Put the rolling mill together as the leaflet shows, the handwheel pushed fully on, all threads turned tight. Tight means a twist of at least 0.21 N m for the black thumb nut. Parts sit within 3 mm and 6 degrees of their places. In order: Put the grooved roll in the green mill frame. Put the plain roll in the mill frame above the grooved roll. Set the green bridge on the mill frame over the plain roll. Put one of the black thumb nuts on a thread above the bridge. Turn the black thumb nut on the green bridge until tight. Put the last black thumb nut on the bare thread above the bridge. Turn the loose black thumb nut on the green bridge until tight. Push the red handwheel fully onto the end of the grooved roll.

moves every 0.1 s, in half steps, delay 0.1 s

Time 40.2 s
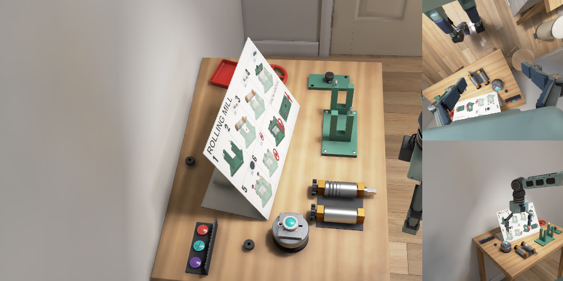C551 R572736394500600500464500407138e658654410

hold
B502498501
B508494502
B515489505
B523483507
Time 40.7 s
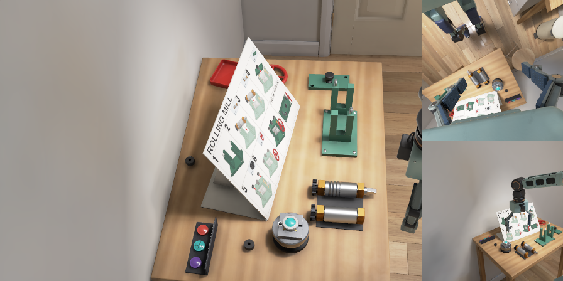C551 R571736396499600500464500407138e657654411

B529478510
B535473512
B540470513
B544468514
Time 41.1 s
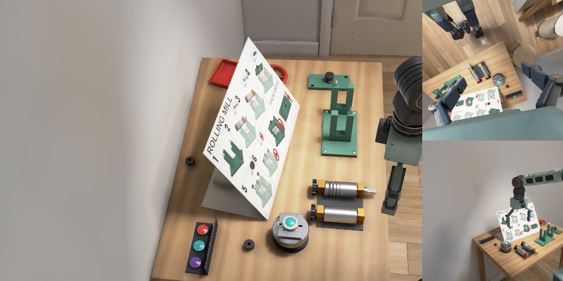C551 R562736407499600500467500405138e649654423

B546467514
B547466515
B546465515
B545466515
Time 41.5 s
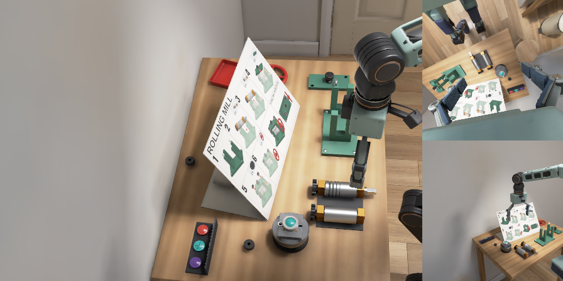C551 R548736423500600500472500404138e635654443

B542469514
B538472512
B533476510
B527480509
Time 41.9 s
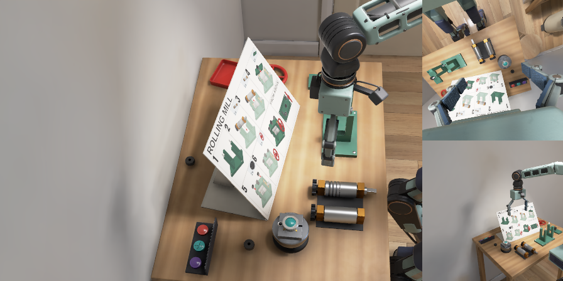C551 R536736437500600500476500403138e621654461

B521484507
B513490504
B506495502
hold
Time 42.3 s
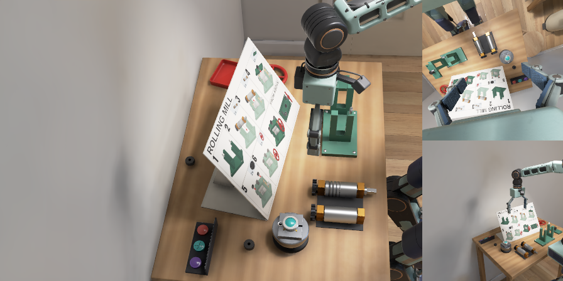C551 R530736443500600500477500403138e613654470

hold
hold
hold
R505514504500500500460
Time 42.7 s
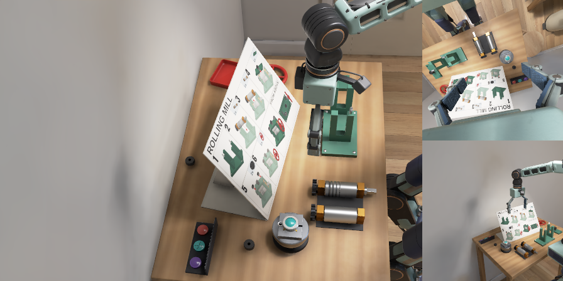C551 R530736443500600500477500403138e613654470

R510534507500498500460
R518564513500498500460
R527590519500498500460
R531608523500496500460
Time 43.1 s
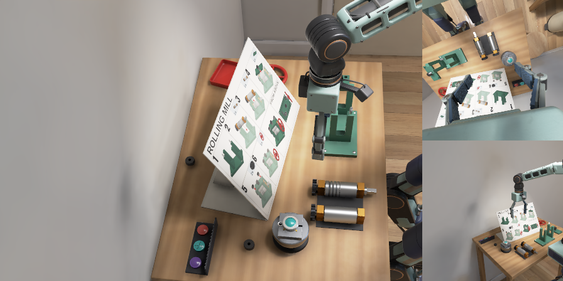C551 R534749446500600500479500402098e614654471

R534616527500496500466
R534618527500496500500
R534618527500496500500
R535616525500496500500
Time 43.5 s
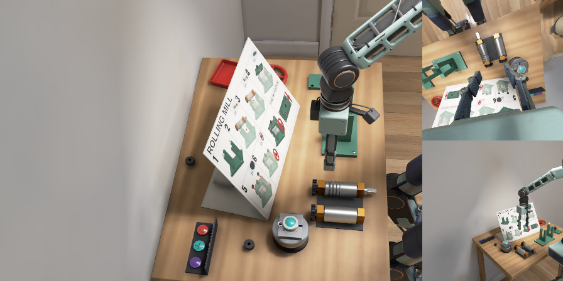C551 R541772451500600500482500402064e612654471

R535614525500496500500
R529598522500496500500
R523578517
R517554512499498502500
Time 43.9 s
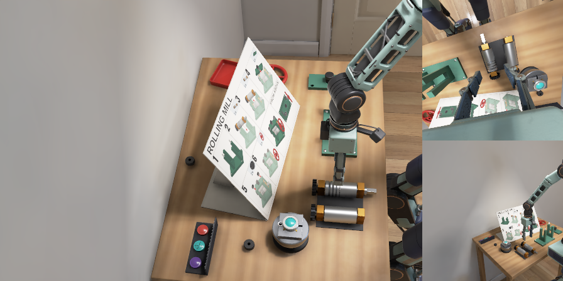C551 R547796456501600500485500401064e602657469

R510532507
R505514503
hold
hold
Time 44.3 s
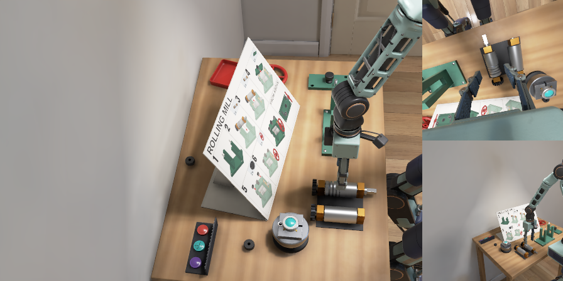C551 R549802457500600499485499401064e596658469

hold
hold
R500512500503498499500
R501528498
R501548498
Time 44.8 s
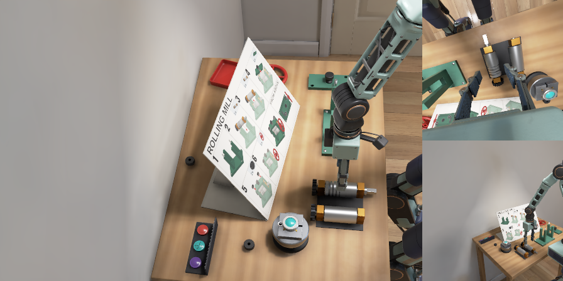C551 R549805457500600501486501401064e593660468

R502560501
R500556500
R500546500
R500530500
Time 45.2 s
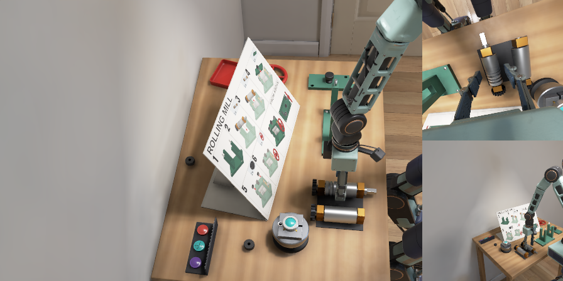C551 R550816457501600501486501401064e584664466

R500518500
R500508500
hold
hold
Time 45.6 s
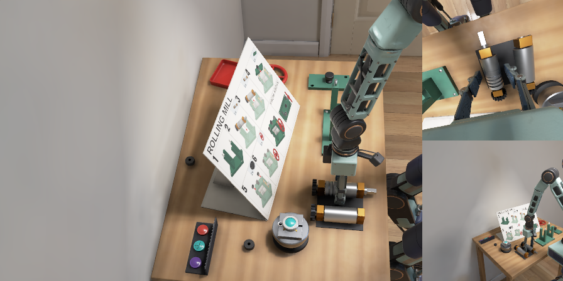C551 R550819457500600500486501401064e579667465

hold
R500500500500500500464
hold
hold
hold
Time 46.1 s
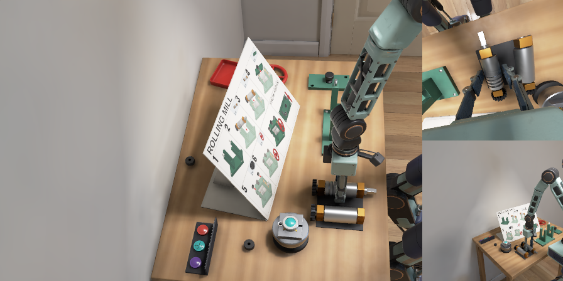C551 R550819457500600500486501401047e579667465

hold
hold
hold
hold
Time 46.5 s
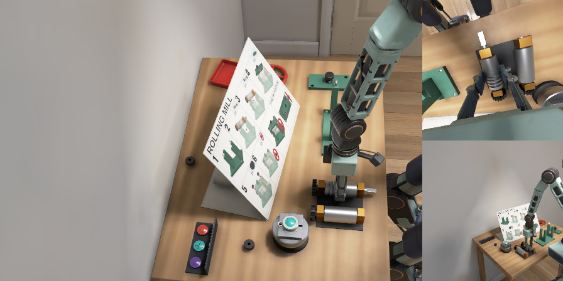C551 R550819457500600501486501401040e579667465

R500486500
R499468502500498500500
R498436508499492502500
R499404517499484502500
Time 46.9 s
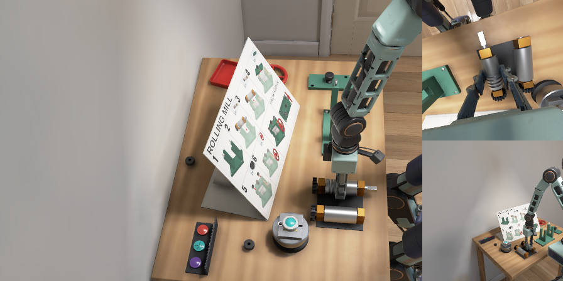C551 R550813458501600501489501401040e585663467

R497396536500470500500
R494406552500458500500
R492418560499452502500
R494426561499450502500
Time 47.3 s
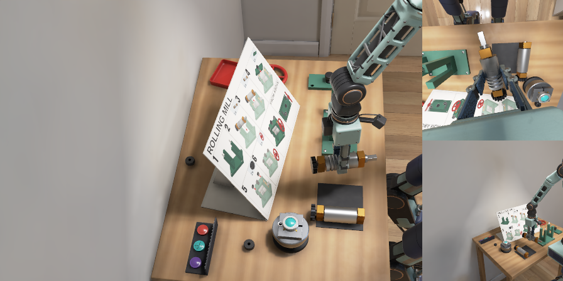C551 R549794468500600500518500402040e604656474

R496434562500448500500
R494440561502448501500
R494442561502450501500
R496442562500450500500
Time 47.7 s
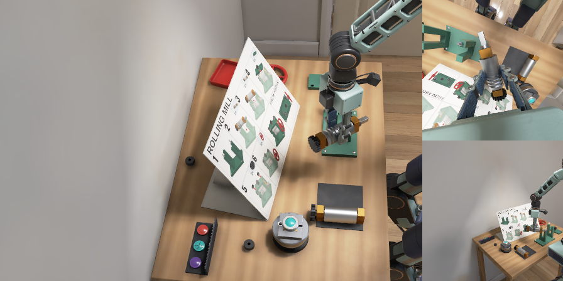C551 R548783480500600500551500414040e612654476

R496446562500448500500
R494450561499448502500
R494452561501450503500
R496456562502448501500
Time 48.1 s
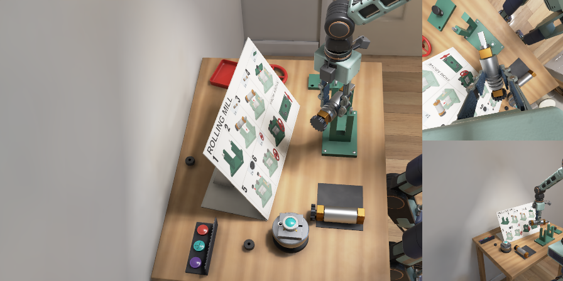C551 R546773493500600499580500440040e617653477

R496466562500448500500
R495478559500452500500
R495498548502458501500
R499514537502468501500
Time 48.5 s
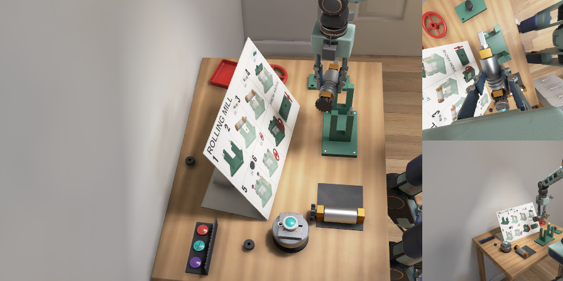C551 R545768507500600500596500474040e616654479

R500522520500482500500
R501516507500494500500
R500504500
hold
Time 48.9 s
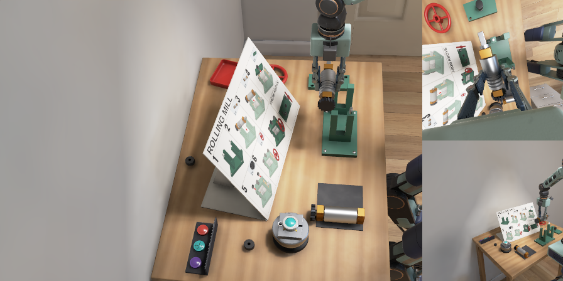C551 R545773511500600500599500485040e612654481

hold
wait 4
R503492499
hold
hold
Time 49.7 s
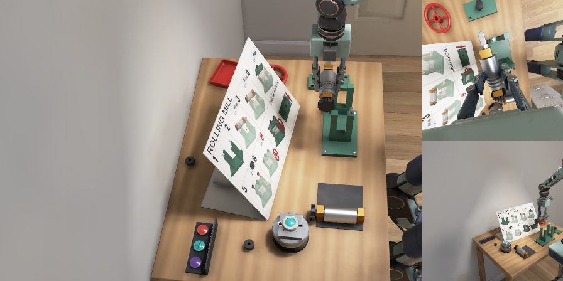C551 R545773511500600500599500485040e612654481

hold
R515492505497498501500
R531492510
R549498514495500502500
R553508513493500501500
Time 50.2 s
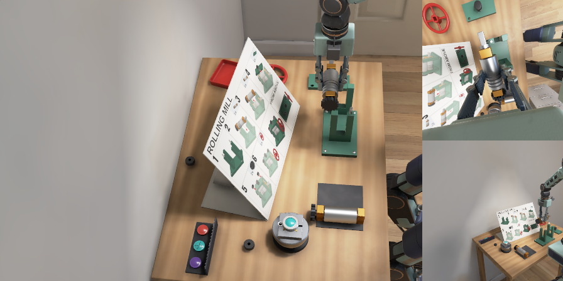C551 R548773512500600499599500486040e614654481

R542524510493500501500
R523536508494500499500
R510538502496500498500
R504534502
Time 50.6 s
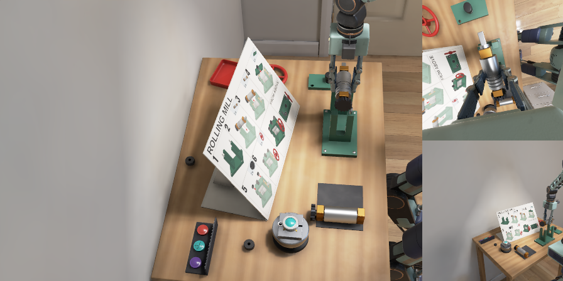C551 R557781514499600493599500486040e612654483

R503524499
R500516500
R500504504499500502500
R503498508
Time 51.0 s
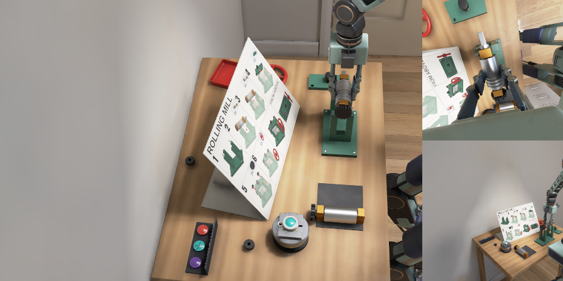C551 R557788515499600493599500486040e609655485

R502502505504500500500
R501510498510500498500
R500522496510500498500
R500534496507500499500
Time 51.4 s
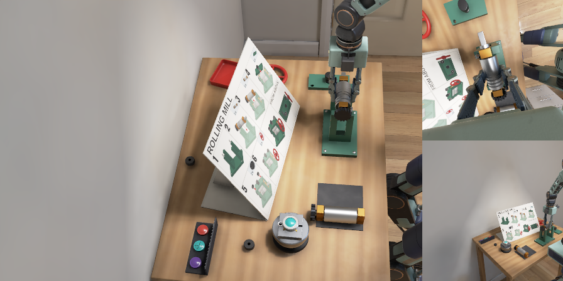C551 R557791515499600498599500486040e606656485

R499546497
R501550498
R502546501
R501536498
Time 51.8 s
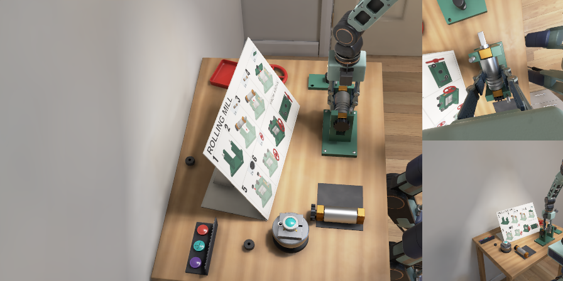C551 R557803515500600500599500486040e596660490

R501522498
R501510498
R502500501502500501500
hold
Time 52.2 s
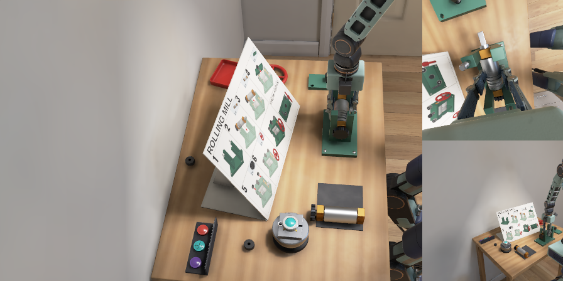C551 R557809514500600500599500486040e592662492

hold
R502506501500500500518
hold
hold
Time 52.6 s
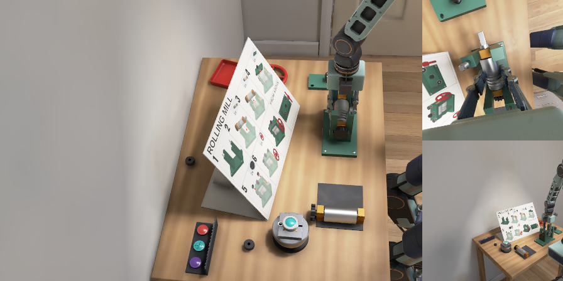C551 R557809515500600500599500486041e592662492

hold
R501500498
hold
hold
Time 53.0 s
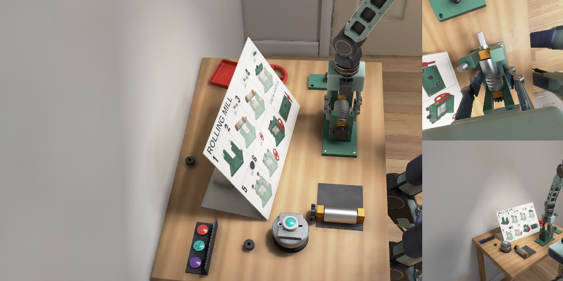C551 R557810515500600500599500486058e592662492

R500486500
R500466500500500500506
R500438500
R501414498
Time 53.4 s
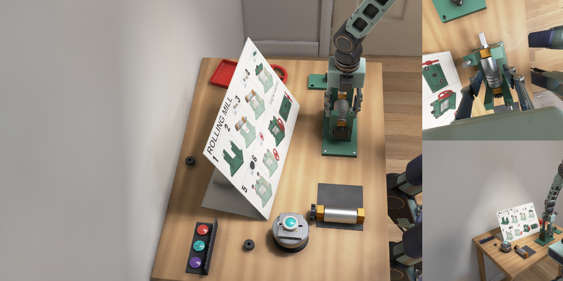C551 R557804514499600500599500486062e595660490

R500400491500504500500
R496400480501510498500
R492418461501524498500
R490440436498538499500
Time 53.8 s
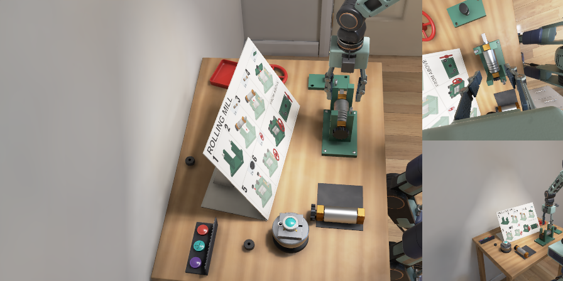C551 R557783511499600501598501480064e612654482

R487468413498550499500
R486492397499560497500
R483514389501566498500
R482528386500568500500
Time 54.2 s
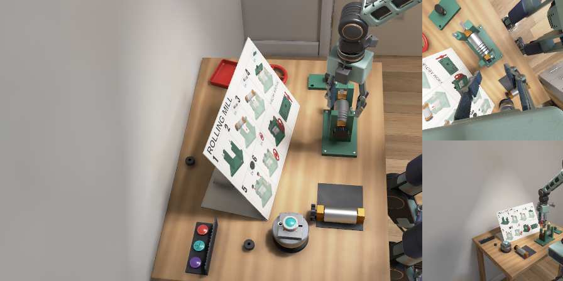C551 R554779488500600501578501438064e620653476

R484536387497566501500
R484542387497566501500
R483548389497564501500
R484552391497564501500
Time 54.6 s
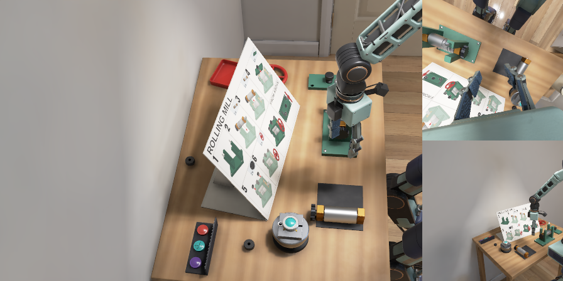C551 R550788464500600501539501408064e610654473

R485550398497560501500
R486546406497556501500
R488538422497546501500
R491530439497536501500
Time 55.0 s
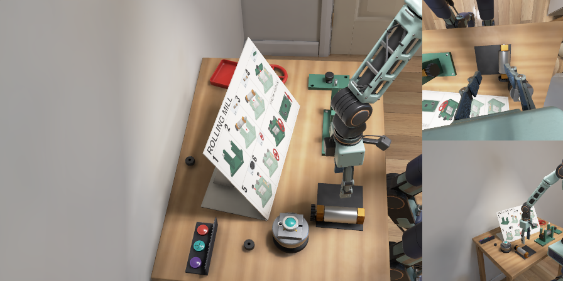C551 R548797443500600501499501400064e596659467

R494520460499524502500
R496512476499514502500
R498506490498506499500
R499500497498502499500
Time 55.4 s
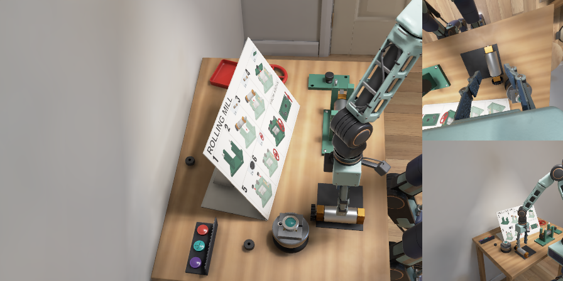C551 R547800437500600501487501401064e593660463

hold
R500500500
hold
hold
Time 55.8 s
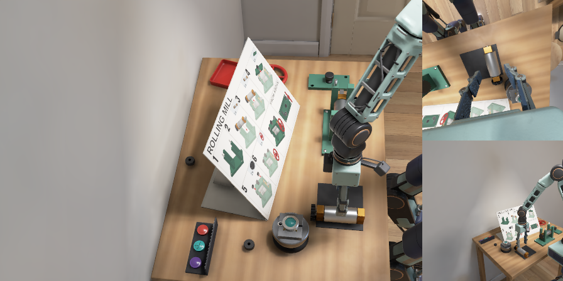C551 R547801437500600500486500401064e593660463

hold
R500514500
R503530499
R503550499
R502562501
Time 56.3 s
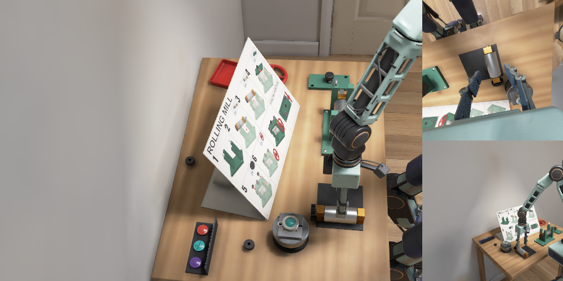C551 R547804437500600500486500401064e590662462

R500560500
R500550500
R500534500501500503500
R500520500
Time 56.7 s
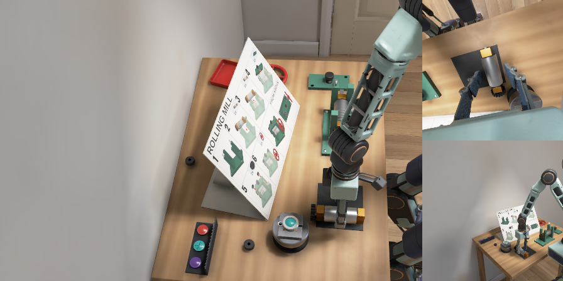C551 R547817437500600500486500401064e579669457

hold
hold
hold
R500500500500500500464
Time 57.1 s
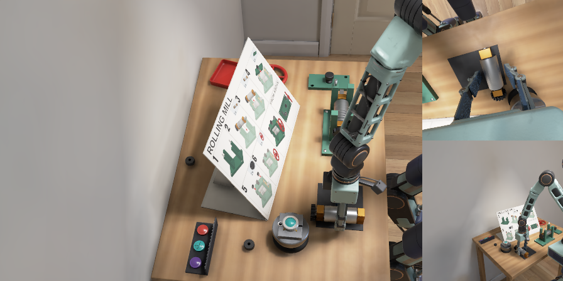C551 R547819437500600500486500401064e579669456

hold
hold
hold
hold
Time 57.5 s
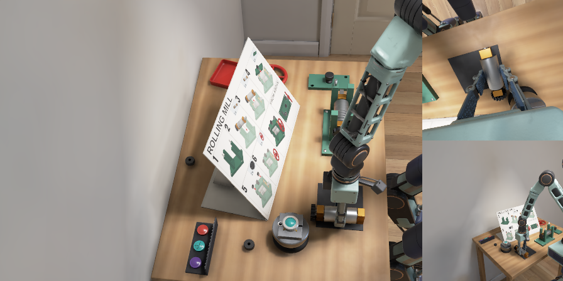C551 R547819437500600500486500401041e579669456

hold
hold
hold
R500486500
R500470500500498500500
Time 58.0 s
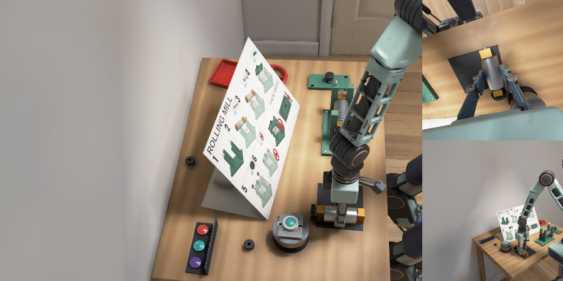C551 R547819437500600500486500401040e579669457

R500438509500494500500
R499412522499486502500
R499396546499472502500
R498402567500460500500
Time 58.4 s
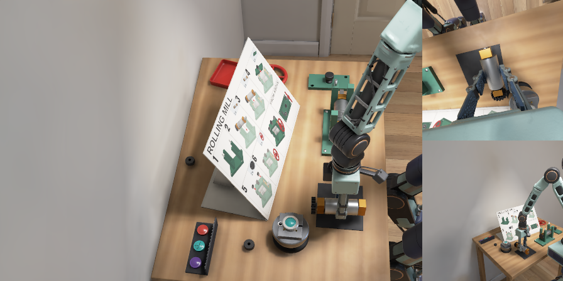C551 R547808439500600500492500400040e587663462

R498418581500452500500
R499436583500450500500
R499448583500450500500
R497454582500450500500
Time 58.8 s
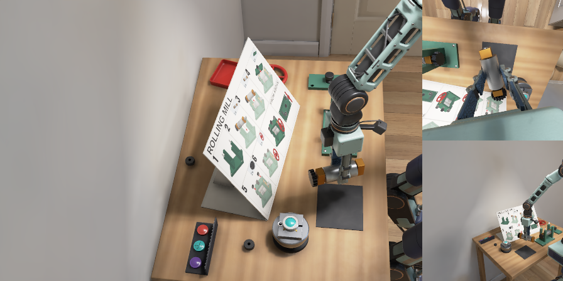C551 R547790458500600500531500405040e606655474

R497460582502450501500
R499464583502450501500
R499466583500448500500
R498466585499448502500
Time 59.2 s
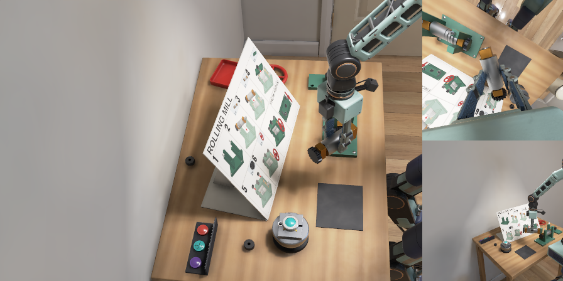C551 R546784474501600500561500421040e611654476

R498468585501448503500
R500468581502450501500
R498470581502450501500
R498470576500452500500
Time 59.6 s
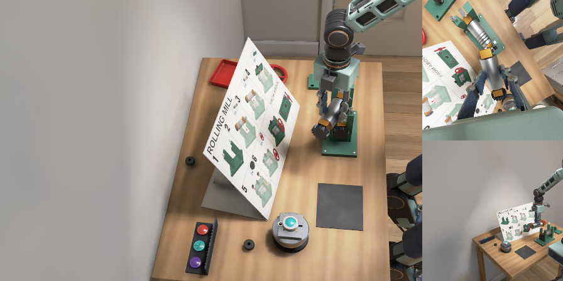C551 R546778493500600500587500450040e614654478

R500474568500458500500
R501478551502468501500
R500482533502478501500
R500486520502486501500
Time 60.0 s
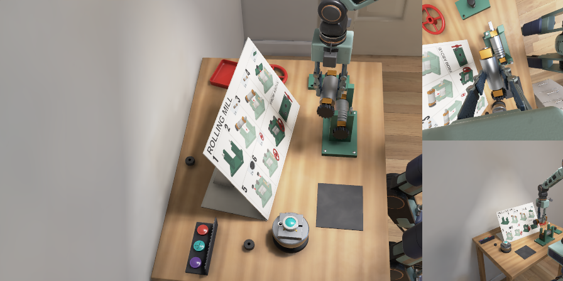C551 R546774507500600500598499479040e613654481

R500490509
hold
hold
hold
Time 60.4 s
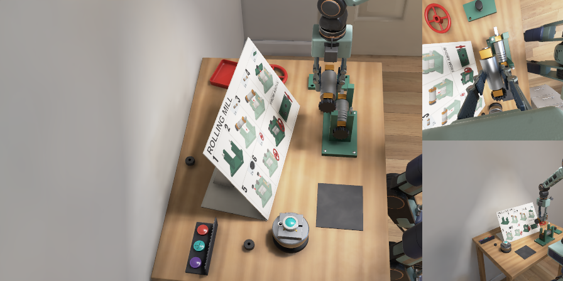C551 R545773510500600501599500485040e613654481

hold
R515492505496500500500
R530494512493500501500
R545500516492500503500
R549508518492498503500
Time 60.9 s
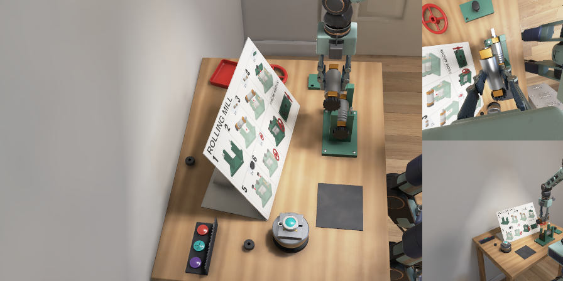C551 R550773512500600497599500485040e614654481

R540524514493500501500
R524538509
R509540504496500498500
R502534501
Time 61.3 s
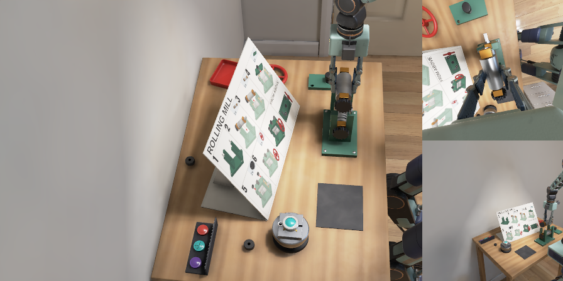C551 R557781515499600493599500486040e615654482

R500526500
R503518499
R501504503
R501498507
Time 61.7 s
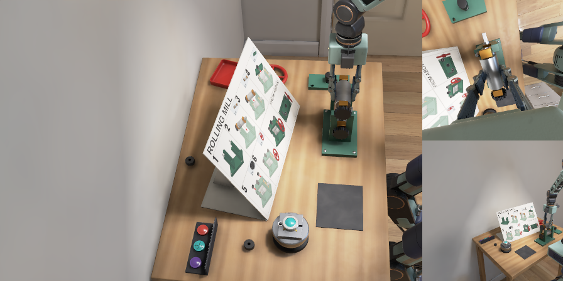C551 R557788515499600492599500486040e609655486

R502500505504500500500
R500508500509500500500
R500518496510500498500
R500524496507500499500
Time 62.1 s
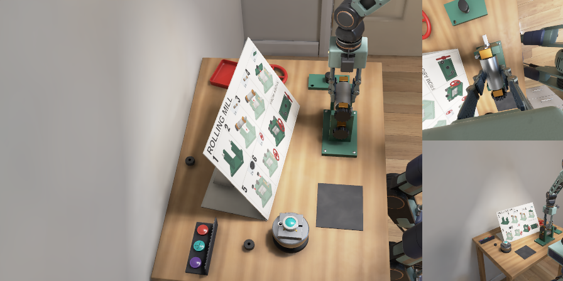C551 R557792515500600498599500486040e607656487

R499524497
R501520498
R500514500500500500500
R500506500
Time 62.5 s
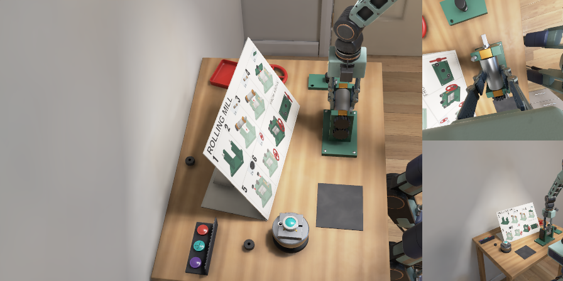C551 R557798515500600499599500486040e602657489

hold
hold
R501508498500500500518
hold
hold
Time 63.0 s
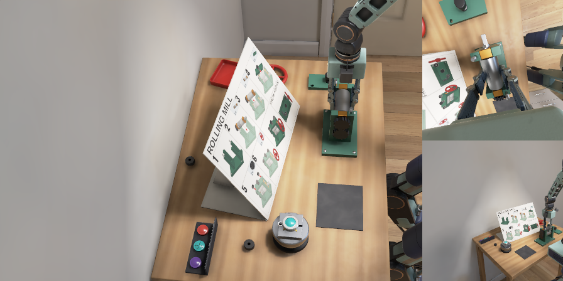C551 R557798515500600499599500486044e602658489

hold
hold
hold
hold
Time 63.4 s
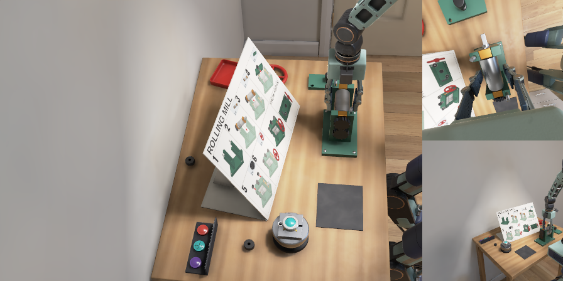C551 R557799515500600499599500486058e602658489

hold
R500484500500500500494
R500466500
R499442502
R499426506500504500500
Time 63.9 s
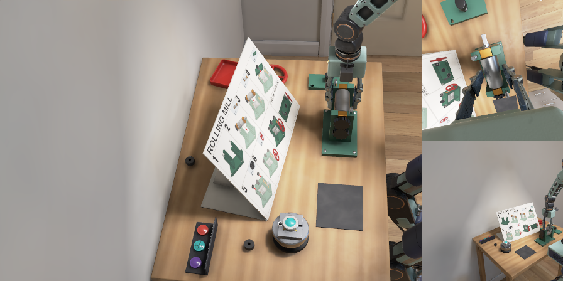C551 R557795515500600499599500486052e605657487

R499432526500514500500
R496452551500526500500
R495482579498542499500
R495510601499552497500
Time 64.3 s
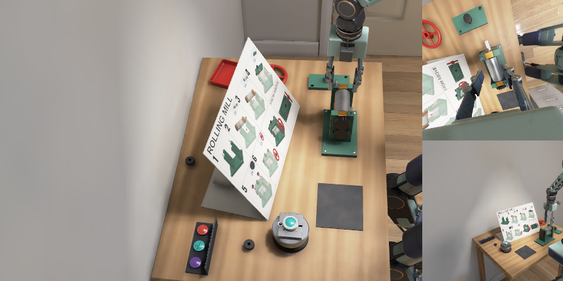C551 R556781520499600500597501476052e613654484

R496530610501556498500
R493542611503558499500
R495548608502556501500
R494554599502552501500e438542559
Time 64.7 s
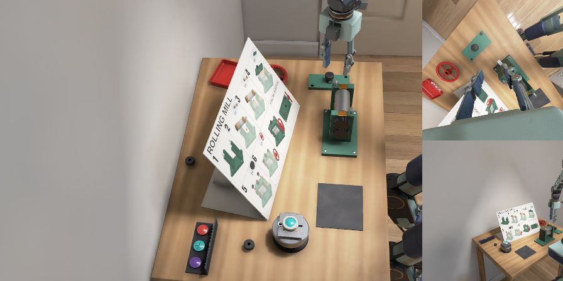C551 R555786543500600499579499438052e601659496

R497554578503540499500
R497548554503528499500
R497538530504518502500
R499528513
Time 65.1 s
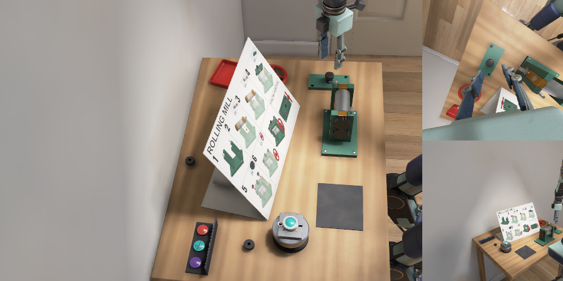C551 R554798561501600499556499417052e589668507

R498514504502502501500
hold
hold
hold
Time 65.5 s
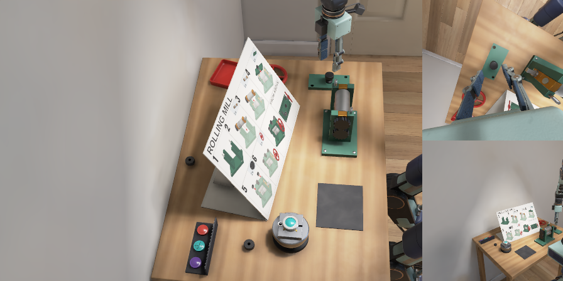C551 R554801563500600500552500415052e587670510

hold
R501510498
R502524496
R500544496
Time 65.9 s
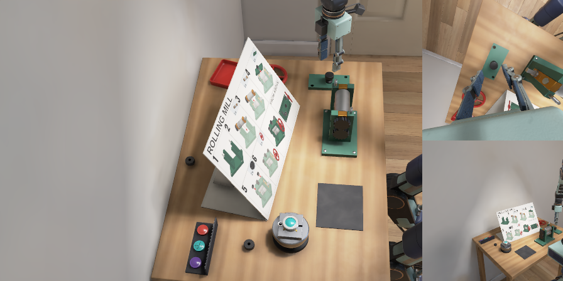C551 R554803562500600500553500415052e587671510

R500556496
R501552498
R503540499
R501528498
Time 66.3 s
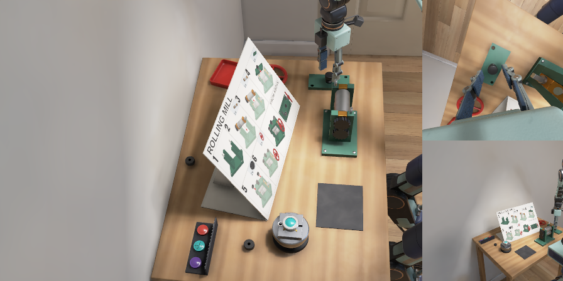C551 R554813562500600500553500415052e583675514

R498516499
R500508500
hold
hold
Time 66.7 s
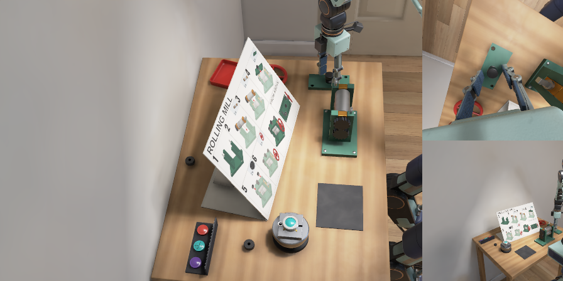C551 R554817562500600500553500415052e582677516

hold
R500500500500498500462
hold
hold
hold
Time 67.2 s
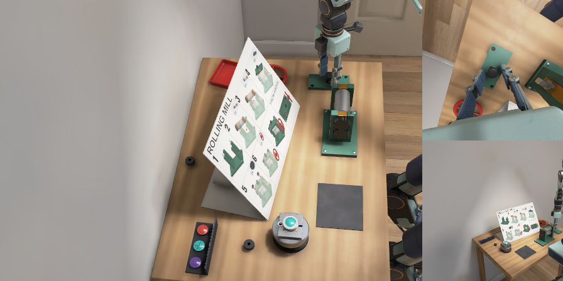C551 R554817562500600500553500415032e582677516

hold
hold
hold
hold
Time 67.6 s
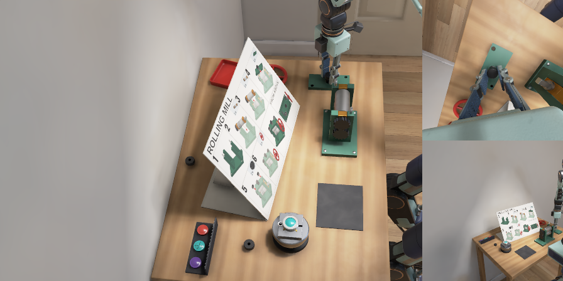C551 R554817562500600500553500415027e582677516

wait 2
R500486500
R500466500
R500432500
R501402494502494501500
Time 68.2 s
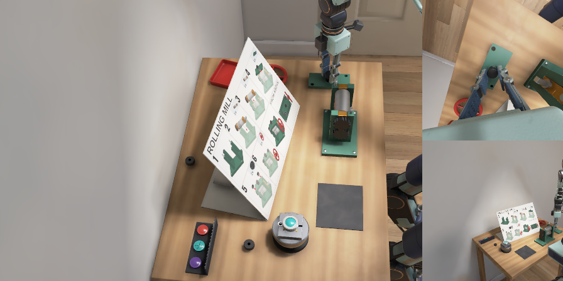C551 R554814561500600500553500415026e583676515

R505388480500478500500
R508388464500464500500
R512398450499450502500
R514410440497438501500
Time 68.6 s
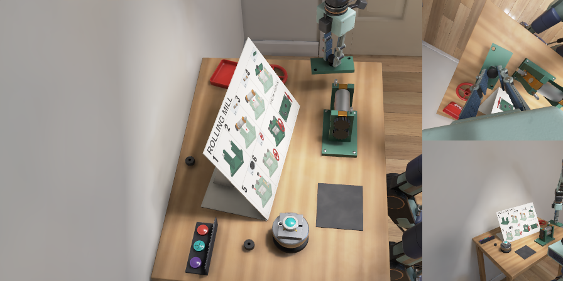C551 R555792557500600501565500424026e594664503

R515424439498436499500
R515436439500434500500
R514444436500434500500
R514450436498436499500
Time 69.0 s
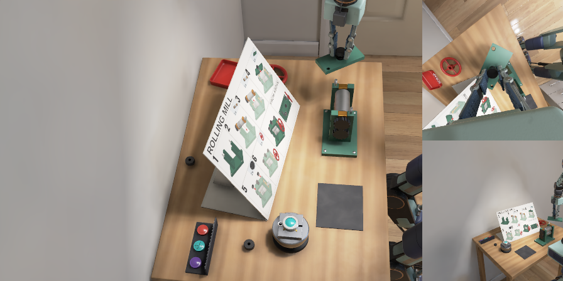C551 R559775544500600500593500464026e609656491

R514456436498434499500
R514462436500434500500
R516470437500436500500
R515482439498438499500
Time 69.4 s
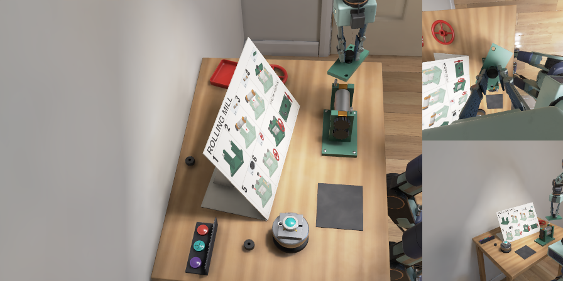C551 R562766530500600501599500513026e621653480

R512506450498448499500
R508526464500462500500
R505532480500478500500
R502522492
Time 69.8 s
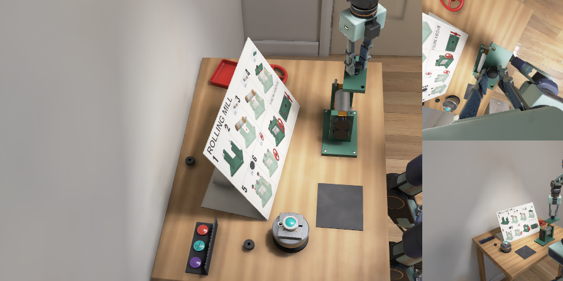C551 R565768518500600501585499552026e626653475

R501510498
hold
hold
hold
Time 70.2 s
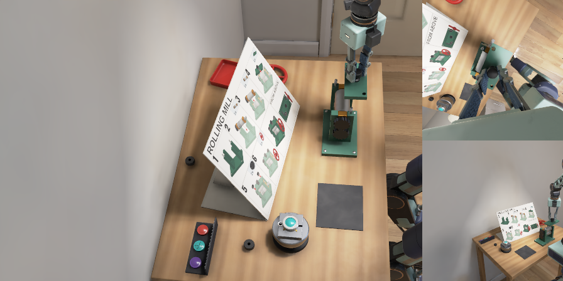C551 R565771518500600500585500553026e625653476

hold
R488496497
R476498491
R465508486
R463518485497500501500
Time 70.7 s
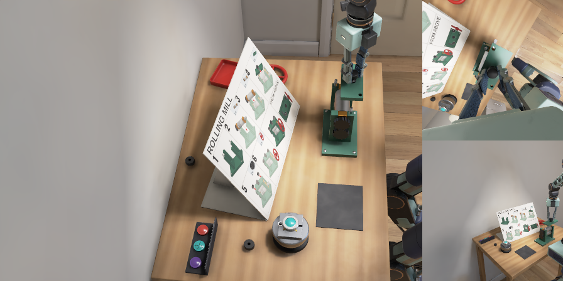C551 R562771517500600501585499553026e624653477

R476524491
R491526496
R500522500
R502518501
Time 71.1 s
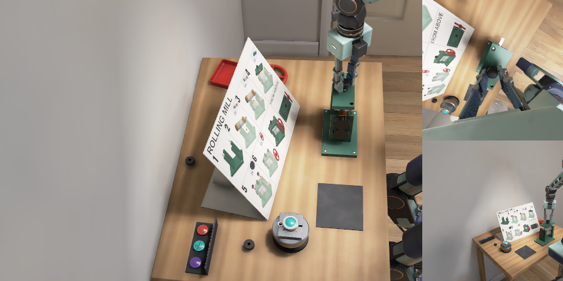C551 R557778515500600499585501553026e617654481

R501520503
R500522504
R499518502
R499512502502500501500
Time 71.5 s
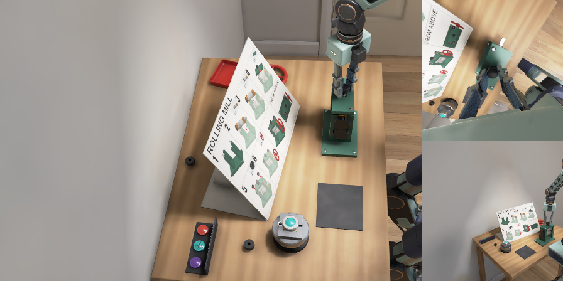C551 R557783515500600499585501553026e614654483

hold
R500502504
hold
hold
R500506504500500500515
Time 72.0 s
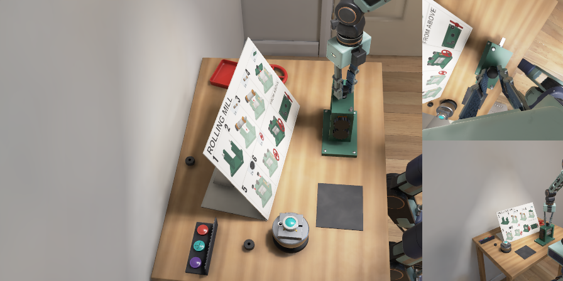C551 R557784515500600500585500553026e613654483

hold
hold
hold
hold
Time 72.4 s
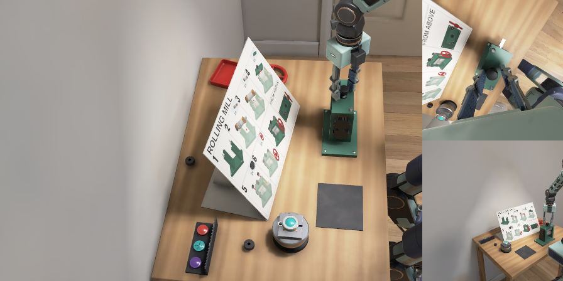C551 R557785516500600500585500553042e612655484

hold
R500484500
R499466497
R491454487500510500500
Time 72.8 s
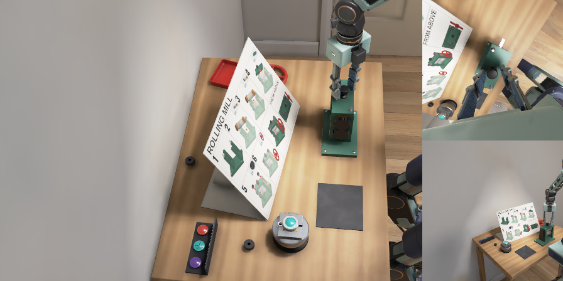C551 R557781515500600500585500553042e615654482

R480456476500522500500
R463474452500542500500
R446494431500562500500
R438512419500574500500
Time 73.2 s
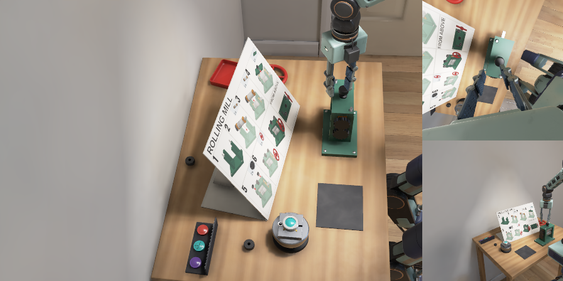C551 R551775507500600500595500531042e617654479

R434520414500578500500
R434524413500580500500
R434526413500580500500
R435526415499578502500
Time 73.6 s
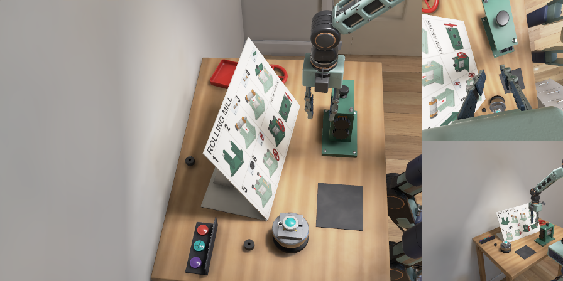C551 R535780486501600501594500465042e604656480

R435526415499578502508
R434528413499580502500
R433528412499582502500
R434526414499580502500
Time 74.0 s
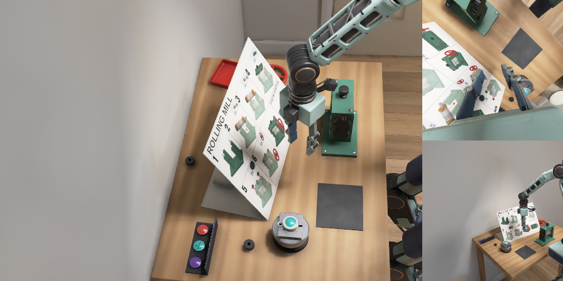C551 R523785469501600501564500423050e592660477

R435526415499578502500
R434528413499580502500e441538442
R434526414499580502500
R434526413499580502500
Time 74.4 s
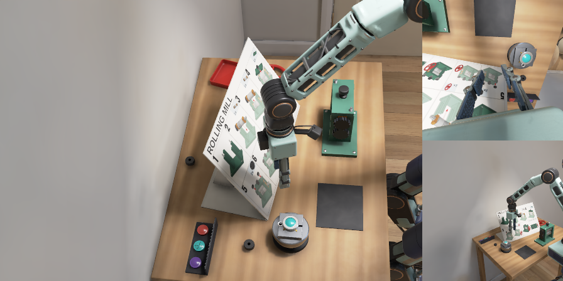C551 R508791449501600500509500400050e578668466

R434526414501580503500
R435526417501576503500
R439524421499572502500
R449520433499562502500
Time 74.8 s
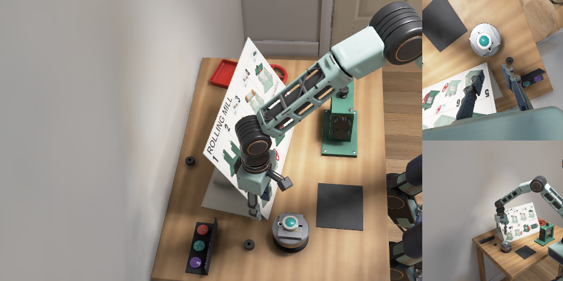C551 R494797430501600501452501412050e567680452

R461516447498548504500
R472510465498532504500
R484506482499520502500
R493504492
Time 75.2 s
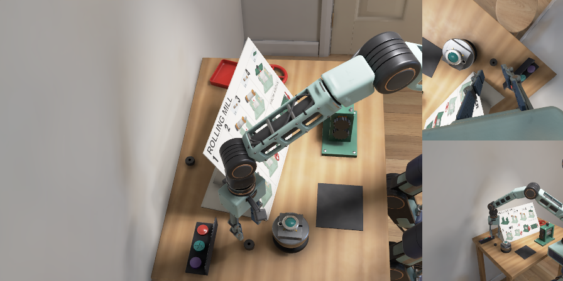C551 R486800420500600500425500433050e561691442

hold
R500500500
hold
hold
R502516501
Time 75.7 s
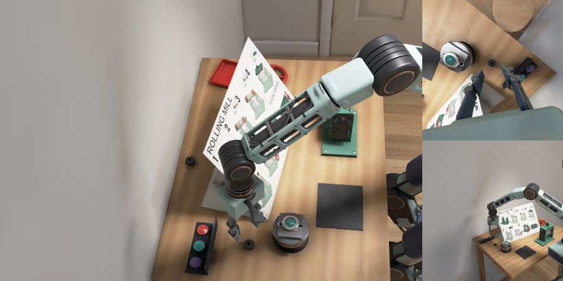C551 R486801419500600500425500434050e561691442

R502534501
R502556501
R502568501
R502568501
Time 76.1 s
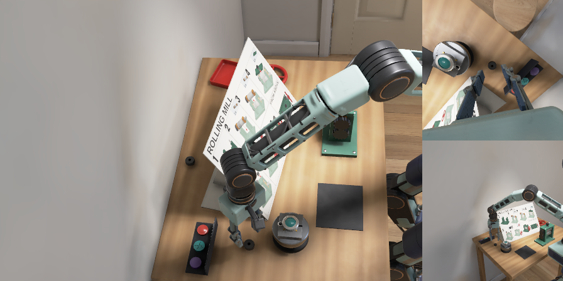C551 R486810419500600500425500434050e559694441

R500554500
R500538500
R499524502
R499510502
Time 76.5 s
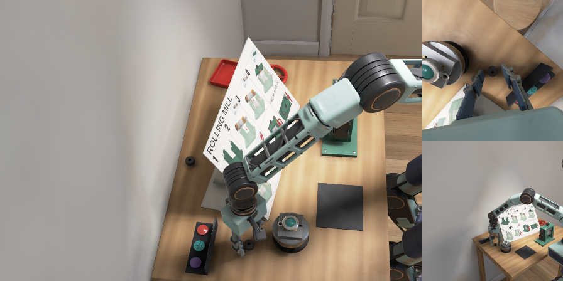C551 R486821420500600500425500434050e555700440

hold
hold
R500500500500502500464
hold
R500500500500500500500
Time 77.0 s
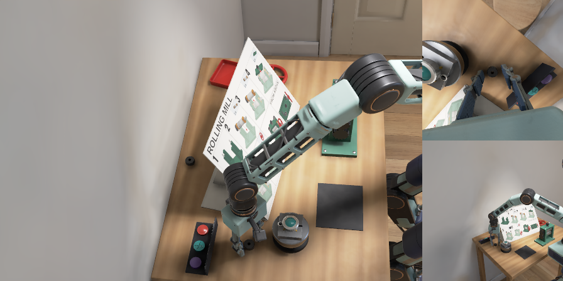C551 R486821420500600500425500434043e555701440

hold
hold
hold
hold
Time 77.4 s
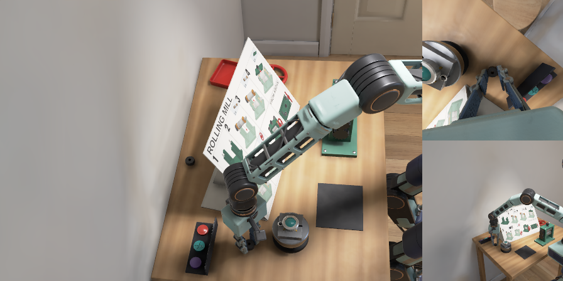C551 R486821420500600500425500434027e555701440

hold
R500486500500492500500
R502470501500482500500
R506446507500468500500
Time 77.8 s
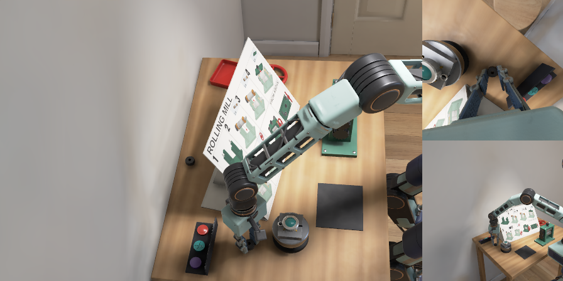C551 R486820420500600500426500432026e555700440

R512428517500450500500
R529420542501434498500
R545424569501422498500
R557436588499420497500
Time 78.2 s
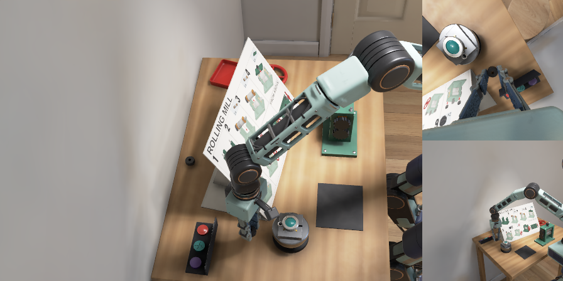C551 R490806424499600500455500411026e560689447

R560450594499424497500
R565460598501426498500
R567466599501428498500
R567468599501430498500
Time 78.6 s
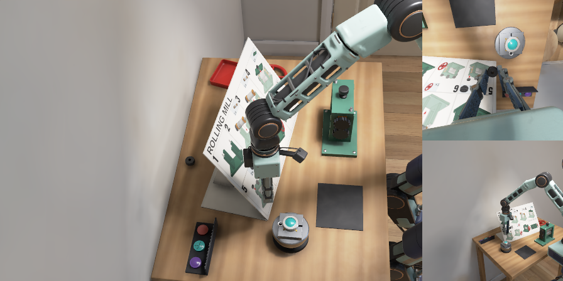C551 R504793447499600500519500402026e575670467

R564470600501430498500
R567470599501430498500
R567468599501430498500
R566466601501430498500
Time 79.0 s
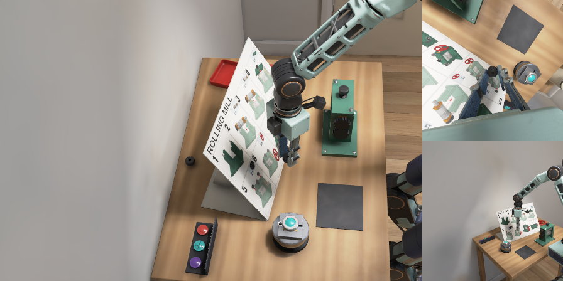C551 R517787466499600499561500421026e586663476

R564468600501430498500
R565468598501428498500
R565468598501430498500
R564470600501428498500
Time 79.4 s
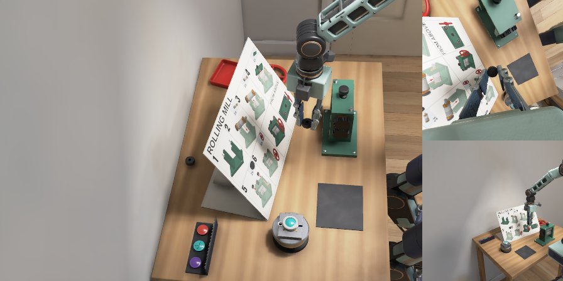C551 R531780489499600499593501464026e601657482

R564472600501428498500
R562478595501428498500
R557486586503430499500
R547498570503436499500
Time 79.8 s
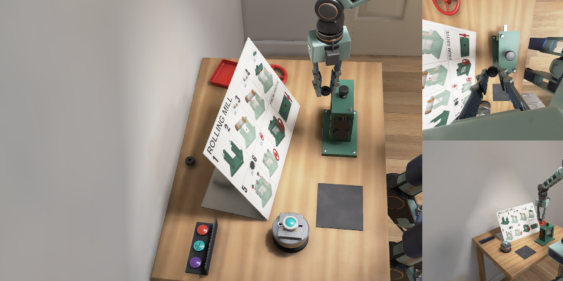C551 R547774513500600499597500524026e613654483

R533510553500448500500
R517516530500464500500
R508516512503478499500
R503510503503488499500
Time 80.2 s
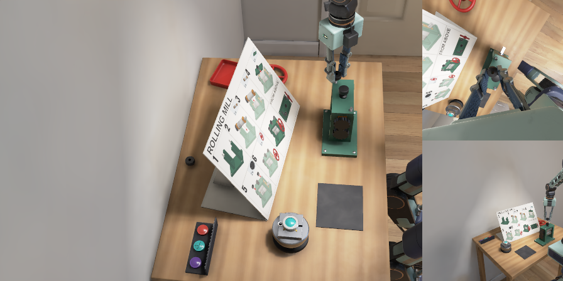C551 R553775523500600499585501553026e613654485

hold
hold
hold
hold
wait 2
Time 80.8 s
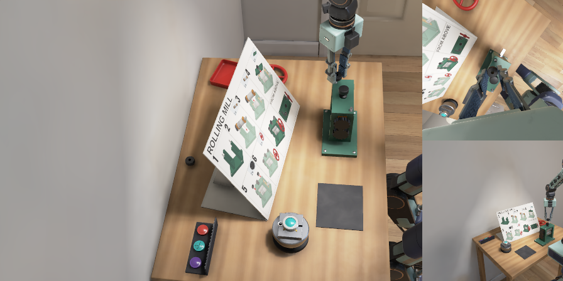C551 R553777523500600500582500558026e613655485

R501502512
R500504524
R500508529
R502514525
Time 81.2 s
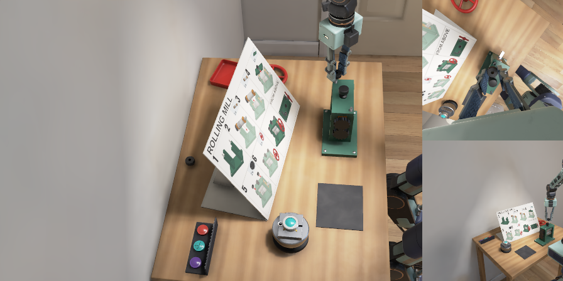C551 R553777527500600500582500558026e611655488

R502518514
R501520503
R501514498
R502510496
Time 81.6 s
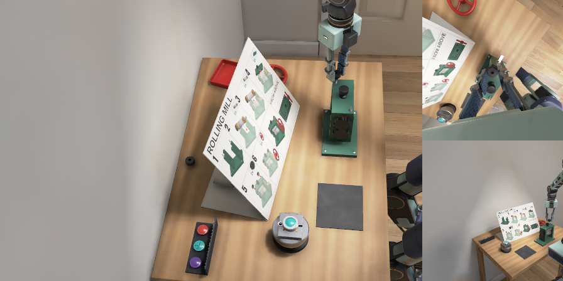C551 R553781529500600500582500558026e609656490

R502508496499500502500
R502508496
R501508498
R500510500
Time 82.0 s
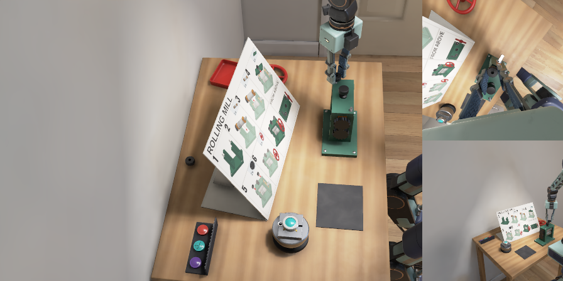C551 R554783528499600500582500558026e609656490

hold
hold
hold
R498502499500546500500
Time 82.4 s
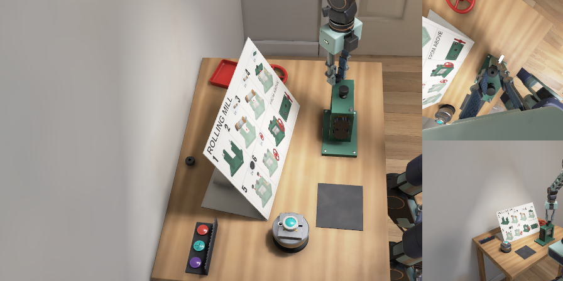C551 R554784528500600500582500558026e608656491

R498506499500592500500
R498506499500606500500
R498504499500606500500
R498504499500608500500
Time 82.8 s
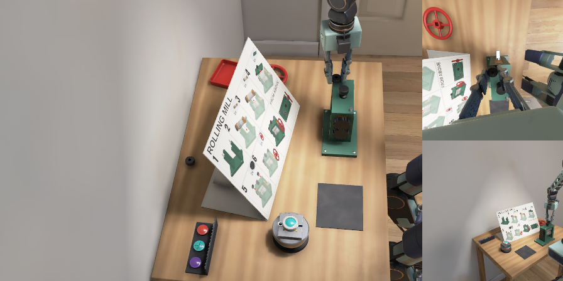C551 R554784528499600500599501487026e607656490

R500504500500608500500
R501504498500608500500
R501504498500606500500
R501504498500606500500
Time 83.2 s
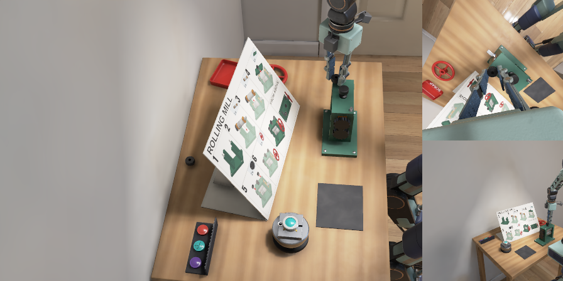C551 R553784528499600500559501419026e606656488

R501504498500608500500
R501504498500610500500
R501504498500608500500
R502504496500608500500
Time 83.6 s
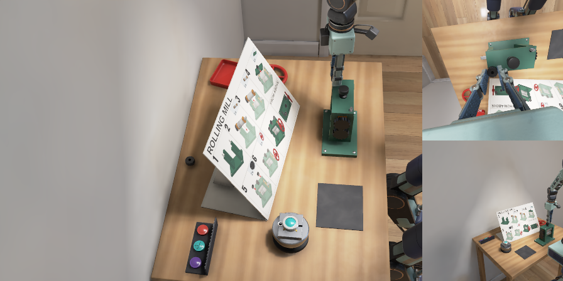C551 R553784529499600500480500402026e605656487

R502504496498606499500
R500504496498608499500
R500504496501608498500
R500504496498606499500
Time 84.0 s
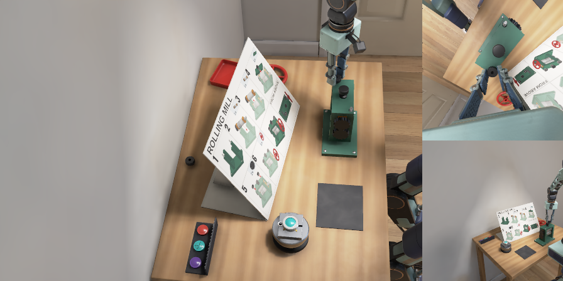C551 R553784529500600501416500446026e604656486

R500504496498608499500
R500504496498608499500
R500504496498608499500
R498504495498608499500
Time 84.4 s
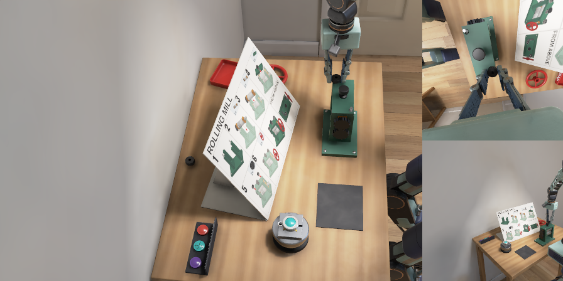C551 R554784529500600500401500515026e603657485

R498504495500608500500
R498504495500606500500
R497504497498606499500e484504486
R497504497498608499500
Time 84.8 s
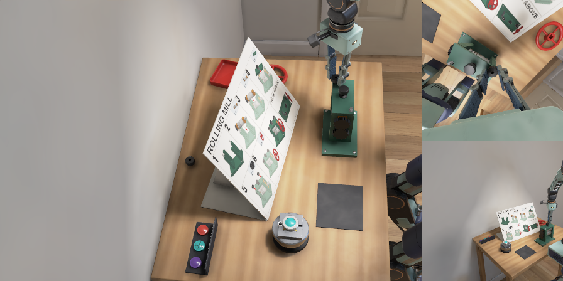C551 R554784529500600500443500582026e602657483

R497504497500608500500
R497504497500608500500
R497504497498600499500
R496504498500562500500
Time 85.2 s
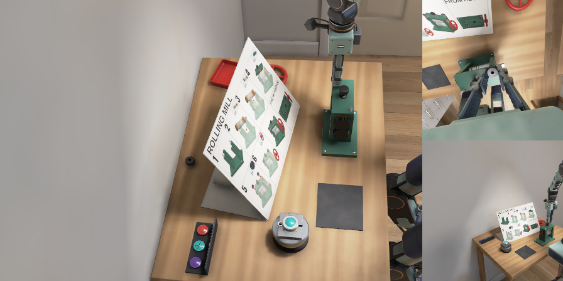C551 R554785529500600500529500596026e599658480

R496504498500522500500
hold
hold
R496504498500500500510
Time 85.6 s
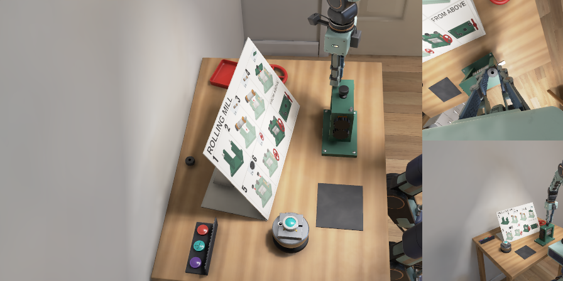C551 R554785528500600500538500592026e599658479

hold
hold
hold
R502498501500474500500
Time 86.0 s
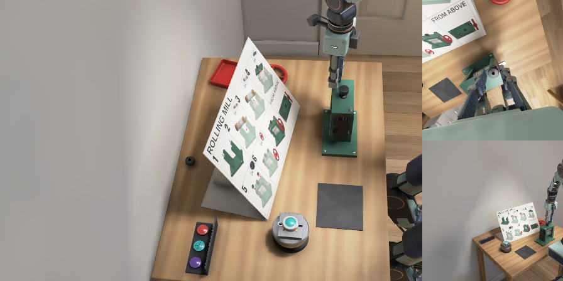C551 R553785528500600500539500592037e598658479

R500496500500430500500
R500496500500400500500
R500498500498392499500
R502500501498392499500
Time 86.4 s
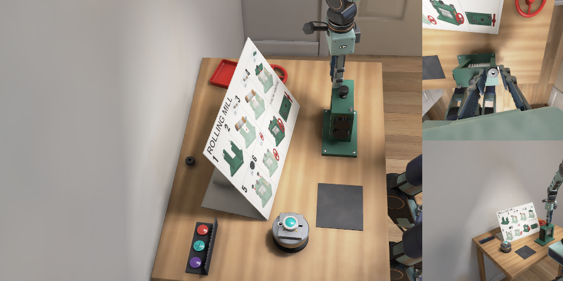C551 R553784528500600500484500599037e600657481

R500500500499390502500
R500500500499390502500
R500500500500390500500
R500500500500392500500
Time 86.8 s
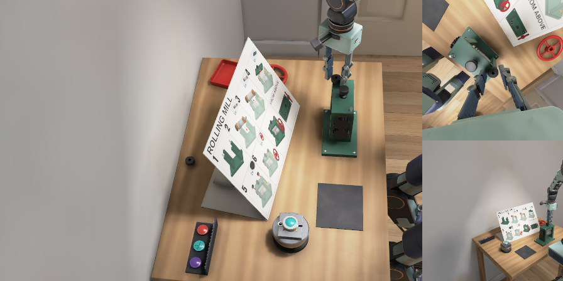C551 R554784528500600500416500555037e602657483

R500500500500390500500
R500500500500390500500
R500500500500390500500
R500500500498392499500
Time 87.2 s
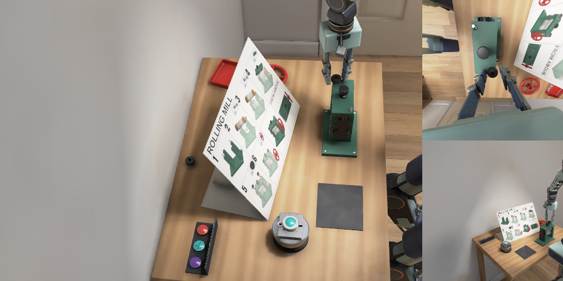C551 R554784528500600501406500465037e604657485

R500500500498390499500
R500500500500390500500
R500500500500390500500
R500500500500390500500
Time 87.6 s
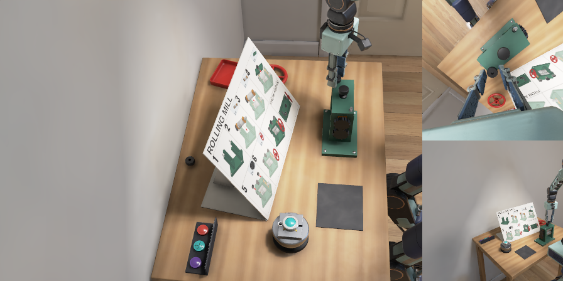C551 R554784528500600501454501411037e605657486

R500500500499390502500
R500500500498392499500
R500500500500392500500
R500500500500392500500
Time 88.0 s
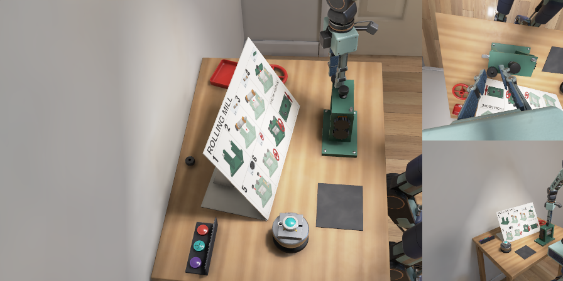C551 R554784528500600500535500406037e606656488

R501500498500392500500
R500500500500390500500
R500500500500392500500
R500500500500392500500
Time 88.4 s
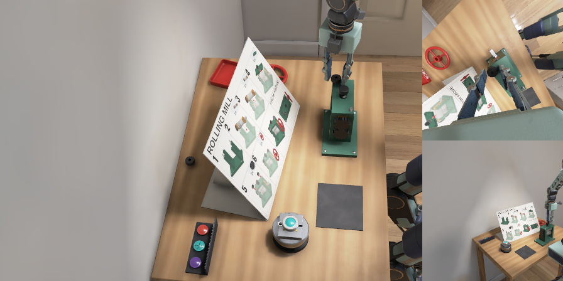C551 R553784528500600500593500462037e607656489

R500500500498390499500
R500500500498390499500
R500500500499390502500
R500500500499414502477
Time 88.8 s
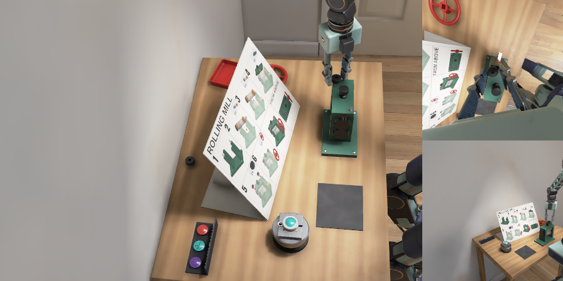C551 R553784528500600500590500543037e607657490

R500500500500460500500
R500500500500490500500
hold
R498500499
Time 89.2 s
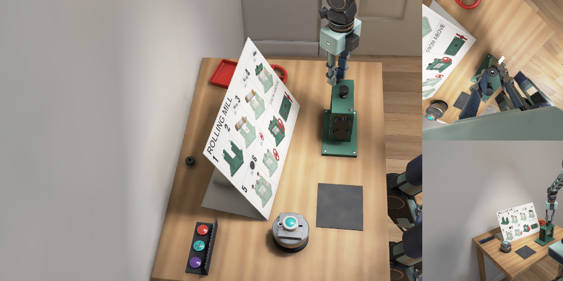C551 R554784528500600500574500567027e608657491

hold
R498500499500526500500
R498500499500570500500
R498500499500600500500
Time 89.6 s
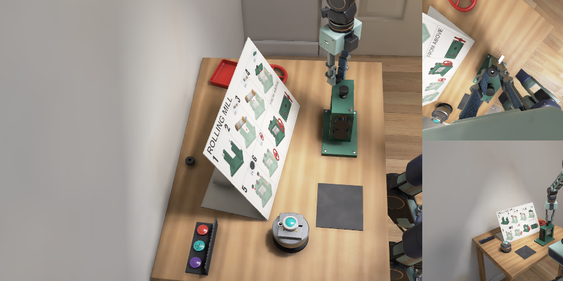C551 R554784528500600500584500555027e608657491

R498500499500608500500
R500500500500610500500
R500500500500608500500
R500500500501608498500
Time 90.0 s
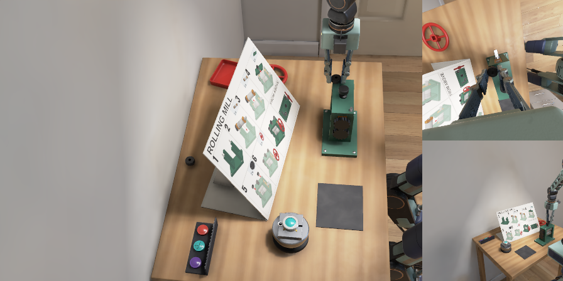C551 R553784528499600500594500466027e607656489

R500500500501610498500
R500500500500610500500
R501500498500610500500
R501500498501610498500
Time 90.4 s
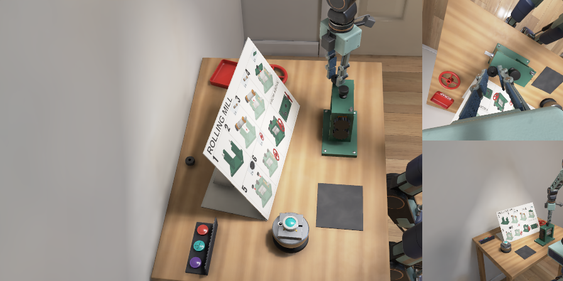C551 R553784528499600500539500408027e606656488

R501500498501610498500
R501500498500610500500
R501500498500608500500
R502500496500608500500
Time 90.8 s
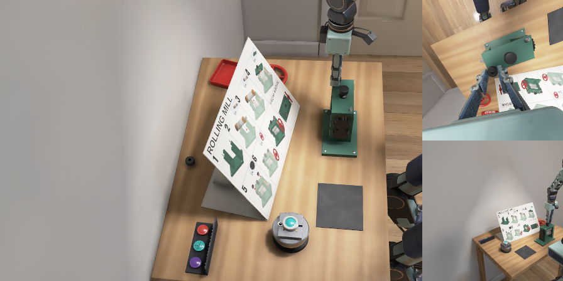C551 R553784529500600500467500406027e605657487

R502500496500610500500
R502500496501610498500
R502500496500610500500
R500500496500608500500
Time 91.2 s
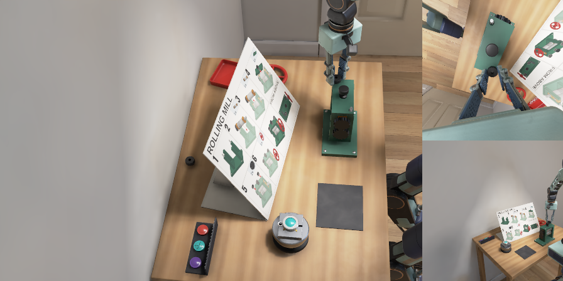C551 R554785529500600501404500471027e604657485

R500500496498608499500
R500500496498610499500
R500500496498610499500
R500500496500608500500
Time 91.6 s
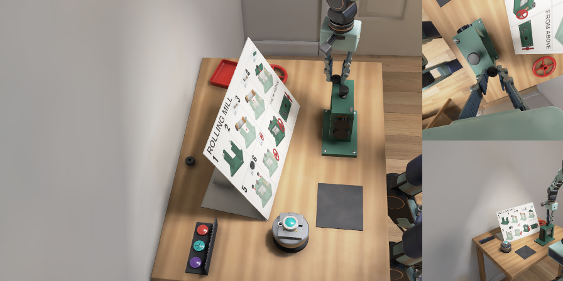C551 R554785529500600500409500542027e603657484

R498500495500610500500
R497500497498610499500e484502486
R497500497498610499500
R497500497500610500500
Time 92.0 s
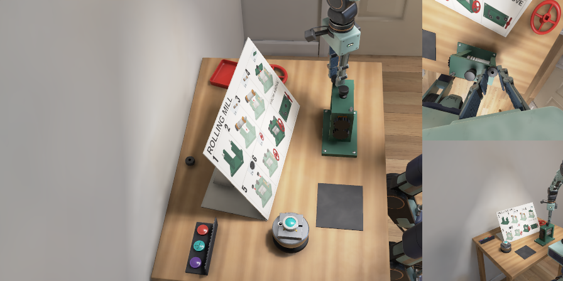C551 R554785529500600500480500598027e600657481

R497500497500608500500
R496500498500586500500
R496500498500540500500
R496500498500510500500
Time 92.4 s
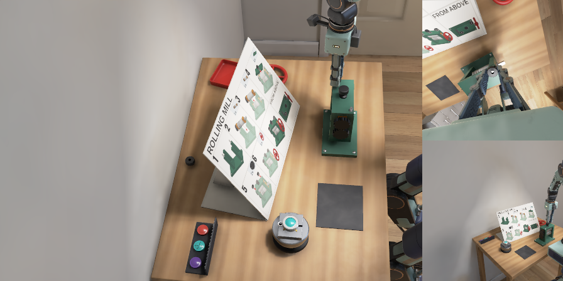C551 R554785528500600500538500592027e599658479

hold
hold
R496500498500498500510
hold
hold
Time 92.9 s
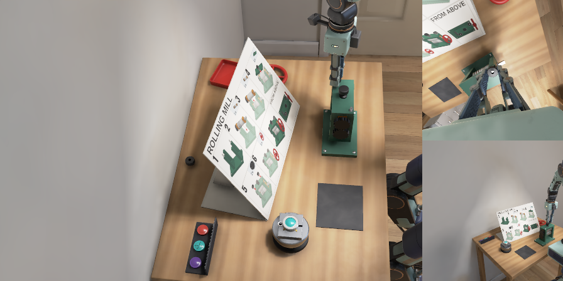C551 R554785528500600500539500592027e598658479

R500500500
R502500501500474500500
R500500500500432500500
R500500500500402500500
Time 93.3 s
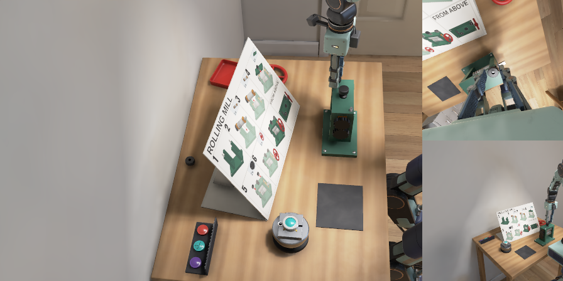C551 R553785528500600500524500597037e599657480

R500500500499392502500
R502500501498392499500
R502500501498390499500
R500500500500390500500
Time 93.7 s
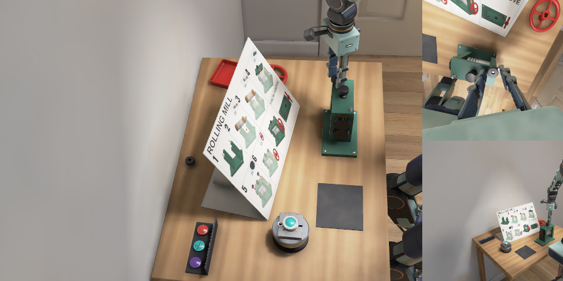C551 R554785528501600500446500584037e601657482

R500500500499390502500
R500500500499392502500
R500500500500392500500
R500500500500390500500
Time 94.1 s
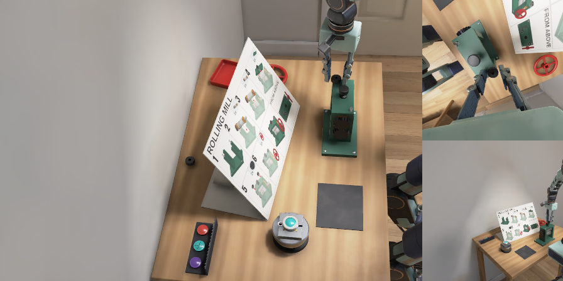C551 R554785528500600500401500517037e603657484

R498500499500390500500
R500500500500390500500
R500500500498390499500
R500500500498392499500
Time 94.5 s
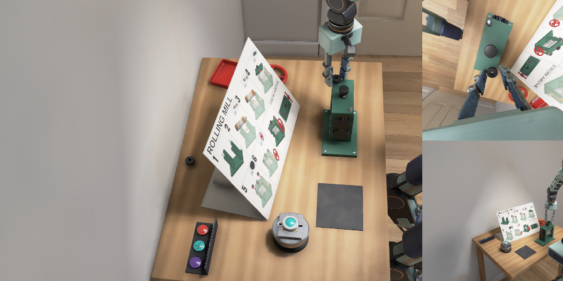C551 R553785528500600501416500446037e604657485

R500500500500390500500
R500500500500392500500
R500500500500392500500
R500500500499390502500
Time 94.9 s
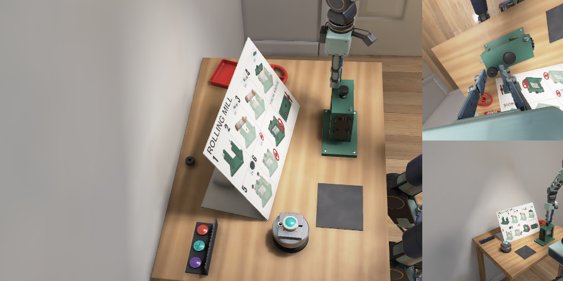C551 R553785528500600500493500400037e605657487

R500500500499390502500
R500500500500390500500
R500500500500390500500
R500500500500392500500
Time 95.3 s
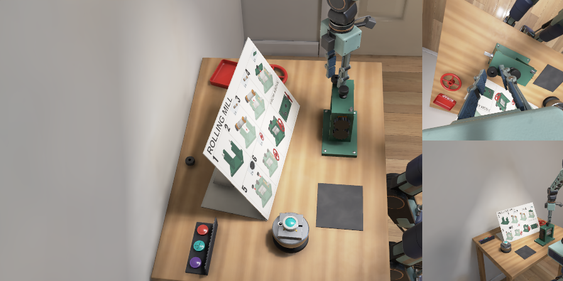C551 R553785528500600500561500421037e606656488

R500500500500390500500
R500500500500390500500
R500500500500390500500
R500500500500390500500
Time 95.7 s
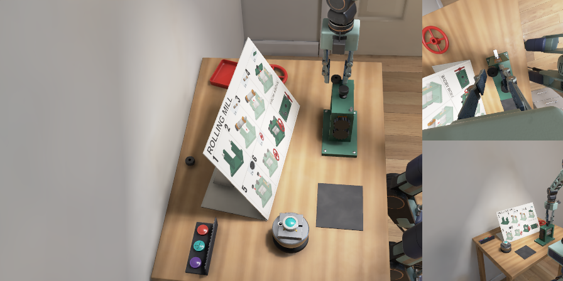C551 R553785528500600500600500502037e607656490

R500500500500390500500
R500500500500416500500
R500500500500462500500
hold
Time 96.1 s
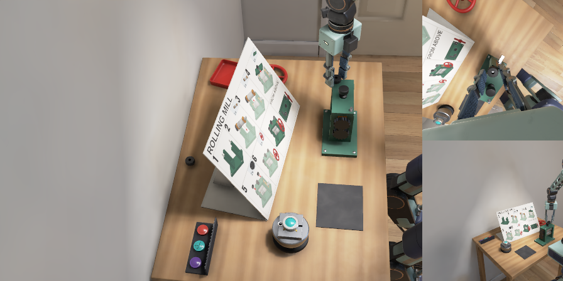C551 R553785528500600500578500563037e608656491

hold
R500500500500500500477
hold
hold
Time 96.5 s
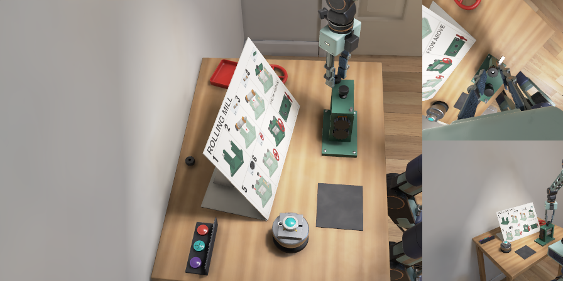C551 R553785528500600500575500566036e608656491

hold
hold
hold
R499500497499524502500
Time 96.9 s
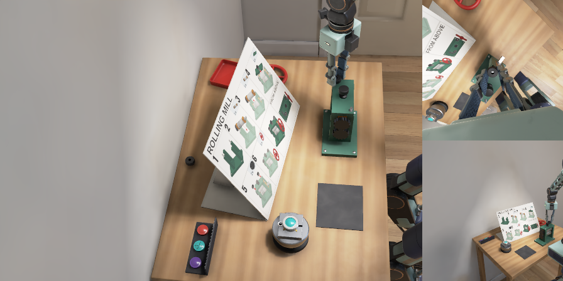C551 R554785528500600500575500566027e608657491

R499500497499570502500
R499500497500600500500
R499500497500608500500
R499500497500610500500
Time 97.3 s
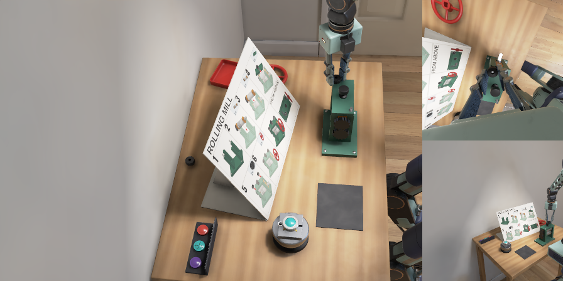C551 R554785528500600500598500518027e607656490

R501500498500610500500
R501500498500612500500
R501500498500610500500
R501500498500610500500
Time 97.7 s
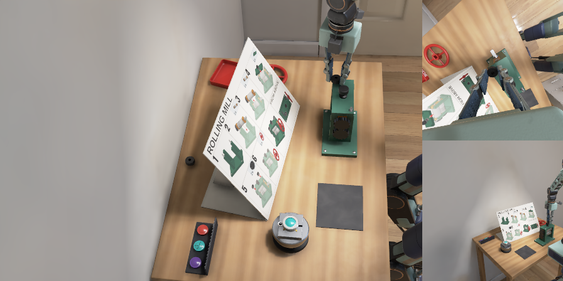C551 R554785529500600500585500448027e606656489

R501500498500610500500
R501500498500610500500
R501500498501610498500
R501500498501610498500
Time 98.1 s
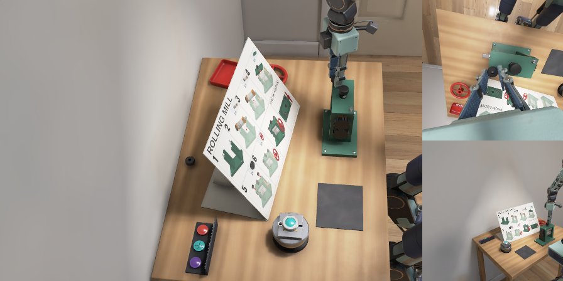C551 R553785529500600500519500402027e605656488

R501500498500610500500
R501500498500610500500
R501500498501610498500
R501500498501608498500
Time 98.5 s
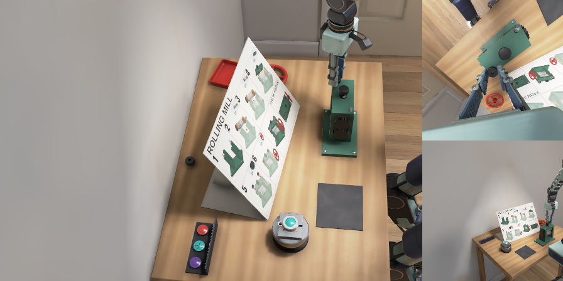C551 R553785529500600500432500427027e604657486

R499500497501610498500
R499500497501610498500
R499500497501608498500
R499500497501610498500
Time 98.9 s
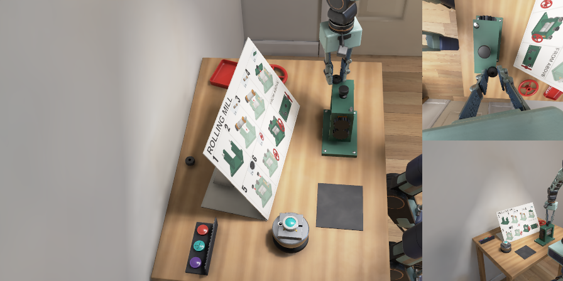C551 R554785529500600500400500491027e603657485

R499500497501610498500
R499500497498610499500
R499500497498610499500
R499500497498610499500
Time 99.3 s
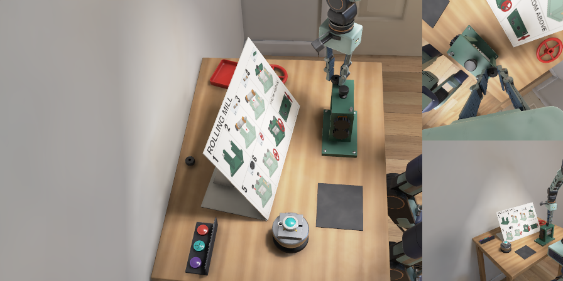C551 R554785529500600500426500568027e602657483

R499500497498608499500e485504484
R499500497498610499500
R499500497498610499500
R499500497498584499500
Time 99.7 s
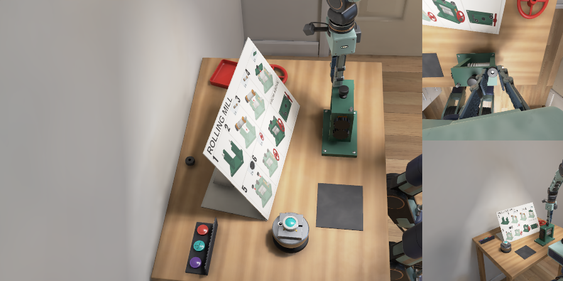C551 R554785529500600500511500599027e599658480

R499500497500540500500
hold
hold
R499500497498500499510
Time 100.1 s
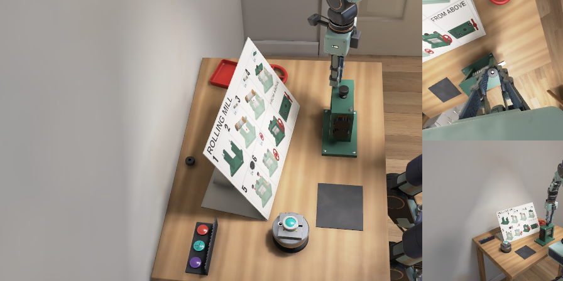C551 R554785529500600500538500592027e598658479

hold
hold
hold
R499500502500492500500
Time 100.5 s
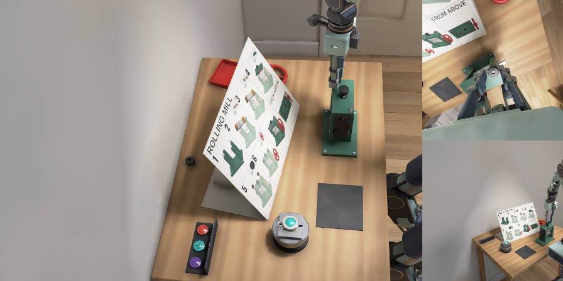C551 R554785528500600499538500592037e598658479

R499500502500454500500
R500500500500412500500
R500498500499394502500
R500498500499392502500
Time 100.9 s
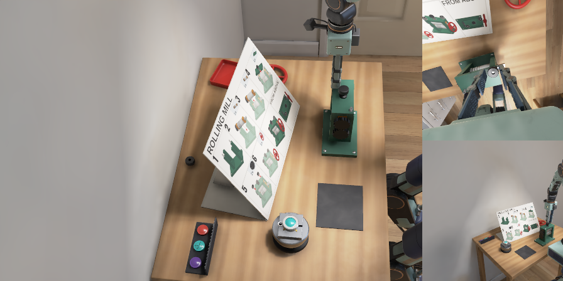C551 R553785528501600500505500600037e599658480

R502500501500392500500
R500502500500392500500
R500500500500392500500
R500500500500390500500
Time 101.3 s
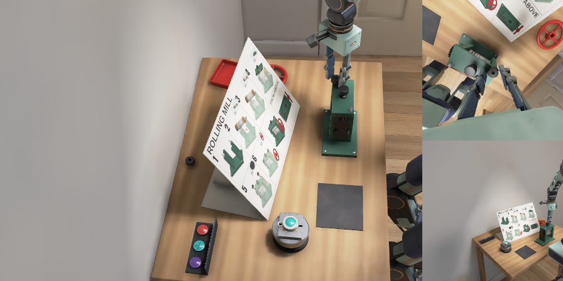C551 R553785528501600500430500571037e601657483

R500500500499390502500
R500500500499390502500
R502500501500390500500
R500500500500392500500
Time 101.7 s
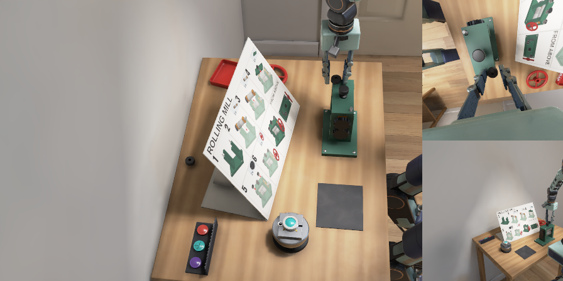C551 R553785528500600500400500495037e603657484

R500500500498392499500
R500500500500392500500
R500500500500392500500
R500500500500390500500
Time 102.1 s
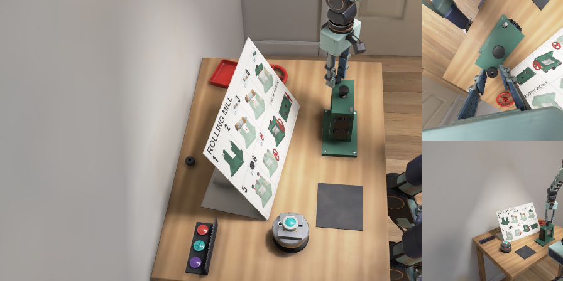C551 R553785528500600500436500423037e604657486

R500500500500392500500
R500500500500392500500
R500500500500390500500
R500500500500390500500
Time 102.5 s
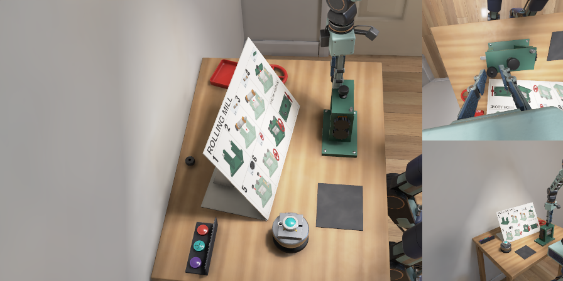C551 R554785528500600500514500401037e605657487

R500500500500392500500
R500500500500390500500
R500500500498390499500
R500500500498392499500
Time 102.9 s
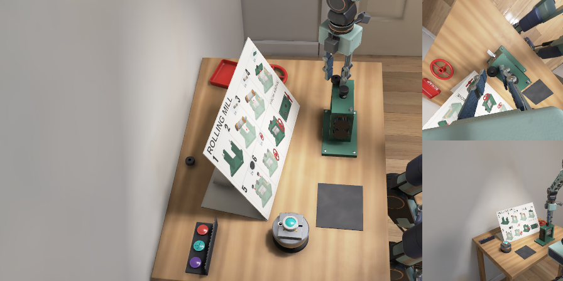C551 R553785528500600500583500444037e606657489

R500500500499392502500
R500500500499390502500
R500500500500392500500
R500500500500398500500
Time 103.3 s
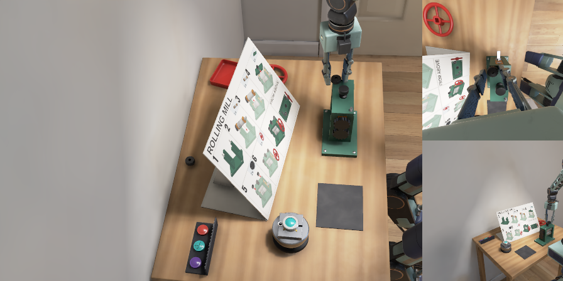C551 R553785528500600500594500533037e607657491

R500500500500436500500
hold
hold
R500500500500500500477
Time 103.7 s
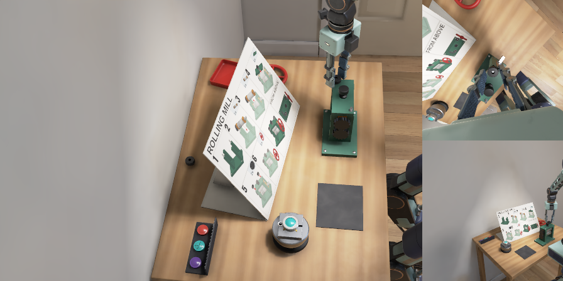C551 R553785528500600500575500566037e608657491

hold
hold
hold
hold
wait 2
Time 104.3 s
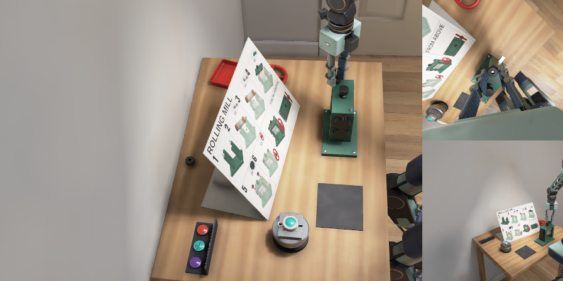C551 R554785528500600500575500566027e608657491

hold
R498500499499508502500
R498500499500546500500
R498500499500588500500
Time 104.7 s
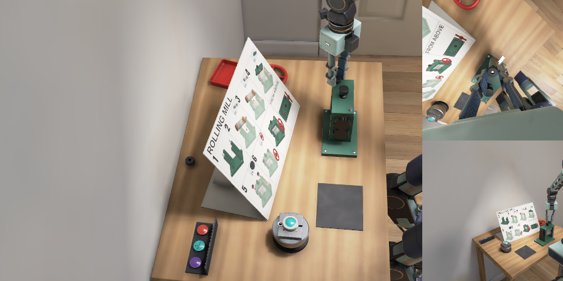C551 R554785528500600500576500564027e608657491

R498500499500606500500
R498500499500608500500
R500500500502610501500
R500500500500610500500
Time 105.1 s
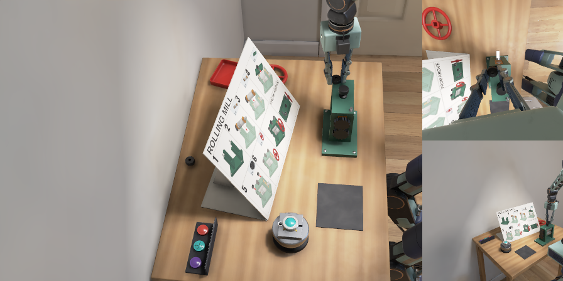C551 R554785528500600500600500497027e607657490

R500500500500608500500
R501500498500610500500
R501500498501610498500
R501500498501608498500
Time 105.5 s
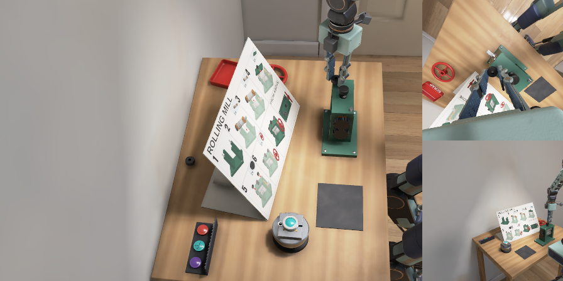C551 R553785528499600500564500423027e606657489

R501500498500610500500
R501500498500608500500
R501500498500610500500
R501500498501610498500
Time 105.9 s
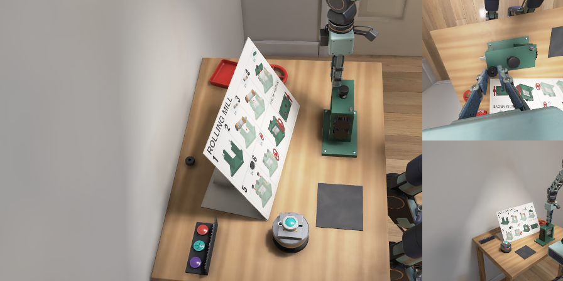C551 R553785529500600500487500401027e605657487

R502500496501608498500
R502500496501610498500
R502500496501608498500
R502500496501608498500
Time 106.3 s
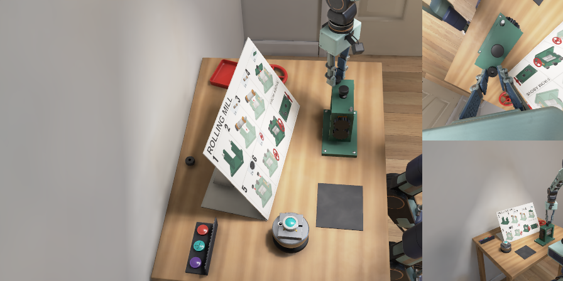C551 R553785529500600500412500452027e603657486

R500500496501610498500
R500500496501610498500
R500500496498608499500
R500500496498610499500
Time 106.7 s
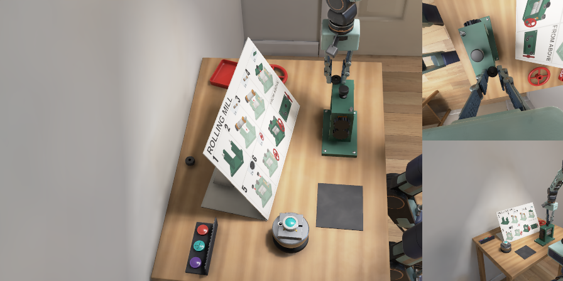C551 R554785529500600501405500532027e602657484

R500500496498610499500
R497500497498610499500
R497500497498610499500
R499500497500612500500
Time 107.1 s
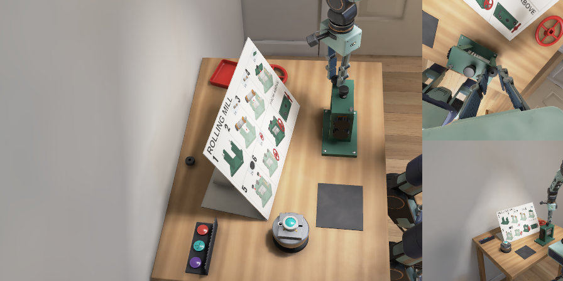C551 R554785529500600500459500591027e600657482

R501500498500614500500e486502483
R502500496500604500500
R502500496498568499500
R502500496498526499500
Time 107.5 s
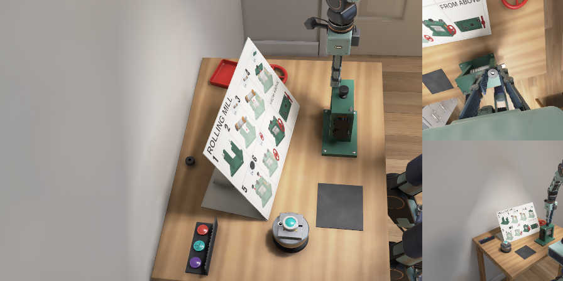C551 R553785529500600500533500594027e598658479

R502500496
hold
R502500496500506500500
R502500496500526500500
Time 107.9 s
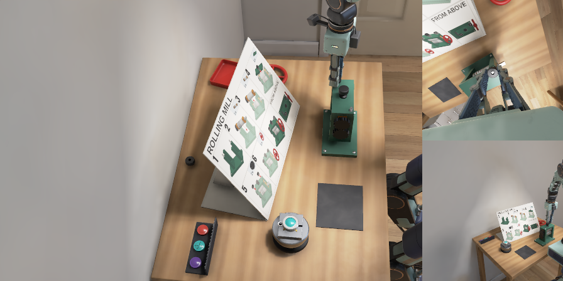C551 R553785529500600500538500593027e598658479

R502500496498544499500
R499500497498534499500
hold
hold
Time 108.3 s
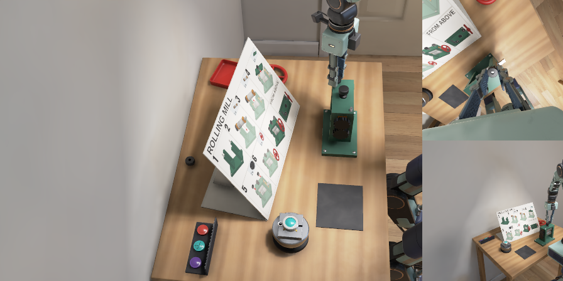C551 R554785529500600500556500583026e597658478

R499500497500504500514
hold
hold
hold
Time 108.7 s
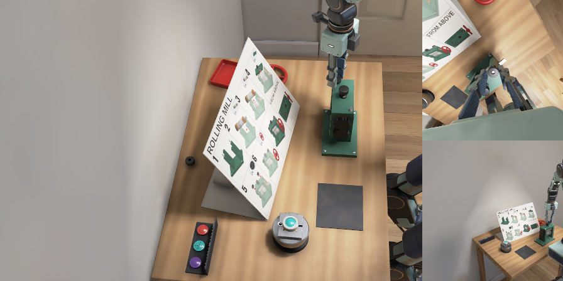C551 R553785528500600500558500582038e597658478

hold
hold
R500486500500492500500
R498470499500482500500
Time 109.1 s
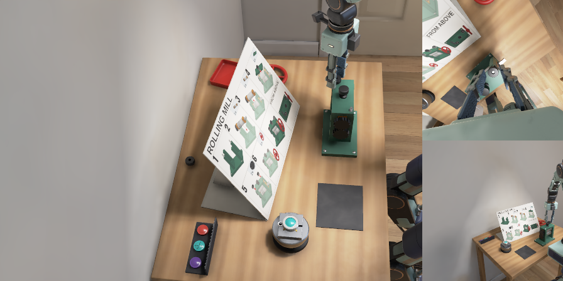C551 R553784528500600500556500583040e598658478

R489446495500464500500
R472430489503446499500
R444426479505430498500
R419432470505422498503
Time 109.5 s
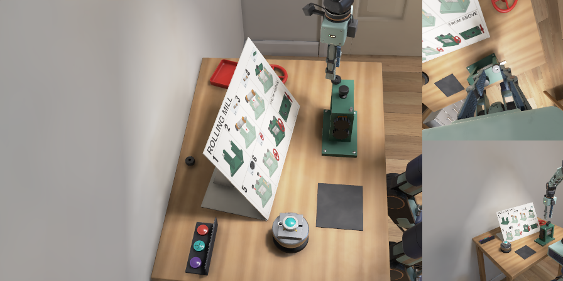C551 R549772526500600501528499596040e605656478

R403438462507416499500
R398442460506414501500
R396446459505414503500
R391448459506416505500
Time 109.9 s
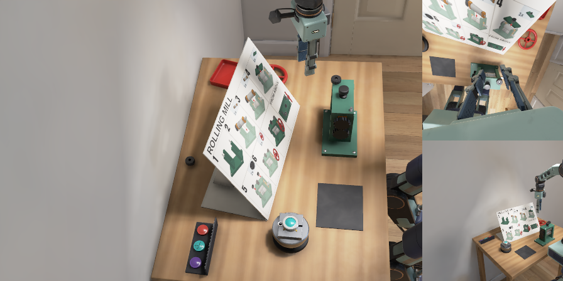C551 R528758518498600506465493593043e603656475

R390452456506422507500
R390456456504428506500
R388464457502436505500
R384472455502444505500
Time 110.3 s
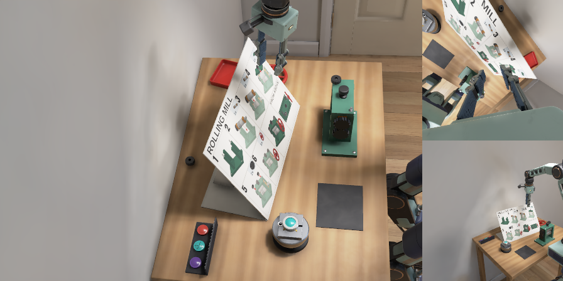C551 R504748508490599507420488558043e593659474

R383484453500458504500
R380494454500470504500
R380502454500476504500
R382506455500478504500
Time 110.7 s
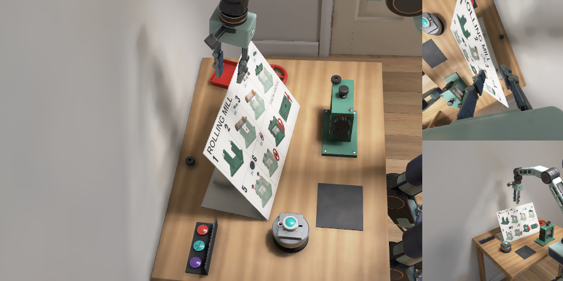C551 R478744498487599504406486532043e575669473

R394526462500482504500
R407550468500486504500
R433574483499492502500
R458590492499496502500
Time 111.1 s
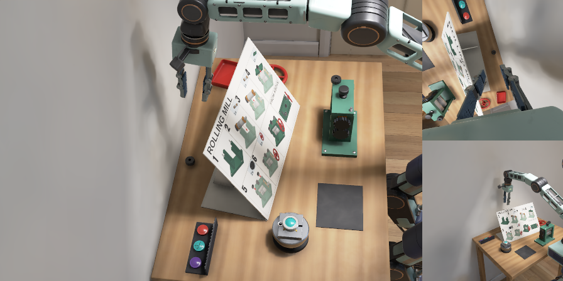C551 R455755489486599502403486519043e552693475

R475596502
R483598503
R483600503
R484598501
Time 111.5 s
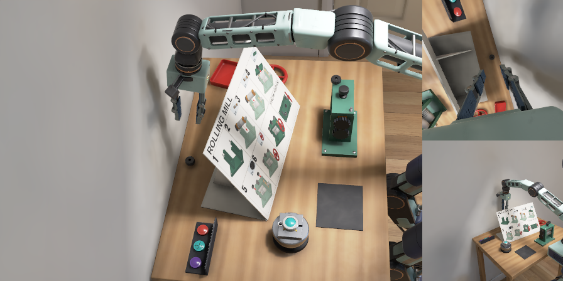C551 R451774489485599502403485518043e549698475

R486596502
R485596504
R485590504
R488578503
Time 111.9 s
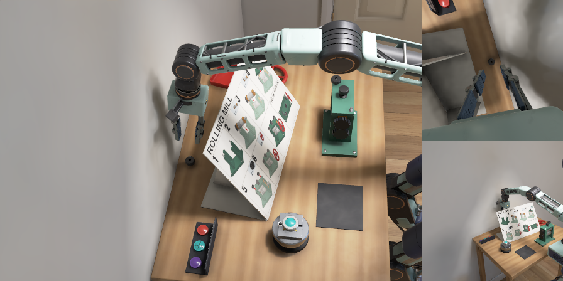C551 R448795490485599502403485519043e544708475

R493554501
R496534500
R498514499
R498504499
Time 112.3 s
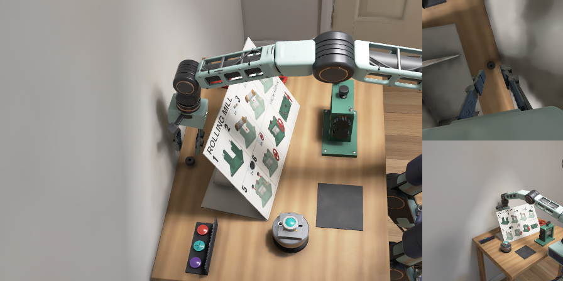C551 R446806490485599502403485519043e541716475

hold
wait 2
R500510500
R499524502
R501542503
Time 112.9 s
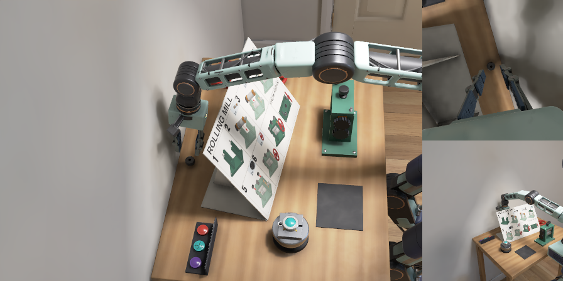C551 R446809490485599502403485519043e541717476

R502550501
R498546499
R496538500
R495526502
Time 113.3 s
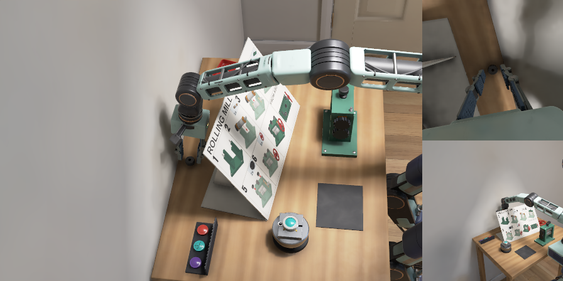C551 R446818490485599502403485519043e539721476

R497516501
hold
R500502500
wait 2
R500500500500500500471
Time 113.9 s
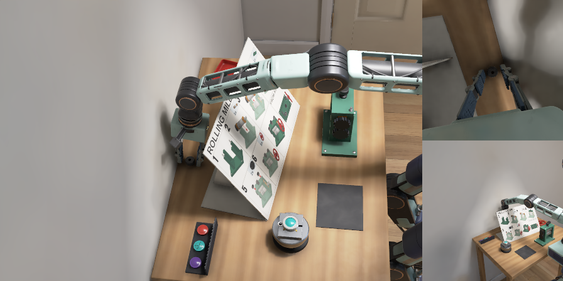C551 R445821490485599502403485519043e539725476

hold
hold
hold
hold
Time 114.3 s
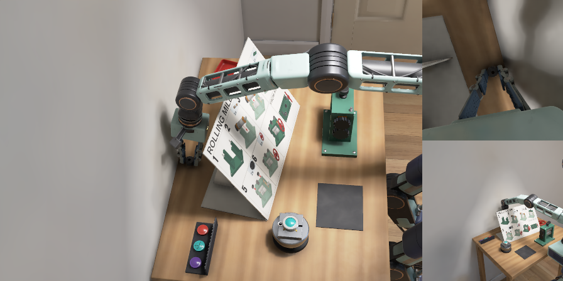C551 R445821490485599502403485519028e539725476

hold
hold
hold
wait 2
R503486499
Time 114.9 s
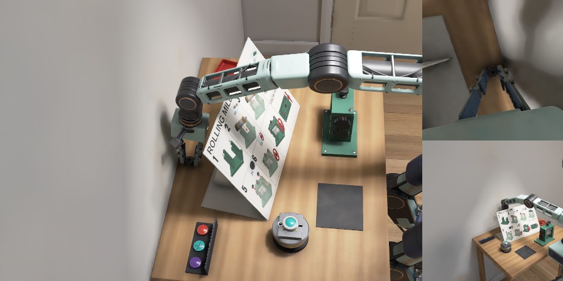C551 R445821490485599502403485519028e539725476

R507466499
R510438498
R512418499
R512408497
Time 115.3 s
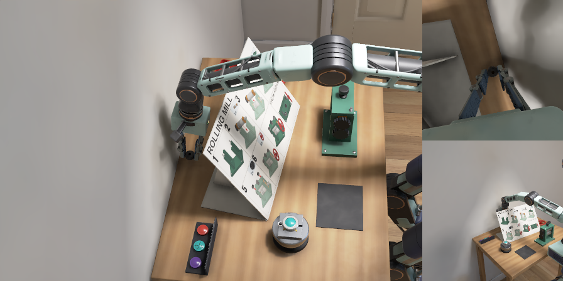C551 R447811490484599502403484519028e540718475

R514404498
R513404500
R513404500
R514404498
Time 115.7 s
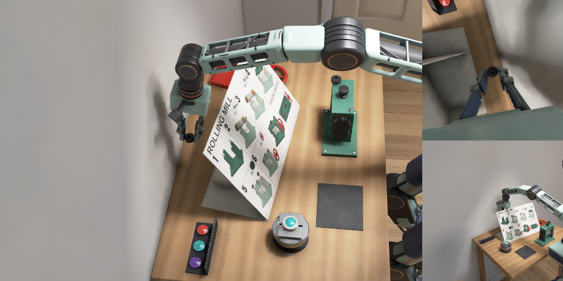C551 R450790490484599502403484519028e545705474

R514404498
R514406498
R514406498
R514404498
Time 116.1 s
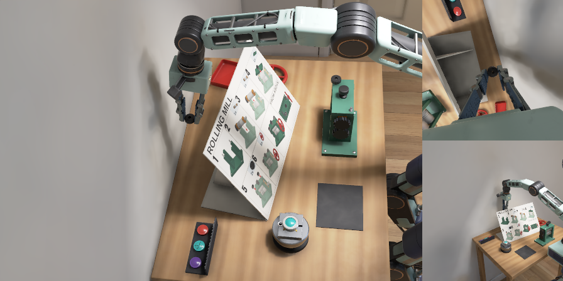C551 R453769489484599502403484519028e550696474

R521406498500496500500
R541412501500488500500
R565424501500478500500
R591452502501466498500
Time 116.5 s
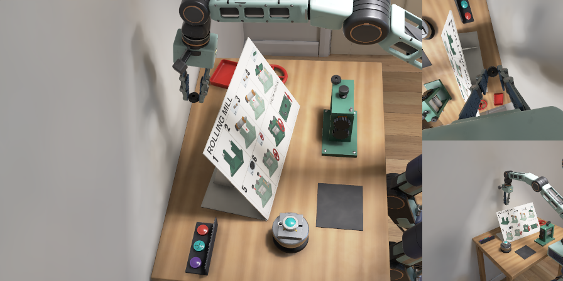C551 R460749489484599501402484512028e556687475

R611478503501456498500
R623496506499448497500
R623502506499442497500
R612510505499430497500
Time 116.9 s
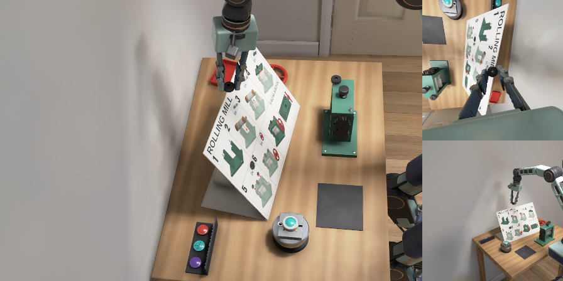C551 R485744490484599496404483477028e578667475

R601512505499418497500
R591516504500412496500
R580518504499412497500
R571520504499412497500
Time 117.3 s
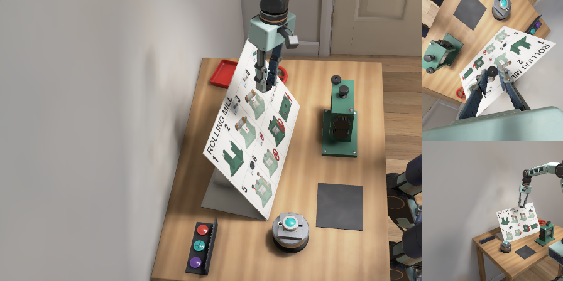C551 R506747491489599488435484426028e595659479

R568518505501412498500
R567518502501410498500
R563518502500410500500
R562518504500410500500
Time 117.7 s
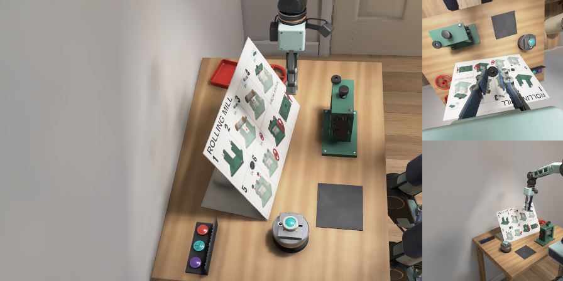C551 R523752492500599484505484401028e603656480

R560518503501412498500
R558518503501412498500
R557518504500412500500
R559518505498412499500
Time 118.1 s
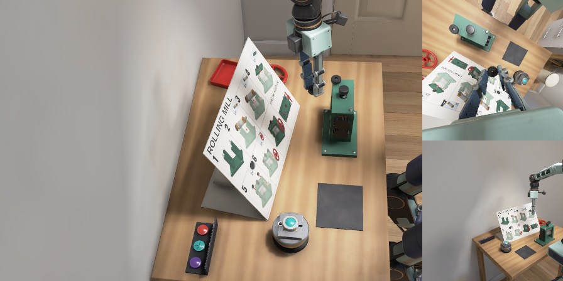C551 R536756493510599489565485426028e608655480

R557518504498410499500
R556520504500410500500
R556522504500410500500
R554524503500412500500
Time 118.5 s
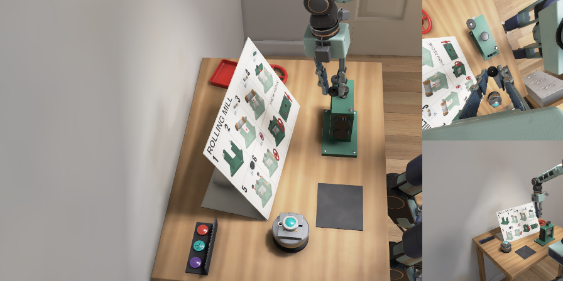C551 R547760494515599496596485476028e613654478

R549528503500412500500
R540534503500412500500
R532540502501414498500
R520544500501424498500
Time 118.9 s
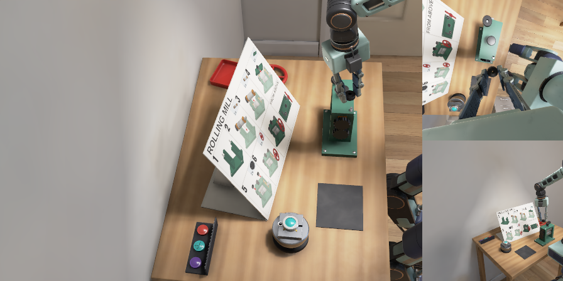C551 R557767495514599506590485541028e621653476

R508542502500438500500
R502534501500456500500
R500522500500474500500
R500510500500488500500
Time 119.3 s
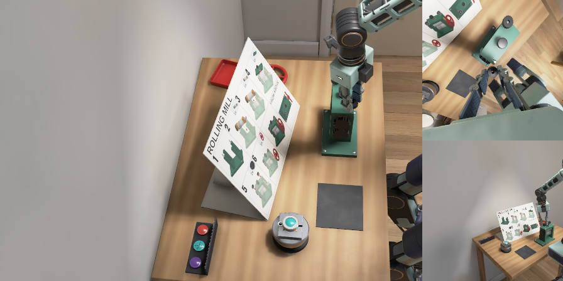C551 R559776495511599512564484575028e620653475

hold
hold
hold
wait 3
R499500511
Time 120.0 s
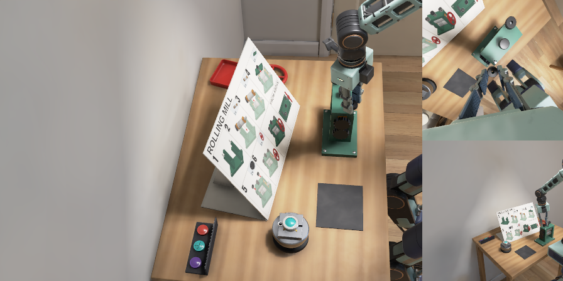C551 R559776495510599512563484576028e620653475

R500502524
R500508529499500502500
R500514524
R501518512
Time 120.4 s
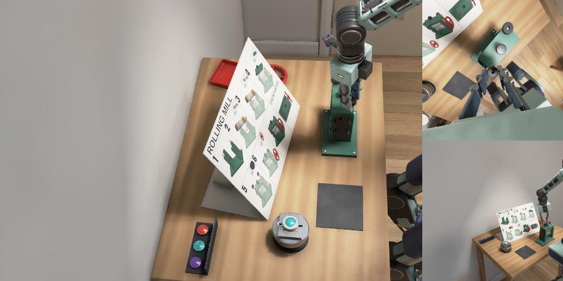C551 R559778501510599512563485576028e619653477

R503518503
R503514499
R503510497
R503508497
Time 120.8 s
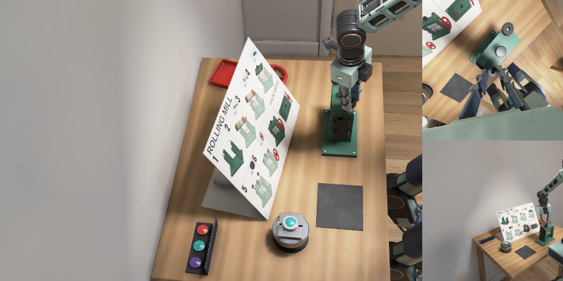C551 R560781501510599512563484576028e617653477

R503508499
R500508500
R500508500
hold
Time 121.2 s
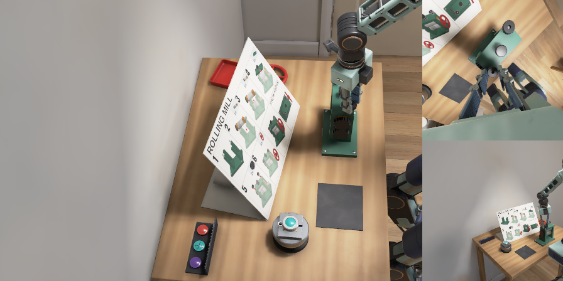C551 R560782501510599512563485576028e616654477

hold
hold
R500500500500500500512
hold
hold
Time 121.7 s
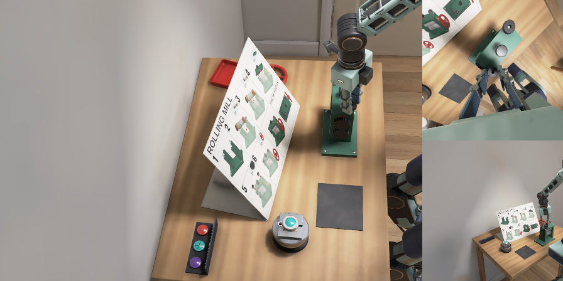C551 R560783501510599512563485576036e616654477

hold
R500502500497500503500
R502506501490500508500
R504506502483500512500
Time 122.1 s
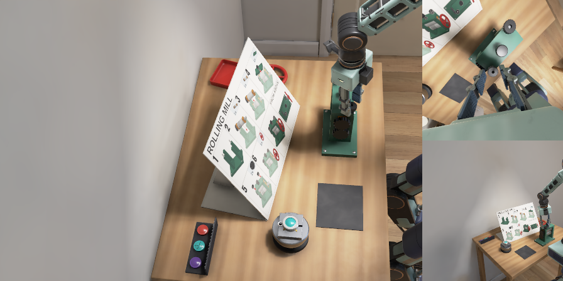C551 R560783501508599510564487576040e616654477

R504502502483500512500
R501500503489500510500
hold
hold
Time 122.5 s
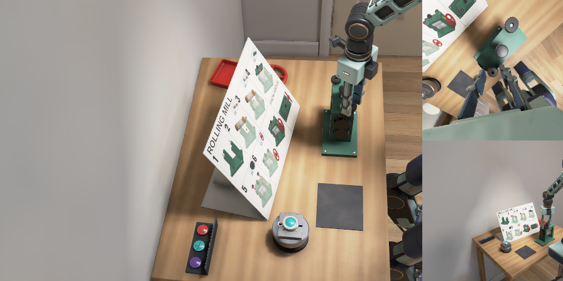C551 R561784501500600500564500577040e620653478

hold
R500500500500500500474
hold
hold
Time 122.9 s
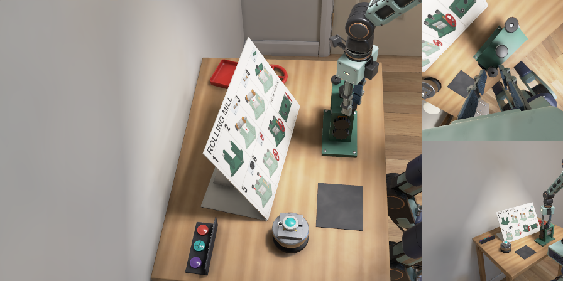C551 R561784501500600500564500577032e620653478

hold
hold
hold
hold
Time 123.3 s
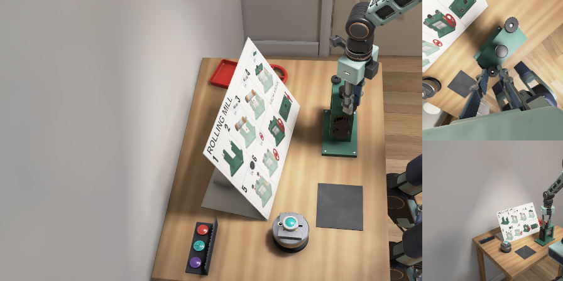C551 R561784501500600500564500577027e620653478

hold
R499502497500544500500
R499504497500588500500
R498506499500602500500
R500506500500604500500
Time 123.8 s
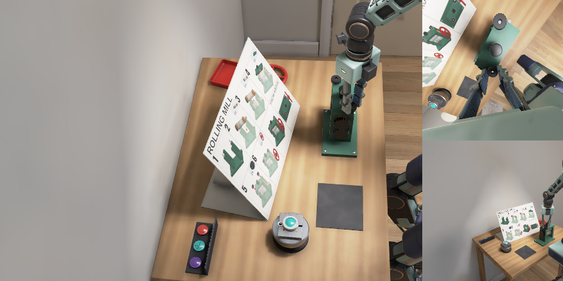C551 R561784501500600500585500553027e619653478

R500506500500604500500
R501506498501606498500
R501506498501606498500
R501506498500606500500
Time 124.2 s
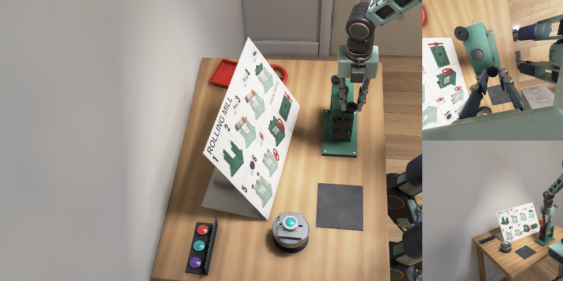C551 R561784501500600500597500477027e619653478

R500506500500606500500
R501506498500604500500
R501506498500604500500
R501506498500604500500
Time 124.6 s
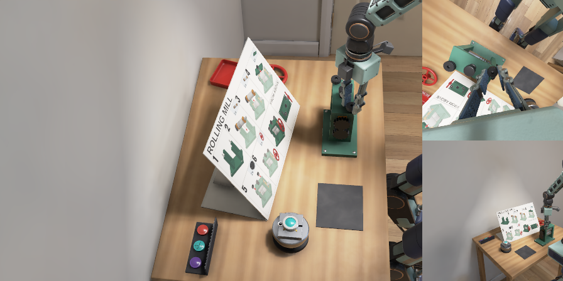C551 R560784501500600500552501415027e620653478

R501506498500606500500
R501506498500606500500
R501506498500604500500
R501506498500604500500
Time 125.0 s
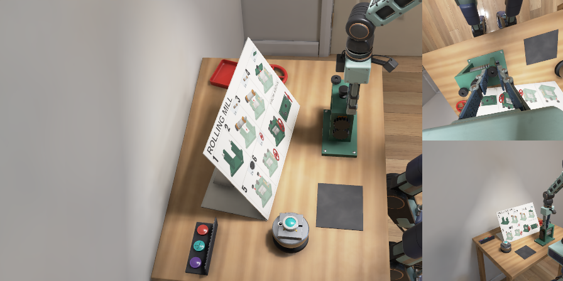C551 R560784501500600500476500403027e619653478

R501506498500606500500
R501506498500606500500
R501506498500606500500
R501506498500604500500
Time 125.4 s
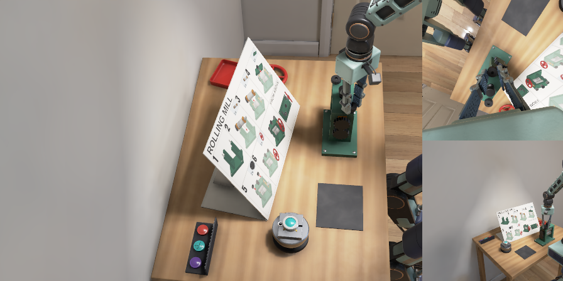C551 R561784501500600500409500458027e619653478

R499506497498604499500
R499506497498604499500
R499506497500604500500
R499506497500606500500
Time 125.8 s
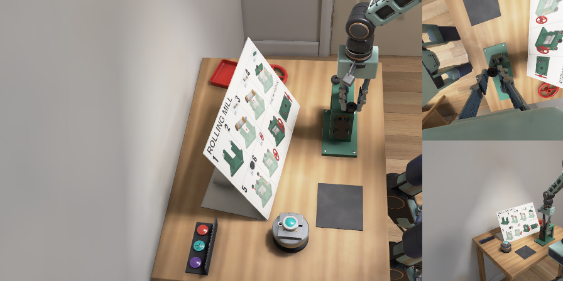C551 R561784501500600500406500534027e619653478

R499506497500606500500
R499506497500604500500
R499506497500604500500
R499506497500598500500
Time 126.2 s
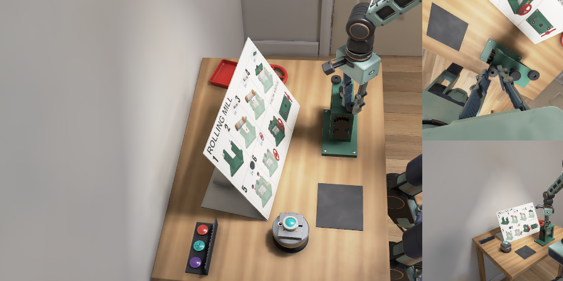C551 R561784501500600500459500591027e619653478

R499506497500560500500
R499504497500522500500
hold
hold
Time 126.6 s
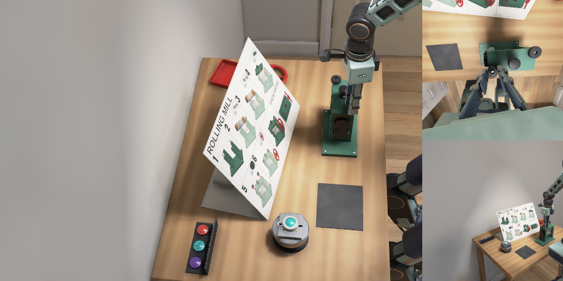C551 R561784501500600500494500600027e619653478

R499504497500500500510
hold
hold
hold
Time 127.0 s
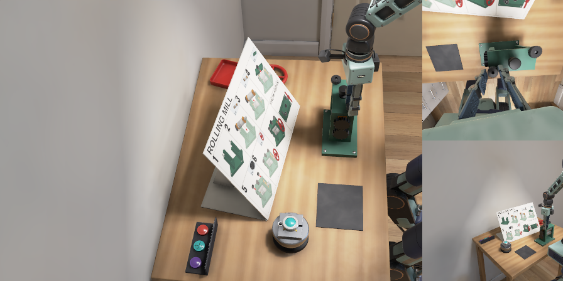C551 R560785501500600500495500600037e619653478

R499500502500492500500
R499500502500456500500
R500498500498416499500
R502496501498398499500
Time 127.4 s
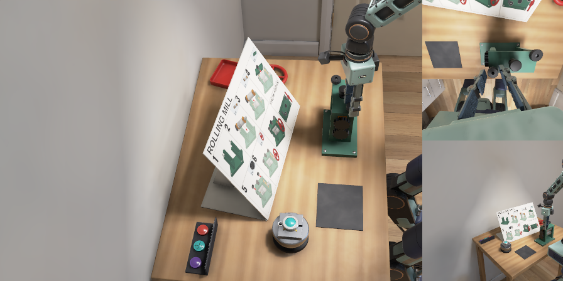C551 R560785501500600500472500596037e619653478

R500498500500396500500
R500500500500394500500
R500502500500394500500
R500500500500396500500
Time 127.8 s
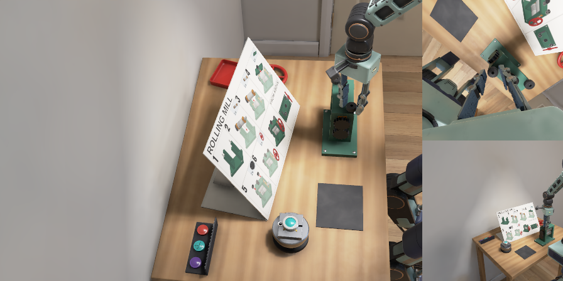C551 R561784501500600500416500555037e619653478

R500500500500394500500
R500500500500394500500
R500500500498396499500
R500500500498396499500
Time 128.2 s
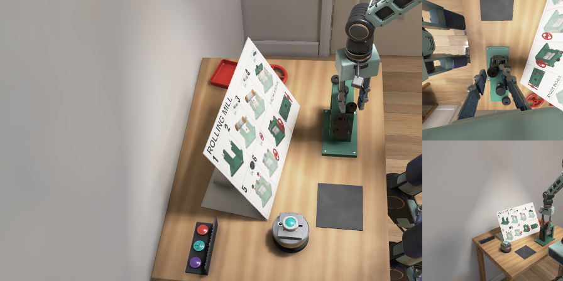C551 R561784501500600500405500469037e619653478

R500500500499394502500
R500500500499394502500
R500500500500396500500
R500500500500394500500
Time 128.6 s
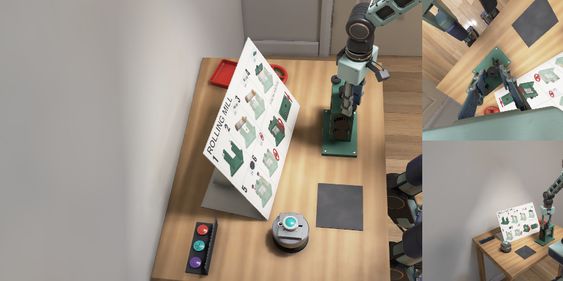C551 R561784501500600500447500415037e619653478

R500500500500394500500
R500500500500396500500
R500500500500396500500
R500500500500396500500
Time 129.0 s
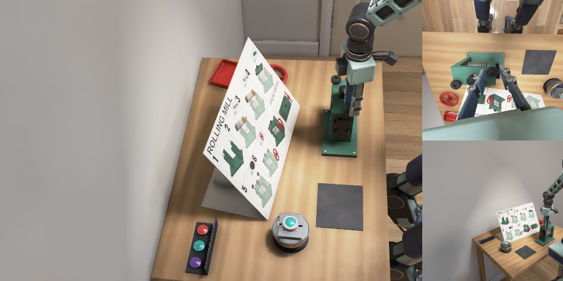C551 R561784501500600500524500403037e619653478

R500500500500394500500
R500500500500394500500
R500500500500394500500
R500500500500394500500
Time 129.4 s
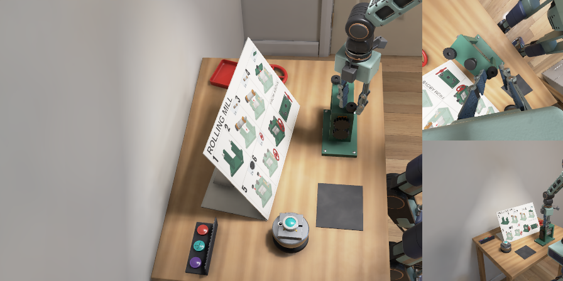C551 R561784501500600500591500458037e619653478

R500500500500394500500
R500500500500396500500
R500500500500396500500
R500500500500396500500
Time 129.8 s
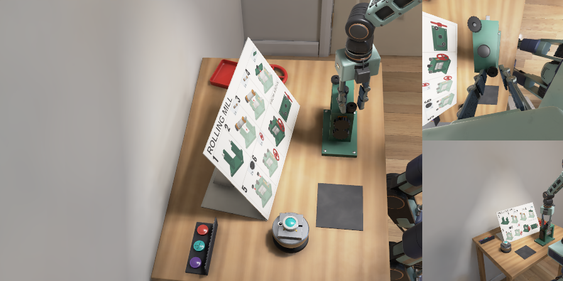C551 R561784501500600500593500537037e619653478

R500500500500402500500
R500500500500440500500
R500500500500480500500
hold
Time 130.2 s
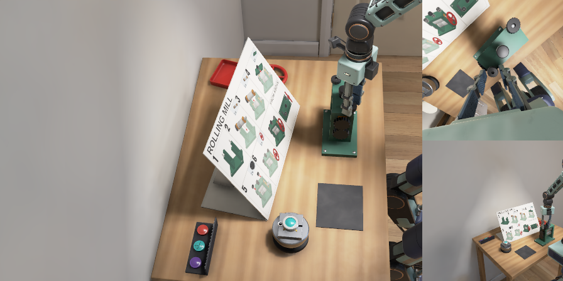C551 R561784501500600501559500580037e619653478

R500500500498500499477
hold
hold
hold
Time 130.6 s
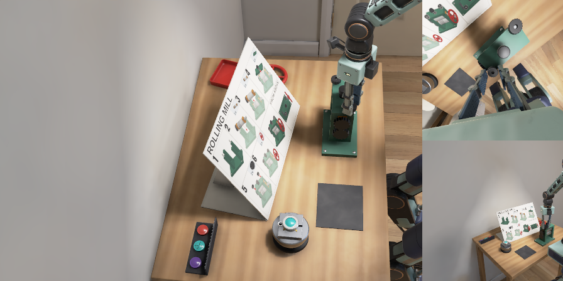C551 R561784501501600500558500581027e619653478

hold
hold
R500500500500508500500
R500502500500544500500
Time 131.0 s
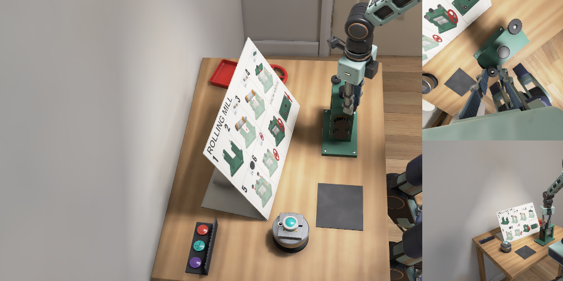C551 R561784501500600500559500581026e619653478

R500502500502584501500
R500502500502602501500
R500502500500606500500
R500502500500606500500
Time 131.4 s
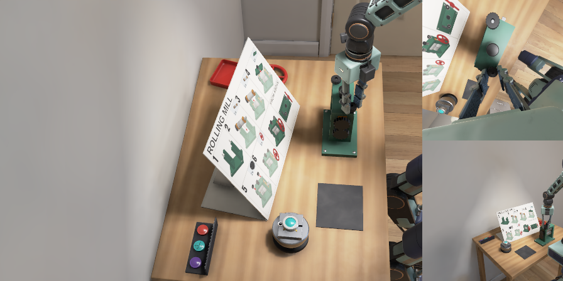C551 R561784501500600500591500541026e619653478

R500502500500606500500
R500502500501606498500
R500502500501604498500
R500502500500604500500
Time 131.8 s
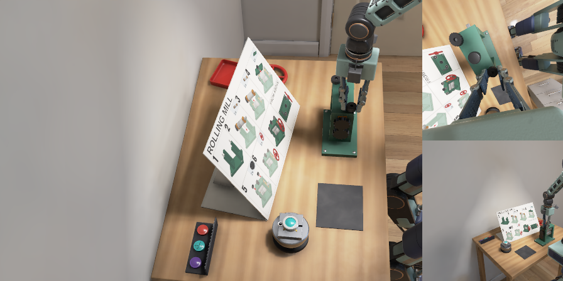C551 R561784501500600500589500454026e619653478

R500502500500606500500
R500502500500606500500
R500502500500606500500
R500502500500604500500
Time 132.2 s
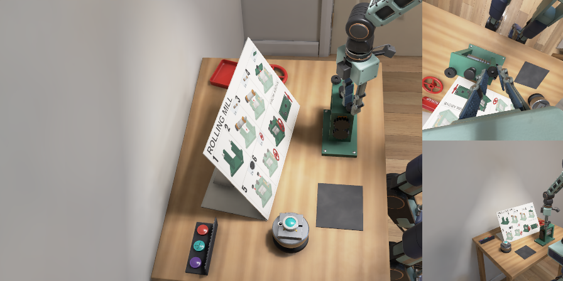C551 R560784501500600500538500407026e619653478

R500502500500604500500
R500502500501606498500
R500502500501606498500
R501502498500606500500
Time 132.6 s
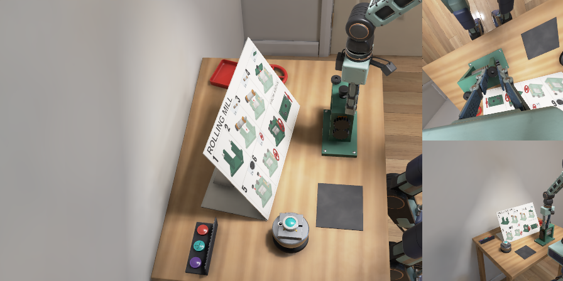C551 R560784501500600500460500408026e619653478

R501502498500604500500
R501502498500604500500
R501502498500604500500
R501502498501604498500
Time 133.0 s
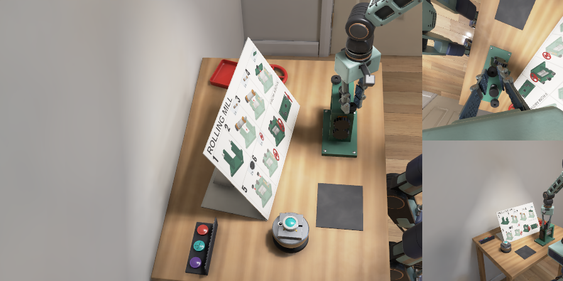C551 R561784501500600500406500465026e619653478

R501502498501606498500
R501502498500606500500
R500502500500604500500
R500502500501606498500
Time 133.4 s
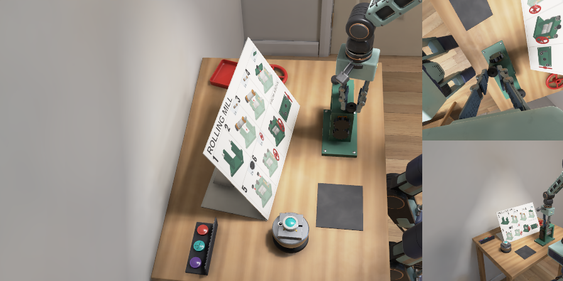C551 R561784501499600500414499551026e619653478

R500502500500606500500
R500502500500606500500
R500502500500600500500
R500500500500562500500
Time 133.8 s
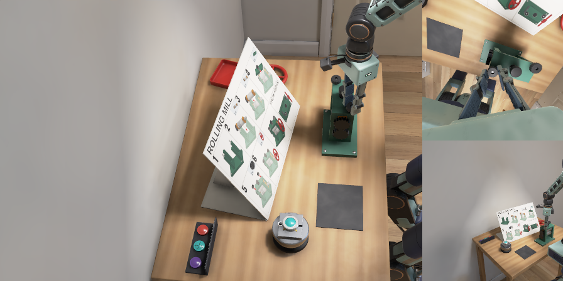C551 R561784501500600500476500597026e619653478

R500500500500522500500
hold
hold
R500500500500500500510
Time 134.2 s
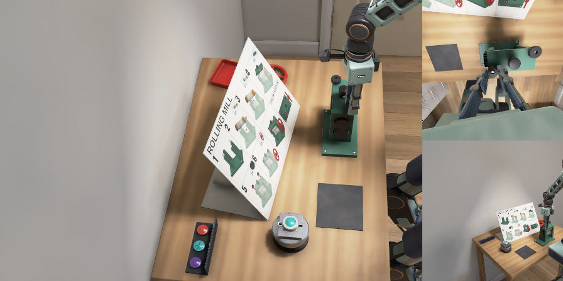C551 R561784501500600500495500600026e619653478

hold
hold
hold
R498500499500492500500
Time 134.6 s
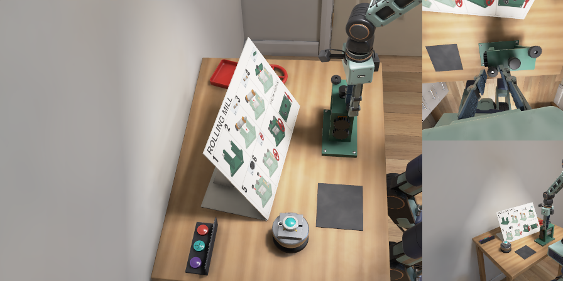C551 R561784501500600500495500600037e619653478

R498500499500456500500
R500500500500416500500
R500500500498398499500
R500500500498396499500
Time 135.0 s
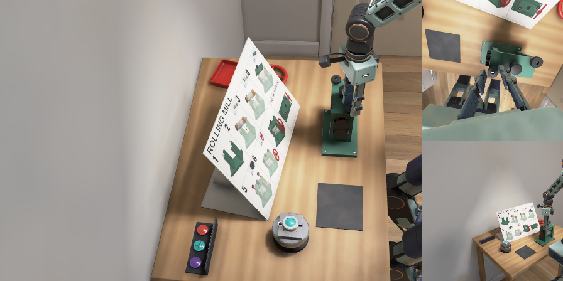C551 R560784501500600500462500593036e619653478

R500502500500394500500
R502500501500394500500
R500500500500394500500
R500500500499394502500
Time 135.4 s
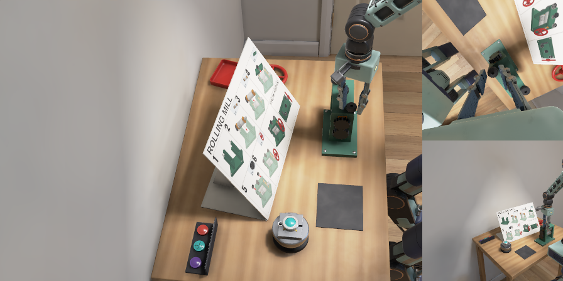C551 R561784501500600500407500538037e619653478

R500500500500396500500
R500500500500394500500
R500500500498394499500
R500500500498396499500
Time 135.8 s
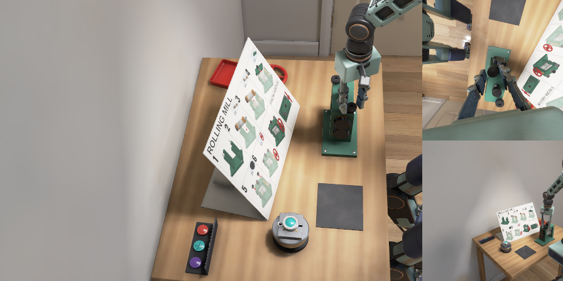C551 R560784501500600500409500459037e619653478

R500500500500396500500
R500500500500394500500
R500500500500394500500
R500500500500394500500
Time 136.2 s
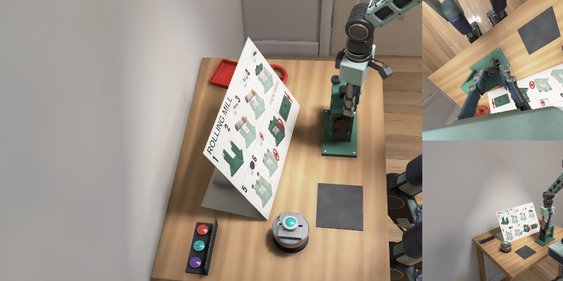C551 R561784501500600500465500406037e619653478

R500500500500396500500
R500500500500396500500
R500500500500396500500
R500500500498394499500
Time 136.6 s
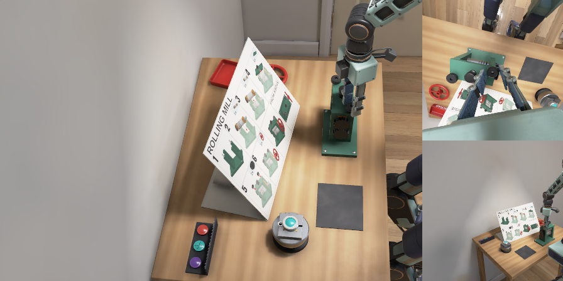C551 R561784501500600500551500414036e619653478

R500500500498394499500
R500500500499396502500
R500500500499394502500
R500500500500394500500
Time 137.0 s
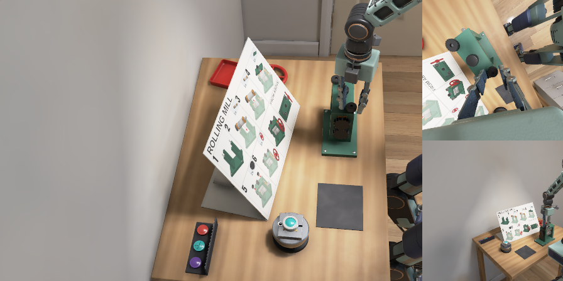C551 R561784501500600500597500477037e619653478

R500500500500394500500
R500500500500396500500
R500500500500396500500
R500500500500402500500
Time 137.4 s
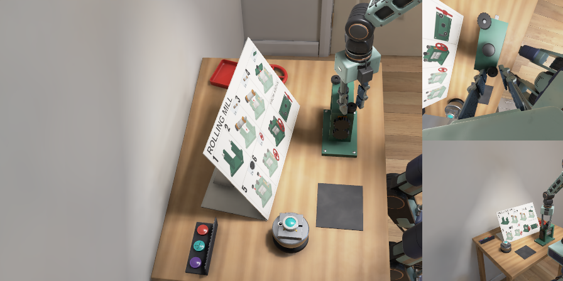C551 R561784501500600500589500545036e619653478

R500500500500440500500
R500500500500480500500
hold
R500500500500500500477
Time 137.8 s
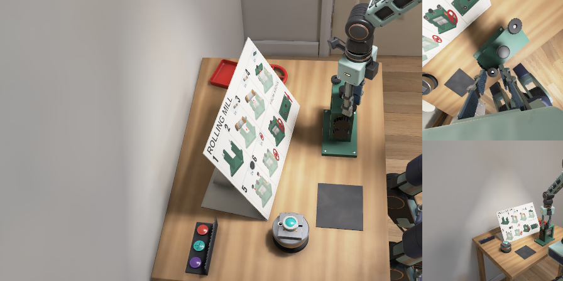C551 R561784501500600500559500581037e619653478

hold
hold
hold
hold
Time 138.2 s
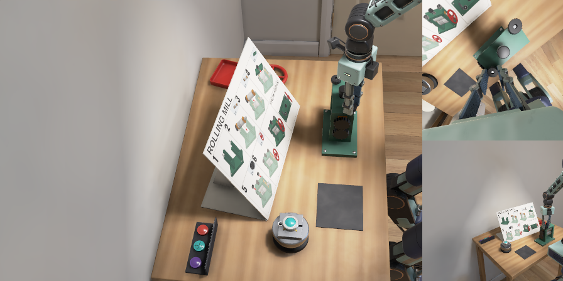C551 R561784501500600500558500581027e619653478

hold
R500500500500508500500
R500500500500544500500
R500500500500584500500
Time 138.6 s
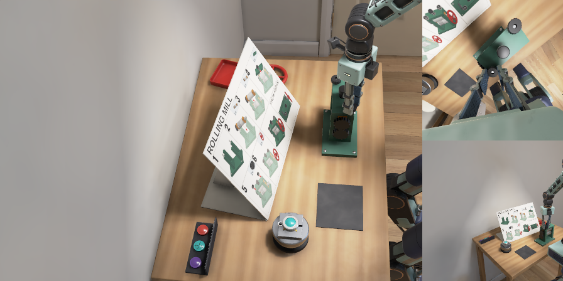C551 R561784501500600500560500580026e619653478

R500500500500602500500
R500500500500604500500
R500500500500606500500
R500500500500606500500
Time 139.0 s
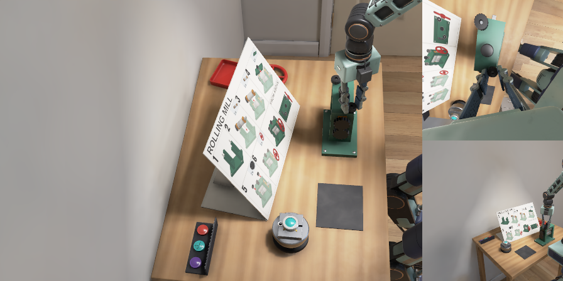C551 R561785501500600500598500521026e619653478

R500500500500606500500
R500500500500604500500
R500500500501604498500
R500500500501606498500
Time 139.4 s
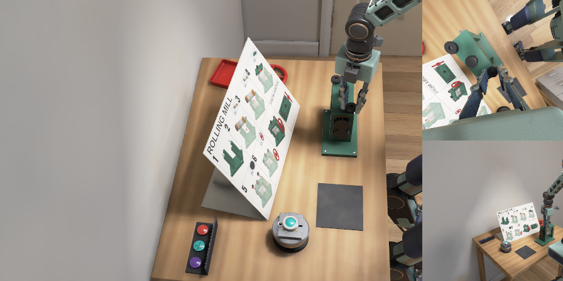C551 R560785501500600500583500445026e619653478

R500500500501604498500
R500500500500606500500
R500500500500604500500
R501500498501604498500
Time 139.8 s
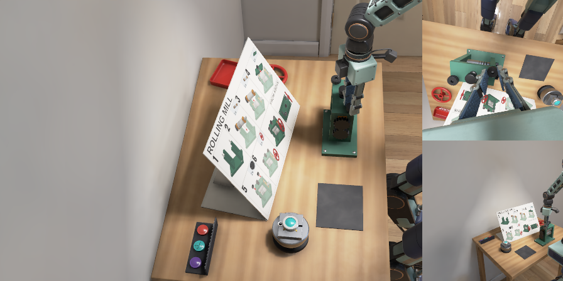C551 R560785501500600500508500400026e619653478

R501500498501606498500
R501500498501604498500
R501500498501604498500
R501500498501606498500
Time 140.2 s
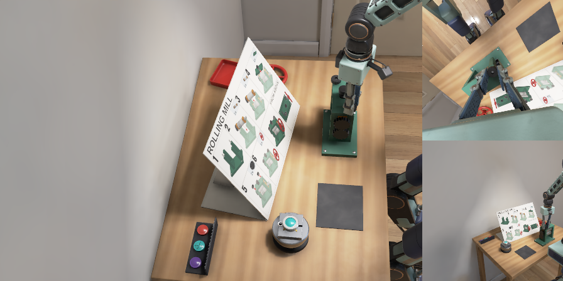C551 R560785501500600500442499418026e619653478

R501500498501606498500
R501500498501606498500
R501500498501606498500
R501500498501604498500
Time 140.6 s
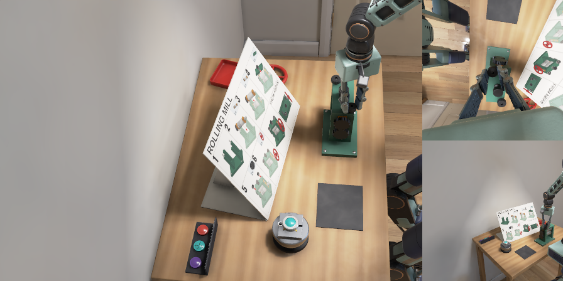C551 R561785501499600500401499484026e619653478

R501500498501606498500
R499500497499606497500
R499500497498604499500
R498500499498606499500
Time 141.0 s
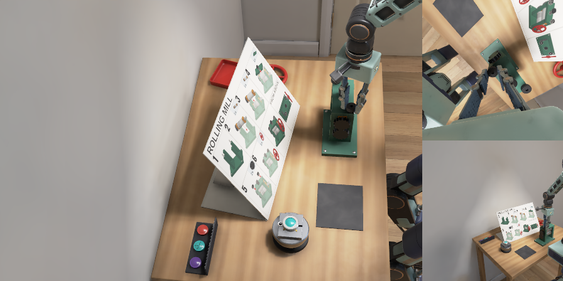C551 R561785501500600500427499568026e619653478

R498500499498604499500
R498500499500598500500
R498500499500562500500
hold
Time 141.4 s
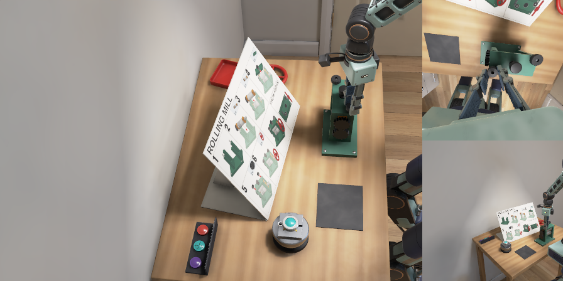C551 R561785501500600501485499599026e619653478

hold
hold
R500500500500500500511
hold
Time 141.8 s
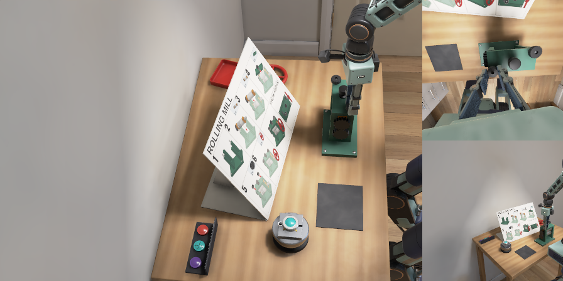C551 R561785501500600500495500600026e619653478

hold
hold
R500500500500476500500
R500500500498432499500
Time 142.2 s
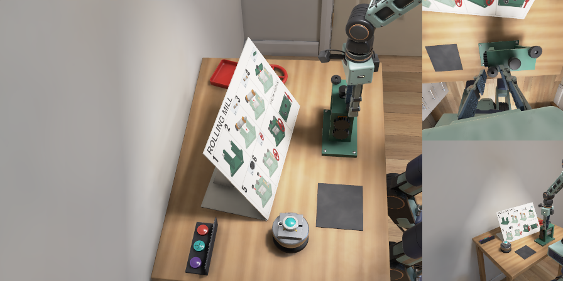C551 R561785501500600500488500599037e619653478

R500500500498404499500
R500500500500398500500
R500500500500394500500
R500500500500394500500
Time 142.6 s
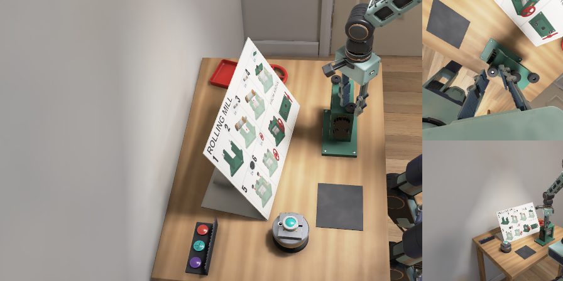C551 R561785501500600500430500571037e619653478

R500500500499394502500
R500500500499396502500
R500500500500396500500
R500500500500394500500
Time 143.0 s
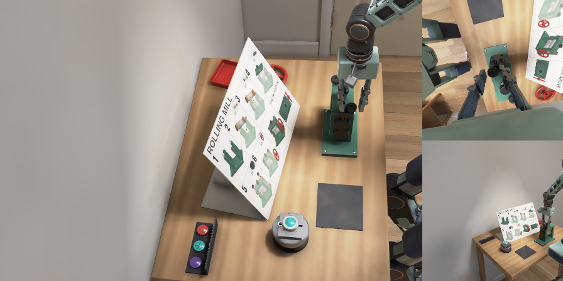C551 R561785501499600500400499499037e619653478

R500500500498396499500
R500500500500394500500
R500500500500396500500
R500500500500396500500
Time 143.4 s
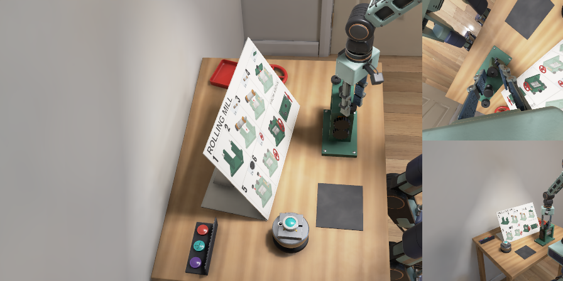C551 R561785501500600500439500421037e619653478

R499500502500394500500
R500500500500396500500
R500500500500394500500
R500500500500396500500
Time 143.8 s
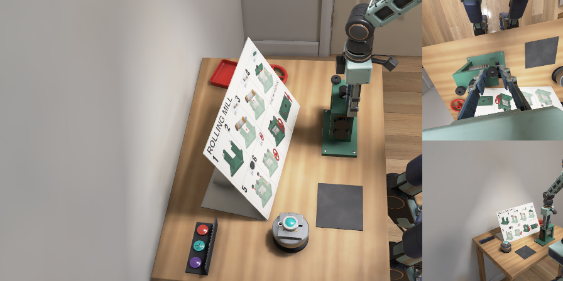C551 R561785501500600500514500401037e619653478

R500500500500394500500
R500500500500394500500
R500500500500396500500
R500500500500394500500
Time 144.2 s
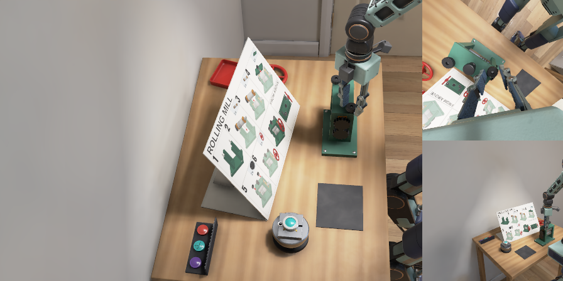C551 R561785501500600500581500441037e619653478

R500500500500396500500
R500500500500396500500
R500500500500394500500
R500500500500394500500
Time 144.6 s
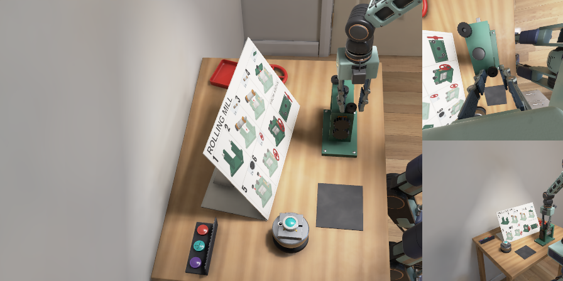C551 R561785501500600500599500517037e619653478

R500500500500396500500
R500500500498396499500
R500500500498418499500
R500500500500460500500
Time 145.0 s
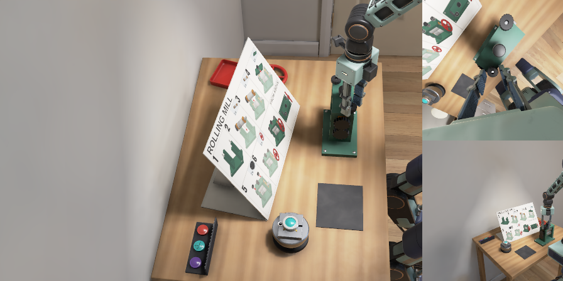C551 R561785501500600500566500575037e619653478

hold
R500500500
R500500500500500500477
hold
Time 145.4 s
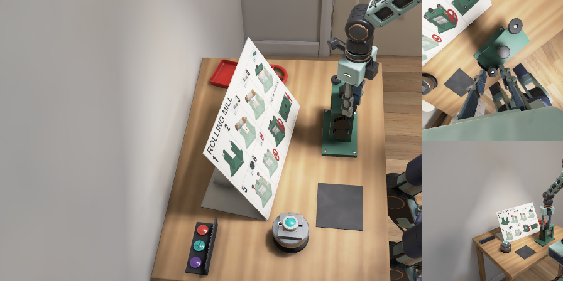C551 R561785501500600500558500581036e619653478

R500500500
hold
hold
hold
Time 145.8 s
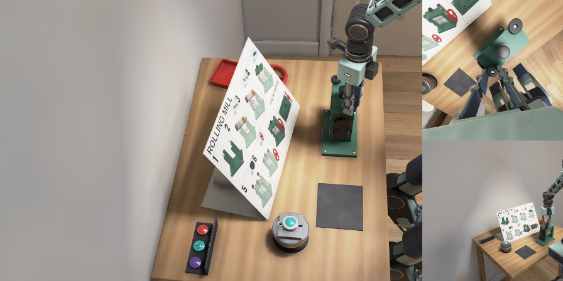C551 R561785501500600500558500581027e619653478

R500500500500526500500
R500500500500568500500
R500500500500596500500
R500500500500602500500
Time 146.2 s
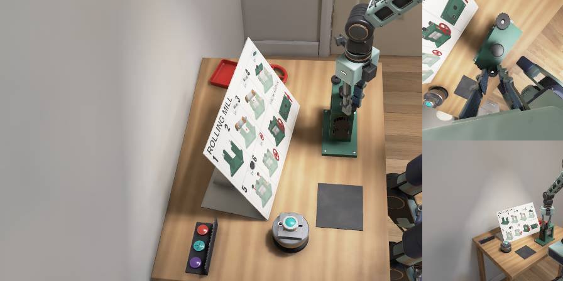C551 R561785501500600500582500558027e619653478

R500500500500604500500
R500500500502606501500
R500500500502606501500
R500500500500604500500
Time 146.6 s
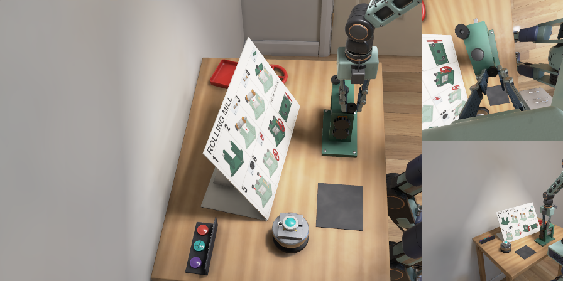C551 R560785501500600500596500472027e619653478

R500500500500606500500
R500500500500606500500
R500500500500606500500
R500500500500604500500
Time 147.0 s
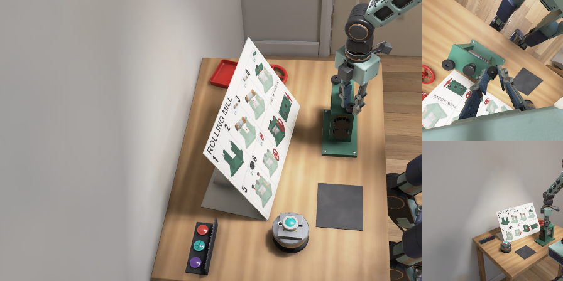C551 R560785501500600500555500417027e619653478

R500500500501606498500
R500500500501606498500
R501500498500604500500
R501500498502606501500
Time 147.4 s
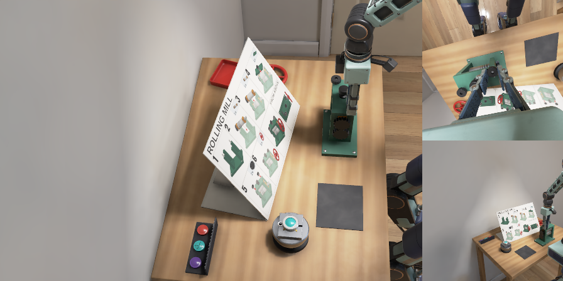C551 R560785501500600500479500402027e618653478

R501500498501606498500
R501500498501604498500
R501500498501604498500
R501500498501606498500
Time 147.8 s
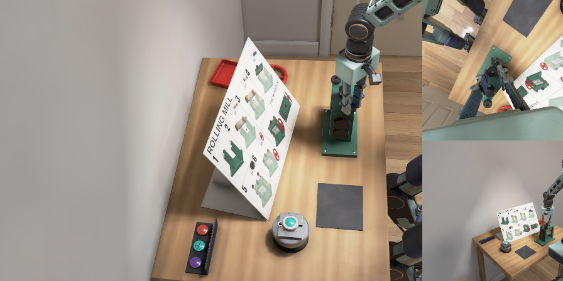C551 R560785501500600500415500447027e619653478

R501500498501606498500
R501500498501606498500
R501500498501604498500
R499500497501604498500
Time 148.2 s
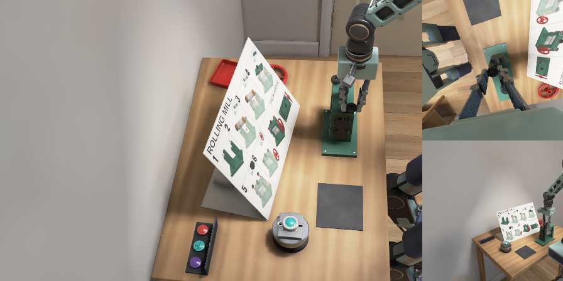C551 R561785501499600500403499524027e619653478

R499500497501606498500
R499500497500606500500
R498500499500606500500
R498500499500604500500
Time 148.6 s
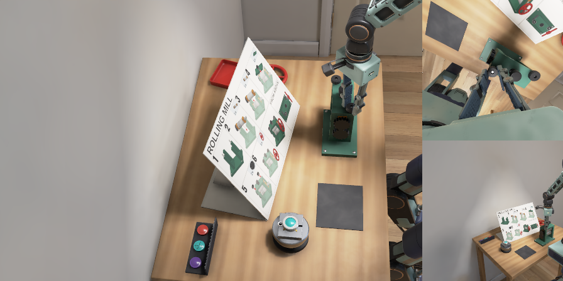C551 R561785501500600501450500587027e619653478

R498500499500580500500
R498500499499542502500
R500500500499514502500
hold
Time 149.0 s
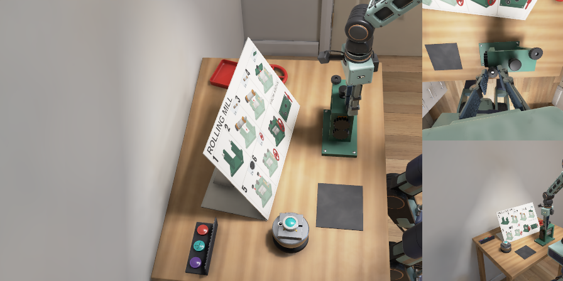C551 R560785501499600500493500600027e619653478

hold
R501500498501528498500
R501500498501550498500
R501500498498536499500
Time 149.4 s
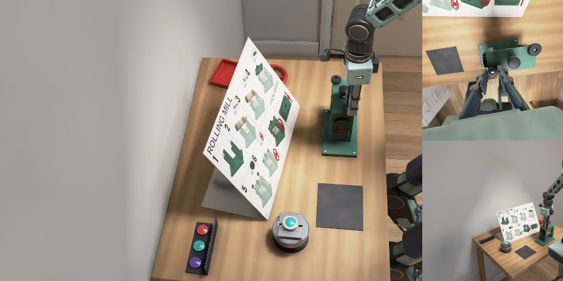C551 R560785501500600501506499600027e619653478

hold
R501500498500504500500
hold
hold
R501500498500502500514
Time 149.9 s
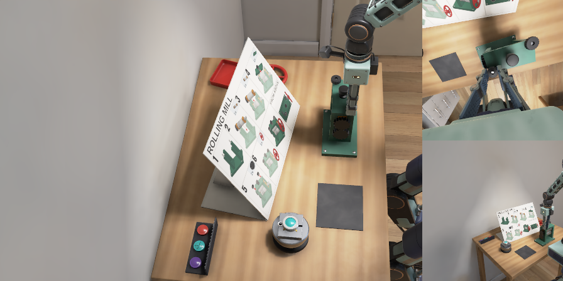C551 R560785501500600500516500599026e618653478

hold
R500500500
hold
hold
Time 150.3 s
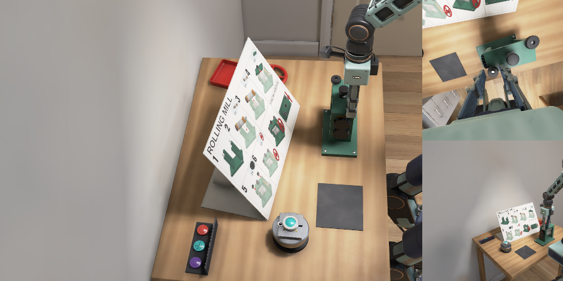C551 R561785501500600500517500599040e618653478

hold
R500488500500492500500
R499474502500480500508
R497454505500460500500
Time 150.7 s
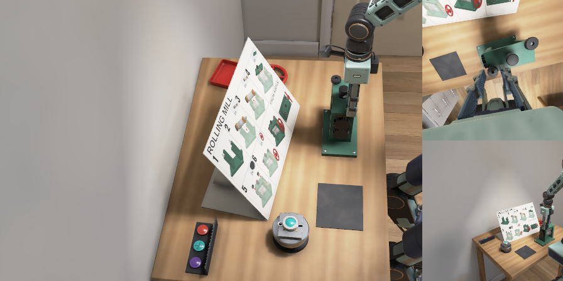C551 R560783501500600500512500599040e619653478

R492442512499442497500
R480450530501428494500
R469468548503422488500
R457486564506418487500
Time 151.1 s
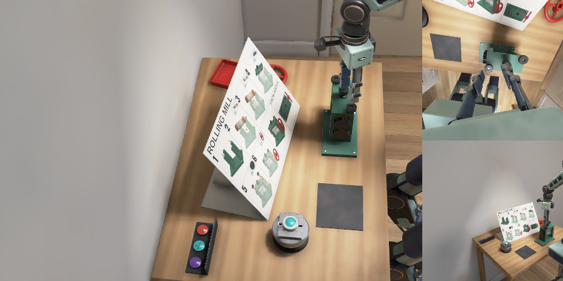C551 R557772506503600502466499594048e623653477

R451502572508418486500
R448514580512416488500
R444522584514416489500
R442526588517416492500
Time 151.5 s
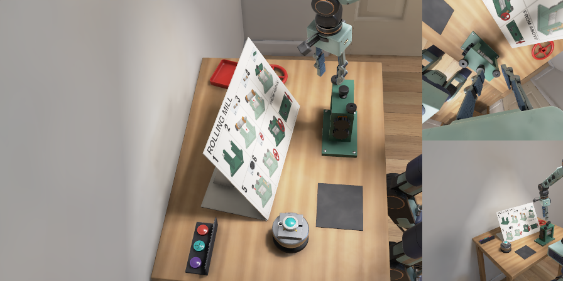C551 R546773522509599512417500556048e608655482

R439530591520418496500
R438530592521418498500
R437530590522418501500
R438532586520416505500
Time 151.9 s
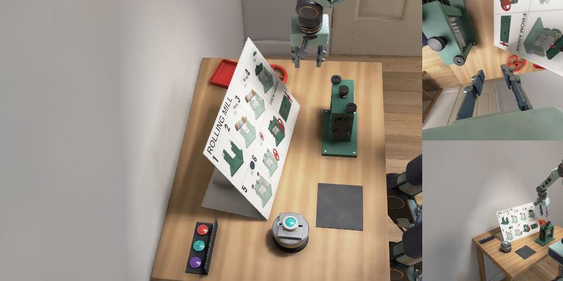C551 R531781544497595531401501489048e594660489

R439534584518418508500
R444538580517418510500
R450542571515420511500
R455548559510420511500
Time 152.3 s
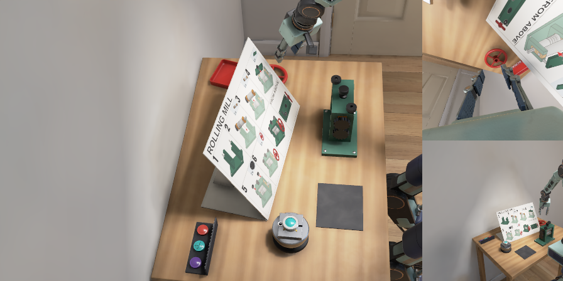C551 R520788560476591533421501439048e591664498

R462552549506424511500e539548630
R472552538504434511500
R480552524502444510500
R488540512501458507500
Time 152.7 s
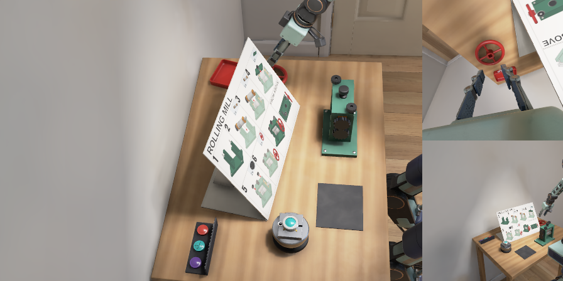C551 R513799569456588519462501408048e597674524

R496526505500474504500
R498514499499486502500
hold
hold
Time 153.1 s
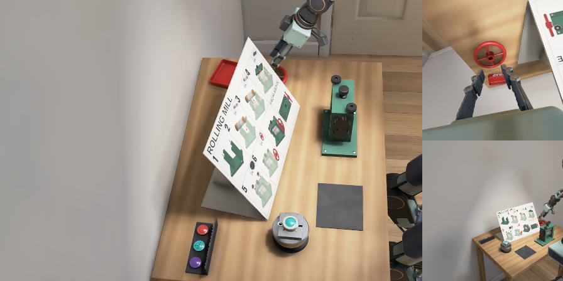C551 R512804571452587510479500402048e605684539

R499500497
hold
hold
R500510500
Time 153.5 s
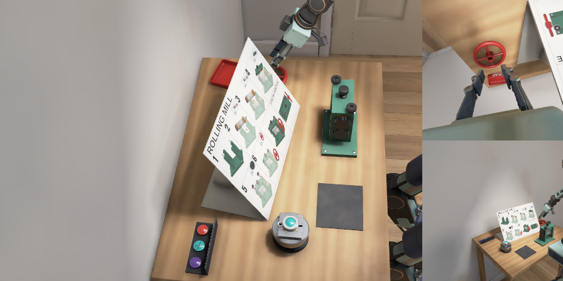C551 R512804571451587510479500402048e605684539

R500524500500498500500
R497542501
R497552501502498501500
R500550500
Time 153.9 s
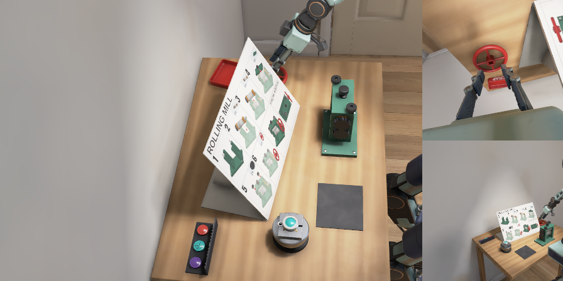C551 R511813571451587510480500402048e602688542

R500540500
R502526501
R500516500
hold
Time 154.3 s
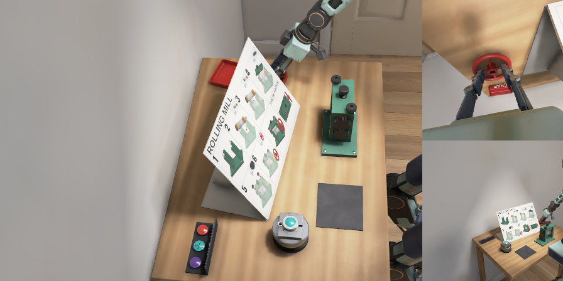C551 R511819571451586510480500402048e600692543

hold
R500504500500500500490
R500504500500500500490
R500504500498500499490
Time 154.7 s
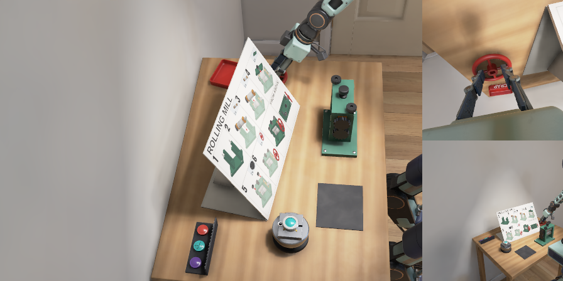C551 R511819571450586510480500402039e599692544

R498504499498500499490
R498504499500500500490
R499502497500500500480
hold
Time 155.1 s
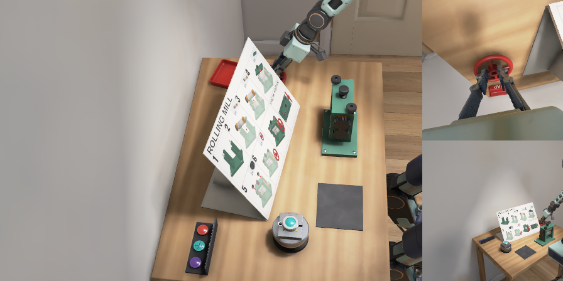C551 R511819571451586510480500402026e599692544

hold
hold
hold
hold
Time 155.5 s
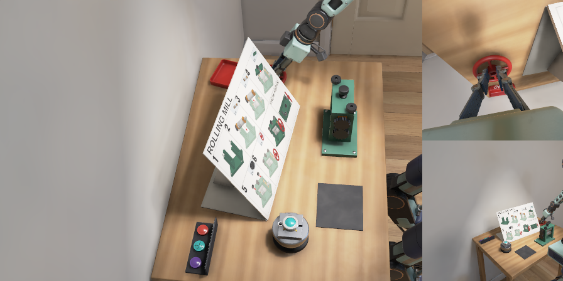C551 R511819571451586510480500402021e599692544

hold
R500484500
R503468499499502497500
R515454496498514486500
R526448492493526472500
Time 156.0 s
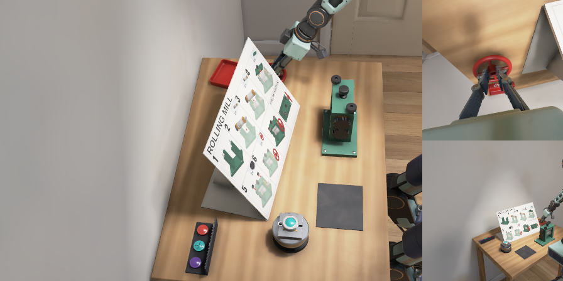C551 R512816571451587510480500402021e600690542

R534456487488536464500
R542468484483542459500
R545476483477546459500
R545480483475546460500
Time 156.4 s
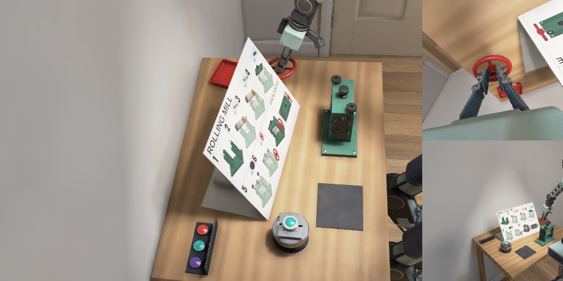C551 R519807568477597511456500410021e591680528

R547486484471546462500
R546488481468544463500
R546488481465544466500
R543490482462546472500
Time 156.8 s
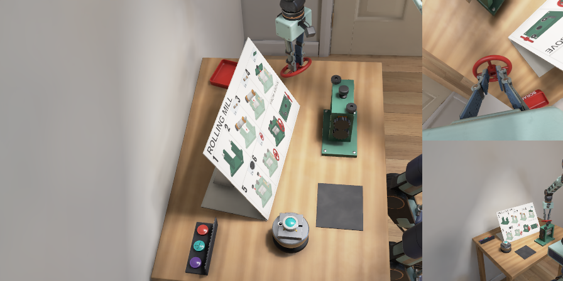C551 R530803564510599488425500434021e583687530

R544490481461546475500
R544490481459544479500
R543490482456544482500
R543492482454544485500e532556559
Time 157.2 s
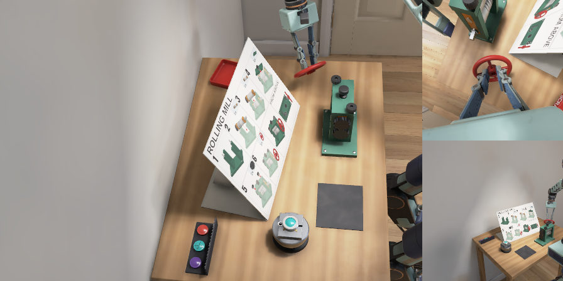C551 R539801560518590459408500460021e583695537

R541492482454544490500
R541490482454544494500
R537488482457542498500
R533490486461536500500
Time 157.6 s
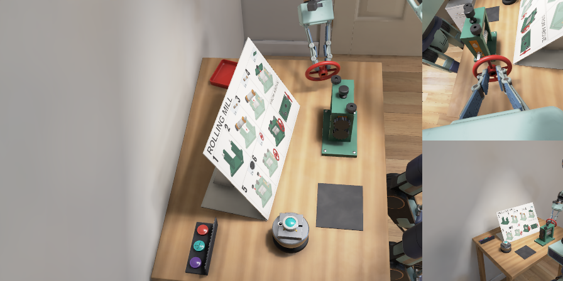C551 R549799556502565424400499497021e595707551

R523492489471524500500
R514496493482516501500
hold
hold
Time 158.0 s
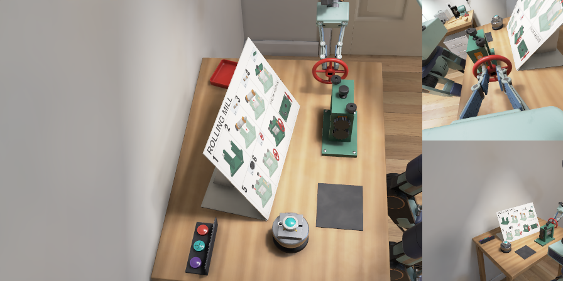C551 R554797554487550414401500515021e601710555

hold
hold
R500500500499500502500
hold
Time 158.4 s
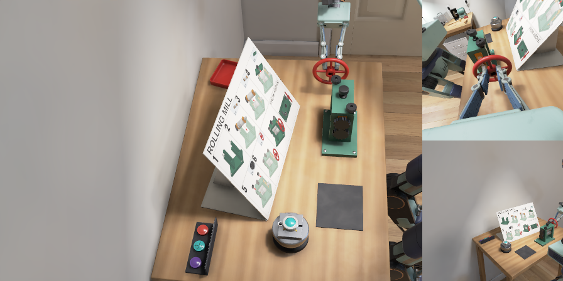C551 R554797554488550414401500514021e601711555

hold
R510510498
R521522497
R529534494498500499500
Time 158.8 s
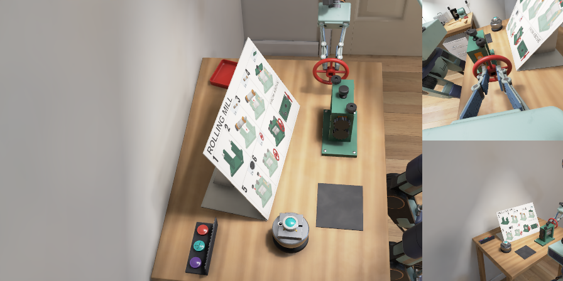C551 R554798554487550414401500514021e601711555

R532540488
R529536480
R521526474
R507514475
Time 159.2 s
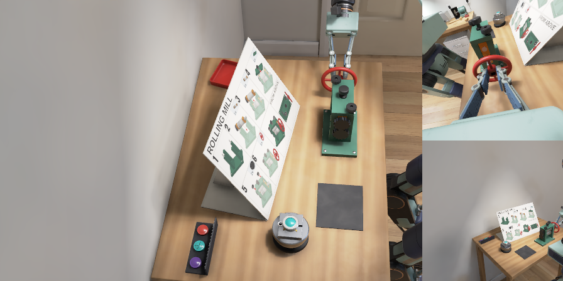C551 R561807550487549414401500515021e604712556

R499502478
R498498481500498500500
R497498483
R497500483
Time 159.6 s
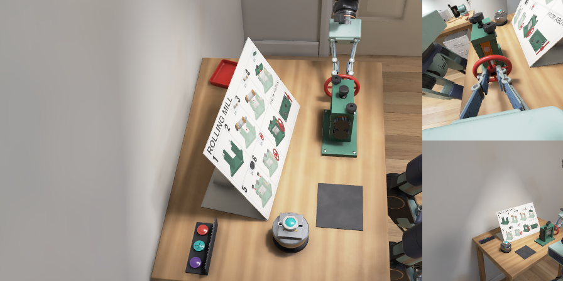C551 R562808546488549414401500514021e603710555

R495498478
R495498473
R496498474
R496500476
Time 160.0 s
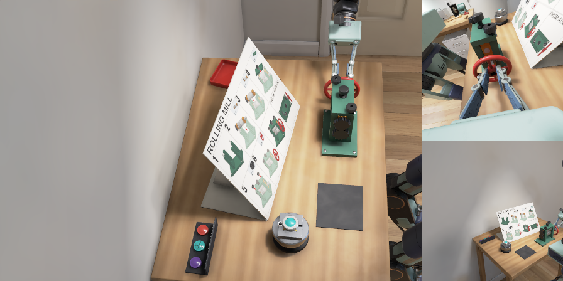C551 R561808544488551415401500514021e603708554

hold
hold
hold
R496500474
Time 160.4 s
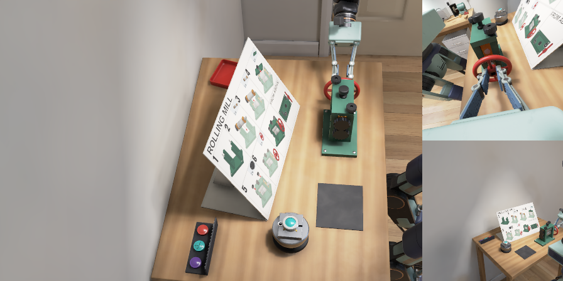C551 R561808543488551415401500514021e603708554

R495500469494500499500
R494500466
R494500464493498501500
R494500466
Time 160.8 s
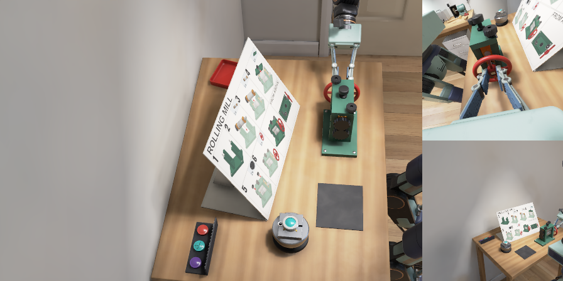C551 R561808541488550414401501514021e603707554

R495500472
hold
hold
R497498483
R498498490496498500500
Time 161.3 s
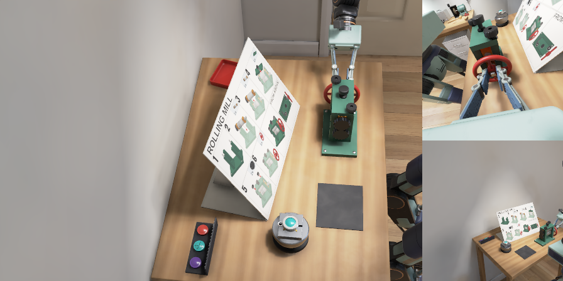C551 R561808540488550414401500514021e603707553

R499498497497500501500
R501498503498500499500
R500498504
hold
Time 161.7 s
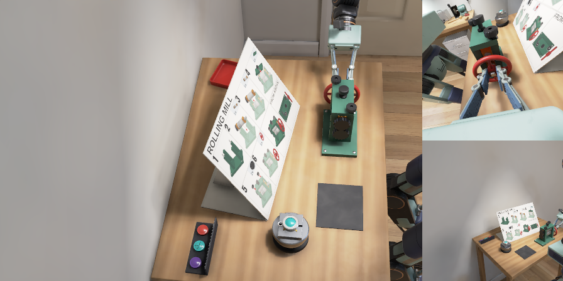C551 R561808540488549414401500514021e602707554

hold
R500498504499500502519
hold
R501500503500500500500
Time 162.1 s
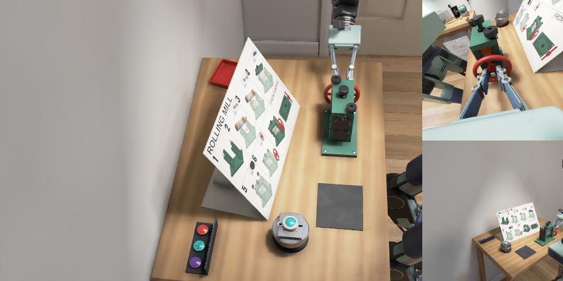C551 R561808540488549414401500514023e602707554

hold
hold
hold
R500496504
R502492514
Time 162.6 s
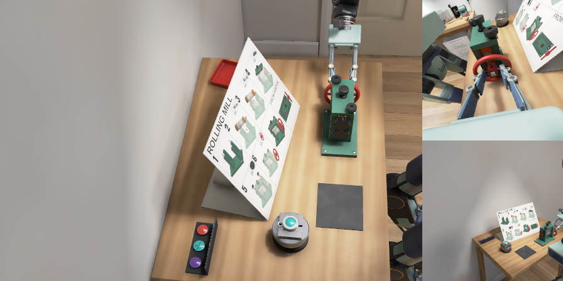C551 R561808540488549414401500514040e603707554

R504484530
R507474547
R509470553
R509470553e513516510
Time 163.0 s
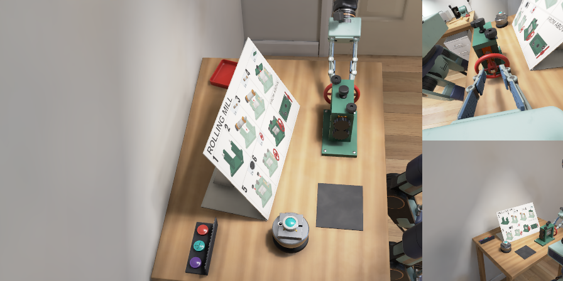C551 R562803548488549414401500514040e604709555

R505476542
R503484528
R502492514
hold
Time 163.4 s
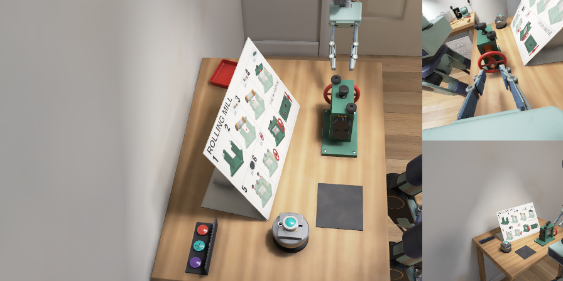C551 R563799556488549414401500514040e605711556

hold
hold
hold
hold
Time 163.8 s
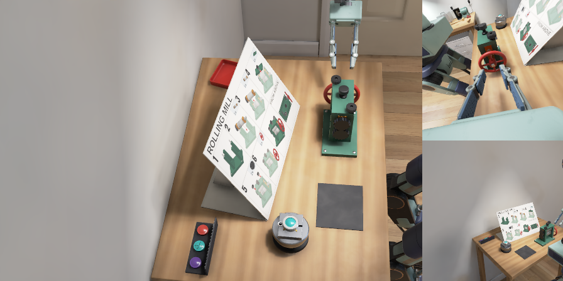C551 R563799557488549414401500514040e605711556

hold
hold
hold
hold
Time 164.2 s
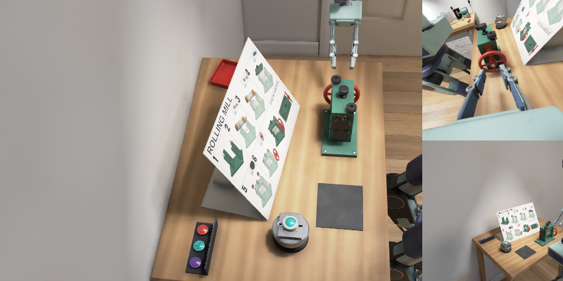C551 R563799556488549414401500514040e605711556

hold
hold
hold
hold
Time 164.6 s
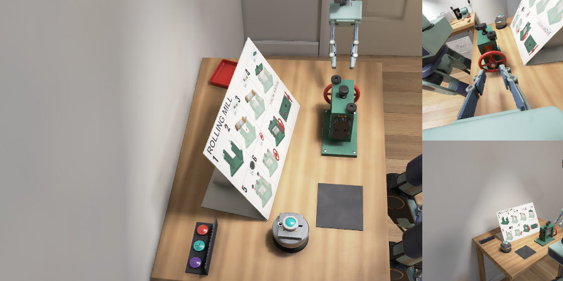C551 R563799556488549414401500514040e605711556

done
